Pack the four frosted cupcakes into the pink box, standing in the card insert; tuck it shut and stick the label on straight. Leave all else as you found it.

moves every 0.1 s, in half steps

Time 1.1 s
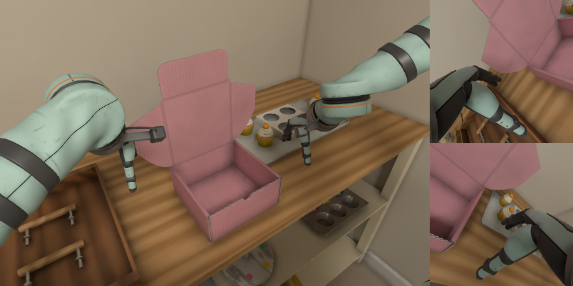C536 R541596372500600500472500596080t513490603i518589604m503590605e612513348 L454579340500600500528500404081t513510603i518411604m503411605e437551249

R503498497 L503496497
hold
R503498495495502504500
R502502487488508508500
R500506479478512511500e509508508
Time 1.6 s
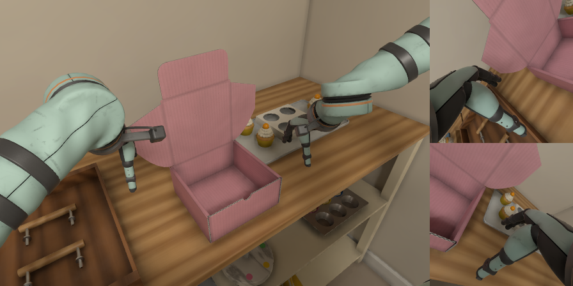C536 R541597370497600496474503597080t513490603i518589604m503590605e613514349 L454579340500600500528500404081t513510603i518411604m503411605e437551249

R500508472469516516500e515512511
R497508463463522521500e520516514
R494504458454528526500e528520518
R490496454446532530500e535524520
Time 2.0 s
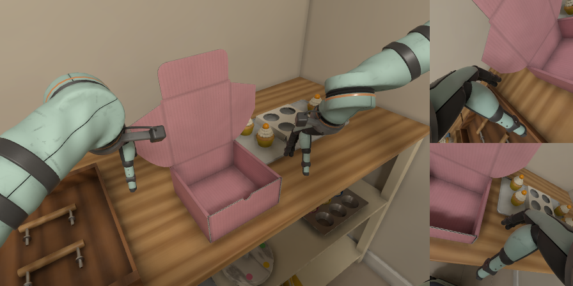C536 R539599362480593470488528595080t513490603i518589604m503590605e617516351 L454579340500600500528500404081t513510603i518411604m503411605e437551249

R486486452439538533500e538528520
R481474453433544536500e544532521
R478458458426550539500e551536520
R477442470420556542500e555540519
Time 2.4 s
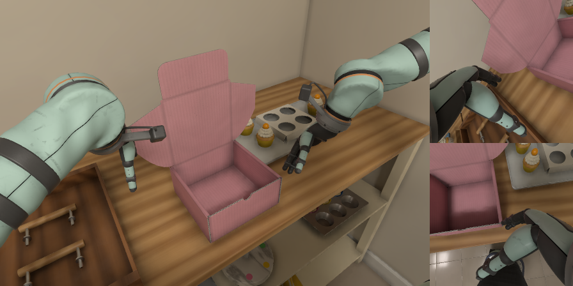C536 R534594352449567445502564576080t513490603i518589604m503590605e626522355 L454579340500600500528500404081t513510603i518411604m503411605e437551249

R480428488416562543500e560540515
R485416510411566544500e562542511
R492408533407570545500e562546508
R505406559403574543500e568546503
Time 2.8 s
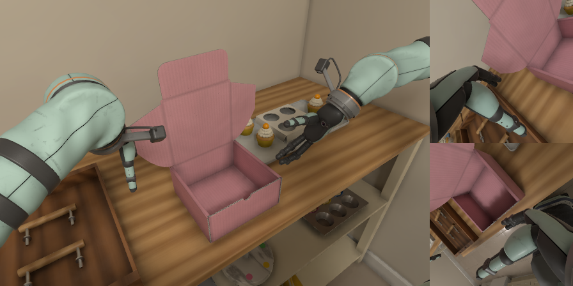C536 R528574354408501461497599511080t513490603i518589604m503590605e640530357 L454579340500600500528500404081t513510603i518411604m503411605e437551249

R524410584399576541500e568546497
R544422604396578541500e567548493
R564438616395578539500e571542485
R585458622395576537500e567540480
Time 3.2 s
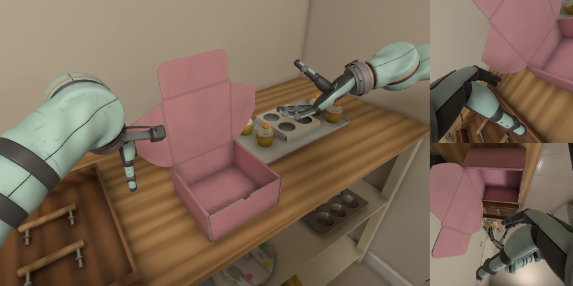C536 R536556378410470532457576451080t513490603i518589604m503590605e655538355 L454579340500600500528500404081t513510603i518411604m503411605e437551248

R601482619393576535500e566538476
R613504609395574534500e562530471
R622522591397570532500e560526465
R625538570400564530500e556526464
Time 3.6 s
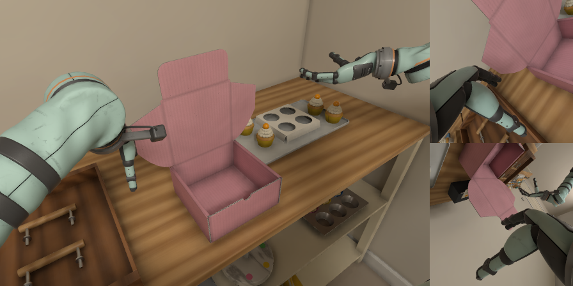C536 R560557404449503586415515449080t513490603i518589604m503590605e668544348 L454579340500600500528500404081t513510603i518411604m503411605e437551248

R621546547402560530500e549516462 L500498497
R614548524407556529500e546510458
R606550505411552525500e539504459
R599546490417548523500e536504459
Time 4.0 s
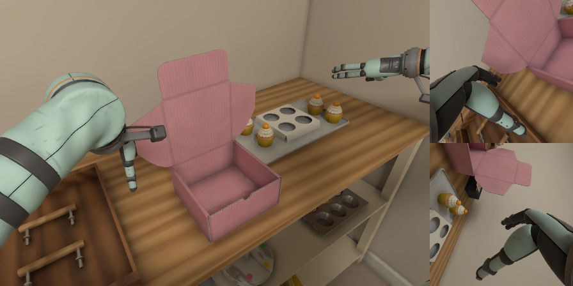C536 R586571411480558579404474494080t513490603i518589604m503590605e679547339 L454579340500600500528500404081t513510603i518411604m503411605e437551249

R587538476423544521500e532502460
R577532467429540518500e526496462
R564522459435534516500e522490463
R551514455442528515500e517490467
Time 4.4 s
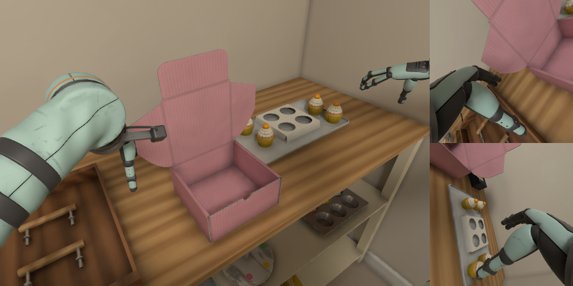C536 R604579403488590542413470539080t513490603i518589604m503590605e686546330 L454579340500600500528500404081t513510603i518411604m503411605e437551249

R541510455451524513500e514494473
R530504459458520509500
R524500464465514508500
R517498470472510508500
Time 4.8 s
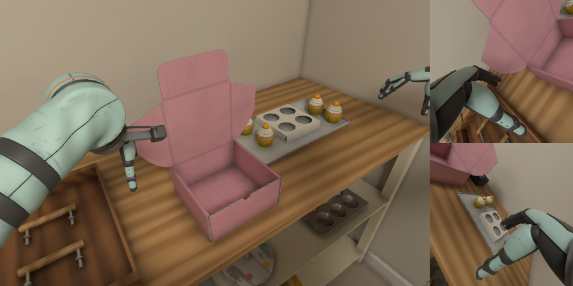C536 R610581394485598515422479559080t513490603i518589604m503590605e689543323 L454579340500600500528500404081t513510603i518411604m503411605e437551249

R512498477481508506500
R507498486487506503500
R502496493
R500496497
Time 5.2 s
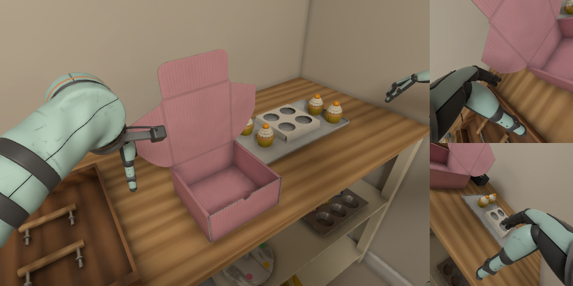C536 R613581390482598503426484566080t513490603i518589604m503590605e689542322 L454579340500600500528500404081t513510603i518411604m503411605e437551249

hold
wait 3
R502496496
R502494496
hold
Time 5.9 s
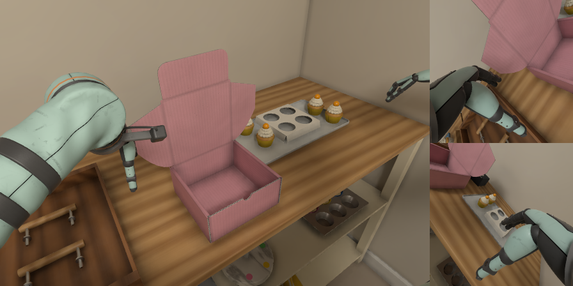C536 R613581390482598503426484566080t513490603i518589604m503590605e689542321 L454579340500600500528500404081t513510603i518411604m503411605e437551249

hold
hold
B506502507
B519507522
B532512538
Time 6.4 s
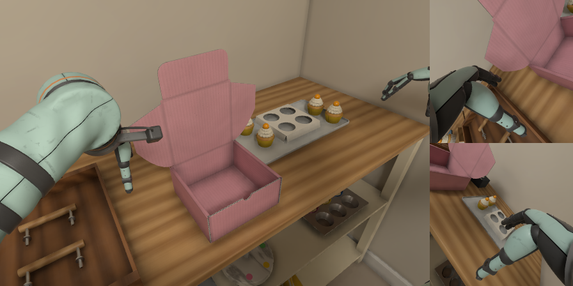C536 R610581391481598503425484564080t513490603i518589604m503590605e685542328 L453578339500600500530500404081t513510603i518411604m503411605e435551248

B541516549
B543517550
B538515543
B525510529
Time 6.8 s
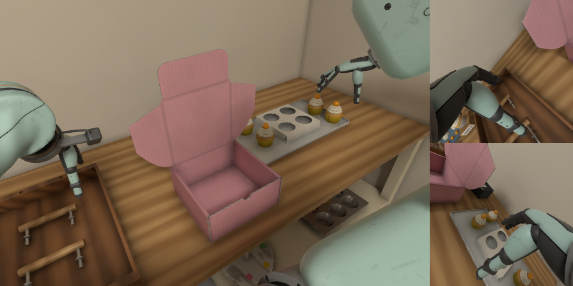C536 R573582414482598499416485552080t513490603i518589604m503590605e662542358 L425580338501600499544499410081t513510603i518411604m503411605e425551243

hold
hold
hold
hold
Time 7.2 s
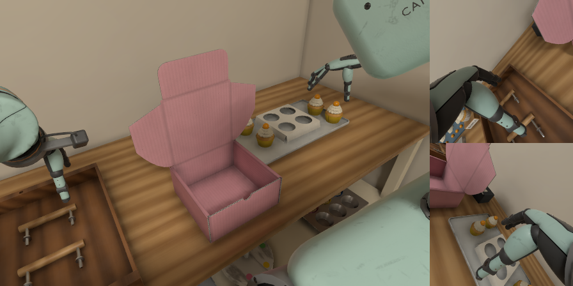C536 R571580413482598500415484550080t513490603i518589604m503590605e659542360 L425578334500600500546500411081t513510603i518411604m503411605e425550241

hold
hold
hold
hold
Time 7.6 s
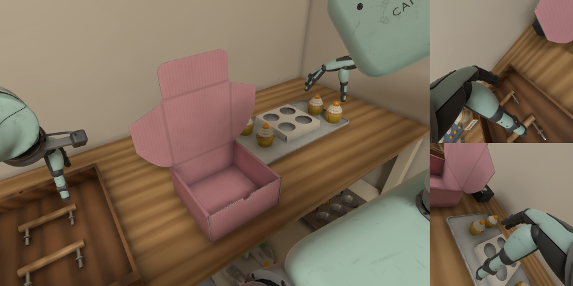C536 R569582415482598499415485550080t513490603i518589604m503590605e658542361 L423579336501600500546499411081t513510603i518411604m503411605e424551242

hold
hold
R496510517500498500500t500504501i500497501m500496500
R487524537500496497500i500495501m500495500
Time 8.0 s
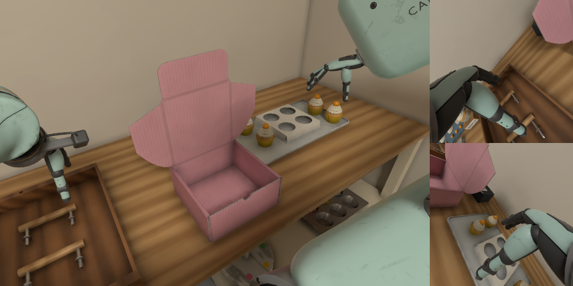C536 R570582415482598499415484550080t513490604i518589604m503589605e658543363 L424578334500600500546500411081t513510603i518411604m503411605e424551242

R481536555500492494500t500504501m500495500
R479542565502488493500t500507500i500495500m500495500
R480548572502486490500i500495500m500495500
R480550575504484489500t500504500i500498500m500499500
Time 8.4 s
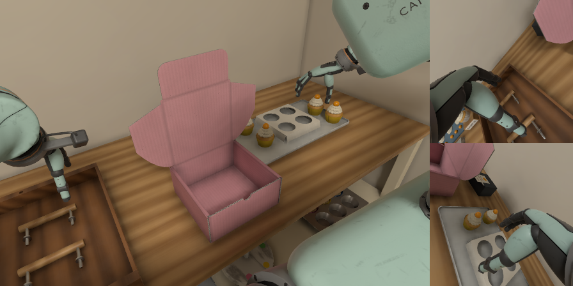C536 R565592429487599498410489542071t513498605i518581605m503582605e649552375 L424579335500600500546500411081t513510603i518411604m503411605e424551242

R478552576505482488500t500513501i500491501m500495500
R475552576505482488500t499500500i500499500m500498500
R475552576504484489500t500498500
R477550575504486492500
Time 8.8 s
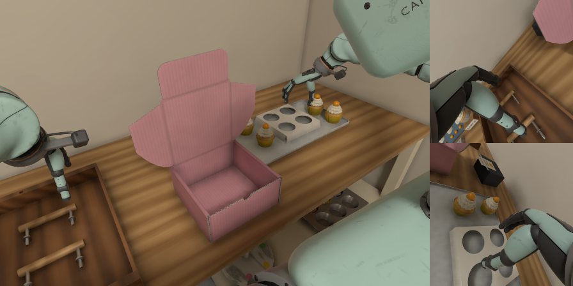C536 R560604446496600498404497529064t512502605i518578606m504579605e632563387 L424579335500600500546500411081t513510603i518411604m503411605e424551242

R482540562505490493500
R488530544503494495500i500501500
R494514524
hold
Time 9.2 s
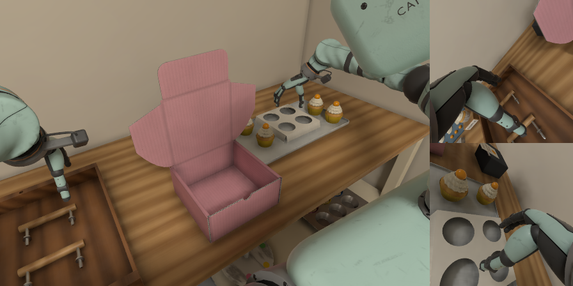C536 R557611457499600499403500524067t513500605i518580605m504579605e618568392 L424579335500600500546500411081t513510603i518411604m503411605e424550242

hold
hold
R502522496502500499500
R499546496e496518498
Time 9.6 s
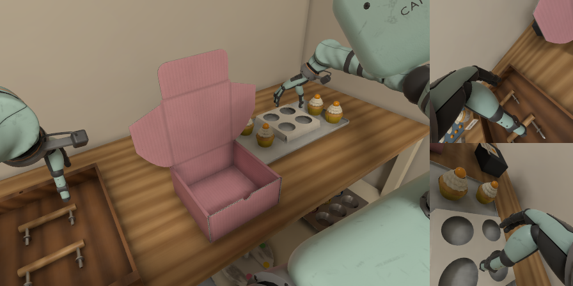C536 R557613457500600500403500524067t513500605i518580605m504579605e618569392 L424579335500600500546500411081t513510603i518411604m503411605e424550242

R499554496
R500552497
R502544499
R503530497
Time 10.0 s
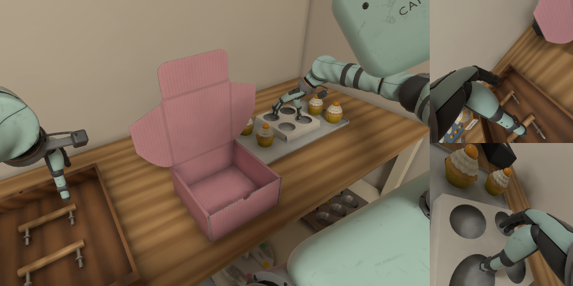C536 R557625457500600500403500524067t513500605i518580605m504579605e617574391 L424579335500600500546500411081t513510603i518411604m503411605e424550242

R500512497
R500502497
hold
Rt500501500i500498500m500497500
Rt500504500i500496500m500495500
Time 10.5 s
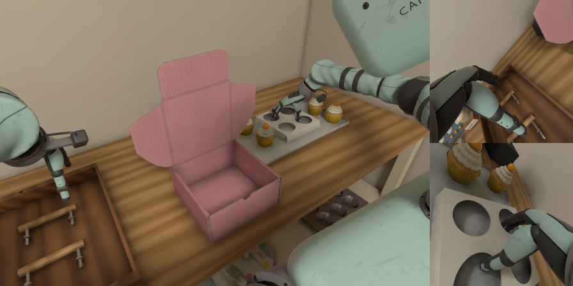C536 R557627457500600500403500524067t513500605i518579605m504579605e617575391 L424579335500600500546500411081t513510603i518411604m503411605e424550242

Ri500496500m500495500
Rt500503500i500496500m500495500
Rt500503500i500496500m500495500
Rt500503500i500496500m500495500
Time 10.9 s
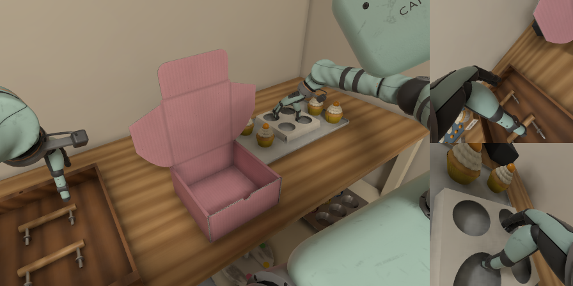C536 R557627457500600500403500524057t513504605i518574605m504572605e617575391 L424579335500600500546500411081t513510603i518411604m503411605e424550242

Rt500503500i500496500m500495500
Rt500503500i500495500m500495500
Rt500503500i500495500m500495500
Rt500503500i500495500m500495500
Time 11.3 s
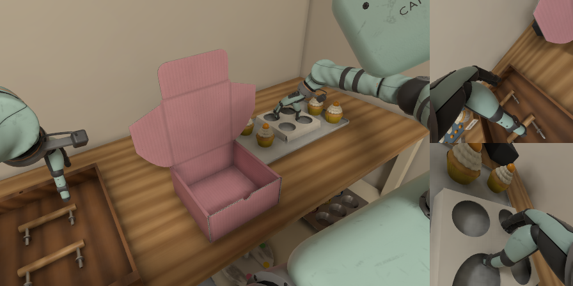C536 R557627457500600500403500524048t513507605i518569605m504566605e617575391 L424579335500600500546500411081t513510603i518411604m503411605e424550242

Rt500504500i500495500m500495500
Rt500499500i500499500m500495500
Ri500501500m500495500
Rm500495500
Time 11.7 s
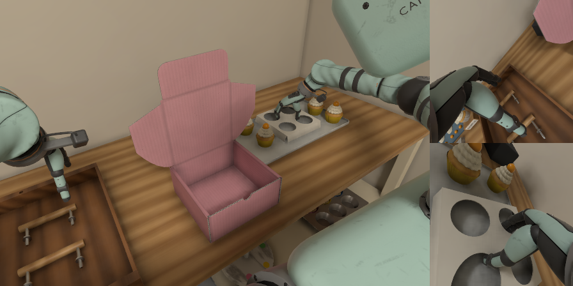C536 R557627457500600500403500524043t513508605i518566606m504561605e617575391 L424579335500600500546500411081t513510603i518411604m503411605e424550242

Rm500495500
Rm500495500
Rt500502500i500499500m500499500
Rt500507499i500496499m500500499
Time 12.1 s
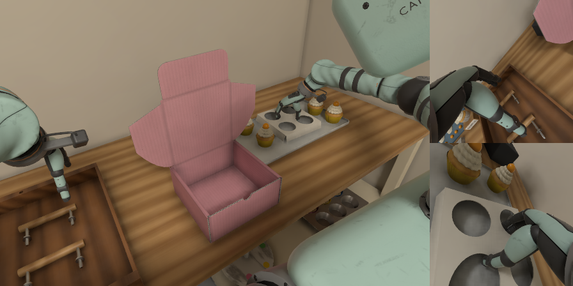C536 R557627457500600500403500524043t513506605i518567605m504557606e617575391 L424579335500600500546500411081t513510603i518411604m503411605e424550242

hold
Rt500507500i500496500m500497499
Ri500496500m500495499
Rt500503500i500497500
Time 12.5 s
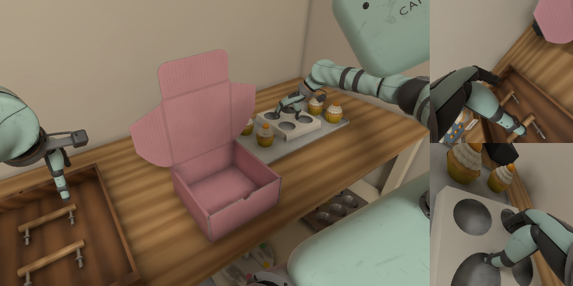C536 R557627457500600500403500524039t513509604i518564605m504557605e617575391 L424579335500600500546500411081t513510603i518411604m503411605e424550242

Rt500504500m500497500
hold
hold
R502474496
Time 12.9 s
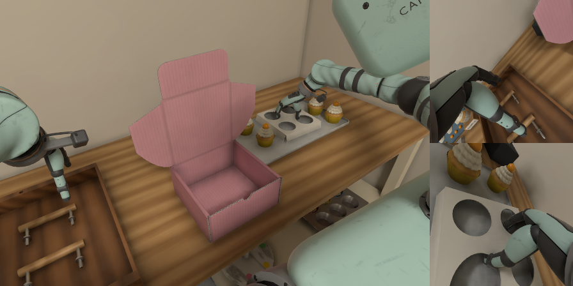C536 R557627457500600500403500524039t513508604i518563605m504556605e617575391 L424579335500600500546500411081t513510603i518411604m503411605e424550242

R504448492
R513434468
R522428442t500505500i500498500m500497499
R528432421t500505500i500497500e580448471
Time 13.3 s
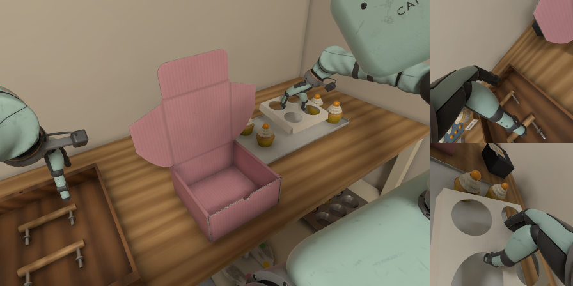C536 R560613448500600501403500524035t513511605i517563605m504554605e627568389 L424579335500600500546500411081t513510603i518411604m503411605e424550242

R530438409t500506500i500496500
R525444403m500498500
R517448399
R507454394
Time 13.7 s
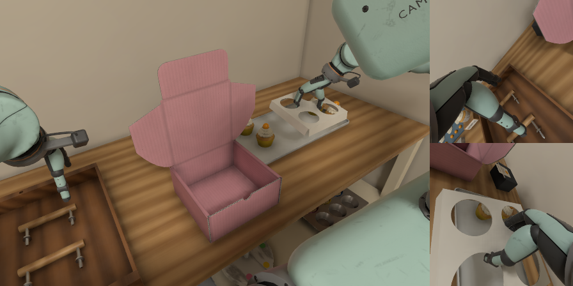C536 R565602427500600501403500524034t513511605i517562605m504554605e644557380 L424579335500600500546500411081t513510603i518411604m503411605e424551242

R497460395
R484468398498498501500
R472474405
R464482418
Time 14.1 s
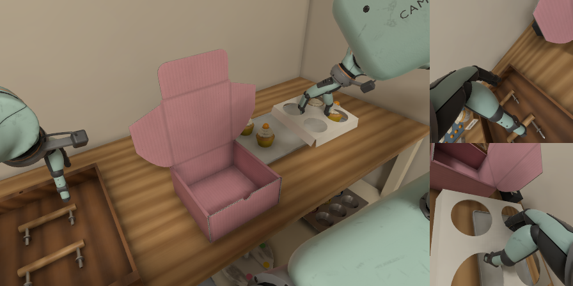C536 R561596406500600502403500524034t513511605i517562605m504554605e651550373 L424579335500600500546500411081t513510603i518411604m503411605e424551242

R456490427
R441494427
R427496423497498500500
R415500428e435510553
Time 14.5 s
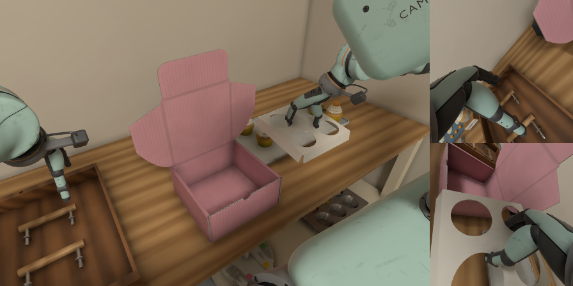C536 R549595392500600501403500523034t513511605i517562605m504554605e644551378 L424579335500600500546500411081t513510603i518411604m503411605e424551242

R409504436
R404506442
R402510449501498502500
R400510456
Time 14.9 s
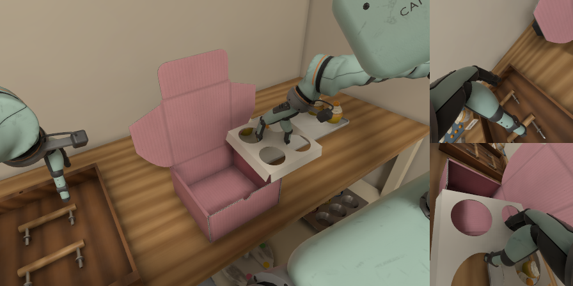C536 R528597380501600501403501522034t513511605i517561605m504554605e623554390 L424579335500600500546500411081t513510603i518411604m503411605e424551242

R398512460
R398512463
R401512463
R416510469
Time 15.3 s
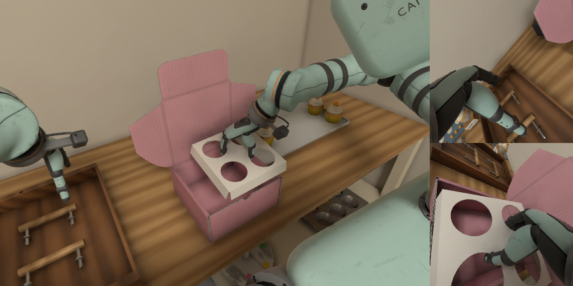C536 R503601370501600501402501522033t513511605i517561605m504554605e597556394 L424579335500600500546500411081t513510603i518411604m503411605e424551242

R437506478
R468504490
R493500498
Rt501504500i500498500
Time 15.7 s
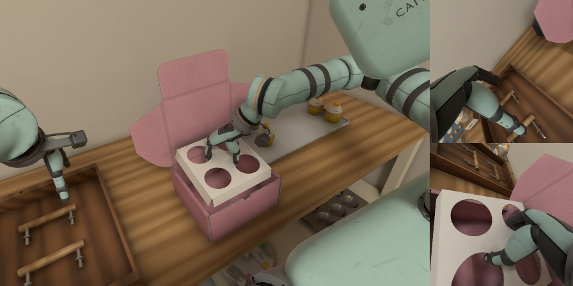C536 R496602368501600501402500522033t513512605i517561605m504553605e587558393 L424579335500600500546500411081t513510603i518411604m503411605e424551242

hold
hold
hold
hold
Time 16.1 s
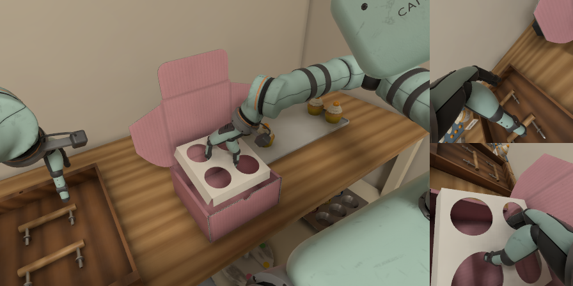C536 R496602368500600501402500522031t513513605i517560605m504553605e587558393 L424579335500600500546500411081t513510603i518411604m503411605e424551242

R501496502t500505500i500497500m500497500
Rt499504499i500497499m500496499
Rt499504499i500497499
hold
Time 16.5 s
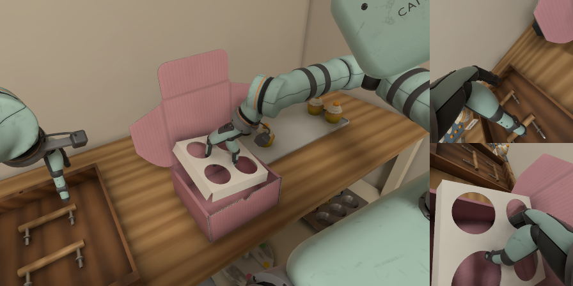C536 R496602369500600501402500522027t513514604i517557604m504550605e587558393 L424579335500600500546500411081t513510603i518411604m503411605e424551242

Rt499504499i500499500m500498500
R504498499499500496500t499504500
R506502500496500485500
R506504500495502478500
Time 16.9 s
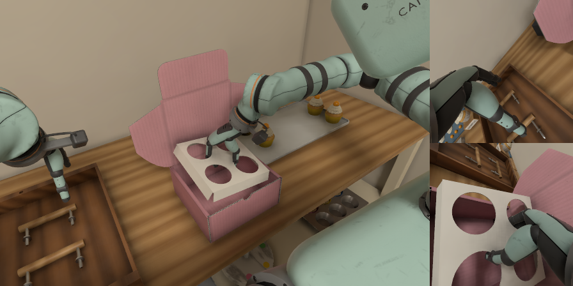C536 R497602369507600499403508522027t513514604i517557605m504550605e586556393 L424579335500600500546500411081t513510603i518411604m503411605e424551242

R506504500495502475500t500505500
R507508499495502478500
R507518499494502481500
R504532499498502486500
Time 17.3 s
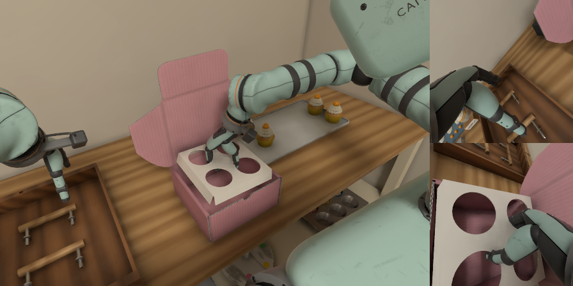C536 R498606369523597495406524523027t513515605i517557605m504550605e581554391 L424579335500600500546500411081t513510603i518411604m503411605e424551242

R504548499
R503558500t500505499
R502560499i500499500
R504554499m500498499
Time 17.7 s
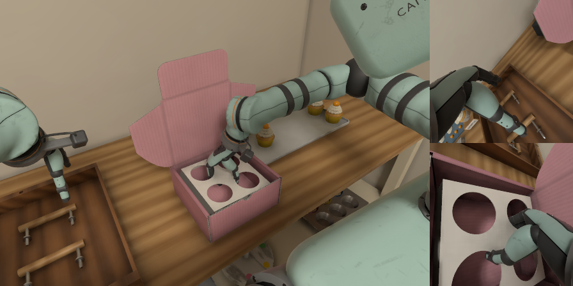C536 R498619369525597495406525524026t513515604i517557605m504550605e579561391 L424579335500600500546500411081t513510603i518411604m503411605e424551242

R503544497
R503536497
R502528499
R503518500t500502500m500499500
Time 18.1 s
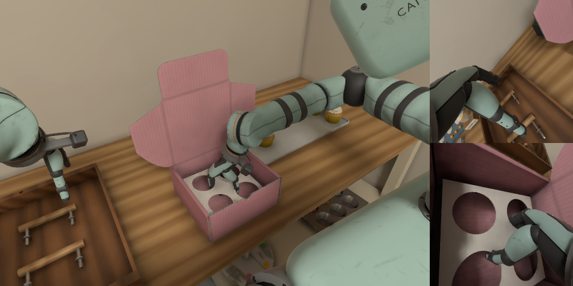C536 R498627369525597495406525524026t513515604i517557605m504550604e578567391 L424579335500600500546500411081t513510603i518411604m503411605e424551242

Rt500499500i500499500m500500501
Ri500501500m500501500
Rt500499500i500502500m500502500
Rt500499500i500503500m500503499
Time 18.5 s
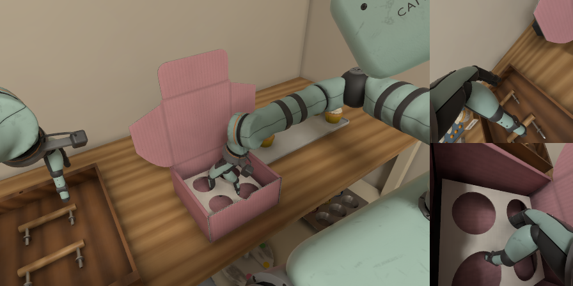C536 R498628369525597495406525524030t513513604i517559605m504552605e579567391 L424579335500600500546500411081t513510603i518411604m503411605e424551242

Rt500498500i500504500m500503500
Rt500492500i500509500m500513500
Rt500488500i500514501m500518501
Rt500486500i500516501m500521501
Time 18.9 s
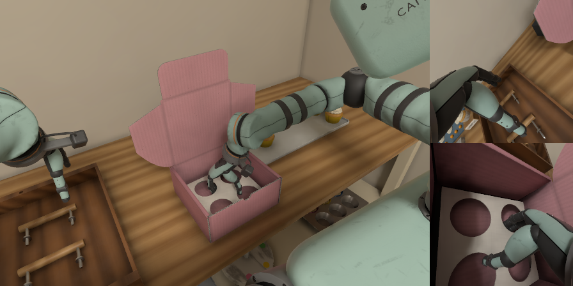C536 R498628369525597495406525524046t513506605i517567605m504563605e579567391 L424579335500600500546500411081t513510603i518411604m503411605e424551242

Rt500491500m500515500
Rt500497500i500511500
R502502499t500502500i501510499m500505500
R502502499498500501500t500502500i501509498m500503500
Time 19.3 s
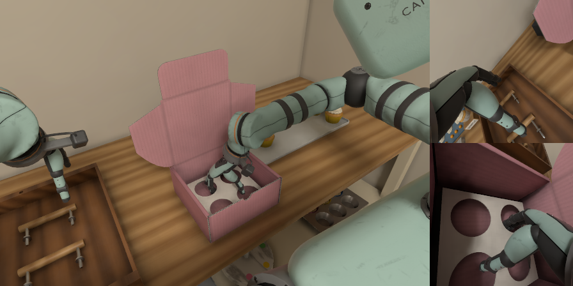C536 R498627368524597495406524524065t513499605i517575606m504578605e579567391 L424579335500600500546500411081t513510603i518411604m503411605e424551242

R500502500500500506500i501510498m500501500
R500500500502498509500m500501500
R502500499503498510500
R503498497502500512500i500499500m500502500
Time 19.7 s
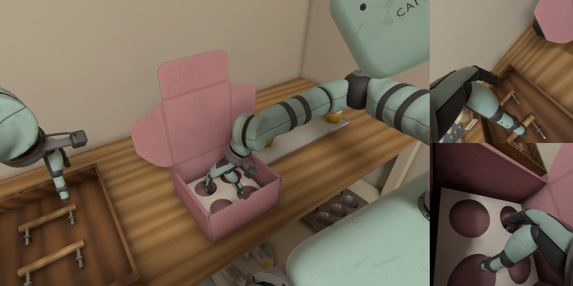C536 R497628369517598497404517523069t513500605i518584604m504578605e581569392 L424579335500600500546500411081t513510603i518411604m503411605e424551242

R502496496502500514500i500496501
R502496499502498514500i500495501m500501500
R502496499503498513500m500499500
R502496499503498513500
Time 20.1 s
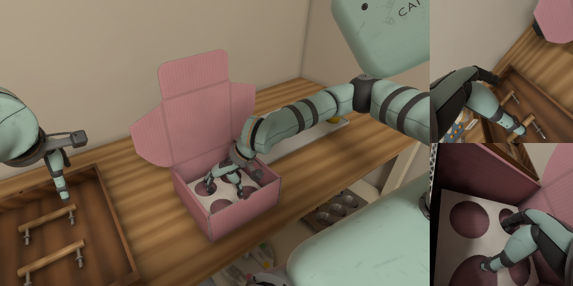C536 R497627369507600499403507522067t513500605i518579605m504579605e585572392 L424579335500600500546500411081t513510603i518411604m503411605e424551242

R500496497502498512500
R502498499502500509500
R503498500501500507500
R502498499500500506500
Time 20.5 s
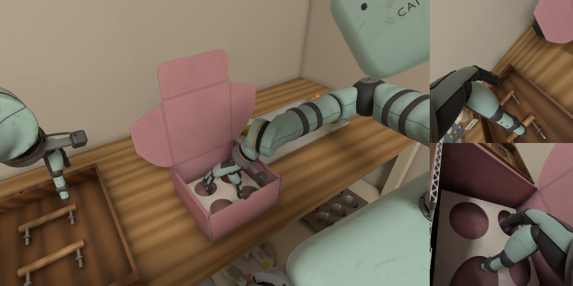C536 R497627369501600499402501522066t513500605i518579605m504579605e587575392 L424579335500600500546500411081t513510603i518411604m503411605e424551242

hold
R502496499501500502500
hold
hold
R500498500
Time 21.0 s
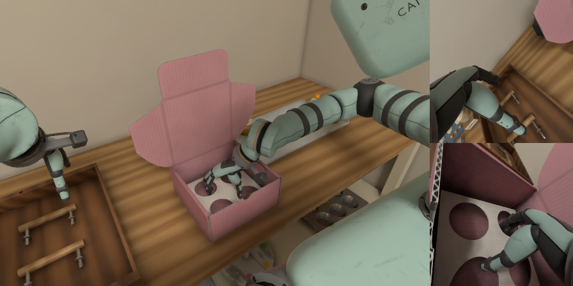C536 R496627368500600500402500522066t513500605i518579605m504579605e588575392 L424579335500600500546500411081t513510603i518411604m503411605e424551242

R496498501
R494496500
R499494498
R507478499
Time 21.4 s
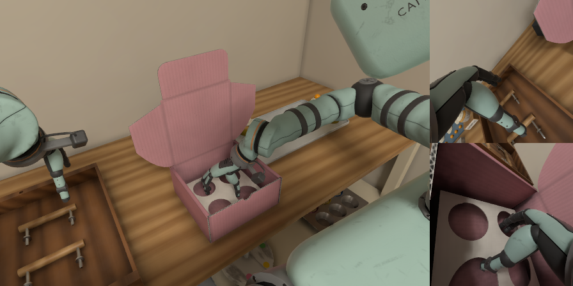C536 R495627369500600500402500522066t513500604i518579605m504579605e587575392 L424579335500600500546500411081t513510603i518411604m503411605e424551242

R513454497
R510426497
R508406501
R526406509500504500500
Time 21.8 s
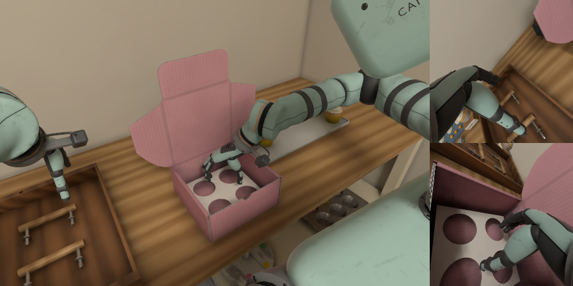C536 R497613369500600500402500522066t513500605i518579605m504578605e588565393 L424579335500600500546500411081t513510603i518411604m503411605e424551242

R548420520500510500500
R572442536500514500500
R591462549499520498500
R597472556499524498500
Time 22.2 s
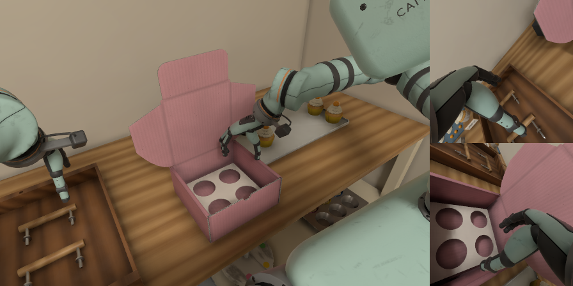C536 R511600376499600500405499532066t513500605i518579605m504578605e604555394 L424579335500600500546500411081t513510603i518411604m503411605e424551242

R597478559500526500500
R593482563502528499500
R588484567500530497500
R585488575499532498500
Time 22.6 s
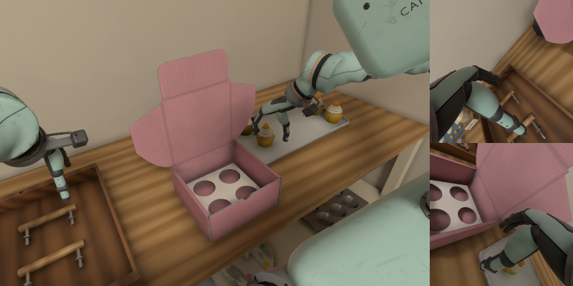C536 R530596390499600500414499551066t513500605i518579605m504578605e625550389 L424579335500600500546500411081t513510603i518411604m503411605e424551242

R580492579500534500500
R574496584502534499500
R569500588500534497500t500497500i500503500m500503500
R562502592502536499500t500496500i500504500m500504500
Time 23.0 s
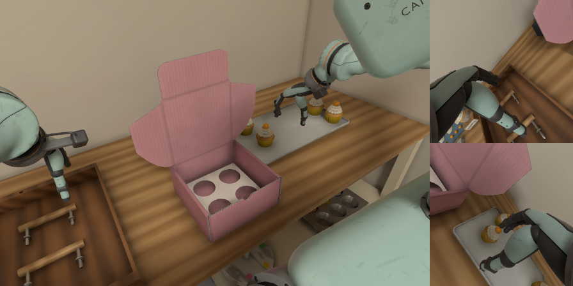C536 R546595409500600499430500571067t513499605i518580605m504579605e637549383 L424579335500600500546500411081t513510603i518411604m503411605e424551242

R559504594502536499500
R554506595502534499500
R550510596502534499500
R551512598502534499500
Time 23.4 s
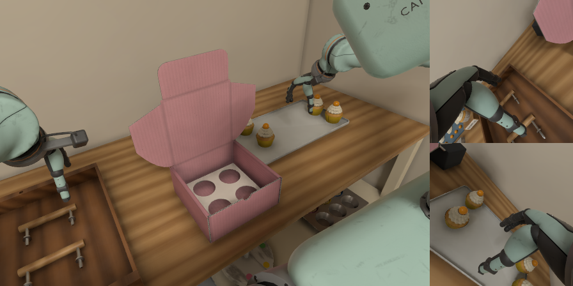C536 R558597430500600499451501587074t513496604i518583605m504582605e639550382 L424579335500600500546500411081t513510603i518411604m503411605e424551242

R551512598503532500500
R552512595503530500500
R555512593502528499500
R561512590502528499500
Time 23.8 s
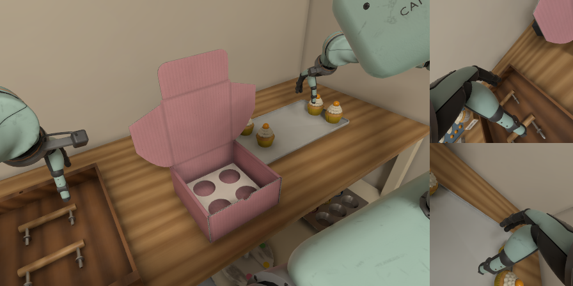C536 R570600452500600499472501596074t513496604i518583605m504582605e636554384 L424579335500600500546500411081t513510603i518411604m503411605e424551242

R562514586503526500500e475514516
R560512575503520500500e476514515
R556508563503516500500e476514515
R548506551502512499500
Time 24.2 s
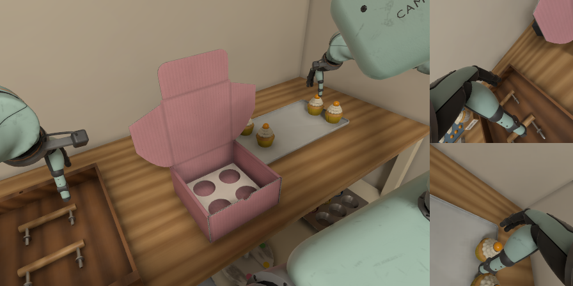C536 R582603467500600499487501599074t513496604i518583605m504582605e632556387 L424579335500600500546500411081t513510603i518411604m503411605e424551242

R539504540502508499500
R521502522
R507500505
hold
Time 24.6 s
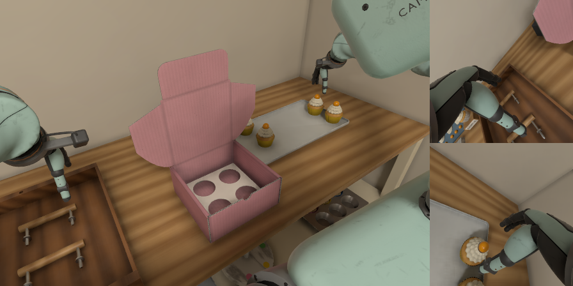C536 R588604475500600499492501600074t513496604i518583605m504582605e629558388 L424579335500600500546500411081t513510603i518411604m503411605e424551242

hold
hold
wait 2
R499496498
hold
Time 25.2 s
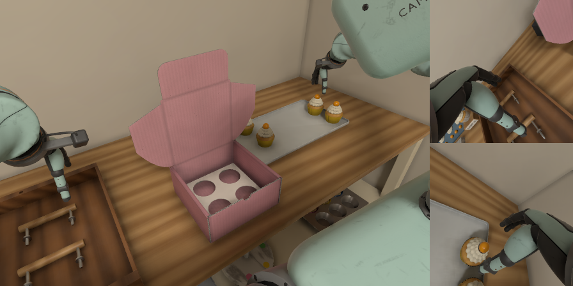C536 R588604475500600500492500600074t513496604i518583605m504582605e629558388 L424579335500600500546500411081t513510603i518411604m503411605e424551242

hold
hold
R500524494
R500554494
R500566497
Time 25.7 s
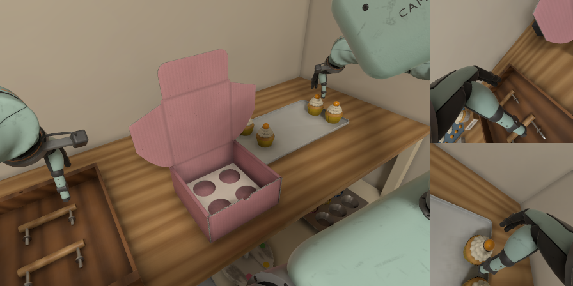C536 R588610474500600500492500600074t513496604i518583605m504582605e629560388 L424579335500600500546500411081t513510603i518411604m503411605e424551242

R502566499
R502552499
R500534497
R502516496
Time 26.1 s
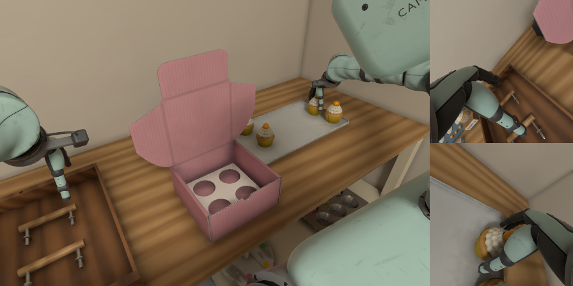C536 R588622475500600500492500600074t513496604i518583605m504582605e628566388 L424579335500600500546500411081t513510603i518411604m503411605e424551242

hold
hold
Rt500503500i500497500m500497500
Rt500505500i500495500m500495500
Rt500505500
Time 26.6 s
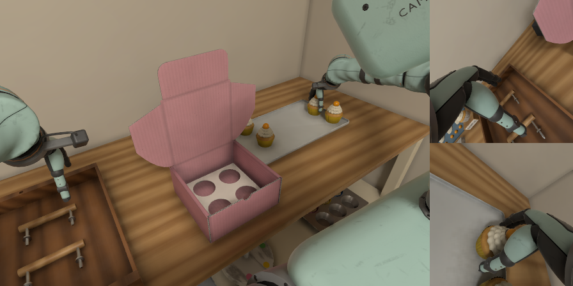C536 R588623474500600500492500600069t513498605i518580605m504580605e629566388 L424579335500600500546500411081t513510603i518411604m503411605e424551242

Rt500505500i500496500m500495500
Rt500505500i500495500m500495500
Rt500504500m500495500
Rt500504500i500495500m500495500
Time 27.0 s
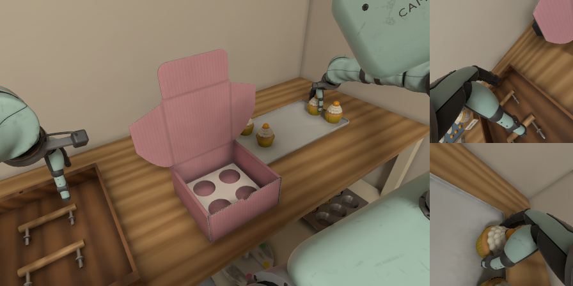C536 R588623474500600500492500600059t513503605i518575605m504575605e629566388 L424579335500600500546500411081t513510603i518411604m503411605e424551242

Rt500501500i500499500m499500500
Rt500504500i500498500m500499500
hold
Rt500505500
Ri500497500m500498500
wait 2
R499474498
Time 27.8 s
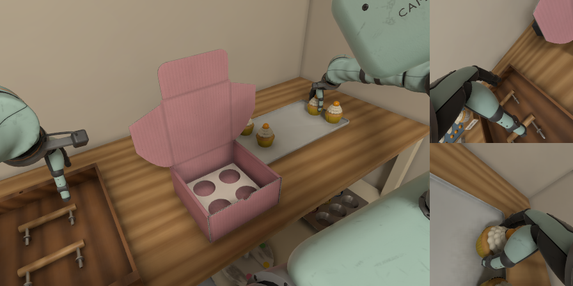C536 R588622474500600500492500600056t513505604i518573605m504573606e629566388 L424579335500600500546500411081t513510603i518411604m503411605e424551242

R494452492503500500500
R473448471503498500500
R448454447500494500500e510468494
R433462431500492500500
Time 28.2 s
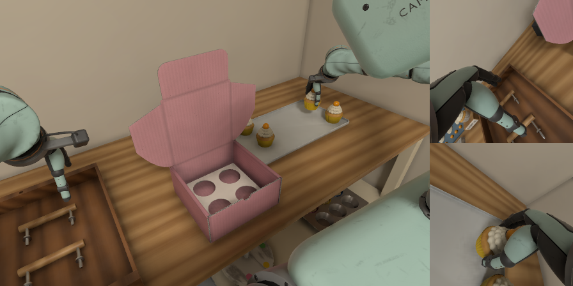C536 R580613467500600501489499599055t513505604i518573605m504573606e631560387 L424579335500600500546500411081t513510603i518411604m503411605e424551242

R427466423500488500500
R427468420497486500500t500505500i499497500m500498499
R430470420497484500500
R430472418498480501500
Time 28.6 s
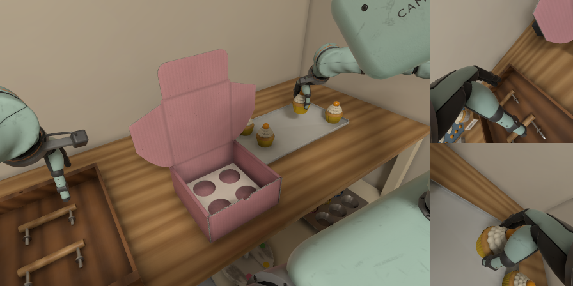C536 R566607452500600501480499598054t513506604i517573605m503572605e633556386 L424579335500600500546500411081t513510603i518411604m503411605e424551242

R433472415498478501500
R436470412498476501500
R439468410497474500500
R442468407499472498500
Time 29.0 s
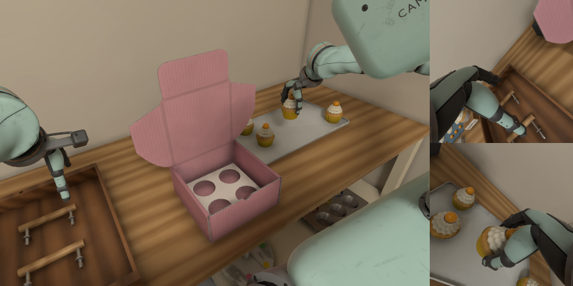C536 R551601431500600501461499592054t513506604i517572605m503572605e632553386 L424579335500600500546500411081t513510603i518411604m503411605e424551242

R447470406500470500500e488478502
R451468405498468501500e488482502
R454468402497468500500e485486504
R457474408497468500500e480490507
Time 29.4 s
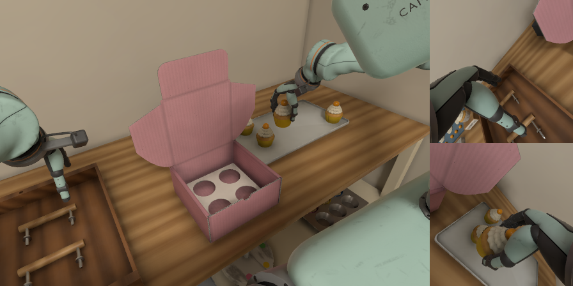C536 R540595410500600501441499580053t513506604i517572605m503572605e630549386 L424579335500600500546500411081t513510603i518411604m503411605e424551242

R457478416498470501500t499504500i501497500m500498500e475490508
R454480424498472501500
R449486430499472498500
R436492434499470498500
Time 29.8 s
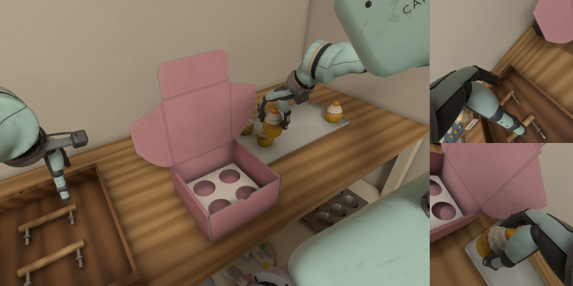C536 R530591394501600501425500566053t512506604i518572605m503572605e623547389 L424579335500600500546500411081t513510603i518411604m503411605e424551242

R422496435498466501500
R411498441498466501500
R406502448500468500500
R405506452501468502500
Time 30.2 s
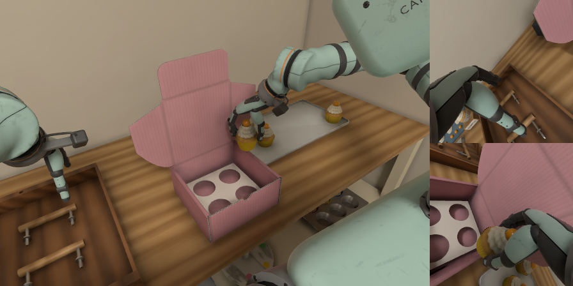C536 R510592382501600501411501545052t512507604i518572605m503572605e605549393 L424579335500600500546500411081t513510603i518411604m503411605e424551242

R401508458500470503500t501504500
R401510463498472501500
R403512466500476503500
R419510472500482503500
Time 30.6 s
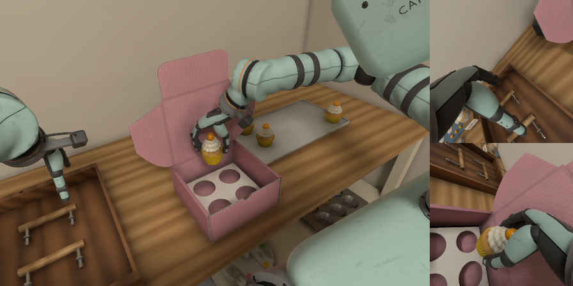C536 R488595374501600500404501526052t512507604i518571605m503572605e583554392 L424579335500600500546500411081t513510603i518411604m503411605e424550242

R439506478501488502500
R468502487501494502500
hold
R503496500
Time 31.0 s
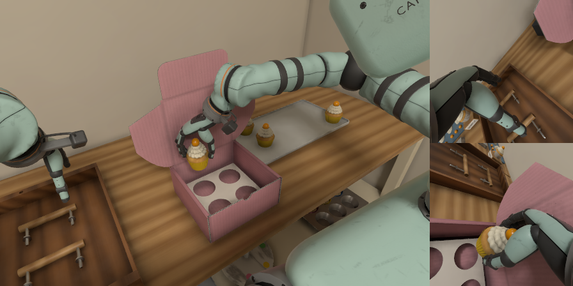C536 R481596372501600501403501522052t512507604i518571605m503572605e575556390 L424579335500600500546500411081t513510603i518411604m503411605e424550242

hold
R503500500
R506520498
R510540497
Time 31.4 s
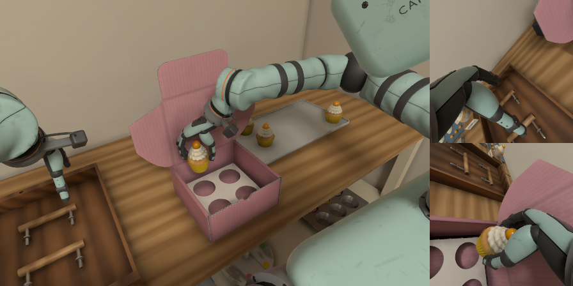C536 R482600372500600501403500522052t512507604i518571605m503571605e575557390 L424579335500600500546500411081t513510603i518411604m503411605e424550242

R509554498498498501500
R504558499
R504558499
R503558500
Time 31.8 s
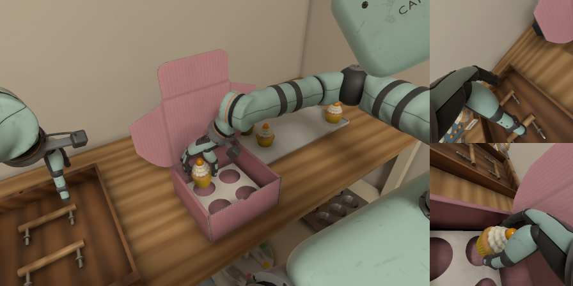C536 R482613372500600500402500522052t512507604i518571605m503571605e576566390 L424579335500600500546500411081t513510603i518411604m503411605e424550242

R502550499
R503540497
R503532497t501504500i499497500m500498500
R504522499t501503500i499498500
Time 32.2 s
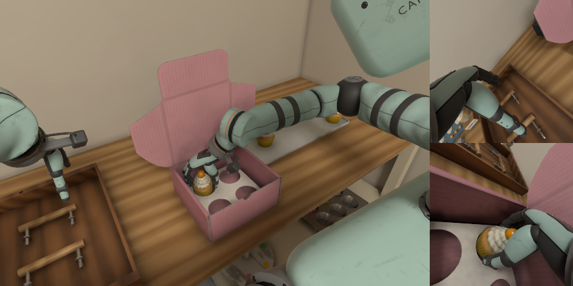C536 R482622371500600500402500522051t513507604i518571605m503571605e576572390 L424579335500600500546500411081t513510603i518411604m503411605e424550242

R504510499t500501500i500499500m500499500
Rt499500500i501501500m500501500
Rt499499500i501502500m500502500
R502496499t500498500i500503500m500503500
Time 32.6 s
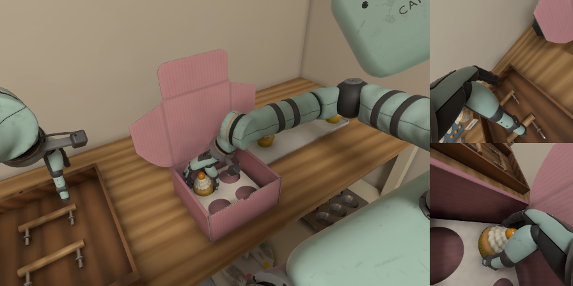C536 R482623371500600500402500522054t512506604i518573605m503572605e576574389 L424579335500600500546500411081t513510603i518411604m503411605e424550242

Rt500497500i500503500m500503500
Rt500494500i500506500m500506500
Rt500494500m500506500
hold
Ri499502500
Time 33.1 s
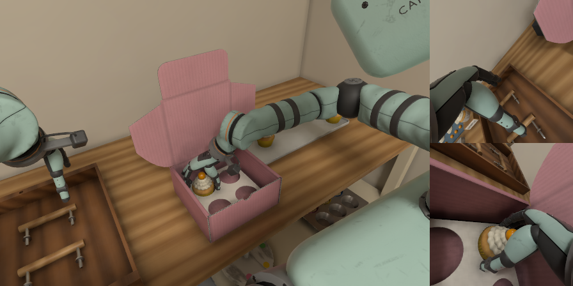C536 R482623371500600500402500522068t512499604i518580605m503580605e576574389 L424579335500600500546500411081t513510603i518411604m503411605e424550242

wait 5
R506498500
hold
hold
hold
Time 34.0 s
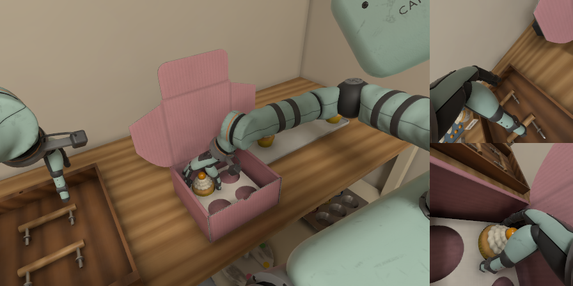C536 R483623372500600500402500522068t512499604i517580605m503580605e576574390 L424579335500600500546500411081t513510603i518411604m503411605e424550242

R502474499
R502448499
R504424499
R511408501
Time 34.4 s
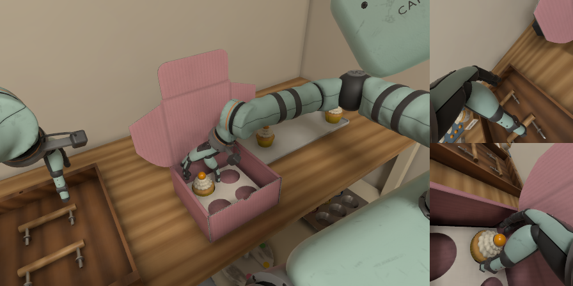C536 R483616372500600500402500522068t512499604i517580605m503580605e576567390 L424579335500600500546500411081t513510603i518411604m503411605e424550242

R545422509500504500500
R582448522500506500500
R602468531500508500500
R609480536500510500500
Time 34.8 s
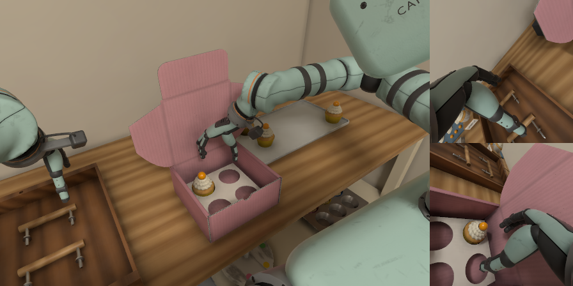C536 R497601376499600501403499525068t512499604i517580605m503580605e591559393 L424579335500600500546500411081t513510603i518411604m503411605e424550242

R607484540499512498500
R606486542500514497500
R603490544500516497500
R602492550499516498500
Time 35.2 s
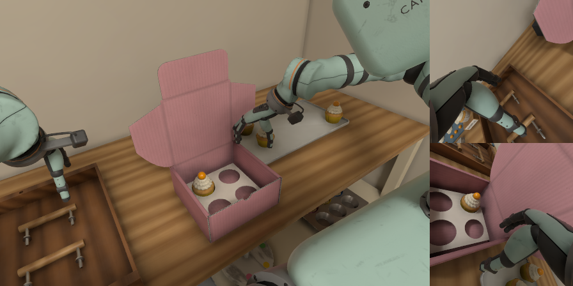C536 R520598386500600501406499535068t512499604i517580605m503580605e615555392 L424579335500600500546500411081t513510603i518411604m503411605e424550242

R601494554499518498500
R599496561500520500500
R594498567500522500500
R586500571499522498500t500497500i500502500m500503500
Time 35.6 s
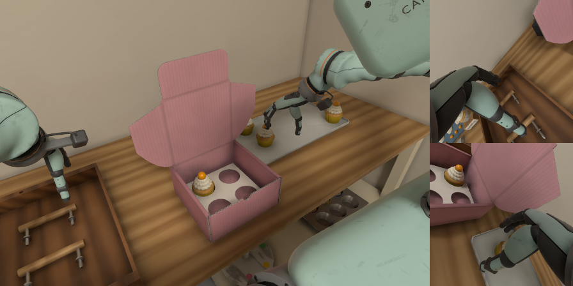C536 R540598399499600500413499549068t512499604i517580605m503580605e636553384 L424579335500600500546500411081t513510603i518411604m503411605e424551242

R582502575500522497500i500503500
R579504578502524499500i500502500
R578506580500524500500
R577506582500524500500
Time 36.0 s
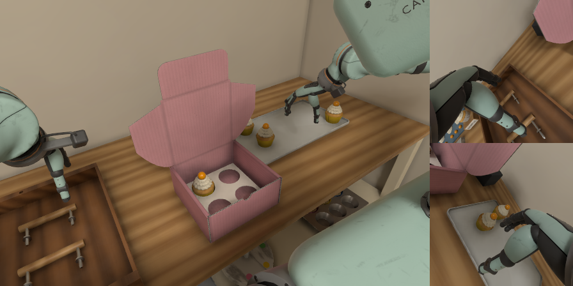C536 R558599417499600500422500563074t512496604i518583605m503582605e646551377 L424579335500600500546500411081t513510603i518411604m503411605e424551242

R576506580502524499500
R577506579502524499500
R579506578502522499500
R580506576502522499500
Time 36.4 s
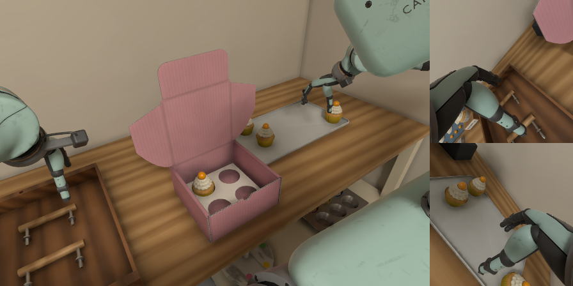C536 R572601433500600500433500574074t512496604i518583605m503582605e650551374 L424579335500600500546500411081t513510603i518411604m503411605e424551242

R580506573502520499500
R579506569502518499500
R572506560500516500500
R560502549501512502500
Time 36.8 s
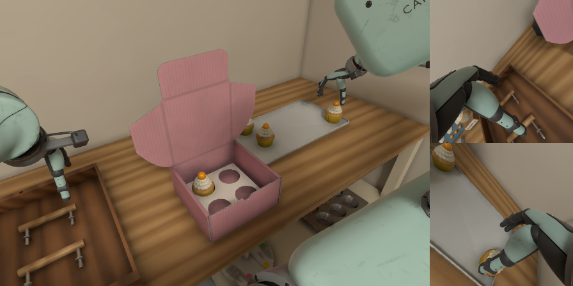C536 R591603450500600499446500584074t512496604i518583605m503582605e650553374 L424579335500600500546500411081t513510603i518411604m503411605e424551242

R553502541502508499500e492504506
R545500535502508499500
R527500519
R510498505
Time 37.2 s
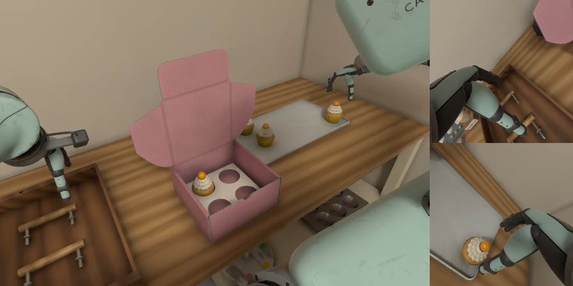C536 R600604458499600500450500587074t512496604i518583605m503582605e649554375 L424579335500600500546500411081t513510603i518411604m503411605e424551242

hold
hold
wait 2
R499498498
R497498497
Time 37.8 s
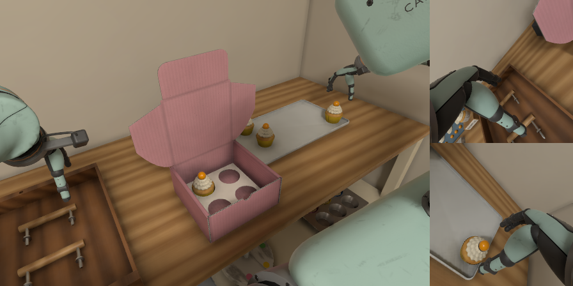C536 R601604458500600500450500587074t512496604i518583605m503582605e649554375 L424579335500600500546500411081t513510603i518411604m503411605e424551242

hold
hold
R499524498
R497552500
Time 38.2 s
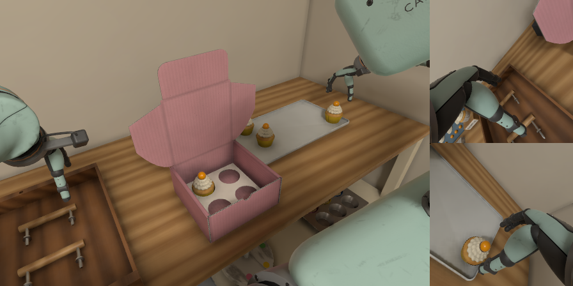C536 R600606458500600500450500587074t512496604i518583605m503582605e649555375 L424579335500600500546500411081t513510603i518411604m503411605e424551242

R497564500
R499566498
R502552499
R502536499
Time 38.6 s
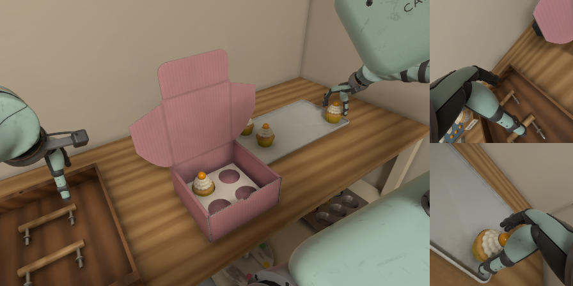C536 R600620459500600500450500587074t512496604i518583605m503583605e648560377 L424579335500600500546500411081t513510603i518411604m503411605e424551242

R500516497
hold
hold
Rt500503500i500497500m500497500
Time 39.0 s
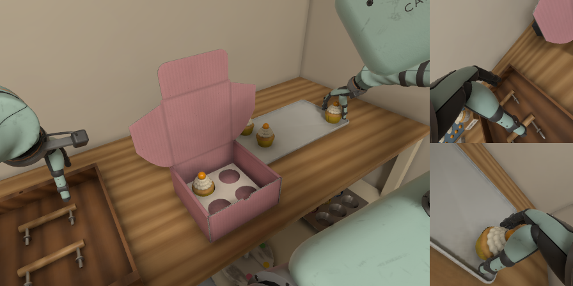C536 R600623458500600500450500587074t512496604i518583605m503582605e648561377 L424579335500600500546500411081t513510603i518411604m503411605e424550242

Rt500505500i500495500m500494500
Rt500505500i500495500
Rt500505500i500495500m500495500
Rt500505500i500495500m500495500
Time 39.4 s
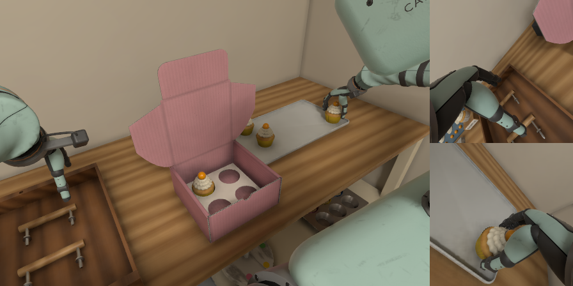C536 R600623458500600500450500587061t513502604i517576605m503576605e648561377 L424579335500600500546500411081t513510603i518411604m503411605e424551242

Rt500505500i500495500m500495500
Rt500505500i500495500m500495500
Rt500502500i500499500m500499500
Rt500504500i500498500
hold
Rt500505500i500497500m500498500
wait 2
R499476496
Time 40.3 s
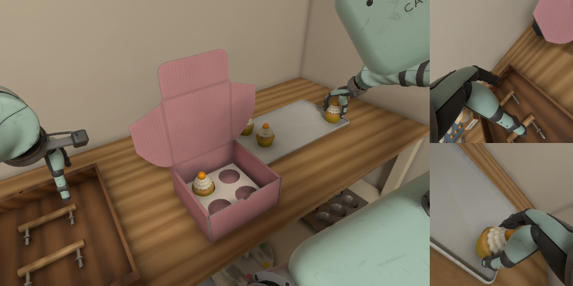C536 R600622458500600500450500587055t513505604i518573605m503573605e648561377 L424579335500600500546500411081t513510603i518411604m503411605e424551242

R494456490502498499500
R470452468502494499500t500505500i500497500m500498500
R441458443500490500500t500504500i500497500m500497500
R431466430499486498500t500502500m500498500
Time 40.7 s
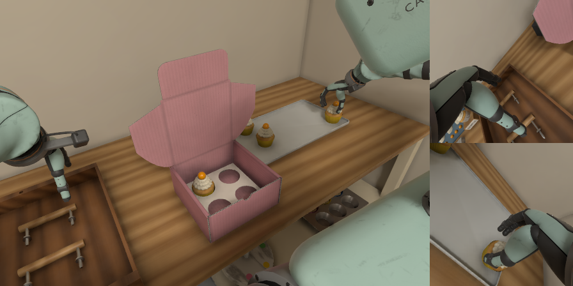C536 R591613450501600501445499584046t513510604i517569605m503570605e650556375 L424579335500600500546500411081t513510603i518411604m503411605e424550242

R453480453t500504500i500495500m500495500
R486492483498496501500t500504500i500495500m500495500
Rt500504500i500495500m500495500
R502498499t500504500i500495500m500495500
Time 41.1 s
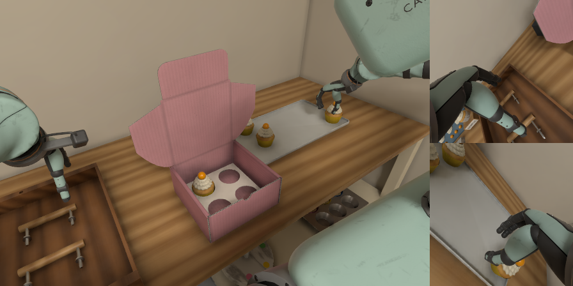C536 R587612446500600500443500582037t513514604i517564605m503565605e650555374 L424579335500600500546500411081t513510603i518411604m503411605e424551242

R502496499500500500500t500504500i500495500m500495500
R500496497t500504500i500495500m500495500
Rt500504500i500495500m500495500
Rt500504500i500495500m500495500
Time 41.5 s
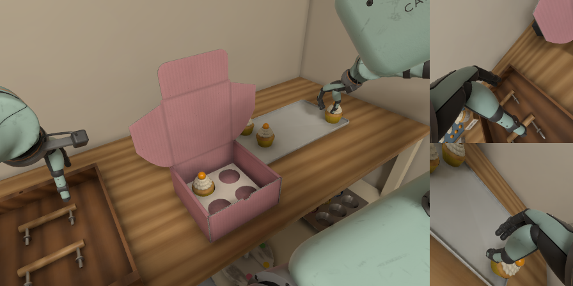C536 R587612446501600500443500582027t513519604i517557605m503558605e650555374 L424579335500600500546500411081t513510603i518411604m503411605e424551242

Rt500504500i500495500m500495500
Rt500504500i500495500m500495500
Rt500504500i500495500m500495500
Rt500504500i500495500m500495500
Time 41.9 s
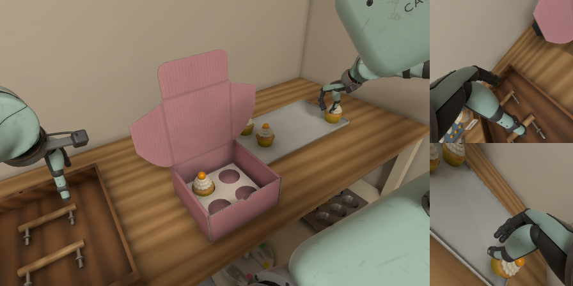C536 R587612446501600500443500582016t513523605i517551605m504552605e650555374 L424579335500600500546500411081t513510603i518411604m503411605e424551242

Rt500504500i500495500m500495500
Rt500505500i500495500m500495500
Rt500505500i500494500m500495500
Rt499505500i500494500m500495500
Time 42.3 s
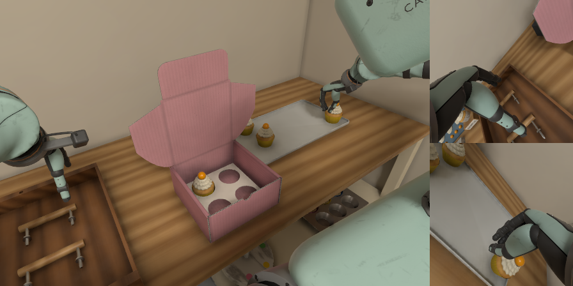C536 R587612446501600500443500582005t513528605i517545606m504546605e650555374 L424579335500600500546500411081t513510603i518411604m503411605e424551242

Rt499505500m500495500
R504494502t500498500i500505500m500506500
R512484514t500491500i500513500m500511499
R519474523t500485500i500518500m500515500
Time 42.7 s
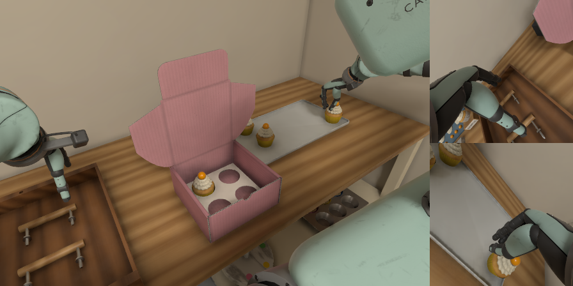C536 R589610448500600500443500582012t513526605i517550607m503552605e650555374 L424579335500600500546500411081t513510603i518411604m503411605e424551242

R525472526t500482500i500521499m500516500
R529474528t500481500i500519499m500517501
R532480528t500481500i500520499m500519500
R533484527t500484500i500516500m500519500
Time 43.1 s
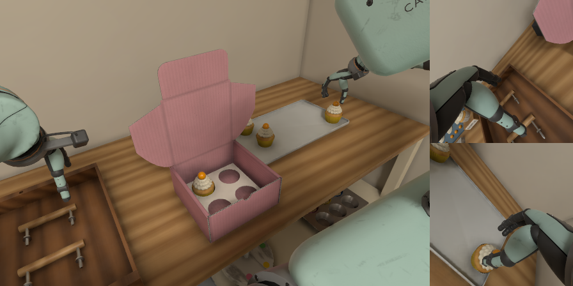C536 R595605455500600500443500582058t512503605i517575606m503573606e649555375 L424579335500600500546500411081t513510603i518411604m503411605e424551242

R535488526i500511499
R531492521
R518496509
R506496500i500501500
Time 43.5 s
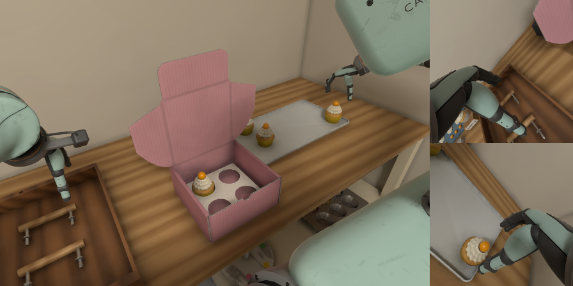C536 R600605459500600500443500582074t513496605i517582605m503583605e648556376 L424579335500600500546500411081t513510603i518411604m503411605e424551242

R500496497501500502500
R500496497
R500496497500500500500
hold
hold
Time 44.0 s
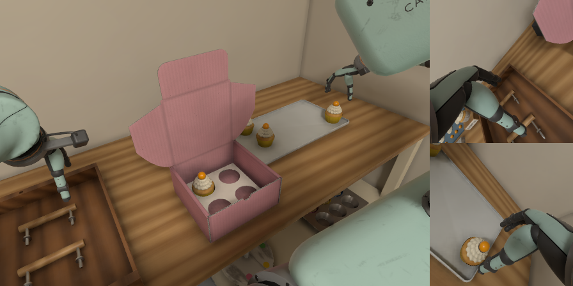C536 R600604459500600500443500582074t513496605i517583605m503583605e649556376 L424579335500600500546500411081t513510603i518411604m503411605e424551242

R499524498
R497552497
R499564496
R500566497
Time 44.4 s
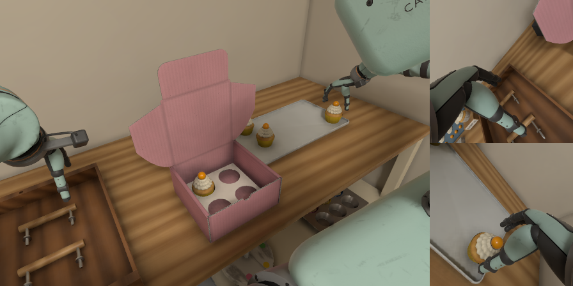C536 R599614459500600500443500582074t513496605i517583605m503583605e648559376 L424579335500600500546500411081t513510603i518411604m503411605e424551242

R500554497
R500536497
R500516497
hold
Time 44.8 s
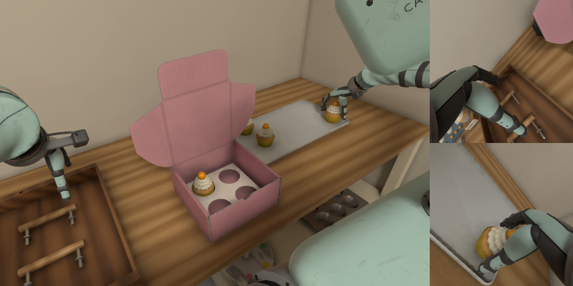C536 R599623459500600500443500582074t513496605i517583605m503583605e648563377 L424579335500600500546500411081t513510603i518411604m503411605e424550242

hold
Rt500501500i500497500m500498500
Rt500503500i500495500m500495500
Rt500503500i500495500
Rt500503500i500495500m500495500
Rt500503500i500495500m500495500
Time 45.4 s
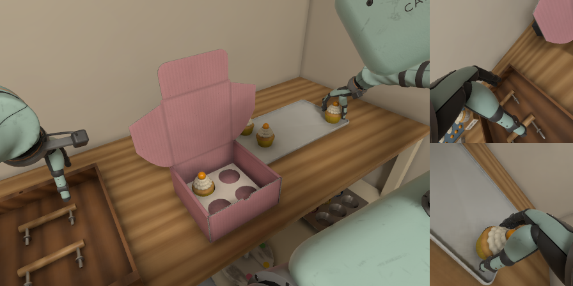C536 R599623459500600500443500582067t513499605i517578605m503579605e648563377 L424579335500600500546500411081t513510603i518411604m503411605e424551242

Ri500495500m500495500
Rt500502500i500495500m500495500
Rt500502500i500495500m500495500
Rt500500499i501500500m500495500
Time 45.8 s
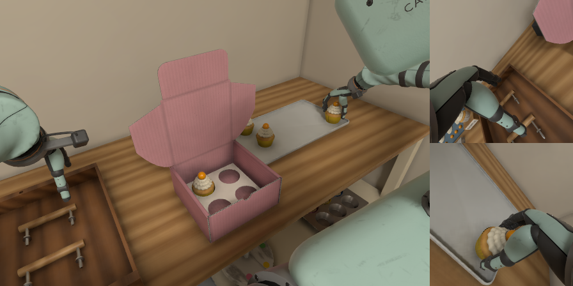C536 R599623459500600500443500582059t513501605i517572605m503573605e648563377 L424579335500600500546500411081t513510603i518411604m503411605e424551242

Rt500498500i500501500m500495500
Rt500501500i500498500m500500499
Rt500505501i500496500
Rm500501500
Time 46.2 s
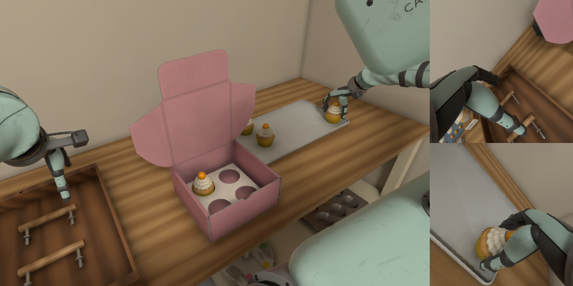C536 R599623459500600500443500582057t513501605i518571605m503571605e648563377 L424579335500600500546500411081t513510603i518411604m503411605e424551242

Rm500499500
Rt500503500
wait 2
Rt500501500i500499500
Rt500500501i500501500m500501500
Rt500499500
Rt500498500i500502500m500502500
Rt500497500i500503500m500503500
Rt500497500i500503500m500504500
Rt500495500i500510500m500510500
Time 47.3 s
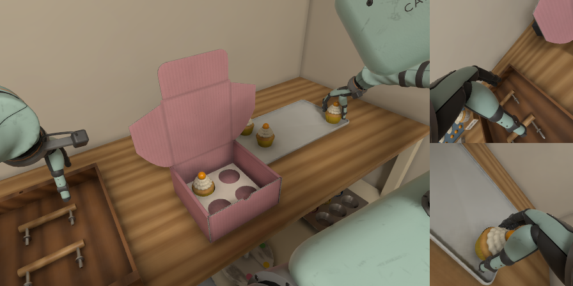C536 R599623459500600500443500582064t513498605i518574605m503575605e648563377 L424579335500600500546500411081t513510603i518411604m503411605e424551242

hold
Rt500499500
Rt500501500
Rt500503500i500495500m500495500
hold
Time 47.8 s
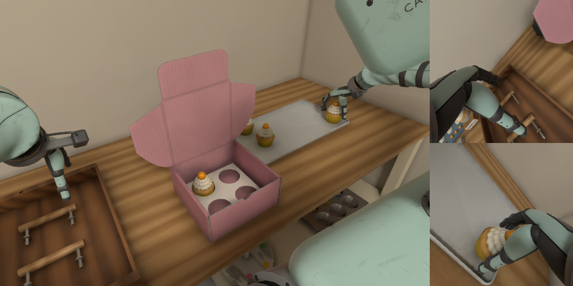C536 R599623459500600500443500582073t513496605i518582605m503582605e648563377 L424579335500600500546500411081t513510603i518411604m503411605e424551242

Rt500503499m500495500
Rt500503499i500495500m500495500
Rt500503500i500495500m500495500
Rt500505500i500495500m500495500
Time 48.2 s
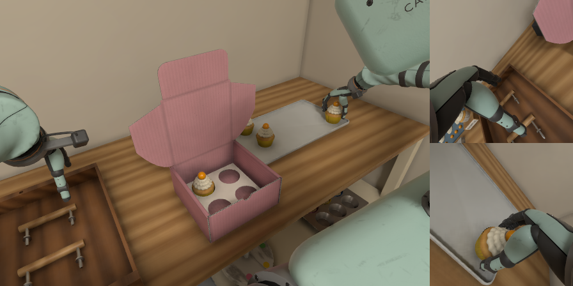C536 R599623459500600500443500582061t513500604i518574605m503574605e648563377 L424579335500600500546500411081t513510603i518411604m503411605e424551242

Rt500506500i500495500m500495500
Rt500502500i500495500m500495500
Rt500502500i500498500m500499500
Rt500505501
Rt500507501i500498500m500499500
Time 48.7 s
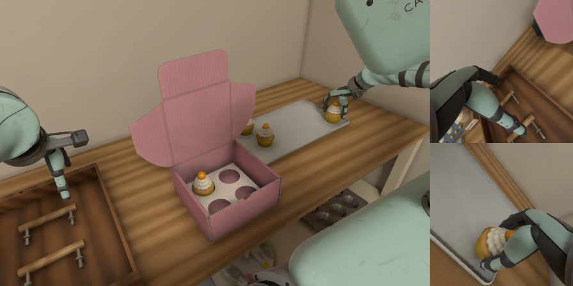C536 R599623459500600500443500582057t513501604i518571605m503571605e648563377 L424579335500600500546500411081t513510603i518411604m503411605e424551242

Rt500506500
hold
hold
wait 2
R499474496
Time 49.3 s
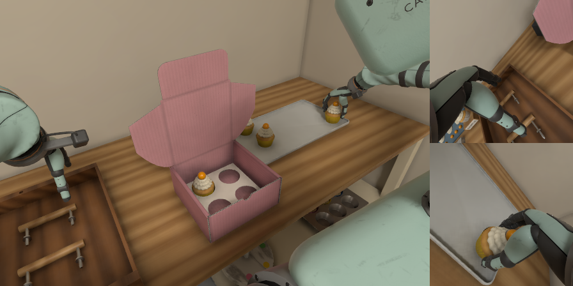C536 R599623459500600500443500582054t513504604i518571605m503571605e648563377 L424579335500600500546500411081t513510603i518411604m503411605e424551242

R492454491
R467450467500496500500
R442456441500492500500
R427464429500488500500i500496500m500497500
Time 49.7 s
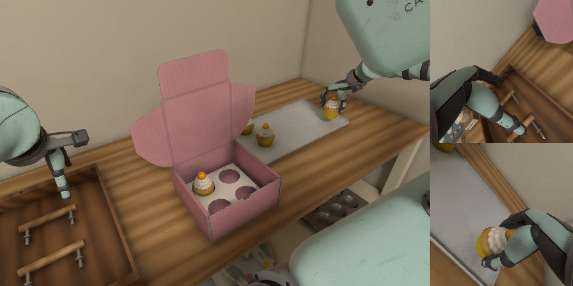C536 R593614452500600500440500580054t513504604i518571605m503571605e650558375 L424579335500600500546500411081t513510603i518411604m503411605e424550242

R423470424497486500500e500476497
R419472422498486501500
R419472422498484501500
R420476421498482501500
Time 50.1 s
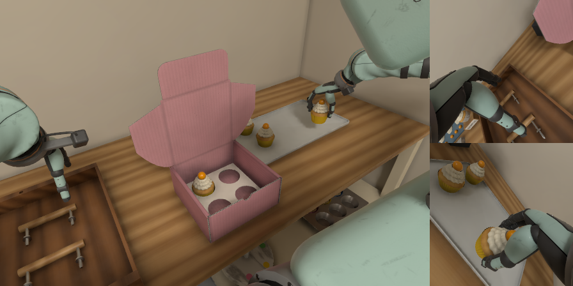C536 R575608435500600500432500574053t513504604i518570605m503570605e650554375 L424579335500600500546500411081t513510603i518411604m503411605e424550242

R419474422500482500500
R417474421500480500500
R419474419498480501500
R420474421498480501500t500505501
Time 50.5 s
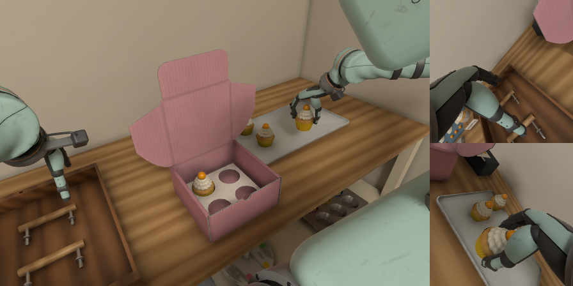C536 R558603418500600500422500563052t513504604i518570605m503569606e645554378 L424579335500600500546500411081t513510603i518411604m503411605e424550242

R421474422498480501500
R421474422498480501500
R421472422498480501500
R421472422500480500500e432492534
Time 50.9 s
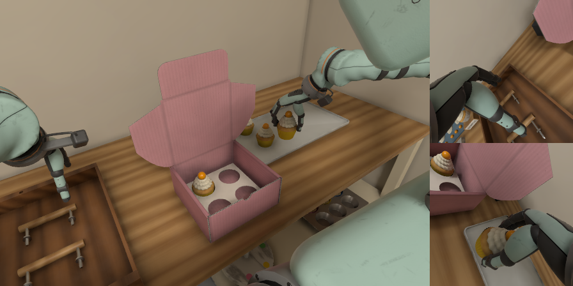C536 R542599403500600500415500552052t513505605i518570605m503569606e634555385 L424579335500600500546500411081t513510603i518411604m503411605e424550242

R421472422500480500500
R425474424498482501500
R431478428498484501500
R437486435498486501500
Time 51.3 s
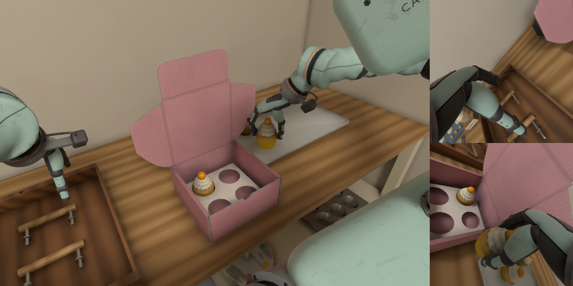C536 R523594385501600500408501539051t513505605i518570605m503569606e618552391 L424579335500600500546500411081t513510603i518411604m503411605e424550242

R441490440500488500500
R435496432501488502500
R427502423500486503500
R423506421498486501500
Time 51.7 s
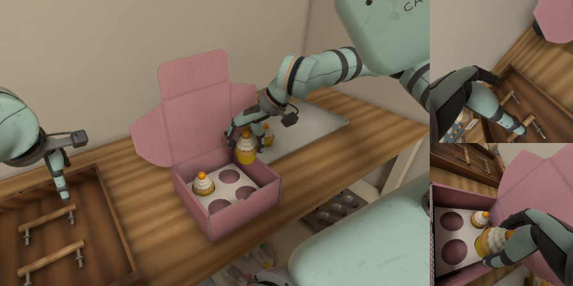C536 R508593370500600500404500529051t513506605i518570605m503569606e599552393 L424579335500600500546500411081t513510603i518411604m503411605e424550242

R424506423498488501500
R436506434498490501500
R453504448500494503500
R475500471
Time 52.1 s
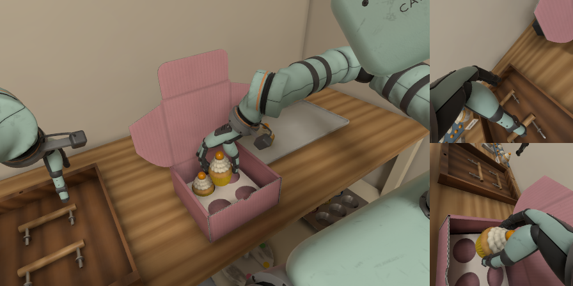C536 R494595355501600500403501522051t513506605i518570605m503569606e580552391 L423579335500600500546500411081t513510603i518411604m503411605e424550242

R495498491
hold
hold
hold
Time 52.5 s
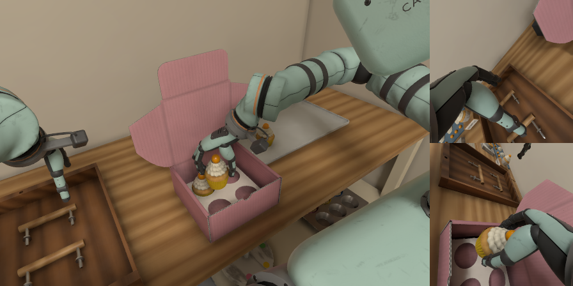C536 R493595354500600500403500522051t513506605i518570605m503569606e579552390 L424579335500600500546500411081t513510603i518411604m503411605e424550242

hold
R504498499
hold
R506496500
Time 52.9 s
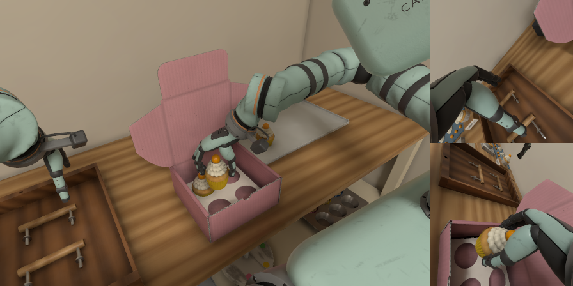C536 R493596355500600500403500522051t513506605i518570605m503569606e579552390 L424579335500600500546500411081t513510603i518411604m503411605e424550242

hold
hold
hold
R503520497500498500500
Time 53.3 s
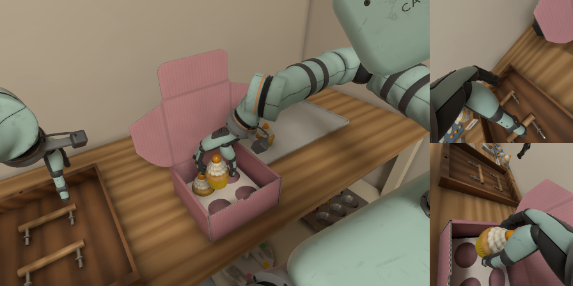C536 R493596355500600500403500522051t513506605i518570605m503569606e579552390 L424579335500600500546500411081t513510603i518411604m503411605e424550242

R503546497
R504556499
R506560500
R504562499
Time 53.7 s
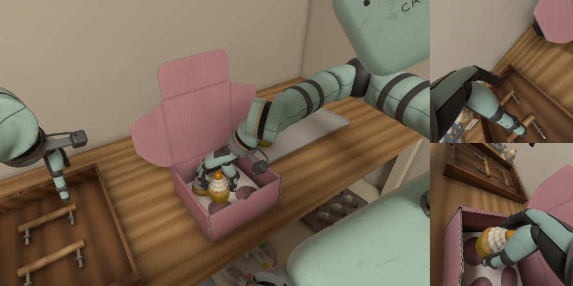C536 R493609355500600499402500521051t513506605i518569605m503569606e579561391 L424579335500600500546500411081t513510603i518411604m503411605e424550242

R503560497
R502550499
R503542500
R504532499
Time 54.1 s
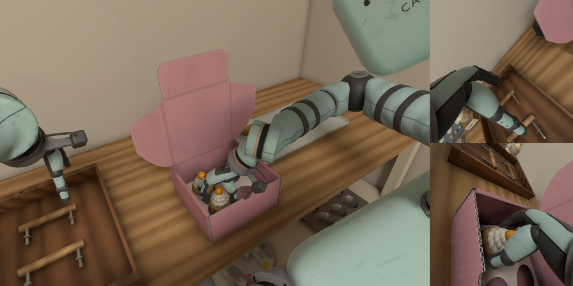C536 R493621355500600499402500522051t513506605i518569605m503569606e579570391 L424579335500600500546500411081t513510603i518411604m503411605e424550242

R503524497t500503500
R503512497t500501500i500499500m500499500
R503502500t500499500i500501500m500501500
Rt500498500i500502500m500502500
Rt500498500i500502500m500503500
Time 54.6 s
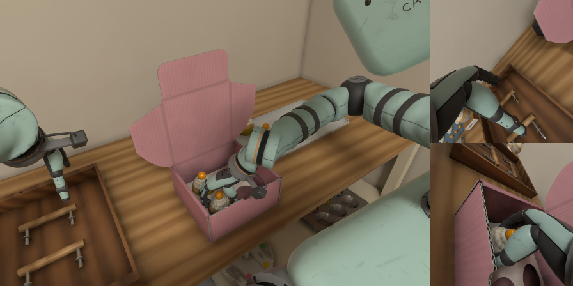C536 R493623354500600499402500521053t513504605i518571605m504570605e579573390 L424579335500600500546500411081t513510603i518411604m503411605e424550242

Rt500497500i500503500m500503500
Rt500495500i500507500m500508500
Rt500494500i500508500m500511500
Rm500511500
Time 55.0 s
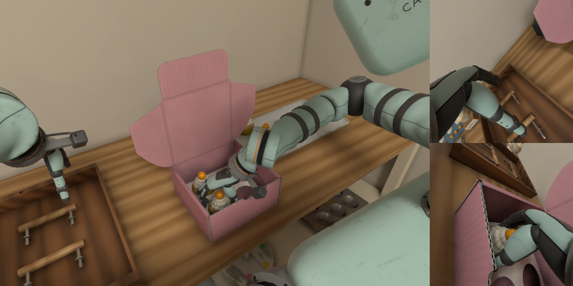C536 R493623355500600499402500522065t513499605i518577606m503576605e579573390 L424579335500600500546500411081t513510603i518411604m503411605e424550242

Rt500499500m500509500
Rt500501500
hold
Rm500501500
Ri499498500
Rt500501500m500498500
R502494499
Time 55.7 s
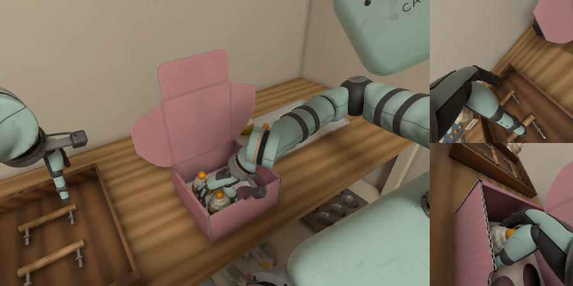C536 R493623355500600499402500522070t513499605i518578606m503584605e579573390 L424579335500600500546500411081t513510603i518411604m503411605e424550242

R502476499t500501500i500498500m500497500
R504452499t500501500
R504424499t500502500m500498500
R503422497t500498499i500502500m500499500
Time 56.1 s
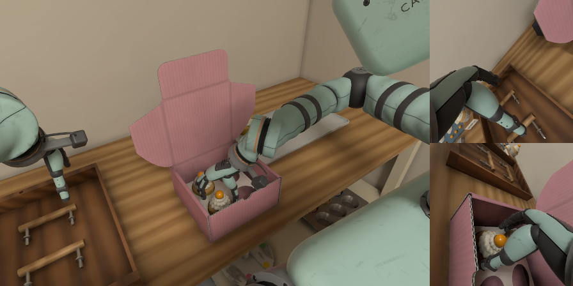C536 R493617355500600499402500522066t513500605i517577605m503582605e579566391 L424579335500600500546500411081t513510603i518411604m503411605e424550242

R502456499t500498499i500503500m500499500
R502486499m500499500
hold
Rm500499500
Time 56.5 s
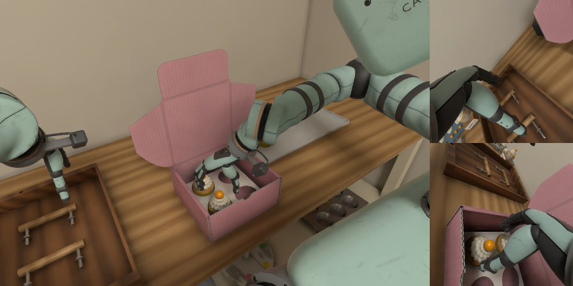C536 R493609355500600499402500522068t513499604i517579606m503580605e579562391 L424579335500600500546500411081t513510603i518411604m503411605e424550242

R503490500
R504482499
R527470516
R560462543500502500500
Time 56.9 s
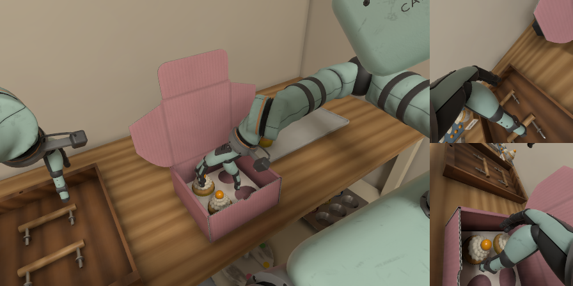C536 R495605356500600500402500522068t513499604i517579606m503580605e582559392 L424579335500600500546500411081t513510603i518411604m503411605e424550242

R583462561
R590468566500502500500
R589472569500504500500
R588474570
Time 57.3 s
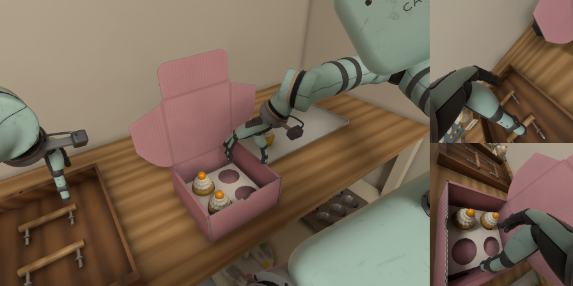C536 R513598371499600499403499524068t513499604i517579606m503580605e605555393 L424579335500600500546500411081t513510603i518411604m503411605e424550242

R585476570500504497500
R585476572502506499500
R581474578500506500500
R576474580500506500500t500499500i500501500m500501500
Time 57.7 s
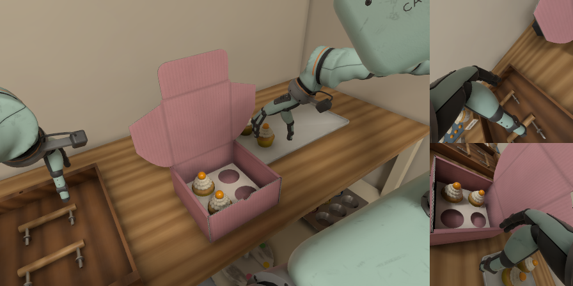C536 R531593387499600500404499527068t513499604i517579606m503580605e628552388 L424579335500600500546500411081t513510603i518411604m503411605e424550242

R567476585500506497500t500497500i500503500m500503500
R553478591500506497500
R531486586502506499500
R513494578
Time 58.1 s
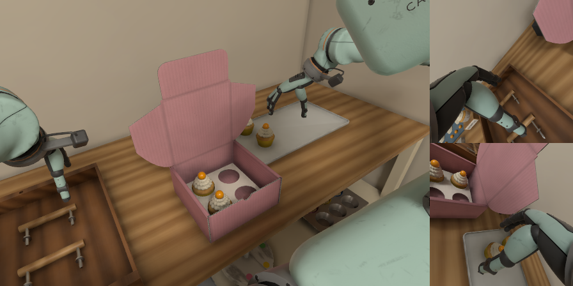C536 R542589406500600499405500531074t513496604i518582605m503582605e636551384 L424579335500600500546500411081t513510603i518411604m503411605e424551242

R489506580500504500500
R467518588500506500500
R451528588503506500500
R439534583503506500500
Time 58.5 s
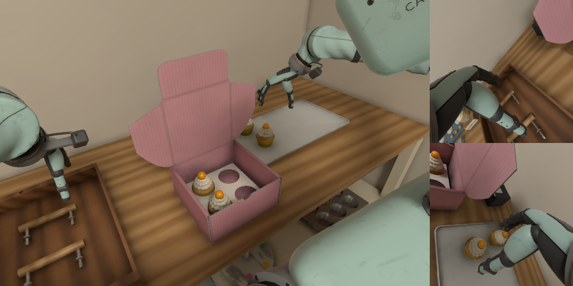C536 R538592423500600498406500534074t513496604i518583605m503583605e625556389 L424579335500600500546500411081t513510603i518411604m503411605e424551242

R431536577503506500500
R429538573503506500500
R437536561
R448530547504504499500
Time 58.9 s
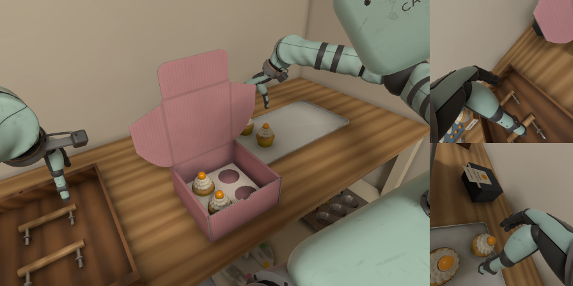C536 R522602442500600498407501537074t513496604i518582605m503583605e604563394 L424579335500600500546500411081t513510603i518411604m503411605e424550242

R466516528
R486504509
hold
R503498497501500502500
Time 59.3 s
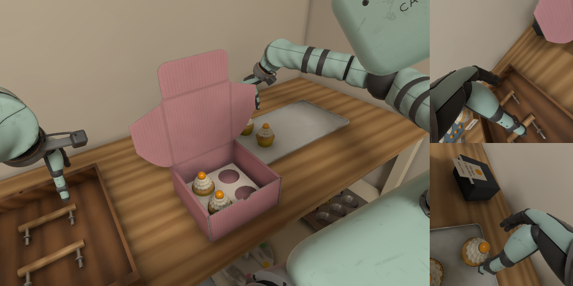C536 R517604445500600500408501539074t513496604i518582605m503583605e597565394 L424579335500600500546500411081t513510603i518411604m503411605e424550241

hold
hold
R500516497
R502542496
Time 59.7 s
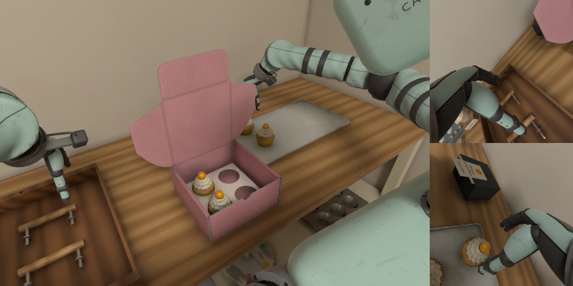C536 R517605446500600500408500539074t513496604i518583605m503583605e597566394 L424579335500600500546500411081t513510603i518411604m503411605e424550242

R502560496
R503566497501500502500
R502556499
R502542499
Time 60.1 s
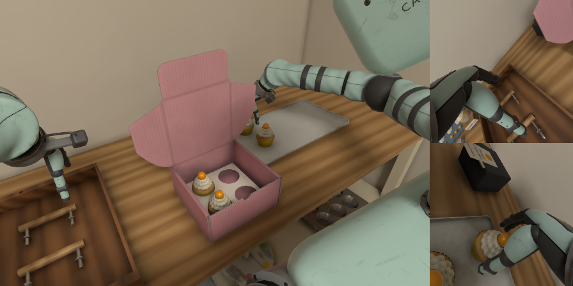C536 R517620445500600500408500539074t513496604i518582605m503583605e597573393 L424579335500600500546500411081t513510603i518411604m503411605e424550242

R503522497
R502506496
hold
Rt500502500m500499500
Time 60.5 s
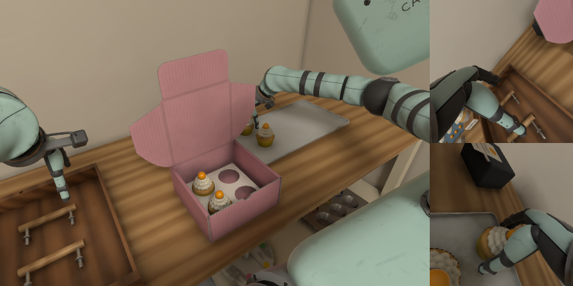C536 R517623445500600500408499539074t513496604i518582605m503583605e597575393 L424579335500600500546500411081t513510603i518411604m503411605e424550241

Rt500506500i500496500m500495500
hold
Rt500506500i500496500m500495500
Rt500506500i500496500m500495500
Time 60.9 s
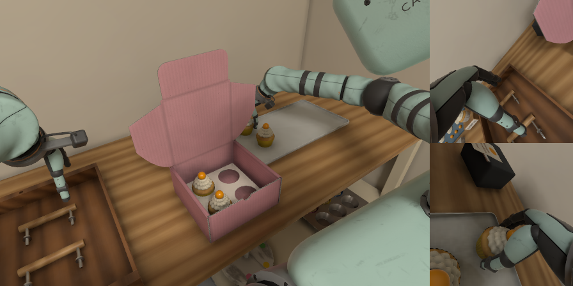C536 R517623445500600500408499539063t513502604i517578606m504577605e597575393 L424579335500600500546500411081t513510603i518411604m503411605e424550242

Rt500506500i500496500m500495500
Rt500506500i500496500m500495500
Rt499500500i500496500m499500500
Rt500503500i500499500m500499500
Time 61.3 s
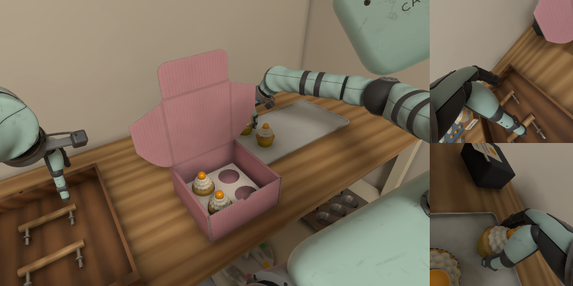C536 R517623445500600500408499539057t513504604i517574605m503575605e597575393 L424579335500600500546500411081t513510603i518411604m503411605e424550242

Rt500505500
Rt500506500m501498500
Ri500498500m500498500
Rm500497500
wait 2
R504472499e497480503
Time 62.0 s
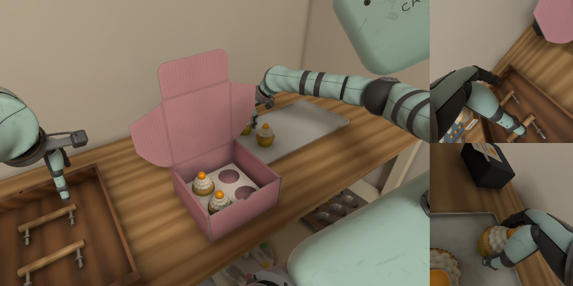C536 R517623445500600500408499539055t513506604i517575605m503574605e597575393 L424579335500600500546500411081t513510603i518411604m503411605e424550241

R506444498
R509418492
R516406484499498498500
R525414474
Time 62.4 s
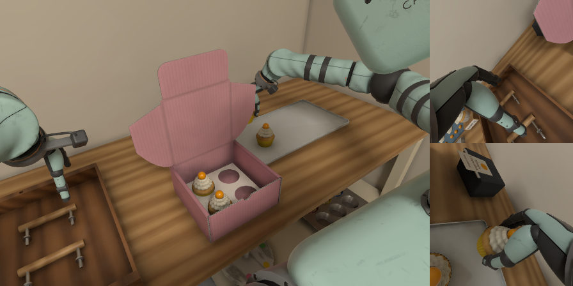C536 R518610444500600500408500538055t513507604i517574605m503574605e600566394 L424579335500600500546500411081t513510603i518411604m503411605e424550241

R533430464500496500500
R547442447
R558450430500496500500t501504500i500497500m500497500
R564458417500494500500
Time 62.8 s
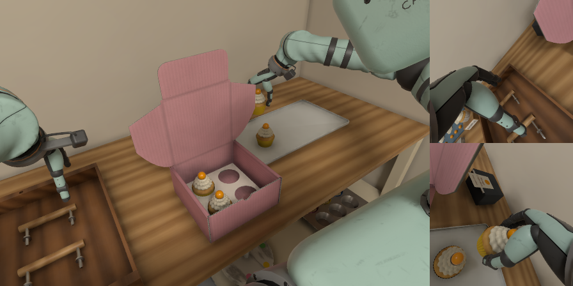C536 R528595433500600501407500536054t513507604i517574605m503574605e615559392 L424579335500600500546500411081t513510603i518411604m503411605e424550241

R562464409497494500500
R552468401497494500500
R540472398497492500500
R516480408e530476483
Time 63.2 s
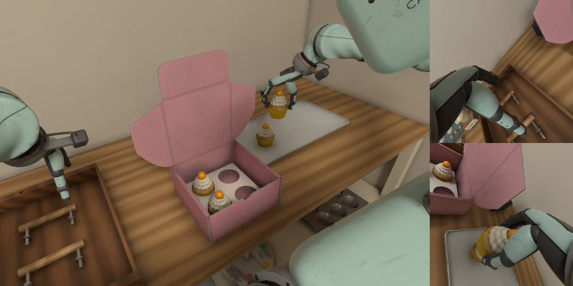C536 R538589415500600501405499532053t514507604i517573605m503573605e632553386 L424579335500600500546500411081t513510603i518411604m503411605e424550242

R490490420499494498500e502480496
R458500426499494498500
R432506429497494500500t499505500
R414514439497492500500
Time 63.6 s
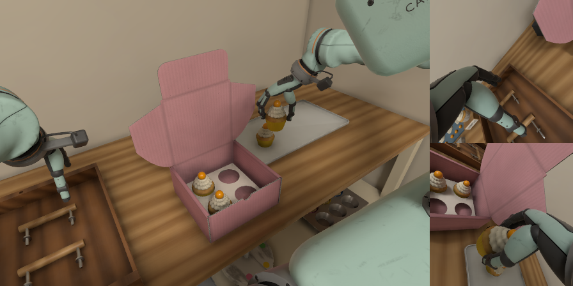C536 R531589396501600501404500528053t514507604i517573605m503573606e627551388 L424579335500600500546500411081t513510603i518411604m503411605e424551242

R404518448498492501500
R399520455
R401520460501496502500
R415516467501496502500
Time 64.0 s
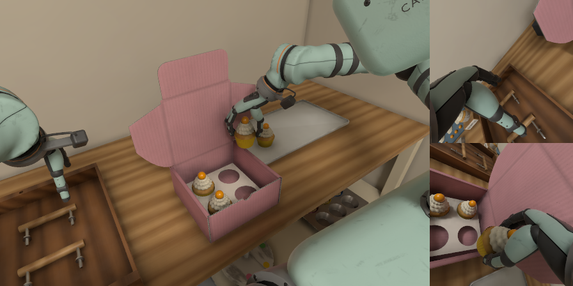C536 R509593386501600500403501524052t513508604i517573605m503573606e605554393 L424579335500600500546500411081t513510603i518411604m503411605e424550242

R435512476500496503500
R466506487
R492500496
hold
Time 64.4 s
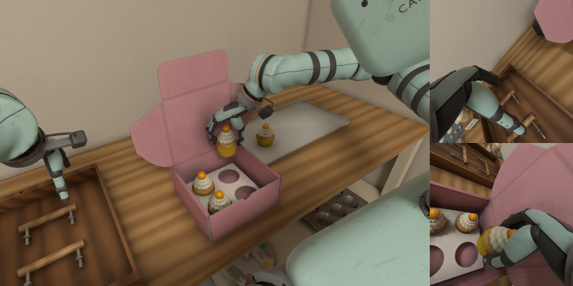C536 R500596383500600500402500522052t513508604i517573605m503573606e595555393 L424579335500600500546500411081t513510603i518411604m503411605e424550242

hold
hold
hold
R502520496
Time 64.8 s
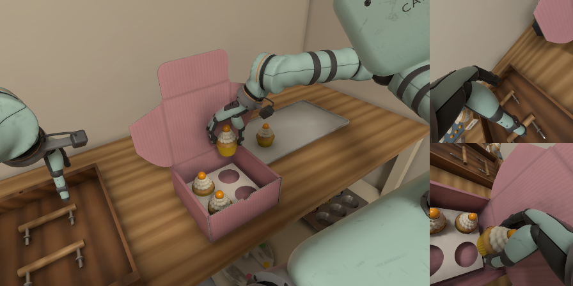C536 R500596383500600500402500522052t513508604i517573605m503573606e595555393 L424579335500600500546500411081t513510603i518411604m503411605e424550242

R503544495
R503556497
R503558500
R504560499i500497500m500497499
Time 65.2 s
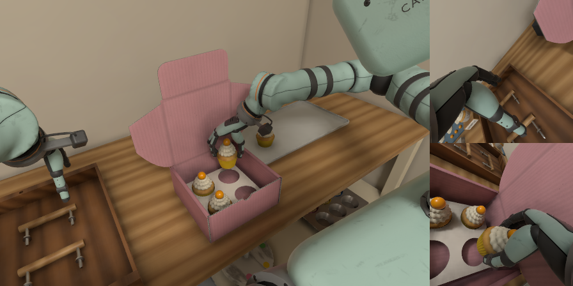C536 R500607383500600500402500522052t513509604i517573605m503573606e595563394 L424579335500600500546500411081t513510603i518411604m503411605e424550242

R504560499
R504552499
R503540497
R502530499
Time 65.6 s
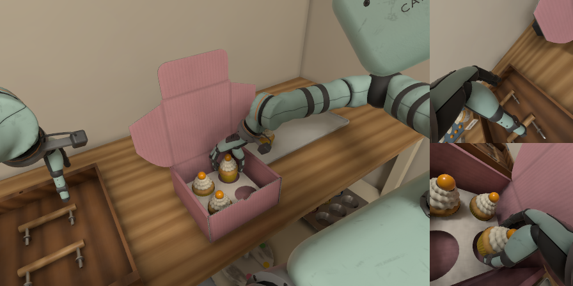C536 R500618383500600500402500522051t513508604i517572605m503572605e595571393 L424579335500600500546500411081t513510603i518411604m503411605e424550242

R503524500t500503500i500499500m500499500
R504512499t500501500
Rt500499500i500501500m500501500
Rt500498500i500502500m500502500
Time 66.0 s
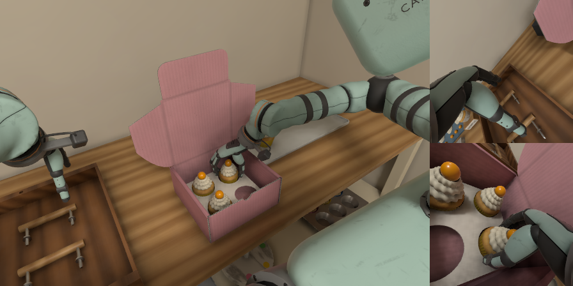C536 R500623383500600500402500522052t513508604i517572605m503572605e596573393 L424579335500600500546500411081t513510603i518411604m503411605e424550242

R502496499t500498500i500503500m500502500
Rt500497500i500503500m500503500
Rt500494500i500505500m500505500
Rt500493500i500505500m500506500
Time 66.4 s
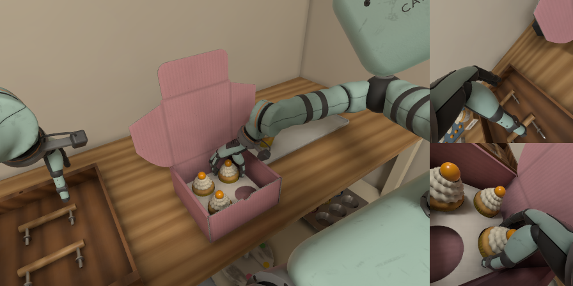C536 R500623383500600500402500522061t513503605i518577605m503577605e595573393 L424579335500600500546500411081t513510603i518411604m503411605e424550242

Rm500504500
hold
hold
hold
R503476497
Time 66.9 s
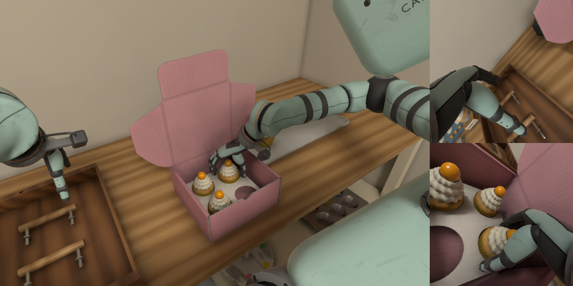C536 R500623382500600500402500522068t513499604i518580605m503580605e595573393 L424579335500600500546500411081t513510603i518411604m503411605e424550242

R503450497
R504422499
R510402502
R542412509500502500500
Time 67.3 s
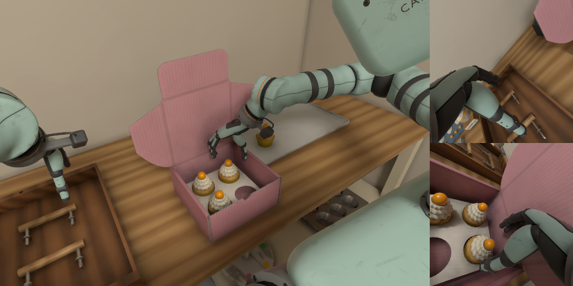C536 R502605383500600500402500522068t513499604i518580605m503580605e596563394 L424579335500600500546500411081t513510603i518411604m503411605e424550242

R581436518500506500500
R603456526499506498500
R608468532499506498500
R606476539500508500500
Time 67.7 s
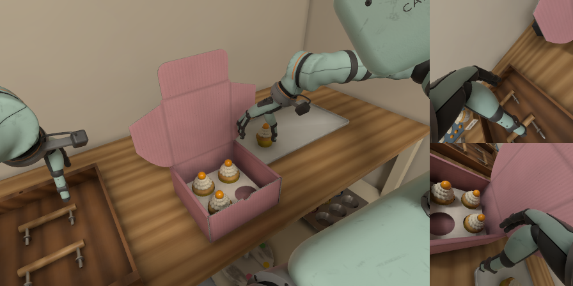C536 R523597389499600500404499527068t513499604i518580605m503580605e616555392 L424579335500600500546500411081t513510603i518411604m503411605e424550242

R603484547500508500500t500497500i500503500m500503500
R591494562500508497500
R577502576500510497500
R547512583499508498500
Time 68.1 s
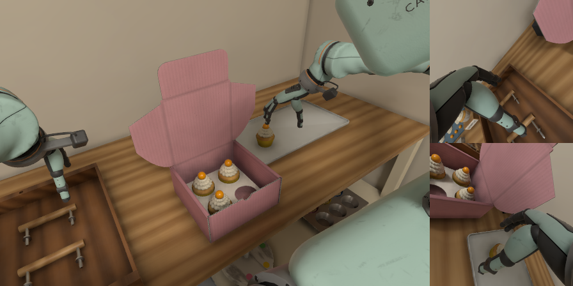C536 R541596404500600500406500533074t513496604i518583605m503582605e635553385 L424579335500600500546500411081t513510603i518411604m503411605e424551242

R516518584500506500500
R486524580502506499500
R467526575502506499500
R458524565
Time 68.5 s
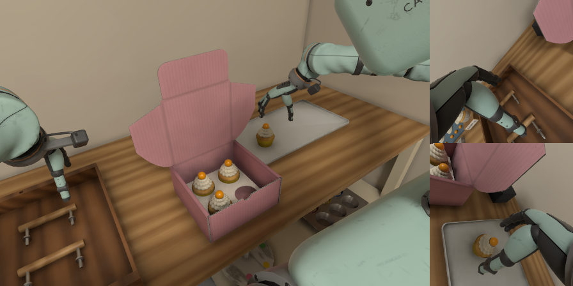C536 R537602422500600499407500537074t513496604i518583605m503582605e629558388 L424579335500600500546500411081t513510603i518411604m503411605e424551242

R460520552503504500500
R476510528
hold
R500498497
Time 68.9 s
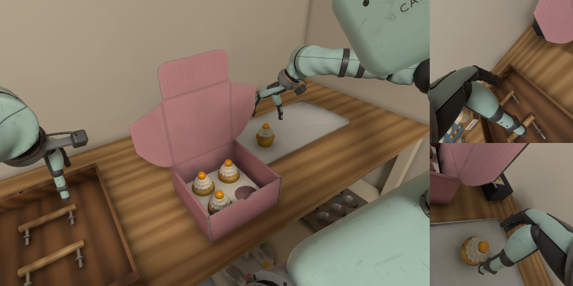C536 R532604427500600500407500538074t513496604i518583605m503582605e622561391 L424579335500600500546500411081t513510603i518411604m503411605e424550242

R502498496500500500500
hold
hold
hold
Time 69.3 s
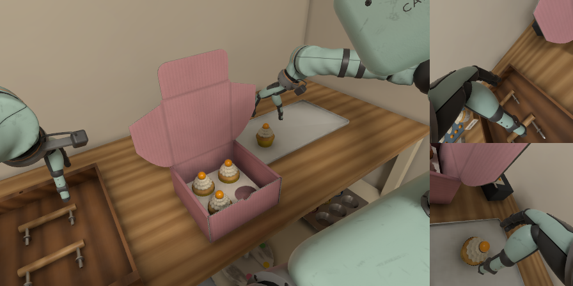C536 R532604427500600500407500538074t513496604i518583605m503582605e622562391 L424579335500600500546500411081t513510603i518411604m503411605e424550242

hold
R500524497
R499552498
R499566498
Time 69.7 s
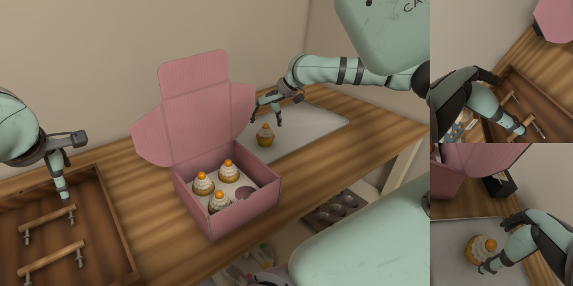C536 R532610427500600500407500538074t513496604i518583605m503582605e621565391 L424579335500600500546500411081t513510603i518411604m503411605e424550242

R502566499e497530500
R502554499e499524498
R502536499501500502500
R503516497
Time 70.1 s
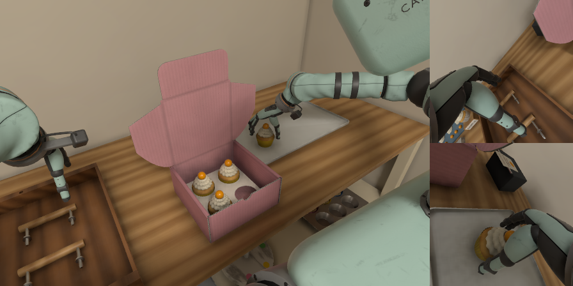C536 R532623427500600500407500538074t513496604i518583605m503582605e621570391 L424579335500600500546500411081t513510603i518411604m503411605e424550242

hold
hold
Rt500503500i500497500m500497500
Rt500505500i500495500m500494500
Rt500505500i500495500
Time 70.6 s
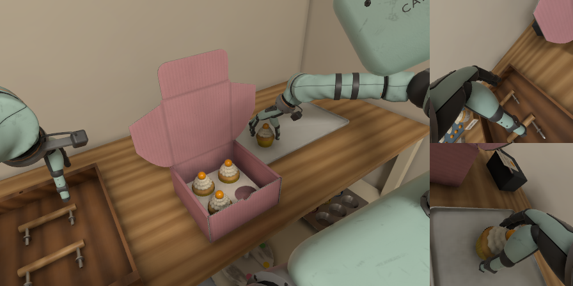C536 R532623427500600500407500538067t513499605i518579605m503579605e621570391 L424579335500600500546500411081t513510603i518411604m503411605e424550242

Rt500505500i500495500m500495500
Rt500505500i500495500m500495500
Rt500505500i500495500m500495500
Rt500505500i500495500m500495500
Rt500502500i500499500m500499500
Rt500504500i500498500
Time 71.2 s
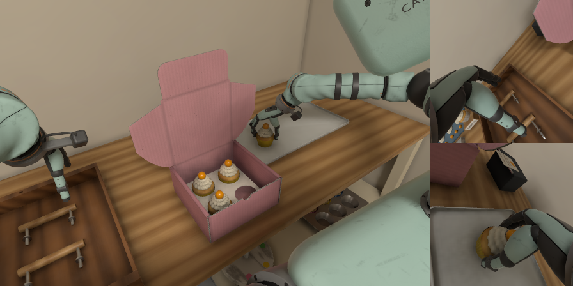C536 R532623427500600500407500538057t513504604i518574605m503574605e621570391 L424579335500600500546500411081t513510603i518411604m503411605e424550242

hold
Rt500505500m500498500
Ri500497500
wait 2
R503474497
R505450490
R521438466500498500500
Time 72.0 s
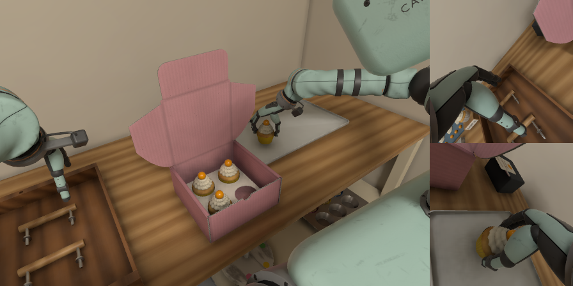C536 R532618426500600500407500538055t513505604i518573605m503573605e622568390 L424579335500600500546500411081t513510603i518411604m503411605e424550242

R535438439499496498500
R534438416499494498500
R524442404498494501500
R500446401498492501500
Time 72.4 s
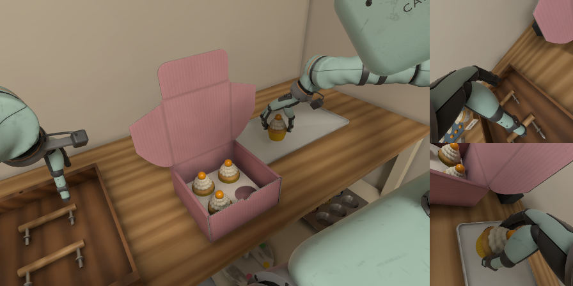C536 R538607412500600501406500535055t513505604i518573605m503573605e632559386 L424579335500600500546500411081t513510603i518411604m503411605e424550242

R477448402499492498500t500505500i500497500m500498500
R457452406499492498500
R442456410497490500500
R435466411497490500500
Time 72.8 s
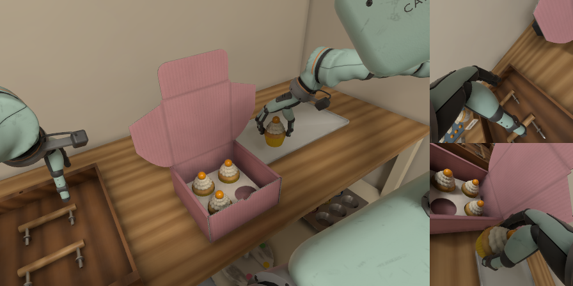C536 R530595389500600500404500528054t513506604i518572605m503572605e626553389 L424579335500600500546500411081t513510603i518411604m503411605e424551242

R431476412498492501500
R432490416500492500500
R437504422500494500500
R450512438500496503500
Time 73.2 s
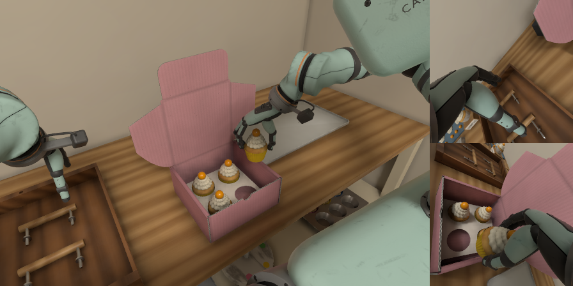C536 R517593373501600500403501524053t513506604i518572605m503572605e607551393 L424579335500600500546500411081t513510603i518411604m503411605e424550242

R465512456500496503500
R486506478
R499500493i500496500m500497500
hold
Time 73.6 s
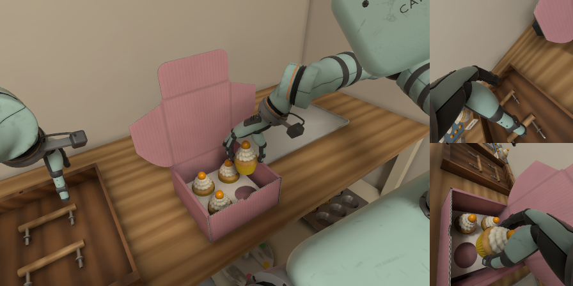C536 R510596365500600500402500522053t513506604i518572605m503572605e600552393 L424579335500600500546500411081t513510603i518411604m503411605e424550242

hold
R506520500
R507542499
R507554499500502500500
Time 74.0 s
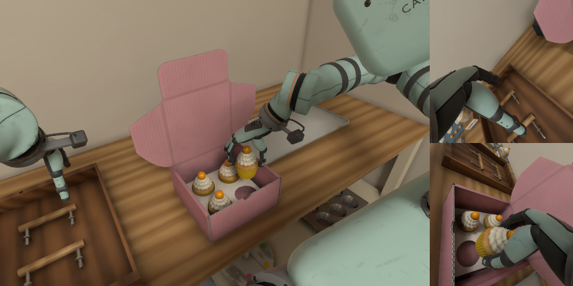C536 R511601365500600500402500522052t513506604i518571605m503571605e600556394 L424579335500600500546500411081t513510603i518411604m503411605e424550242

R504558499
R503560497
R503558497
R504550499
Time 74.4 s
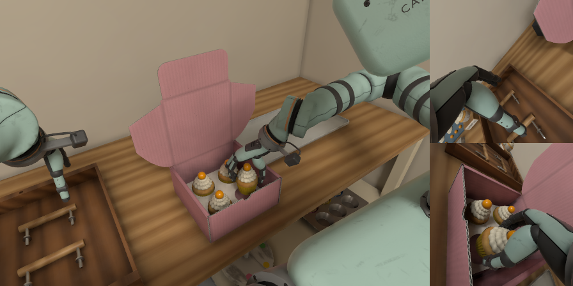C536 R511614365500600500403500522052t513506604i518571605m503570605e600566394 L424579335500600500546500411081t513510603i518411604m503411605e424550242

R504540499
R503532497
R502524499i500499500m500499500
R502512499t500501500
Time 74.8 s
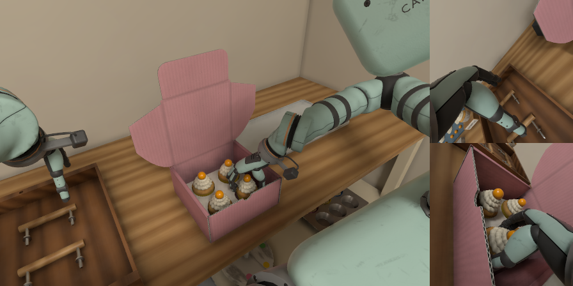C536 R511622365500600500403500522051t513506604i518571605m503570605e600572393 L424579335500600500546500411081t513510603i518411604m503411605e424550242

Rt500499500i500501500m500501500
Rt500498500i500501500m500502500
Rt500498500i500502500m500503500
Rt500497500i500503500m500503500
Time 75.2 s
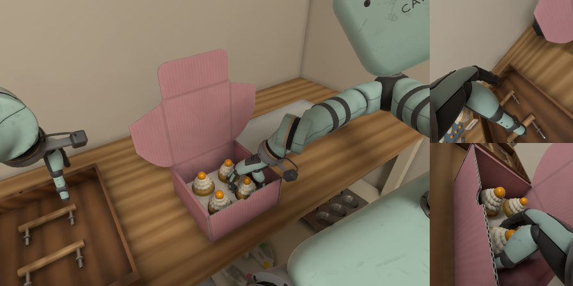C536 R511623365500600500403500522054t513505604i518572605m503572605e600572393 L424579335500600500546500411081t513510603i518411604m503411605e424550242

Rt500495500i500506500m500506500
Rt500494500i500507500m500507500
Rt500496500i500505500
hold
hold
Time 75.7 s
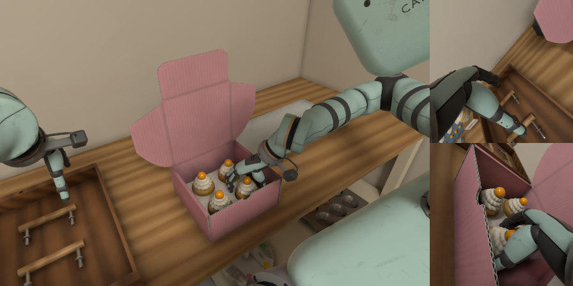C536 R511623365500600500403500522068t512499604i518579605m503579605e600572393 L424579335500600500546500411081t513510603i518411604m503411605e424550242

hold
R503476500
R503452500t500501500
R503426497
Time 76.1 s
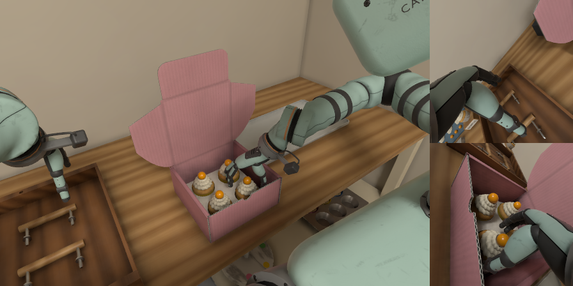C536 R511616365500600500403500522068t512499604i518579605m503580605e600569394 L424579335500600500546500411081t513510603i518411604m503411605e424550242

R507406502500502500500
R521406522501514502500
R539418540503526503500
R547432549504532505500
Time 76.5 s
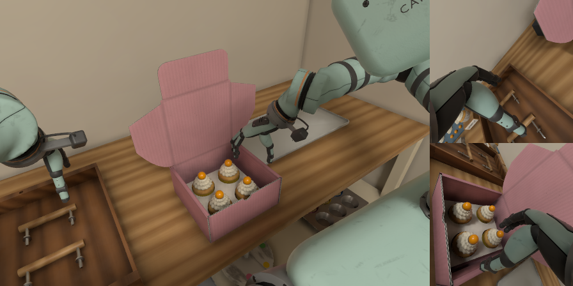C536 R515599370499600501405498532068t512499604i518580605m503580605e606554393 L424579335500600500546500411081t513510603i518411604m503411605e424550242

R548446551505536506500t500497500i500503500m500502500
R547454549505538506500t500492499i500506500m500508500
R546460548504536505500t500491499i500506500m500509500
R544464546504534505500i500506499
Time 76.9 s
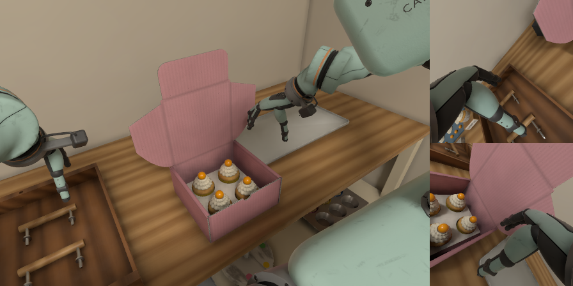C536 R526588383494600506420492559080t512491604i518586605m503588606e617546390 L424579335500600500546500411081t513510603i518411604m503411605e424551242

R543468545504532505500
R550466550504534505500
R558464556504534505500
R554466551504528505500
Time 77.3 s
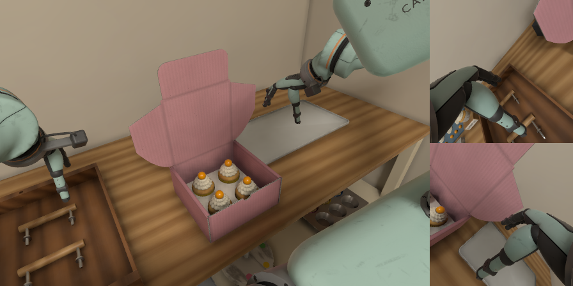C536 R535582393493599509435488575080t512490603i518589604m503589605e627542386 L424579335500600500546500411081t513510603i518411604m503411605e424551242

R543470542503520503500
R523482525503510500500
hold
hold
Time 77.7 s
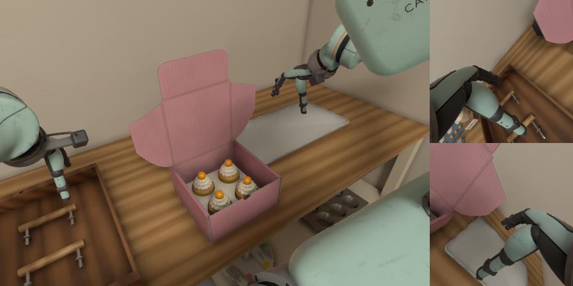C536 R540578399492599511443486581080t512490603i518589604m503589605e632541383 L424579335500600500546500411081t513510603i518411604m503411605e424551242

R500496497500500500500
R503496497
B499500501
B492497506
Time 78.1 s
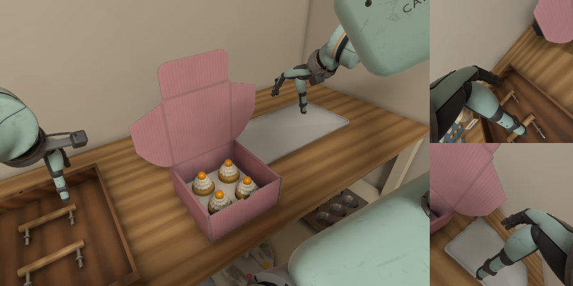C536 R540578399493599511442487581080t512490603i518589604m503589605e632540383 L424579334500600500546500411081t513510603i518411604m503411605e424551241

B480492516
B467486528
B457481537
B450478542
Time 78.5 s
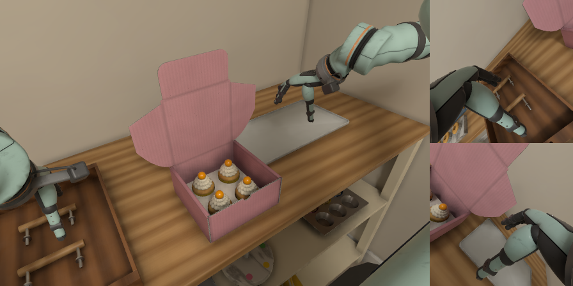C536 R542578386492599511435486575080t512490603i518589604m503589605e635540379 L432579311500600500554500416081t513510603i518411604m503411605e439549222

B448477543
B450478541
B457481536
B468486528
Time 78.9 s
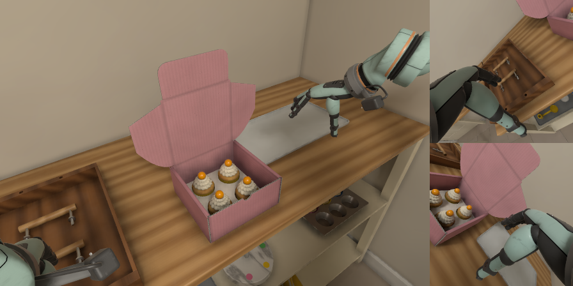C536 R548578370490599510427486567080t512490603i518589604m503589605e640541374 L448578282500600500563500423081t513510603i518411604m503411605e464551194

B481492516
hold
hold
hold
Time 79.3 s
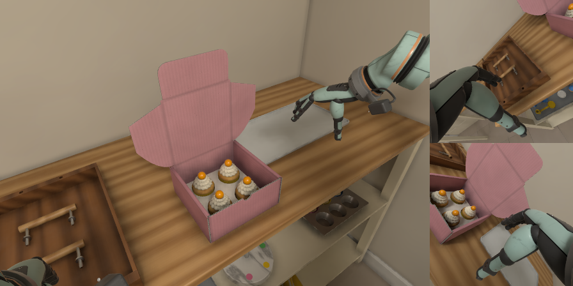C536 R548579368490599509426487565080t512490603i518589604m503589605e641541373 L449579279500600500565500424081t513510603i518411604m503411605e471551189

hold
hold
hold
hold
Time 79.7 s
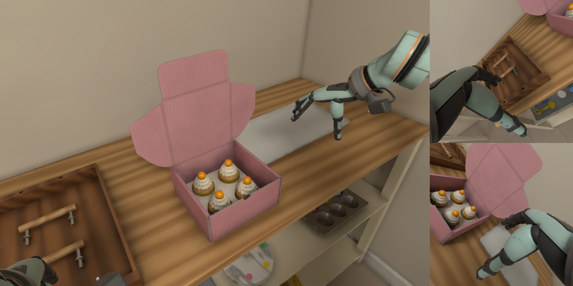C536 R548578368490599509426486566080t512490603i518589604m503589605e641540373 L449578279500600500565500424081t513510603i518411604m503411605e471550188

hold
hold
hold
L502496499
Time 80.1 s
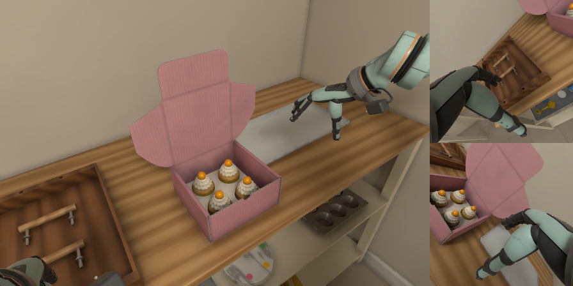C536 R548578368490599509426487566080t512490603i518589604m503589605e641540373 L449579279500600500565500424081t513510603i518411604m503411605e471551188

L497496505504498502500
L487496522512494505500e489518515
L472496544522490508500e482526525
L464492569530488511500e474538540
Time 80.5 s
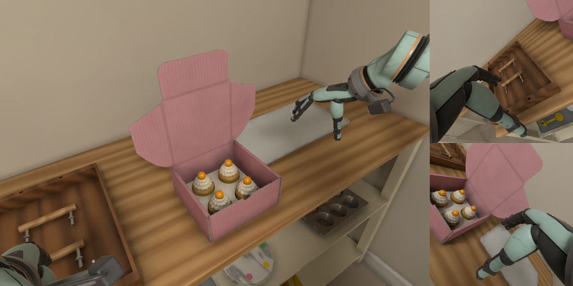C536 R548578368490599509426486566080t512490603i518589604m503589605e641541373 L444578287496599512569511428081t513510603i518411604m503410605e468554191

L465484595538488517500e470544557
L476476620545492519500e467546575
L495462643549500524500e469534594
L524450658550508528500e474526609
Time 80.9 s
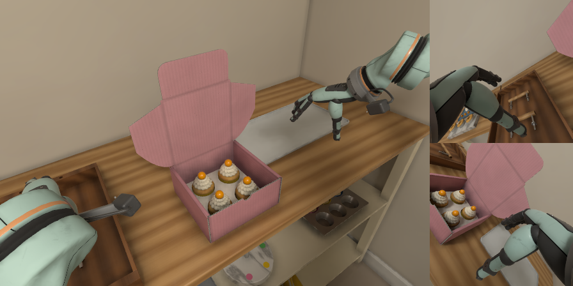C536 R548578368490599510426486566080t512490603i518589604m503589605e641541373 L439572316481589542567543439081t513510603i518411604m503410605e461562207

L557434667551518533500e483514619
L591428664548528535500e492502624
L619424651544534536500e503486621
L638430629538538536500e511480609
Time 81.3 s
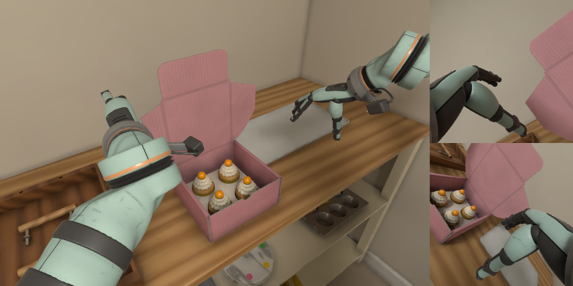C536 R548578368490599509426486566080t512490603i518589604m503589605e641540373 L459557351474564572539576448081t513510603i518411604m503410605e459562233

L638440601530538532500e518474595
L624454573522534529500e521472577
L597468546515526524500e517480554
L560480525509518514500e511488532
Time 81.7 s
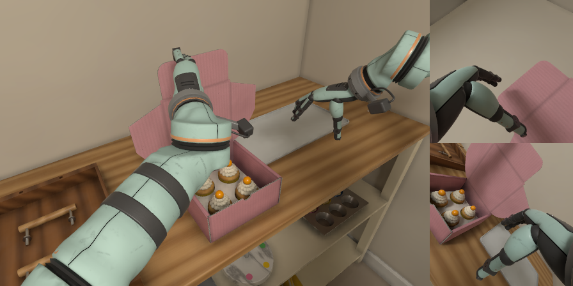C536 R548578368490599509426486566080t512490603i518589604m503589605e641540373 L483548366480548585512588453081t513510603i518411604m503410605e463556250

L525492508504508505500e506498516
L504496499e502502506
Le500502500
hold
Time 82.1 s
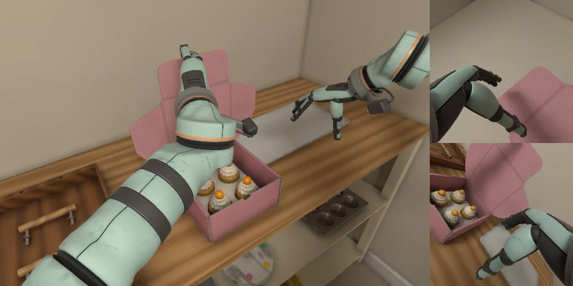C536 R548578368490599509426486566080t512490603i518589604m503589605e641540373 L485548367481547586510588454081t513510603i518411604m503410605e464555251

L500498500
L491498521
L481500545501502502500
L475504558
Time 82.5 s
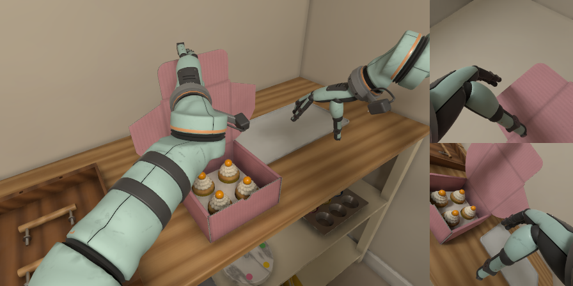C536 R548578368490599509426486566080t512490603i518589604m503589605e641540373 L482548374482547586509588454081t513510603i518411604m503410605e465556255

L474510556
L480516541e516514534
L487520522502500499500
L500514500
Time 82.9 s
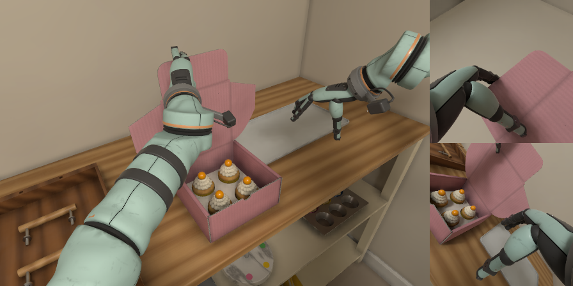C536 R548578369490599509426486566080t512490603i518589604m503589605e641540373 L478552382482547587509588454081t513510603i518409604m503410605e468559262

L509510482
L512512474
L515512471i500504502
L517516470i500506503
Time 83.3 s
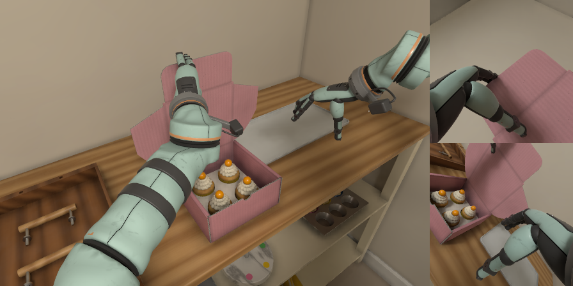C536 R548578368490599509426486565080t512490603i518589604m503589605e641540373 L481554377482546587509589455081t513510603i518405602m503410605e466562259

L517522467i500509503
L518530466i499511504e490514479
L521538466i499514506
L518548469i499518507
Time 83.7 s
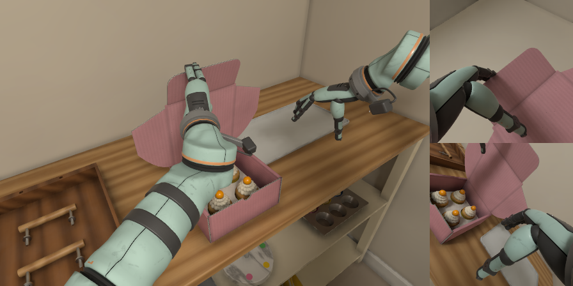C536 R548578368490599509426486565080t512490603i518589604m503589605e641541373 L486559369482545587509589456081t513510603i519400599m503408605e464565254

L512554477i499522509
L508554485i499520507
L508552488
L506550492i498508502e505530496
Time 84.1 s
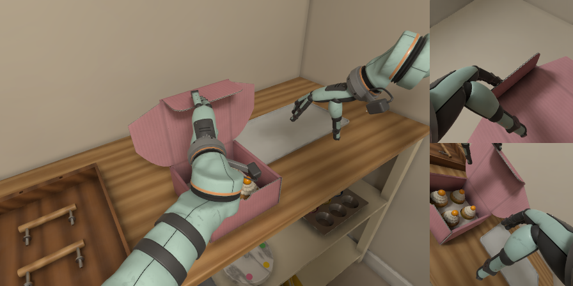C536 R548578369490599509426486566080t512490603i518589604m503589605e641541373 L487571367482546587510589455081t513510603i518418607m503410605e464574251

L503548500i499504501
L498546510i499502500
L491540518i500499500
L493526514i500498499
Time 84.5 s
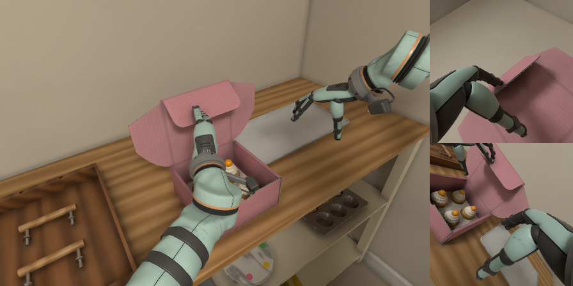C536 R548578368490599509426486566080t512490603i518589604m503589605e641540373 L487579369482546587510589455081t513510603i517419607m503410605e466580252

L497508503i500496499
L494482487i500496499
R502496499 L485460470i501495499
R496504519505500506500 L471448459i501496499e478454461
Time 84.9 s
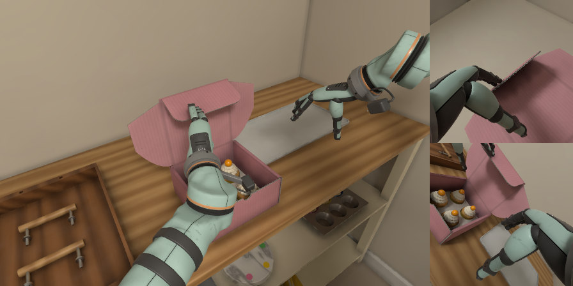C536 R548578369490599509426486566080t512490603i518589604m503589605e641540373 L485577367482546587510589455081t513511603i517414605m503410605e464578250

R488512542513502512500 L461446454i500497499
R485516557517504517500 L455454457
R485518563521502522500 L451466460i500499499
R486520561523502525500 L436486465494496500500
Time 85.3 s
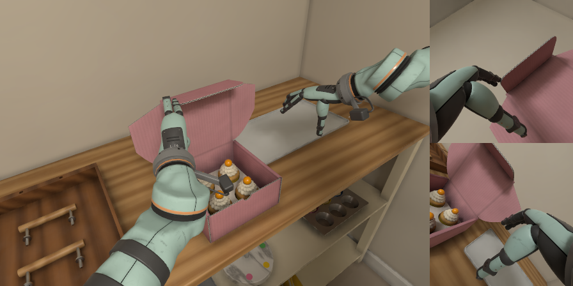C536 R544582383476594523430467563080t512490603i518589604m503589605e644547374 L473567356482547586510588454081t513511603i518412604m503410605e460570239

R488518560523504525500 L419504466490492498500e493474454
R487518558525504526500 L411520473489490496500e496480467
R482520560526504528500 L411536478486488496500
R479522562526504528500 L414546489486488496500i500497499
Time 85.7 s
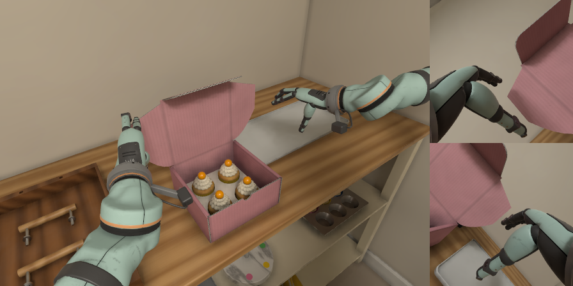C536 R540586395462584538439446558080t512490603i518589604m503589605e646556375 L456572351477554581515584448081t513511603i518414605m503410605e459565230

R478522563528504526500 L422550498486488496500
R471522561526504525500 L442556515490492498500
R465520558522504523500e467558507 L462560532494494500500
R465514548517502517500e465544506 L481556540
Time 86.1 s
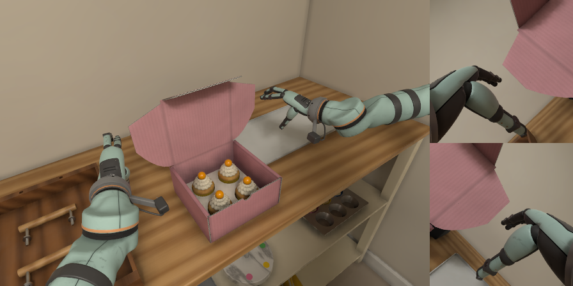C536 R532591410448566554453425547080t512490603i518589604m503589605e641568376 L442587356474561575521579443081t513511603i518412605m503410605e460571234

R467506533513502512500e464534504 L495544538
R479500515 L502524521
R494496502503500503500 L504506505
L503496497500500500500
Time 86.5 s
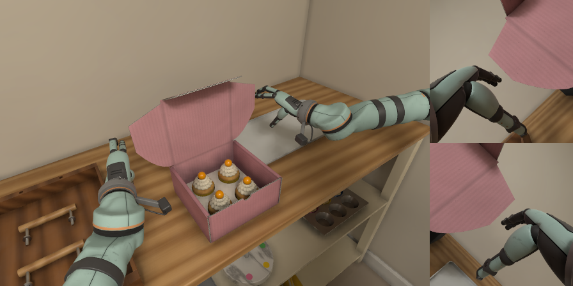C536 R528592414445562557457421544080t512490603i518589604m503589605e637573377 L441592360473561575521579443081t513511603i518412605m503410605e461577240

hold
hold
hold
L502496499
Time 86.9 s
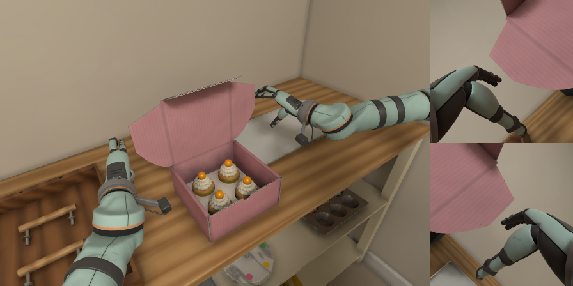C536 R528592414445562557457421544080t512490603i518589604m503589605e637573377 L441592360474561575521579442081t513511603i518412605m503410605e461576240

R499496498 L503494497
hold
hold
hold
R497496484 L516496497
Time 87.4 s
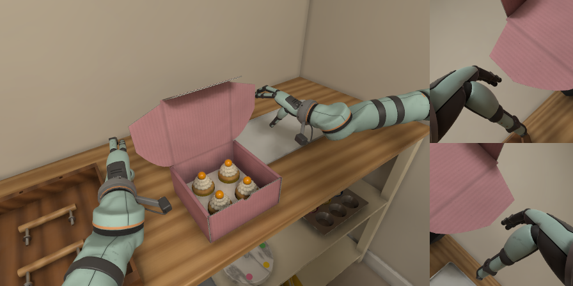C536 R528592414445562557457421544080t512490603i518589604m503589605e636573377 L441592360474561575521579442081t513511603i518412605m503410605e461576240

R495496470 L529496494497498500500
R503496461 L534498482e495486488
R512498456 L535498470500500500500e495494478
R512498453 L535496467e495498475
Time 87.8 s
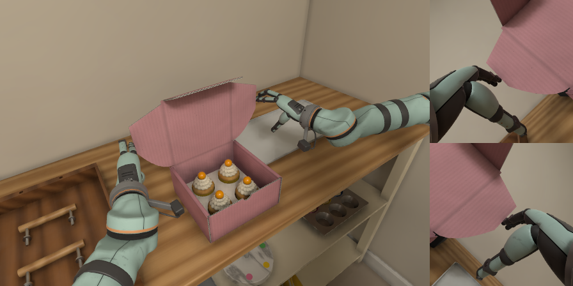C536 R528592408445562557457421544080t512490603i518589604m503589605e637574377 L447592358473562574521578442081t513511603i518412605m503410605e460574237

R508498451 L538496471
R501498452500500500500 L543498477
R493496451i503501500 L548496483i503497499
R484498450i506502500e474514501 L553496492
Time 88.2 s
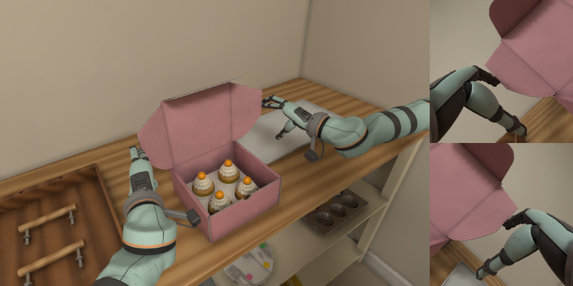C536 R529592397445561557458421545080t512490603i514589604m503589605e637577377 L456592351473562574522579442081t513511603i513412604m503410605e460574233

R478500453i506501500e467514502 L553500497i505497499
R474500457e462518501 L552500506i505497499
R471502462i505500500e459520501 L549502511i505497499
R466500466i504500500e455518499 L547498515i506497499
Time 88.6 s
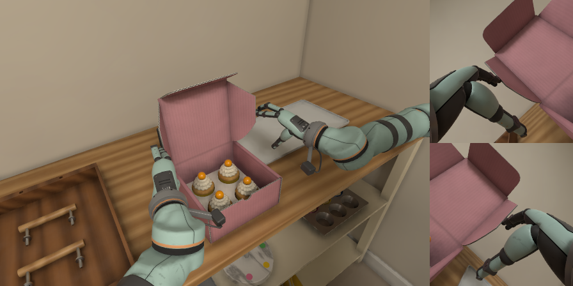C536 R524592388445561557458421545080t512490603i518589604m503589605e629581377 L467592352473562574522579442081t513511603i517412605m503410605e460576235

R463496469e453516498 L545496519
R462494474e455512496 L541496523i504496499
R470494483i501502499e463508497 L531494521
R505492503500498500500i501503499e507492502 L496490498i501496498
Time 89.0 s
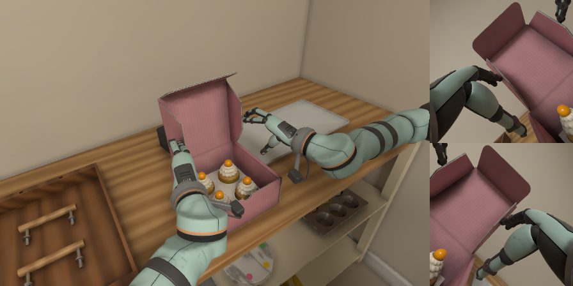C536 R516592382446562557458421545080t512490603i519587605m503589605e620584376 L475592357473562574521579442081t513511603i520411604m503410605e462578242

R545486525500496500500i500504499e553474507 L460486474500504500500
R565478537498492501500e582454507 L441478458499508498500i500498499
R567472543494488500500e591440502 L434472459496512495500i499499500
R555460550492482499500i499501500e584428494 L431460477495518494500
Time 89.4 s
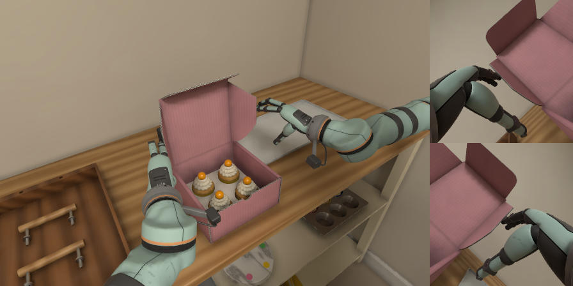C536 R528588390442563552455422544080t512490603i519590604m503589605e636575377 L463588350478563574519577440081t513511603i520408603m503410605e459571231

R533450558489478499500i499499500 L433450499495522491500i498502501
R497440565487474498500 L443440532494526490500i498503501
R465436564487472498500i499499500 L458436562492528488500
R443442553490476501500 L480442575495524491500
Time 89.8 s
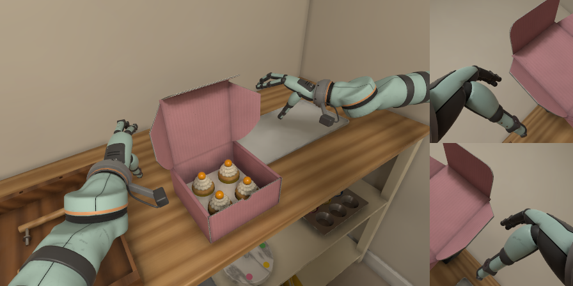C536 R528577403435568535446427541080t512490603i518586605m503589605e643560376 L451577356497568574513573433081t513511603i518411604m503410605e460558235

R433454538493482501500 L499452577498516494500
R435468519496490501500e432478510 L514468566497508497500
R444480502e440488506 L521482550
R466490494 L518490527500500500500
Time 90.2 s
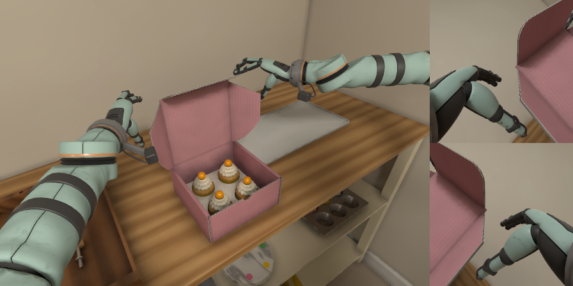C536 R515570409432568527443428539080t512490603i518585605m503589605e631555378 L452570370505569572510572431081t513511603i518411604m503410605e464550251

L509494508
hold
hold
hold
hold
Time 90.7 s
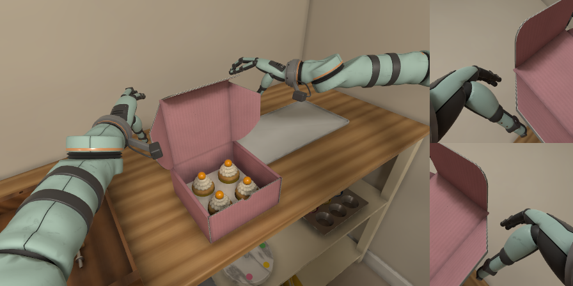C536 R512570408432568527443428539080t512490603i518585605m503589605e629555378 L453570372505569572510572431081t513511603i518411604m503410605e465550252

hold
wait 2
R497498481 L516498491
R494498465500498500500 L532498486502500499500
R491496458502498499500 L540498485
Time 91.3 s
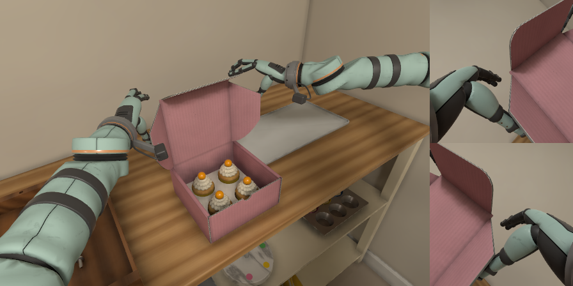C536 R512570405432568527443428539080t512490603i518585605m503589605e629556378 L457570371505569573510572431081t513511603i518411604m503410605e464550250

R491496458502498499500 L541496486
R488498461497496500500 L542498494500504500500
R485500463496494501500t501500500 L541500499500506497500
R483502465498492504500 L541502499502508496500
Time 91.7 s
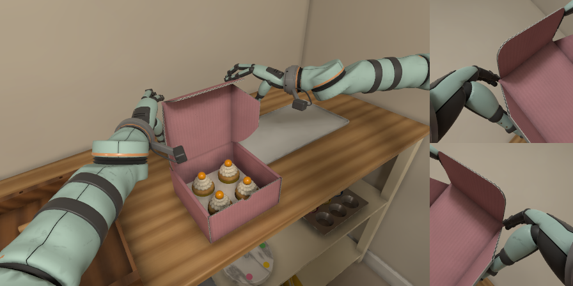C536 R509570397432569524441428538080t511489603i517586605m503589605e627557378 L466570370507568573509572431081t512511603i518411604m503410605e463550249

R485506460501490507500i501504499 L540504495505508496500
R495512457506492508500i501504499 L540510485510510502500t502499501
R507518455513492510500t503501501i501504499 L538516473516508507500
R515522453519492513500t503501501e514556498 L533520464519506510500t503498501
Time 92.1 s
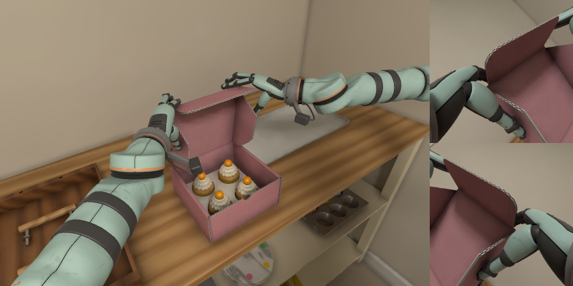C536 R508573388426564523443423530080t511489603i518590604m503589605e627564378 L474573367511563576504577436081t511511603i518411604m503410605e462560246

R522526455520494514500e517562496 L530524461522506513500
R525530458522496513500t504502501e519568492 L529528460523506515500t504498501
R523534462523498512500e517568489 L525532461522504513500
R523536465523498512500i500499500e517568486 L522536463522502513500t505499501
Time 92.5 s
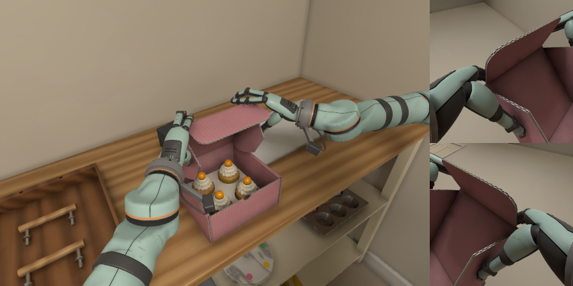C536 R512578381421553529449415517080t512489603i518591604m503589605e632577377 L479578360508554584494584447081t511510603i518411604m503410605e462581238

R521540466520498512500e516568484 L520538468520502514500
R518540472522498510500 L518540472520502514500
R516542479521498509500i499500500 L513540476517502514500
R513542484518500509500 L510540481516500513500
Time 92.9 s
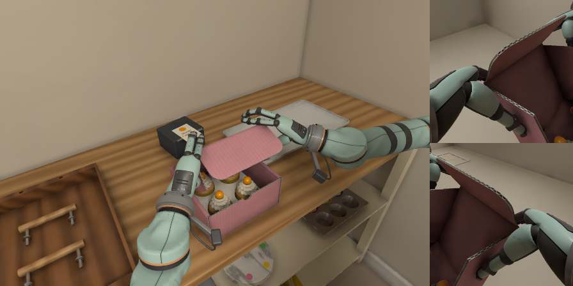C536 R516587374416540536457410500080t513489603i518589604m503589605e636590373 L483587353504540591482590461081t513510603i518411604m503410605e469603232

R510538487516500507500 L508536485515498511500
R506522492 L506520492
hold
hold
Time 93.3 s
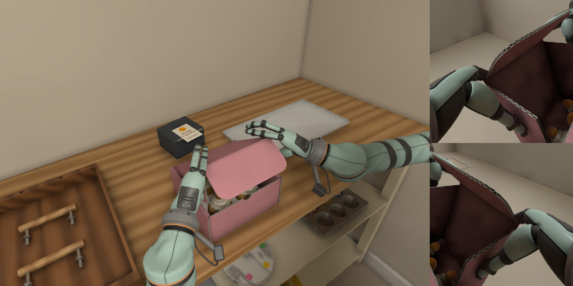C536 R518592372415535539460409494080t513489603i517589604m503589605e637597370 L484592351501535594477591466081t514510603i518411604m503410605e476613231

L502498499
L502496496t501500500
R503498500 L497480481497494497500
R505498503 L494462465493486495500t500495501i500507501m500503500
Ri501500500 L502458459488480492500t499490501i500512501m500509500e446412461
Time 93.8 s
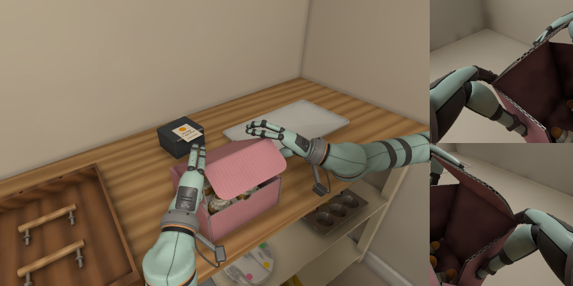C536 R518592373415535539460409494080t514489603i517589604m503589605e638597370 L483588347497537593481591463081t514510603i518413605m503411605e472608227

Rt501501500 L507462462483474489500t498487501i500515501m500512500e444396471
L510464465480472486500t499488500i500512500m500512500e458406488
L512470471479470484500i500505500m500511500e473426502
R502496499 L516472476480470486500t500496500i500503500m500505500
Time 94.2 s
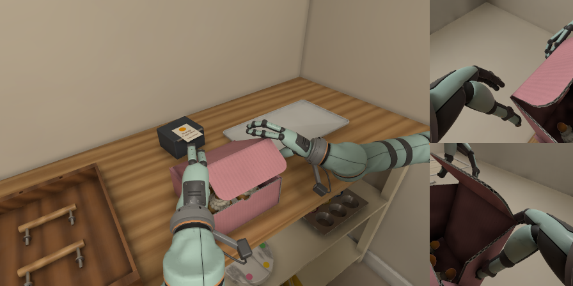C536 R518592373415535539460409494080t514489603i518588604m503589605e638597370 L485582340483551585500586449056t513496606i518428605m503425605e463588223

Rt500501501 L522474479478470487500t500501499i500501500m500501500
L529478488478470487500t500503500i500507500m500502500
Ri500502499 L537482497478470487500t500503499i500501500
L550490510478470487500t500499499
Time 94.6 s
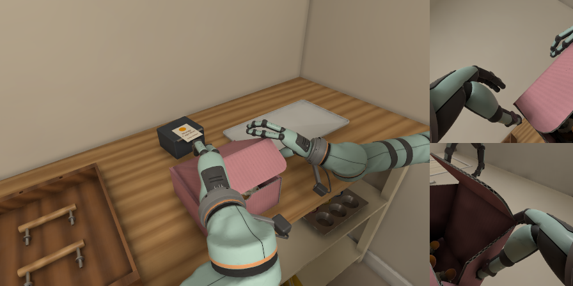C536 R518592373415535539460409494080t513489603i518588604m503589605e638597370 L490578337472565571521576438054t513496606i518432605m503428605e462584234

Rt501502500i499502499 L559496521481472487500t500497499e538524625
L560502528483474489500e551526625
L560506531485478492500t500494500i500504500m500503500e561528613
Rt500501500 L547512531490486495500t501485499i500510499m500506499e552522577
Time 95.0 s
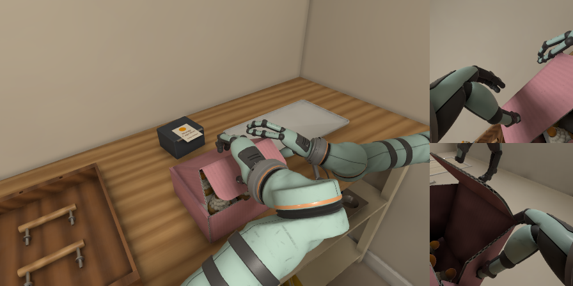C536 R518592373415535539460409494080t513490603i517588605m503589605e638597370 L503579343467576556540564435050t513493605i518431605m503430605e472590261

Rt500502501 L529516528497494500500t500499500i500499500m500499500
Ri500503499 L510522521m500498500
Rt500499500i501503498 L499526517501500502500
L492526515
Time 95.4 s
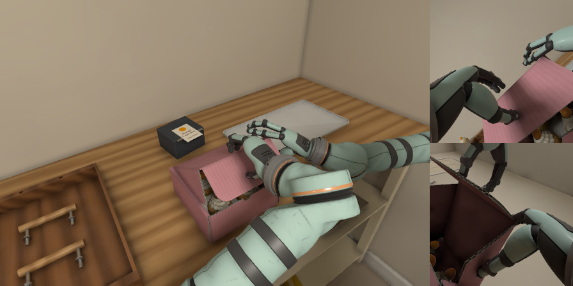C536 R519592373415535539460409494080t513491604i517589604m503589605e638597370 L507584348466577554542564435047t513490605i518431605m503430605e477592266

R503494497t500498500 L487526516t500502500
R518480500 L487528516t500502500
R534466503500502500500i500502499 L489526515499500498500e493494495
R537462503495506497500i500502500 L492528509496500498500
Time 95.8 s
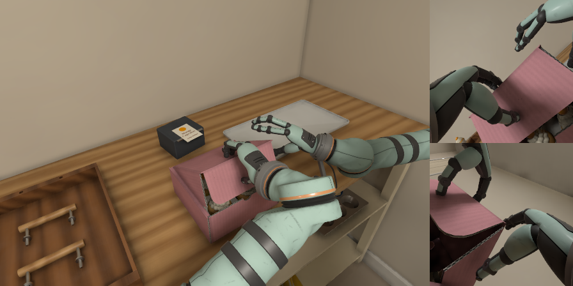C536 R521590373415535539460409494080t513489603i518588605m503589605e642594371 L505590352466577554541564435050t513492605i518430605m503430605e476592265

R531464505487512490500t500504501i500497501m500498500 L495528504
R521472509483518486500t500509502i500492501m500492500e507442518 L502528496505500503500
R514482514480520483500t500513501i500487501m500489500 L504526489514500507500t500503500i500497500m500496500
R509488516479520481500t500512501i500489500m500489500 L507524486t500506500i500493500m500492500
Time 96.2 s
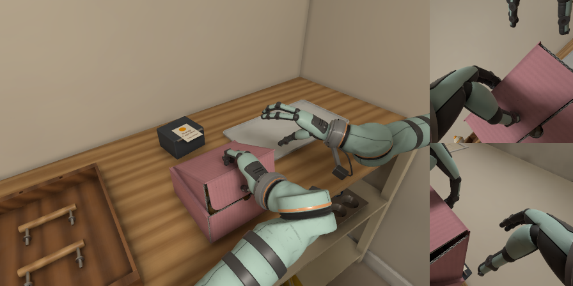C536 R528584376422546543453412508076t513494604i518582606m503584605e645582374 L504596353465576555541565436052t513493604i518429605m503429605e476595262

R509490516477520482500t500509500i500491499m500488500 L508518485t500507500i500492500m500492500
R509494516479520484500t500505500i500492500m500489500 L508514485495500497500t500504500
R507496518479520484500i500496500m500495500 L510512484488500492500t500501500m500498500
R507498520479520484500t500501498i500497500m500496500 L511512483483500489500t500499500m500501500e503504500
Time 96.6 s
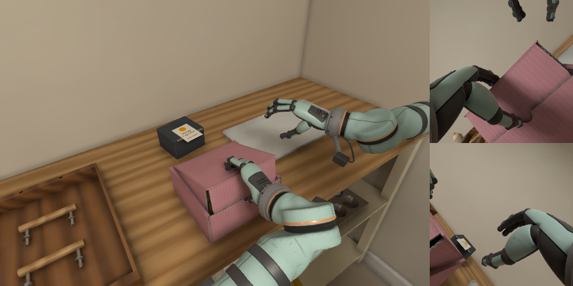C536 R530584381438564545444424532051t513506605i518569606m503570606e642576376 L506601350466577553542563435068t513500605i518419605m503419605e477599261

R505500522479520481500t500496500 L510518481480500488500i499502500e504504502
R507500523480520483500t500506500i500493499m500495499 L509522482484500490500t500499500i499503500m500503500
R507500520483516486500t500502500i500499500m500499500 L507528486487500490500t500499500i499504500m500504500
R505498512491510492500i500501500 L505526490489500493500i500504500m500505500
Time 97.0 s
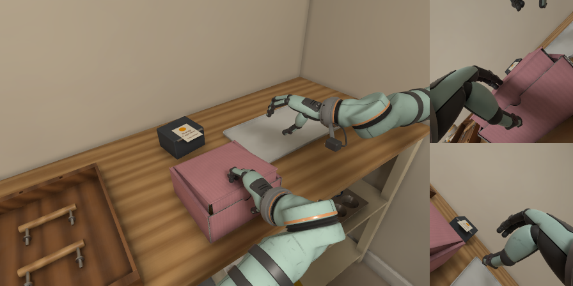C536 R532585386452577542441437551044t513508605i518565605m503566605e638571377 L508607346473586543546551428066t513499604i517421605m503420605e478601261

Rt500503499 L504524492493500495500i500504500
Rt500508499i500495499m500498499 L503522495m500504501
Rt500501500i500501500m500501500 L502518496499500498500i500503501m500504501
Rt500499500m500501500 L502510496
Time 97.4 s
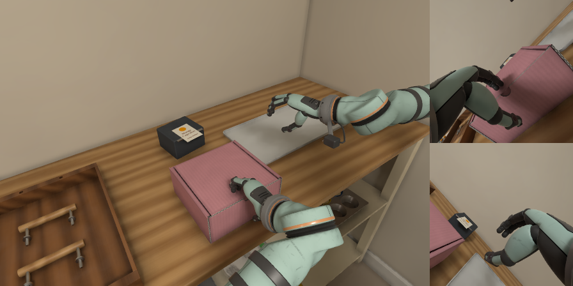C536 R532585387454578542442438552040t513513604i518564605m503566605e638571377 L509612345475588540547548426062t513498604i517424605m503422606e479603259

R500498497t500498500 L500498497i501500500
Ri500501500 L499472496e495486510
L493446495i500499500e492478512
L475436489501500502500i500499500m500499499e480470498
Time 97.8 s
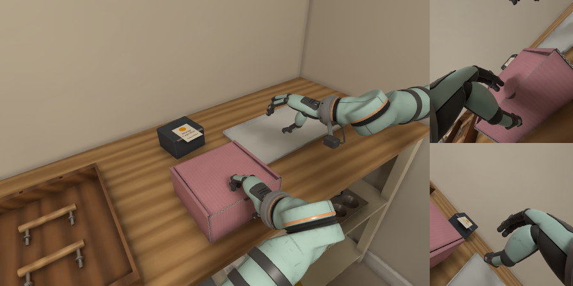C536 R532585387454578542441438552044t513511604i518568605m503568605e638571377 L508607345475588540547547426061t513498604i518424605m503425606e478601260

L453434482505500503500m500498499
L428444474508500506500
L415456470508500506500
L410462468510500505500e453456422
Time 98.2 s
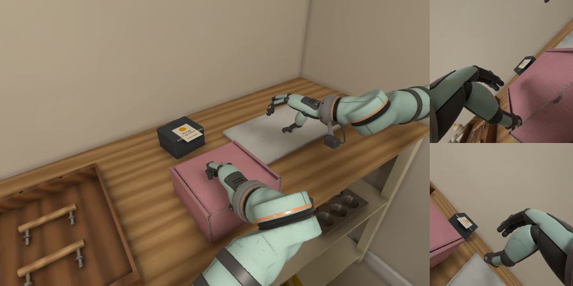C536 R532585387454578542442438552044t513511604i518568605m503568605e638571377 L497597341472586543546552428062t513498604i518424605m503424605e469593251

L412464470510500505500e458454420
L413464469511500507500e468458419
L415464470509500508500
L430468476507500505500
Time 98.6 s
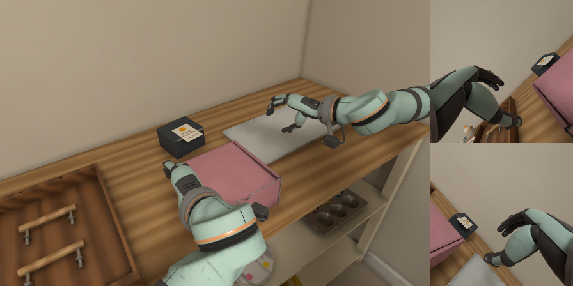C536 R532585387454578542441438552044t513511604i518568605m503568605e638571377 L475588334468580550543559432062t513498604i518424605m503424605e462584233

L448476481505500503500
L473486489
hold
hold
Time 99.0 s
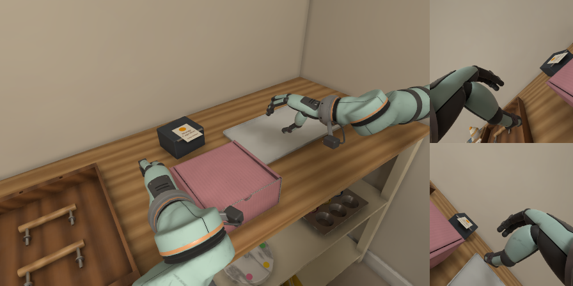C536 R532585387454578542441438552044t513511604i518568605m503568605e638571377 L467585332467579552542562433062t513498604i518424605m503424605e461580226

hold
hold
hold
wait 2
B502504495
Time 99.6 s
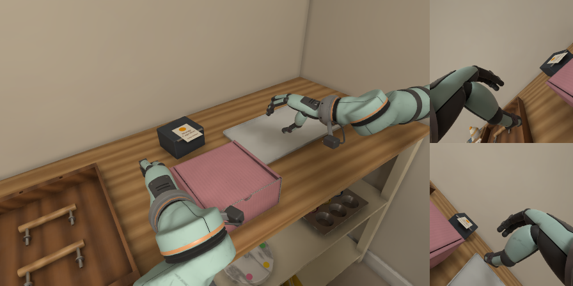C536 R532585387454578542441438552044t513511604i518568605m503568605e638571377 L467585332467579552542561433062t513498604i518424605m503424605e461581227

B508515482
B516527465
R488498495499500498500 L488504495502500499500 B522535455
L486504496 B522535456
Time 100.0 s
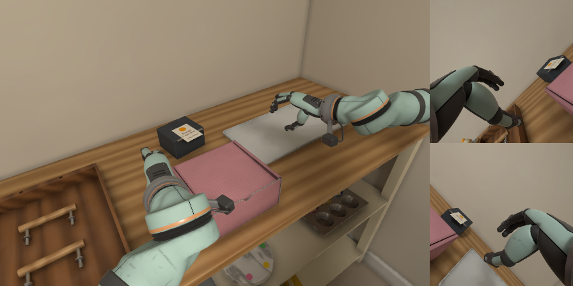C536 R534585390458579545447438558044t513511604i518568605m503568605e637571371 L464585341472579555535562430062t513498604i518424605m503424605e447581236

R494498500 B516527467
B507513484
hold
hold
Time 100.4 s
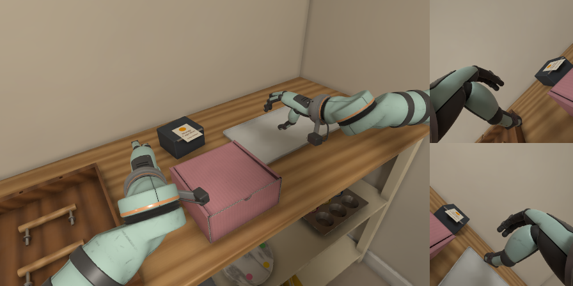C536 R532585392461579548450439561044t513511604i518568605m503568605e637571366 L460586347476579557531562428062t513498604i518424605m503424605e438581245

hold
hold
hold
hold
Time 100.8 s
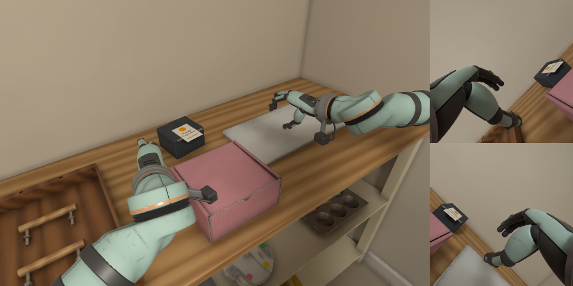C536 R534585392461579548450438561044t513511604i518568605m503568605e637571366 L462585347475579557531562428062t513498604i518424605m503424605e439581244

hold
hold
hold
R481502506
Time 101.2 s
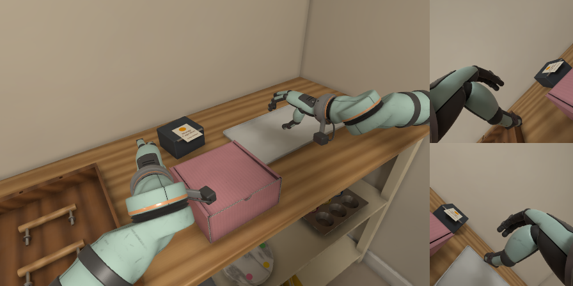C536 R534585392461579548450438561044t513511604i518568605m503568605e637571366 L462585347475579557531562428062t513498604i518424605m503424605e439581244

R452508514
R427514522499498498500
R412518530
R404518532500498500500e406518509
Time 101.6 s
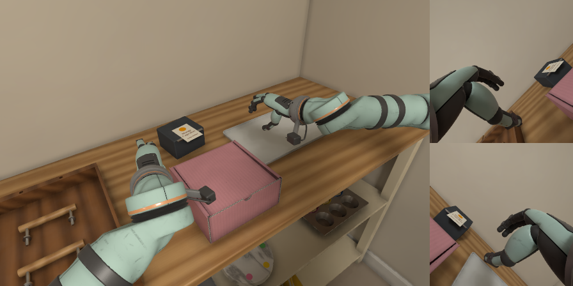C536 R519589397461580547449439561044t513511604i518568605m503568605e622576369 L461585347475579557531562428062t513498604i518424605m503424605e439581244

R401520531500498500500e402510505
R401520531499496498500
R401518531
R405518530500498500500
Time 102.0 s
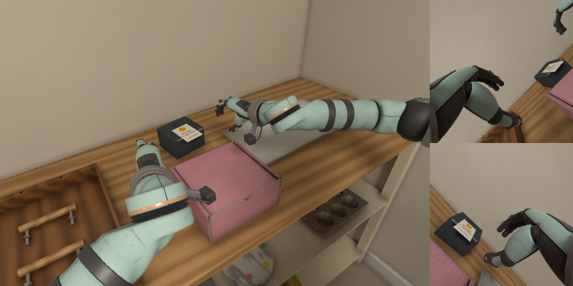C536 R497594404462581545447441561044t513511604i518568605m503568605e601578368 L461585347475579557531562428062t513498604i518424605m503424605e439581244

R412516530500498500500
R430512523
R452506514
R477500507
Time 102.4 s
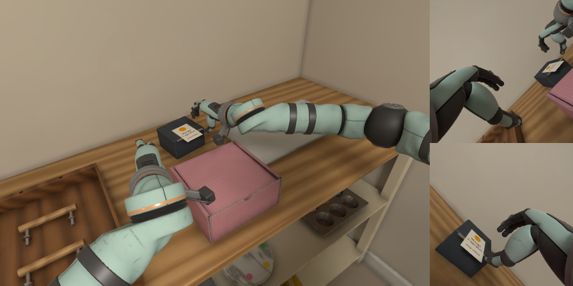C536 R480597409462581544446442561044t513511604i518568605m503568605e584577364 L461585347476579557531562428062t513498604i518424605m503424605e439581244

hold
hold
hold
R504498499
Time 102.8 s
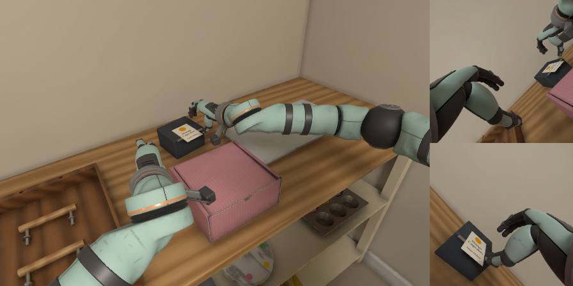C536 R480597410461581544446441560044t513511604i518568605m503568605e583577363 L461585347476579557531562428062t513498604i518424605m503424605e439581244

hold
hold
R504496499
hold
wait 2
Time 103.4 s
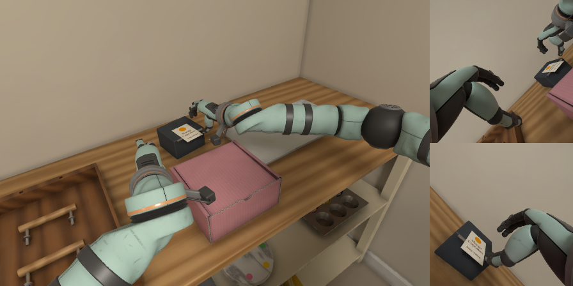C536 R480597410461581544446441560044t513511604i518568605m503568605e583578363 L461585347476579557531562428062t513498604i518424605m503424605e439581244

R495518507501500502500
R488536513504500505500e478516487
R486542514505500506500e474518485
R484538516504500505500
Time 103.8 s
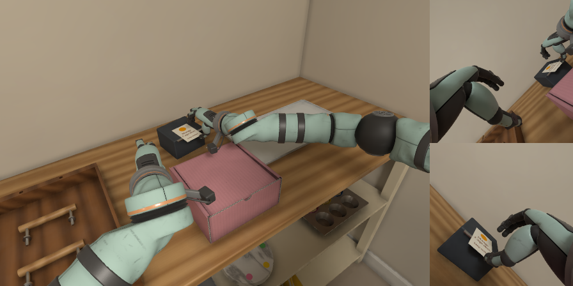C536 R477604412459579546448438559044t513511604i518568605m503568605e580580361 L461585347476579557531562428062t513498604i518424605m503424605e439581244

R488530513503500503500
R492520512
R492516512
R492512509
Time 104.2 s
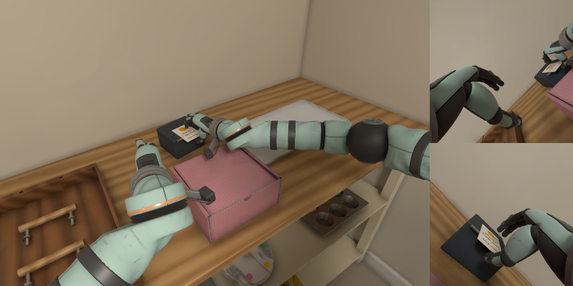C536 R474610416458578547449437559044t513511604i518568605m503568605e575583358 L461585347476579557531562428062t513498604i518424605m503424605e439581244

R498506504
R503500500
hold
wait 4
R503494497
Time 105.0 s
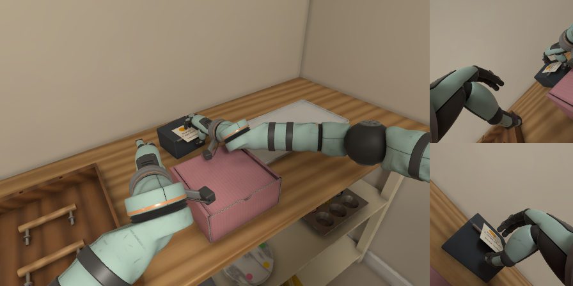C536 R473612417458578547449437558044t513511604i518568605m503568605e573583357 L461585347476579557531562428062t513498604i518424605m503424605e439581244

hold
hold
hold
R506498498t500505500i500495500m500495500
hold
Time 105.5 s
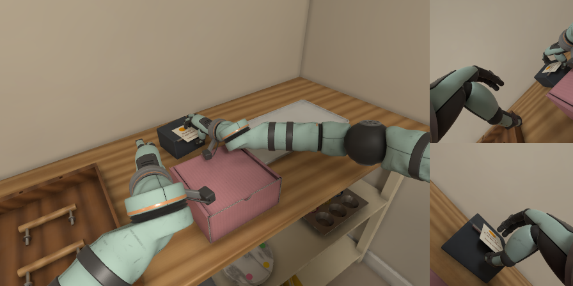C536 R473611416458578547449437558042t513512604i518567605m503567605e573583357 L461585347476579557531562428062t513498604i518424605m503424605e439581244

R506498498t500505500i500495500m500495500
Rt500504500i500495500m500495500
R505496496t500504500i500495500m500495500
R506494495t500504500i500495500m500495500
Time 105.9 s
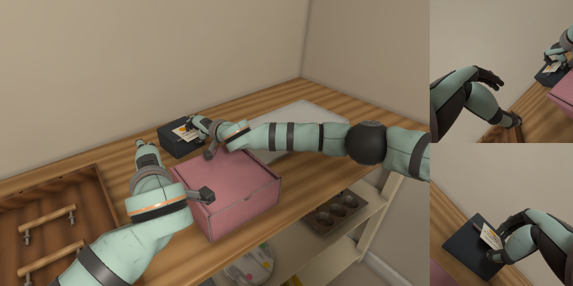C536 R474612416458578547449437558030t513517604i518560605m503560605e574583357 L461585347476579557531562428062t513498604i518424605m503424605e439581244

R506492495t500504500i500495500m500495500
R507492496t500504500i500495500m500495500
Rt500504500i500495500m500495500
R505494496t500504500i500495500m500495500
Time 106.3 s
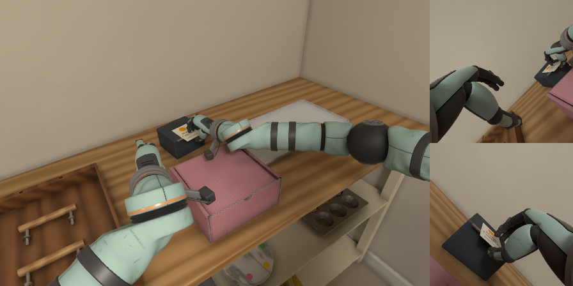C536 R474611416458578547449437559020t513522604i518554605m503554605e575583358 L461585347476579557531562428062t513498604i518424605m503424605e439581244

R505494496t500504500i500495500m500495500
R505494496t500504500i500495500m500495500
Rt500504500i500495500m500495500
Rt500504500i500495500m500495500
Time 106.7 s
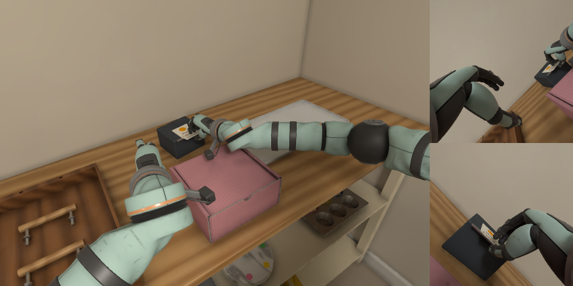C536 R474611415458578547449437559009t513526604i518548605m503548605e576583358 L461585347476579557531562428062t513498604i518424605m503424605e439581244

R505494496t500505500i500494500m500495500
Rt499505500i500495500m500495500
Rt499505500
Rt500505500m500499500
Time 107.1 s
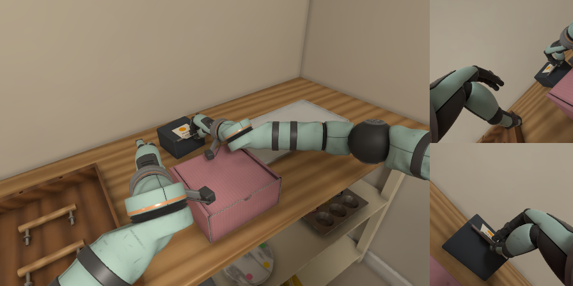C536 R475610415458578547449437558001t513530605i518544606m503544606e576583358 L461585347476579557531562428062t513498604i518424605m503424605e439581244

R503498500t500503499i500497499m500498499
Rt500508497i499494498m500496498
Rt501512495i499491496m501494497
Rt501515494i499490496m501494497
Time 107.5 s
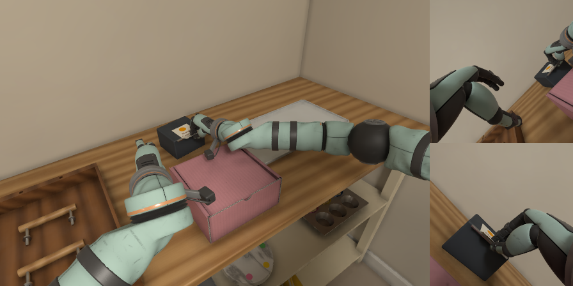C536 R475610415458578547449437558000t513531605i518542605m503543606e576583358 L461585347476579557531562428062t513498604i518424605m503424605e439581244

hold
hold
R501488502
R498478504
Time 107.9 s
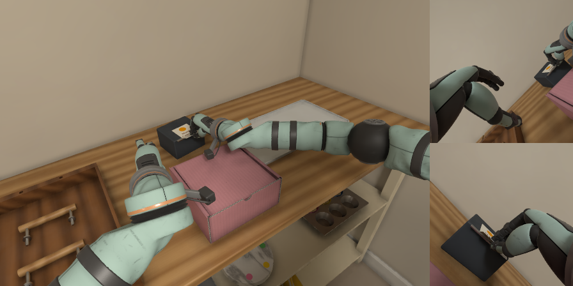C536 R474609415458578547449437558000t513532604i519541605m504542605e576583358 L461585347476579557531562428062t513498604i518424605m503424605e439581244

R495468507503500500500
R495462507 L504496499498502501500t500497500i500503500m500503500
R495458507503500503500 L508496504490508501500t500495500i500505500m500505500
R495456507503500503500 L512498511479516500500t500495500i500505500m500505500
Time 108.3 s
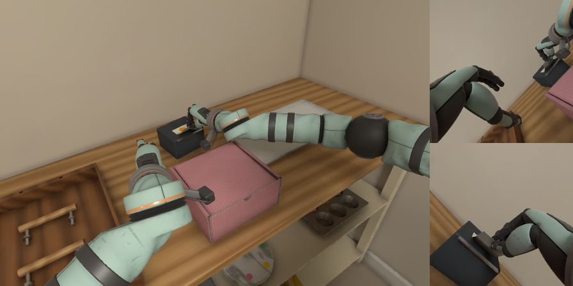C536 R472602417458577548449436557000t513533604i518541605m504542605e573579358 L461585348477580555529560425057t513496604i518426605m503426605e439579244

R498450507504500505500 L514496514473520499500i500502500m500501500
R502446499509500508500 L514496514473522499500t501488500i500508500m500504500
R515446474515502511500e529502515 L517498514472522500500t500498500i500502500m500501500
R531450450517504514500e549520521 L517496514472522500500t500491500i500506500m500505500
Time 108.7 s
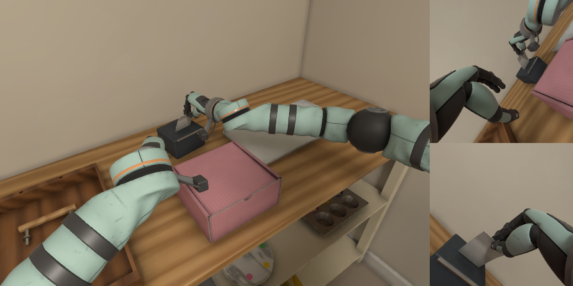C536 R472593418455572552452431554000t513533604i518541605m504542605e576577360 L464586350484589542518545412046t513489605i518432605m503429605e438571249

R543470424519506516500e555546516 L517496514473524499500t500504500i500497500m500499500
R551490405517508514500e551564504 L517496514473522499500t500504500m500499500
R554500397516510513500e542570494 L516498516472522500500
R554502397515510511500e532568486 L516498516472522500500
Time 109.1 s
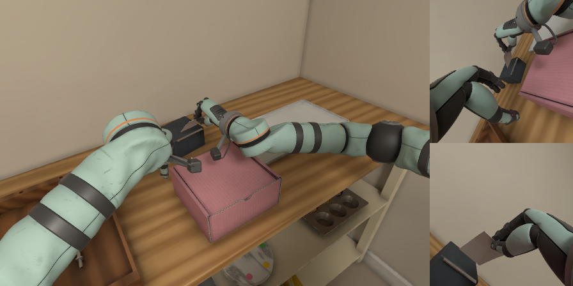C536 R482588398451558564464419546000t513533604i518541605m504542605e587589362 L468586353490597522500522402048t513491605i518430605m503430605e440565256

R553508395511508509500e524566479 L514498514473522499500
R551510396509508508500e519566473 L516498516473522499500
R551510396508508506500t502512496i498491496m500495497e513564468 L517498514472522500500
R551514399507506505500e510562465 L517500514472522500500
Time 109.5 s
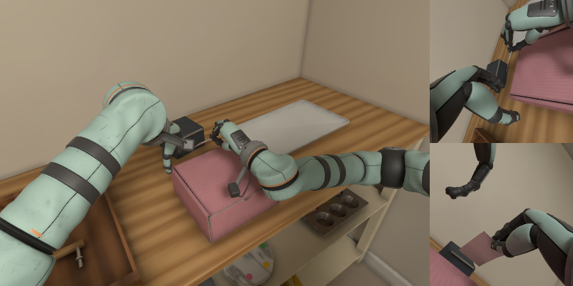C536 R494589376451551571471414542000t513533604i518541605m504542605e592603357 L470587356493600502483501401049t513492605i518430605m503429605e444561266

R543512414507506505500e507552465 L516500516474522501500
R534510435e502540472 L516500516474522501500
R520506462503502500500 L517500514474520501500
L515500511477518501500
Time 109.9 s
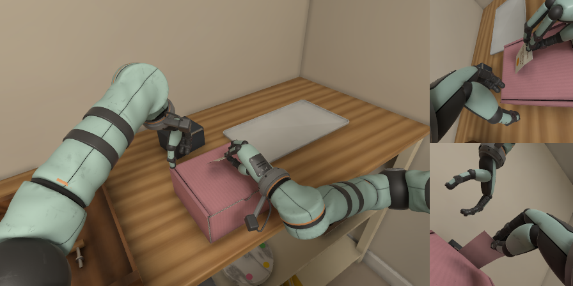C536 R501592362452547574474412540000t513533604i517541605m504541605e594612351 L473588359492599485469484406049t513492605i518430605m503429605e450558277

L509498508487510500500
hold
L502496496
hold
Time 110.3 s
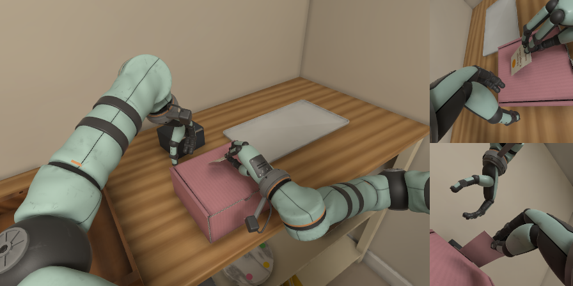C536 R501592362452547574474412539000t513533604i517541605m504541605e594612351 L475588360491597478463476410049t513492605i518430605m503429605e453557281

hold
hold
hold
R500498500
hold
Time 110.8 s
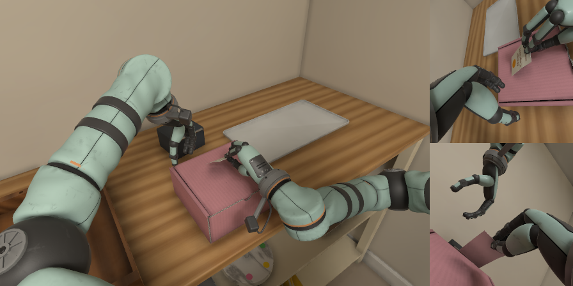C536 R501592362452547574474412539000t513533604i517541605m504541605e594612351 L475588360491597478463476410049t513492605i518430605m503429605e453557280

hold
hold
R498506501502496499500 L518510509
R495516504503492497500 L537526519
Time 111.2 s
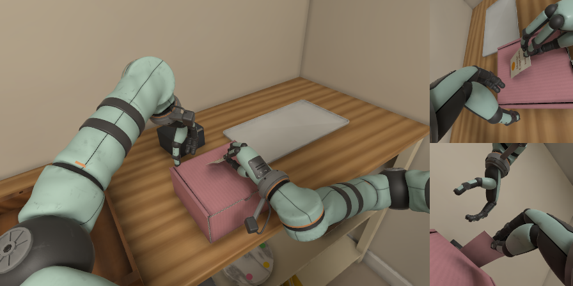C536 R500593362452547574473412539000t513533604i517541605m504541605e594611351 L476589361491597478463476410049t513492605i518430605m503429605e454558281

R500520500 L549536527498502501500
R505522496 L551538530
R508522494 L546538524
R508522491 L535536517
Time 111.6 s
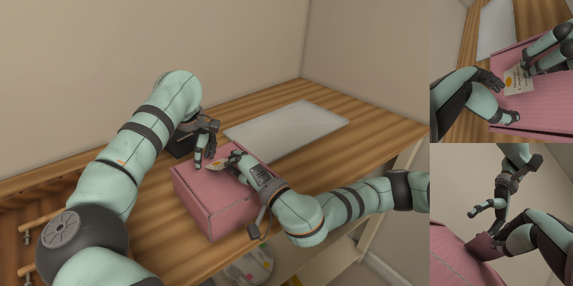C536 R501599362450547573472412537000t513533604i517541605m504541605e596613351 L487599368490597477463475411049t513492605i518430605m503429605e460562288

R507520489 L522532510
R505518490e507502499 L513526502
R503510495 L507522499
R503502497t501508497i500492497m500497498 L504518499
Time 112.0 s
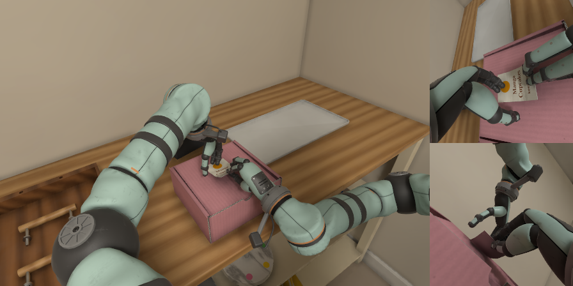C536 R501602361450547573472411537000t513533604i517541605m504541605e598614350 L489605369490597477463475411049t513492605i518430605m503429605e461565289

Rt500503499i500497499m500499499 L503510497
Rt500499500i499500500m500501500 L505504493
Rt500499500i499502500m500501500 L505504490
Rt500498500i500505501m500502500 L505504490
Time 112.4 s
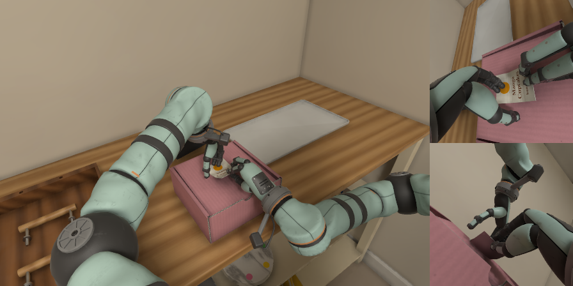C536 R502602361450547573472412537000t513532604i517542605m503542605e598614350 L490605368490597478463476410049t513492605i517430605m503430605e461566289

Rt500498500i500505501m500503500 L505504490i501498500m500499501
Rt500494500i500509500m500508500 L505504490
Rt500491500i500512501m500510500 L504504492
Rt500490500i501510500
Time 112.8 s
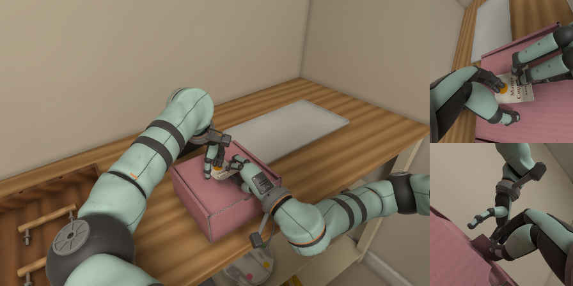C536 R502602361450547573472412537013t513525604i517551606m503551605e598614350 L491605367490597478463476410050t513492605i518429605m503430605e460566288

Rt500492500i501505499
Rt500494500 Lm501499501
R502496499499500498500t500497500 Li501499501
R502496499496500495500 L502508496
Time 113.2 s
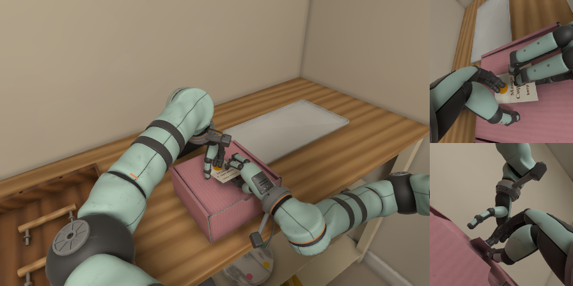C536 R502602361451548573471412538022t513518604i518553605m503554605e598614350 L491605367491597478463476410050t513492605i518429605m503430605e460566288

R500496497492500494500t499501500 L502512496m501498501
R502496496489500493500
R503494497489500493500t500502500 L500514494
R503494497490500495500t500502500
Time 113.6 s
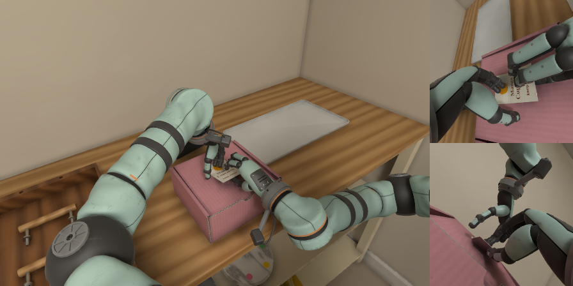C536 R502602360453555569467417544021t513520604i518553605m503554605e597614349 L491605368491597479463477410049t513492605i518430606m504431605e460567288

R502494496490500495500t500502500
R503496497489500493500t500503500 Lm500496501
R502496499489500493500t500504500 Li501498500
R502496499489500493500t500504500
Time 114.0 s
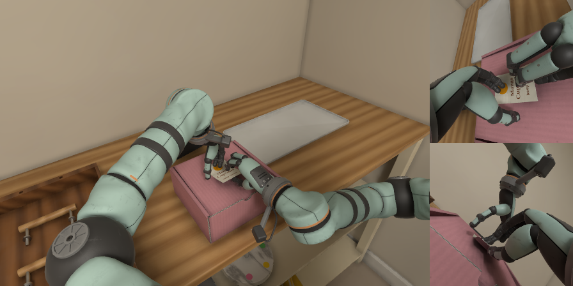C536 R502602360456563564463422551018t513523604i518553605m503554605e596615348 L491605367491597479463478410049t513492605i518430605m504430605e460567288

R500496500489500493500
R500496500489500493500e493496501
R502496499489500493500 Li501498500
R502496499490500495500 Lm500496500
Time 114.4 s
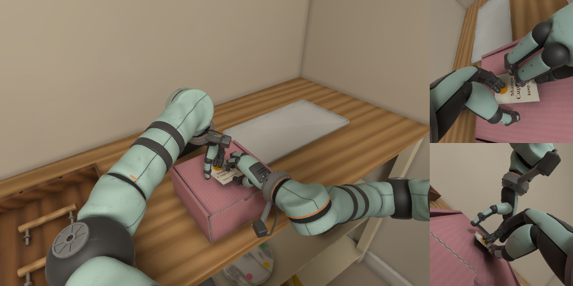C536 R502602359459570559459429557016t513525604i518553605m503554605e595615348 L491605368491597479463478410049t513492605i518430605m504430605e460567288

R502496499490500495500 Li501497500m500495500
R502496499491500492500
R502496499489500493500
R502498499489500493500 L502512496
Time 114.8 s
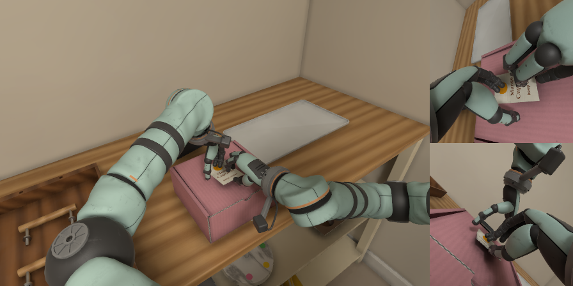C536 R503602359463576553456435562015t513525604i518553605m503554605e593616346 L491605367491597479463477410050t513492605i518429605m504429605e460567288

R500498500490500495500 Lm499496501
R500498500495500497500
hold
Li501498501
Lm500496502
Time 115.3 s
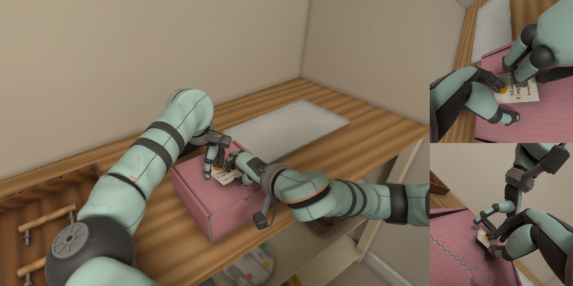C536 R503602359464579550454438564015t513525604i518553605m503554605e591617345 L491605367491597479463477410050t513492605i517429605m503429605e460567288

R505498496t500497500i500503500m500503500
R516500476507502505500 L502508496
R528502453515504511500e516522484 L502504496m500495501
R538504436519506513500e519526479 L502502496
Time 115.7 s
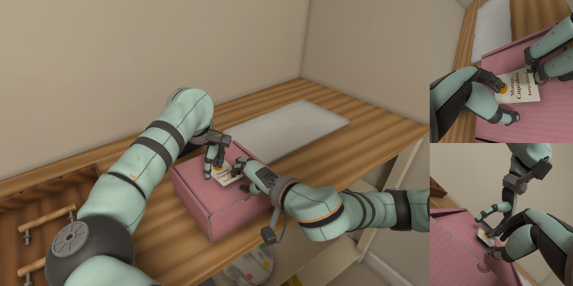C536 R507603352461573556459432560021t513523604i518556605m503556605e593620343 L491605367491597479463477410050t513492605i518429606m503429605e460566288

R541508431522506513500
R535520439519506513500
R527538454515504511500 Li501499500
R513552481510502505500e527510495
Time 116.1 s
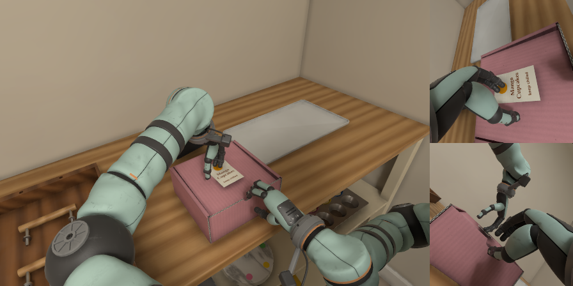C536 R513609341457562566467421552021t513522604i518556605m503557605e598626337 L491605367490597478463476410051t513492605i518428606m503428605e460566288

R501556502e521502506 L502504496m501497501
R495548510e515500506 L508504488
R495536510e508500504 L515506477i500500499m501498501
R498518504 L518506469i500501500
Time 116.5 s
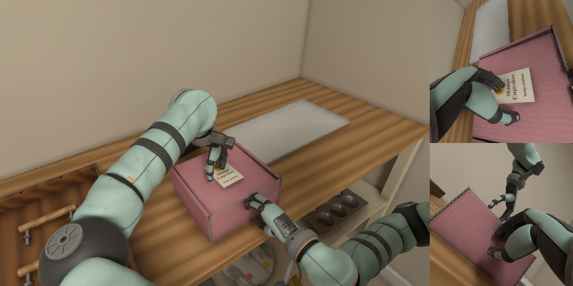C536 R512619343458561567467421551021t513522604i518556605m503556605e602626338 L492605365490597479463477410052t513492605i518428605m503427606e459566287

L518506466i500501500
L517506467i500502500m501500500
L517506470
L518506469m501501500
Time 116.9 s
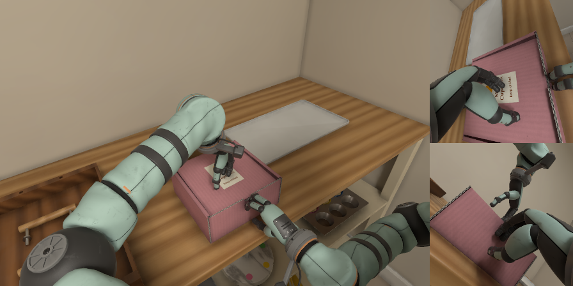C536 R512619343458561567467421552021t513522604i518556605m503556605e602626338 L496606359490597479463477410051t513492605i518429605m504428605e456566284

L518504469
L517504470
R502496496m500501501 L514498473
R513488481 L506478479m500500501
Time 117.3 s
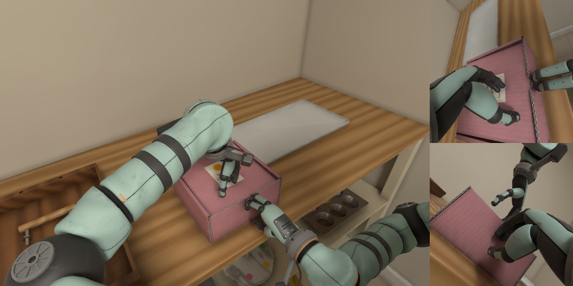C536 R513618342458561567467421552021t513522604i518556605m503557605e602626338 L499605353490597478463476410050t513492605i518430605m504428605e454566282

R525480461t500497500i500503500m500503500 L497454484
R539474441t500491500i500509500m500508499e507520471 L477444473
R548476430t500489500i500511500m500511499e509522464 L453448456
R545480436500500500500t500491500m500508500e509522464 L438452445
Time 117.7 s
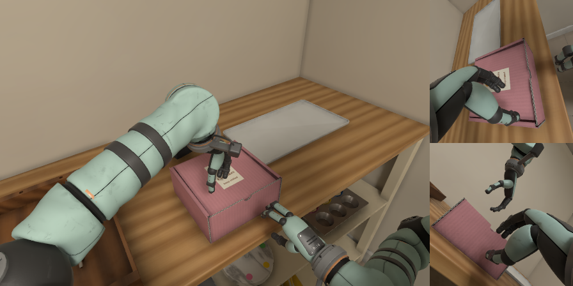C536 R520614331458561567467421552035t513516604i518564605m503564605e603631332 L494596348490597478463476410050t513492605i518430605m504429606e449559276

R535484449e505516472 L431460440
R521490472e503508485 L428462440
Rm500501500 L431464443
L443470451
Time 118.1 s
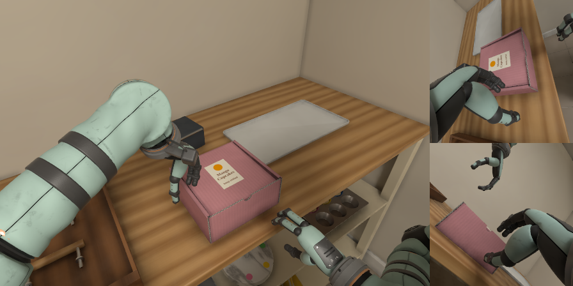C536 R525612325458562566467421552044t513511604i518568605m503568605e604633327 L478588335490597478463476410050t513492605i518430605m504429606e442555260

L459476464
L480486480
L496492493
L502496499
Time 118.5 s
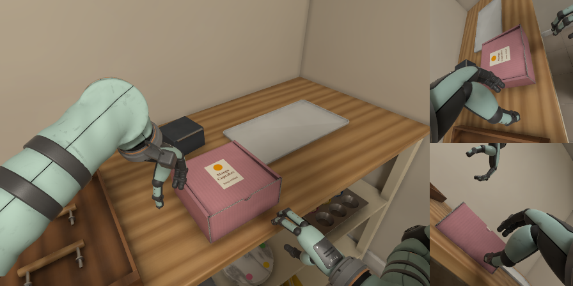C536 R525612325458562567467421552045t513511604i518568605m503568605e604633327 L473585330491597478463476411050t513492605i518430605m504429606e440553254

hold
R502498499
hold
hold
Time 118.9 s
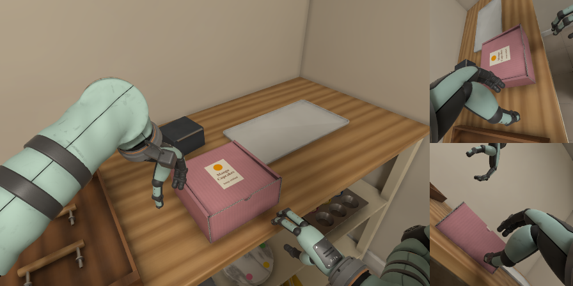C536 R525612325458562567467421552045t513511604i518568605m503568605e604633327 L473585330490597477463475411050t513492605i518430605m504429606e440553254

hold
hold
hold
hold
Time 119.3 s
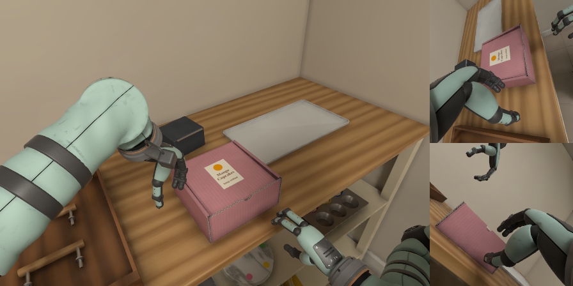C536 R525612325458562567467421552045t513511604i518568605m503568605e604633327 L473585330490597477463475411050t513492605i518430605m504429606e440553254

done
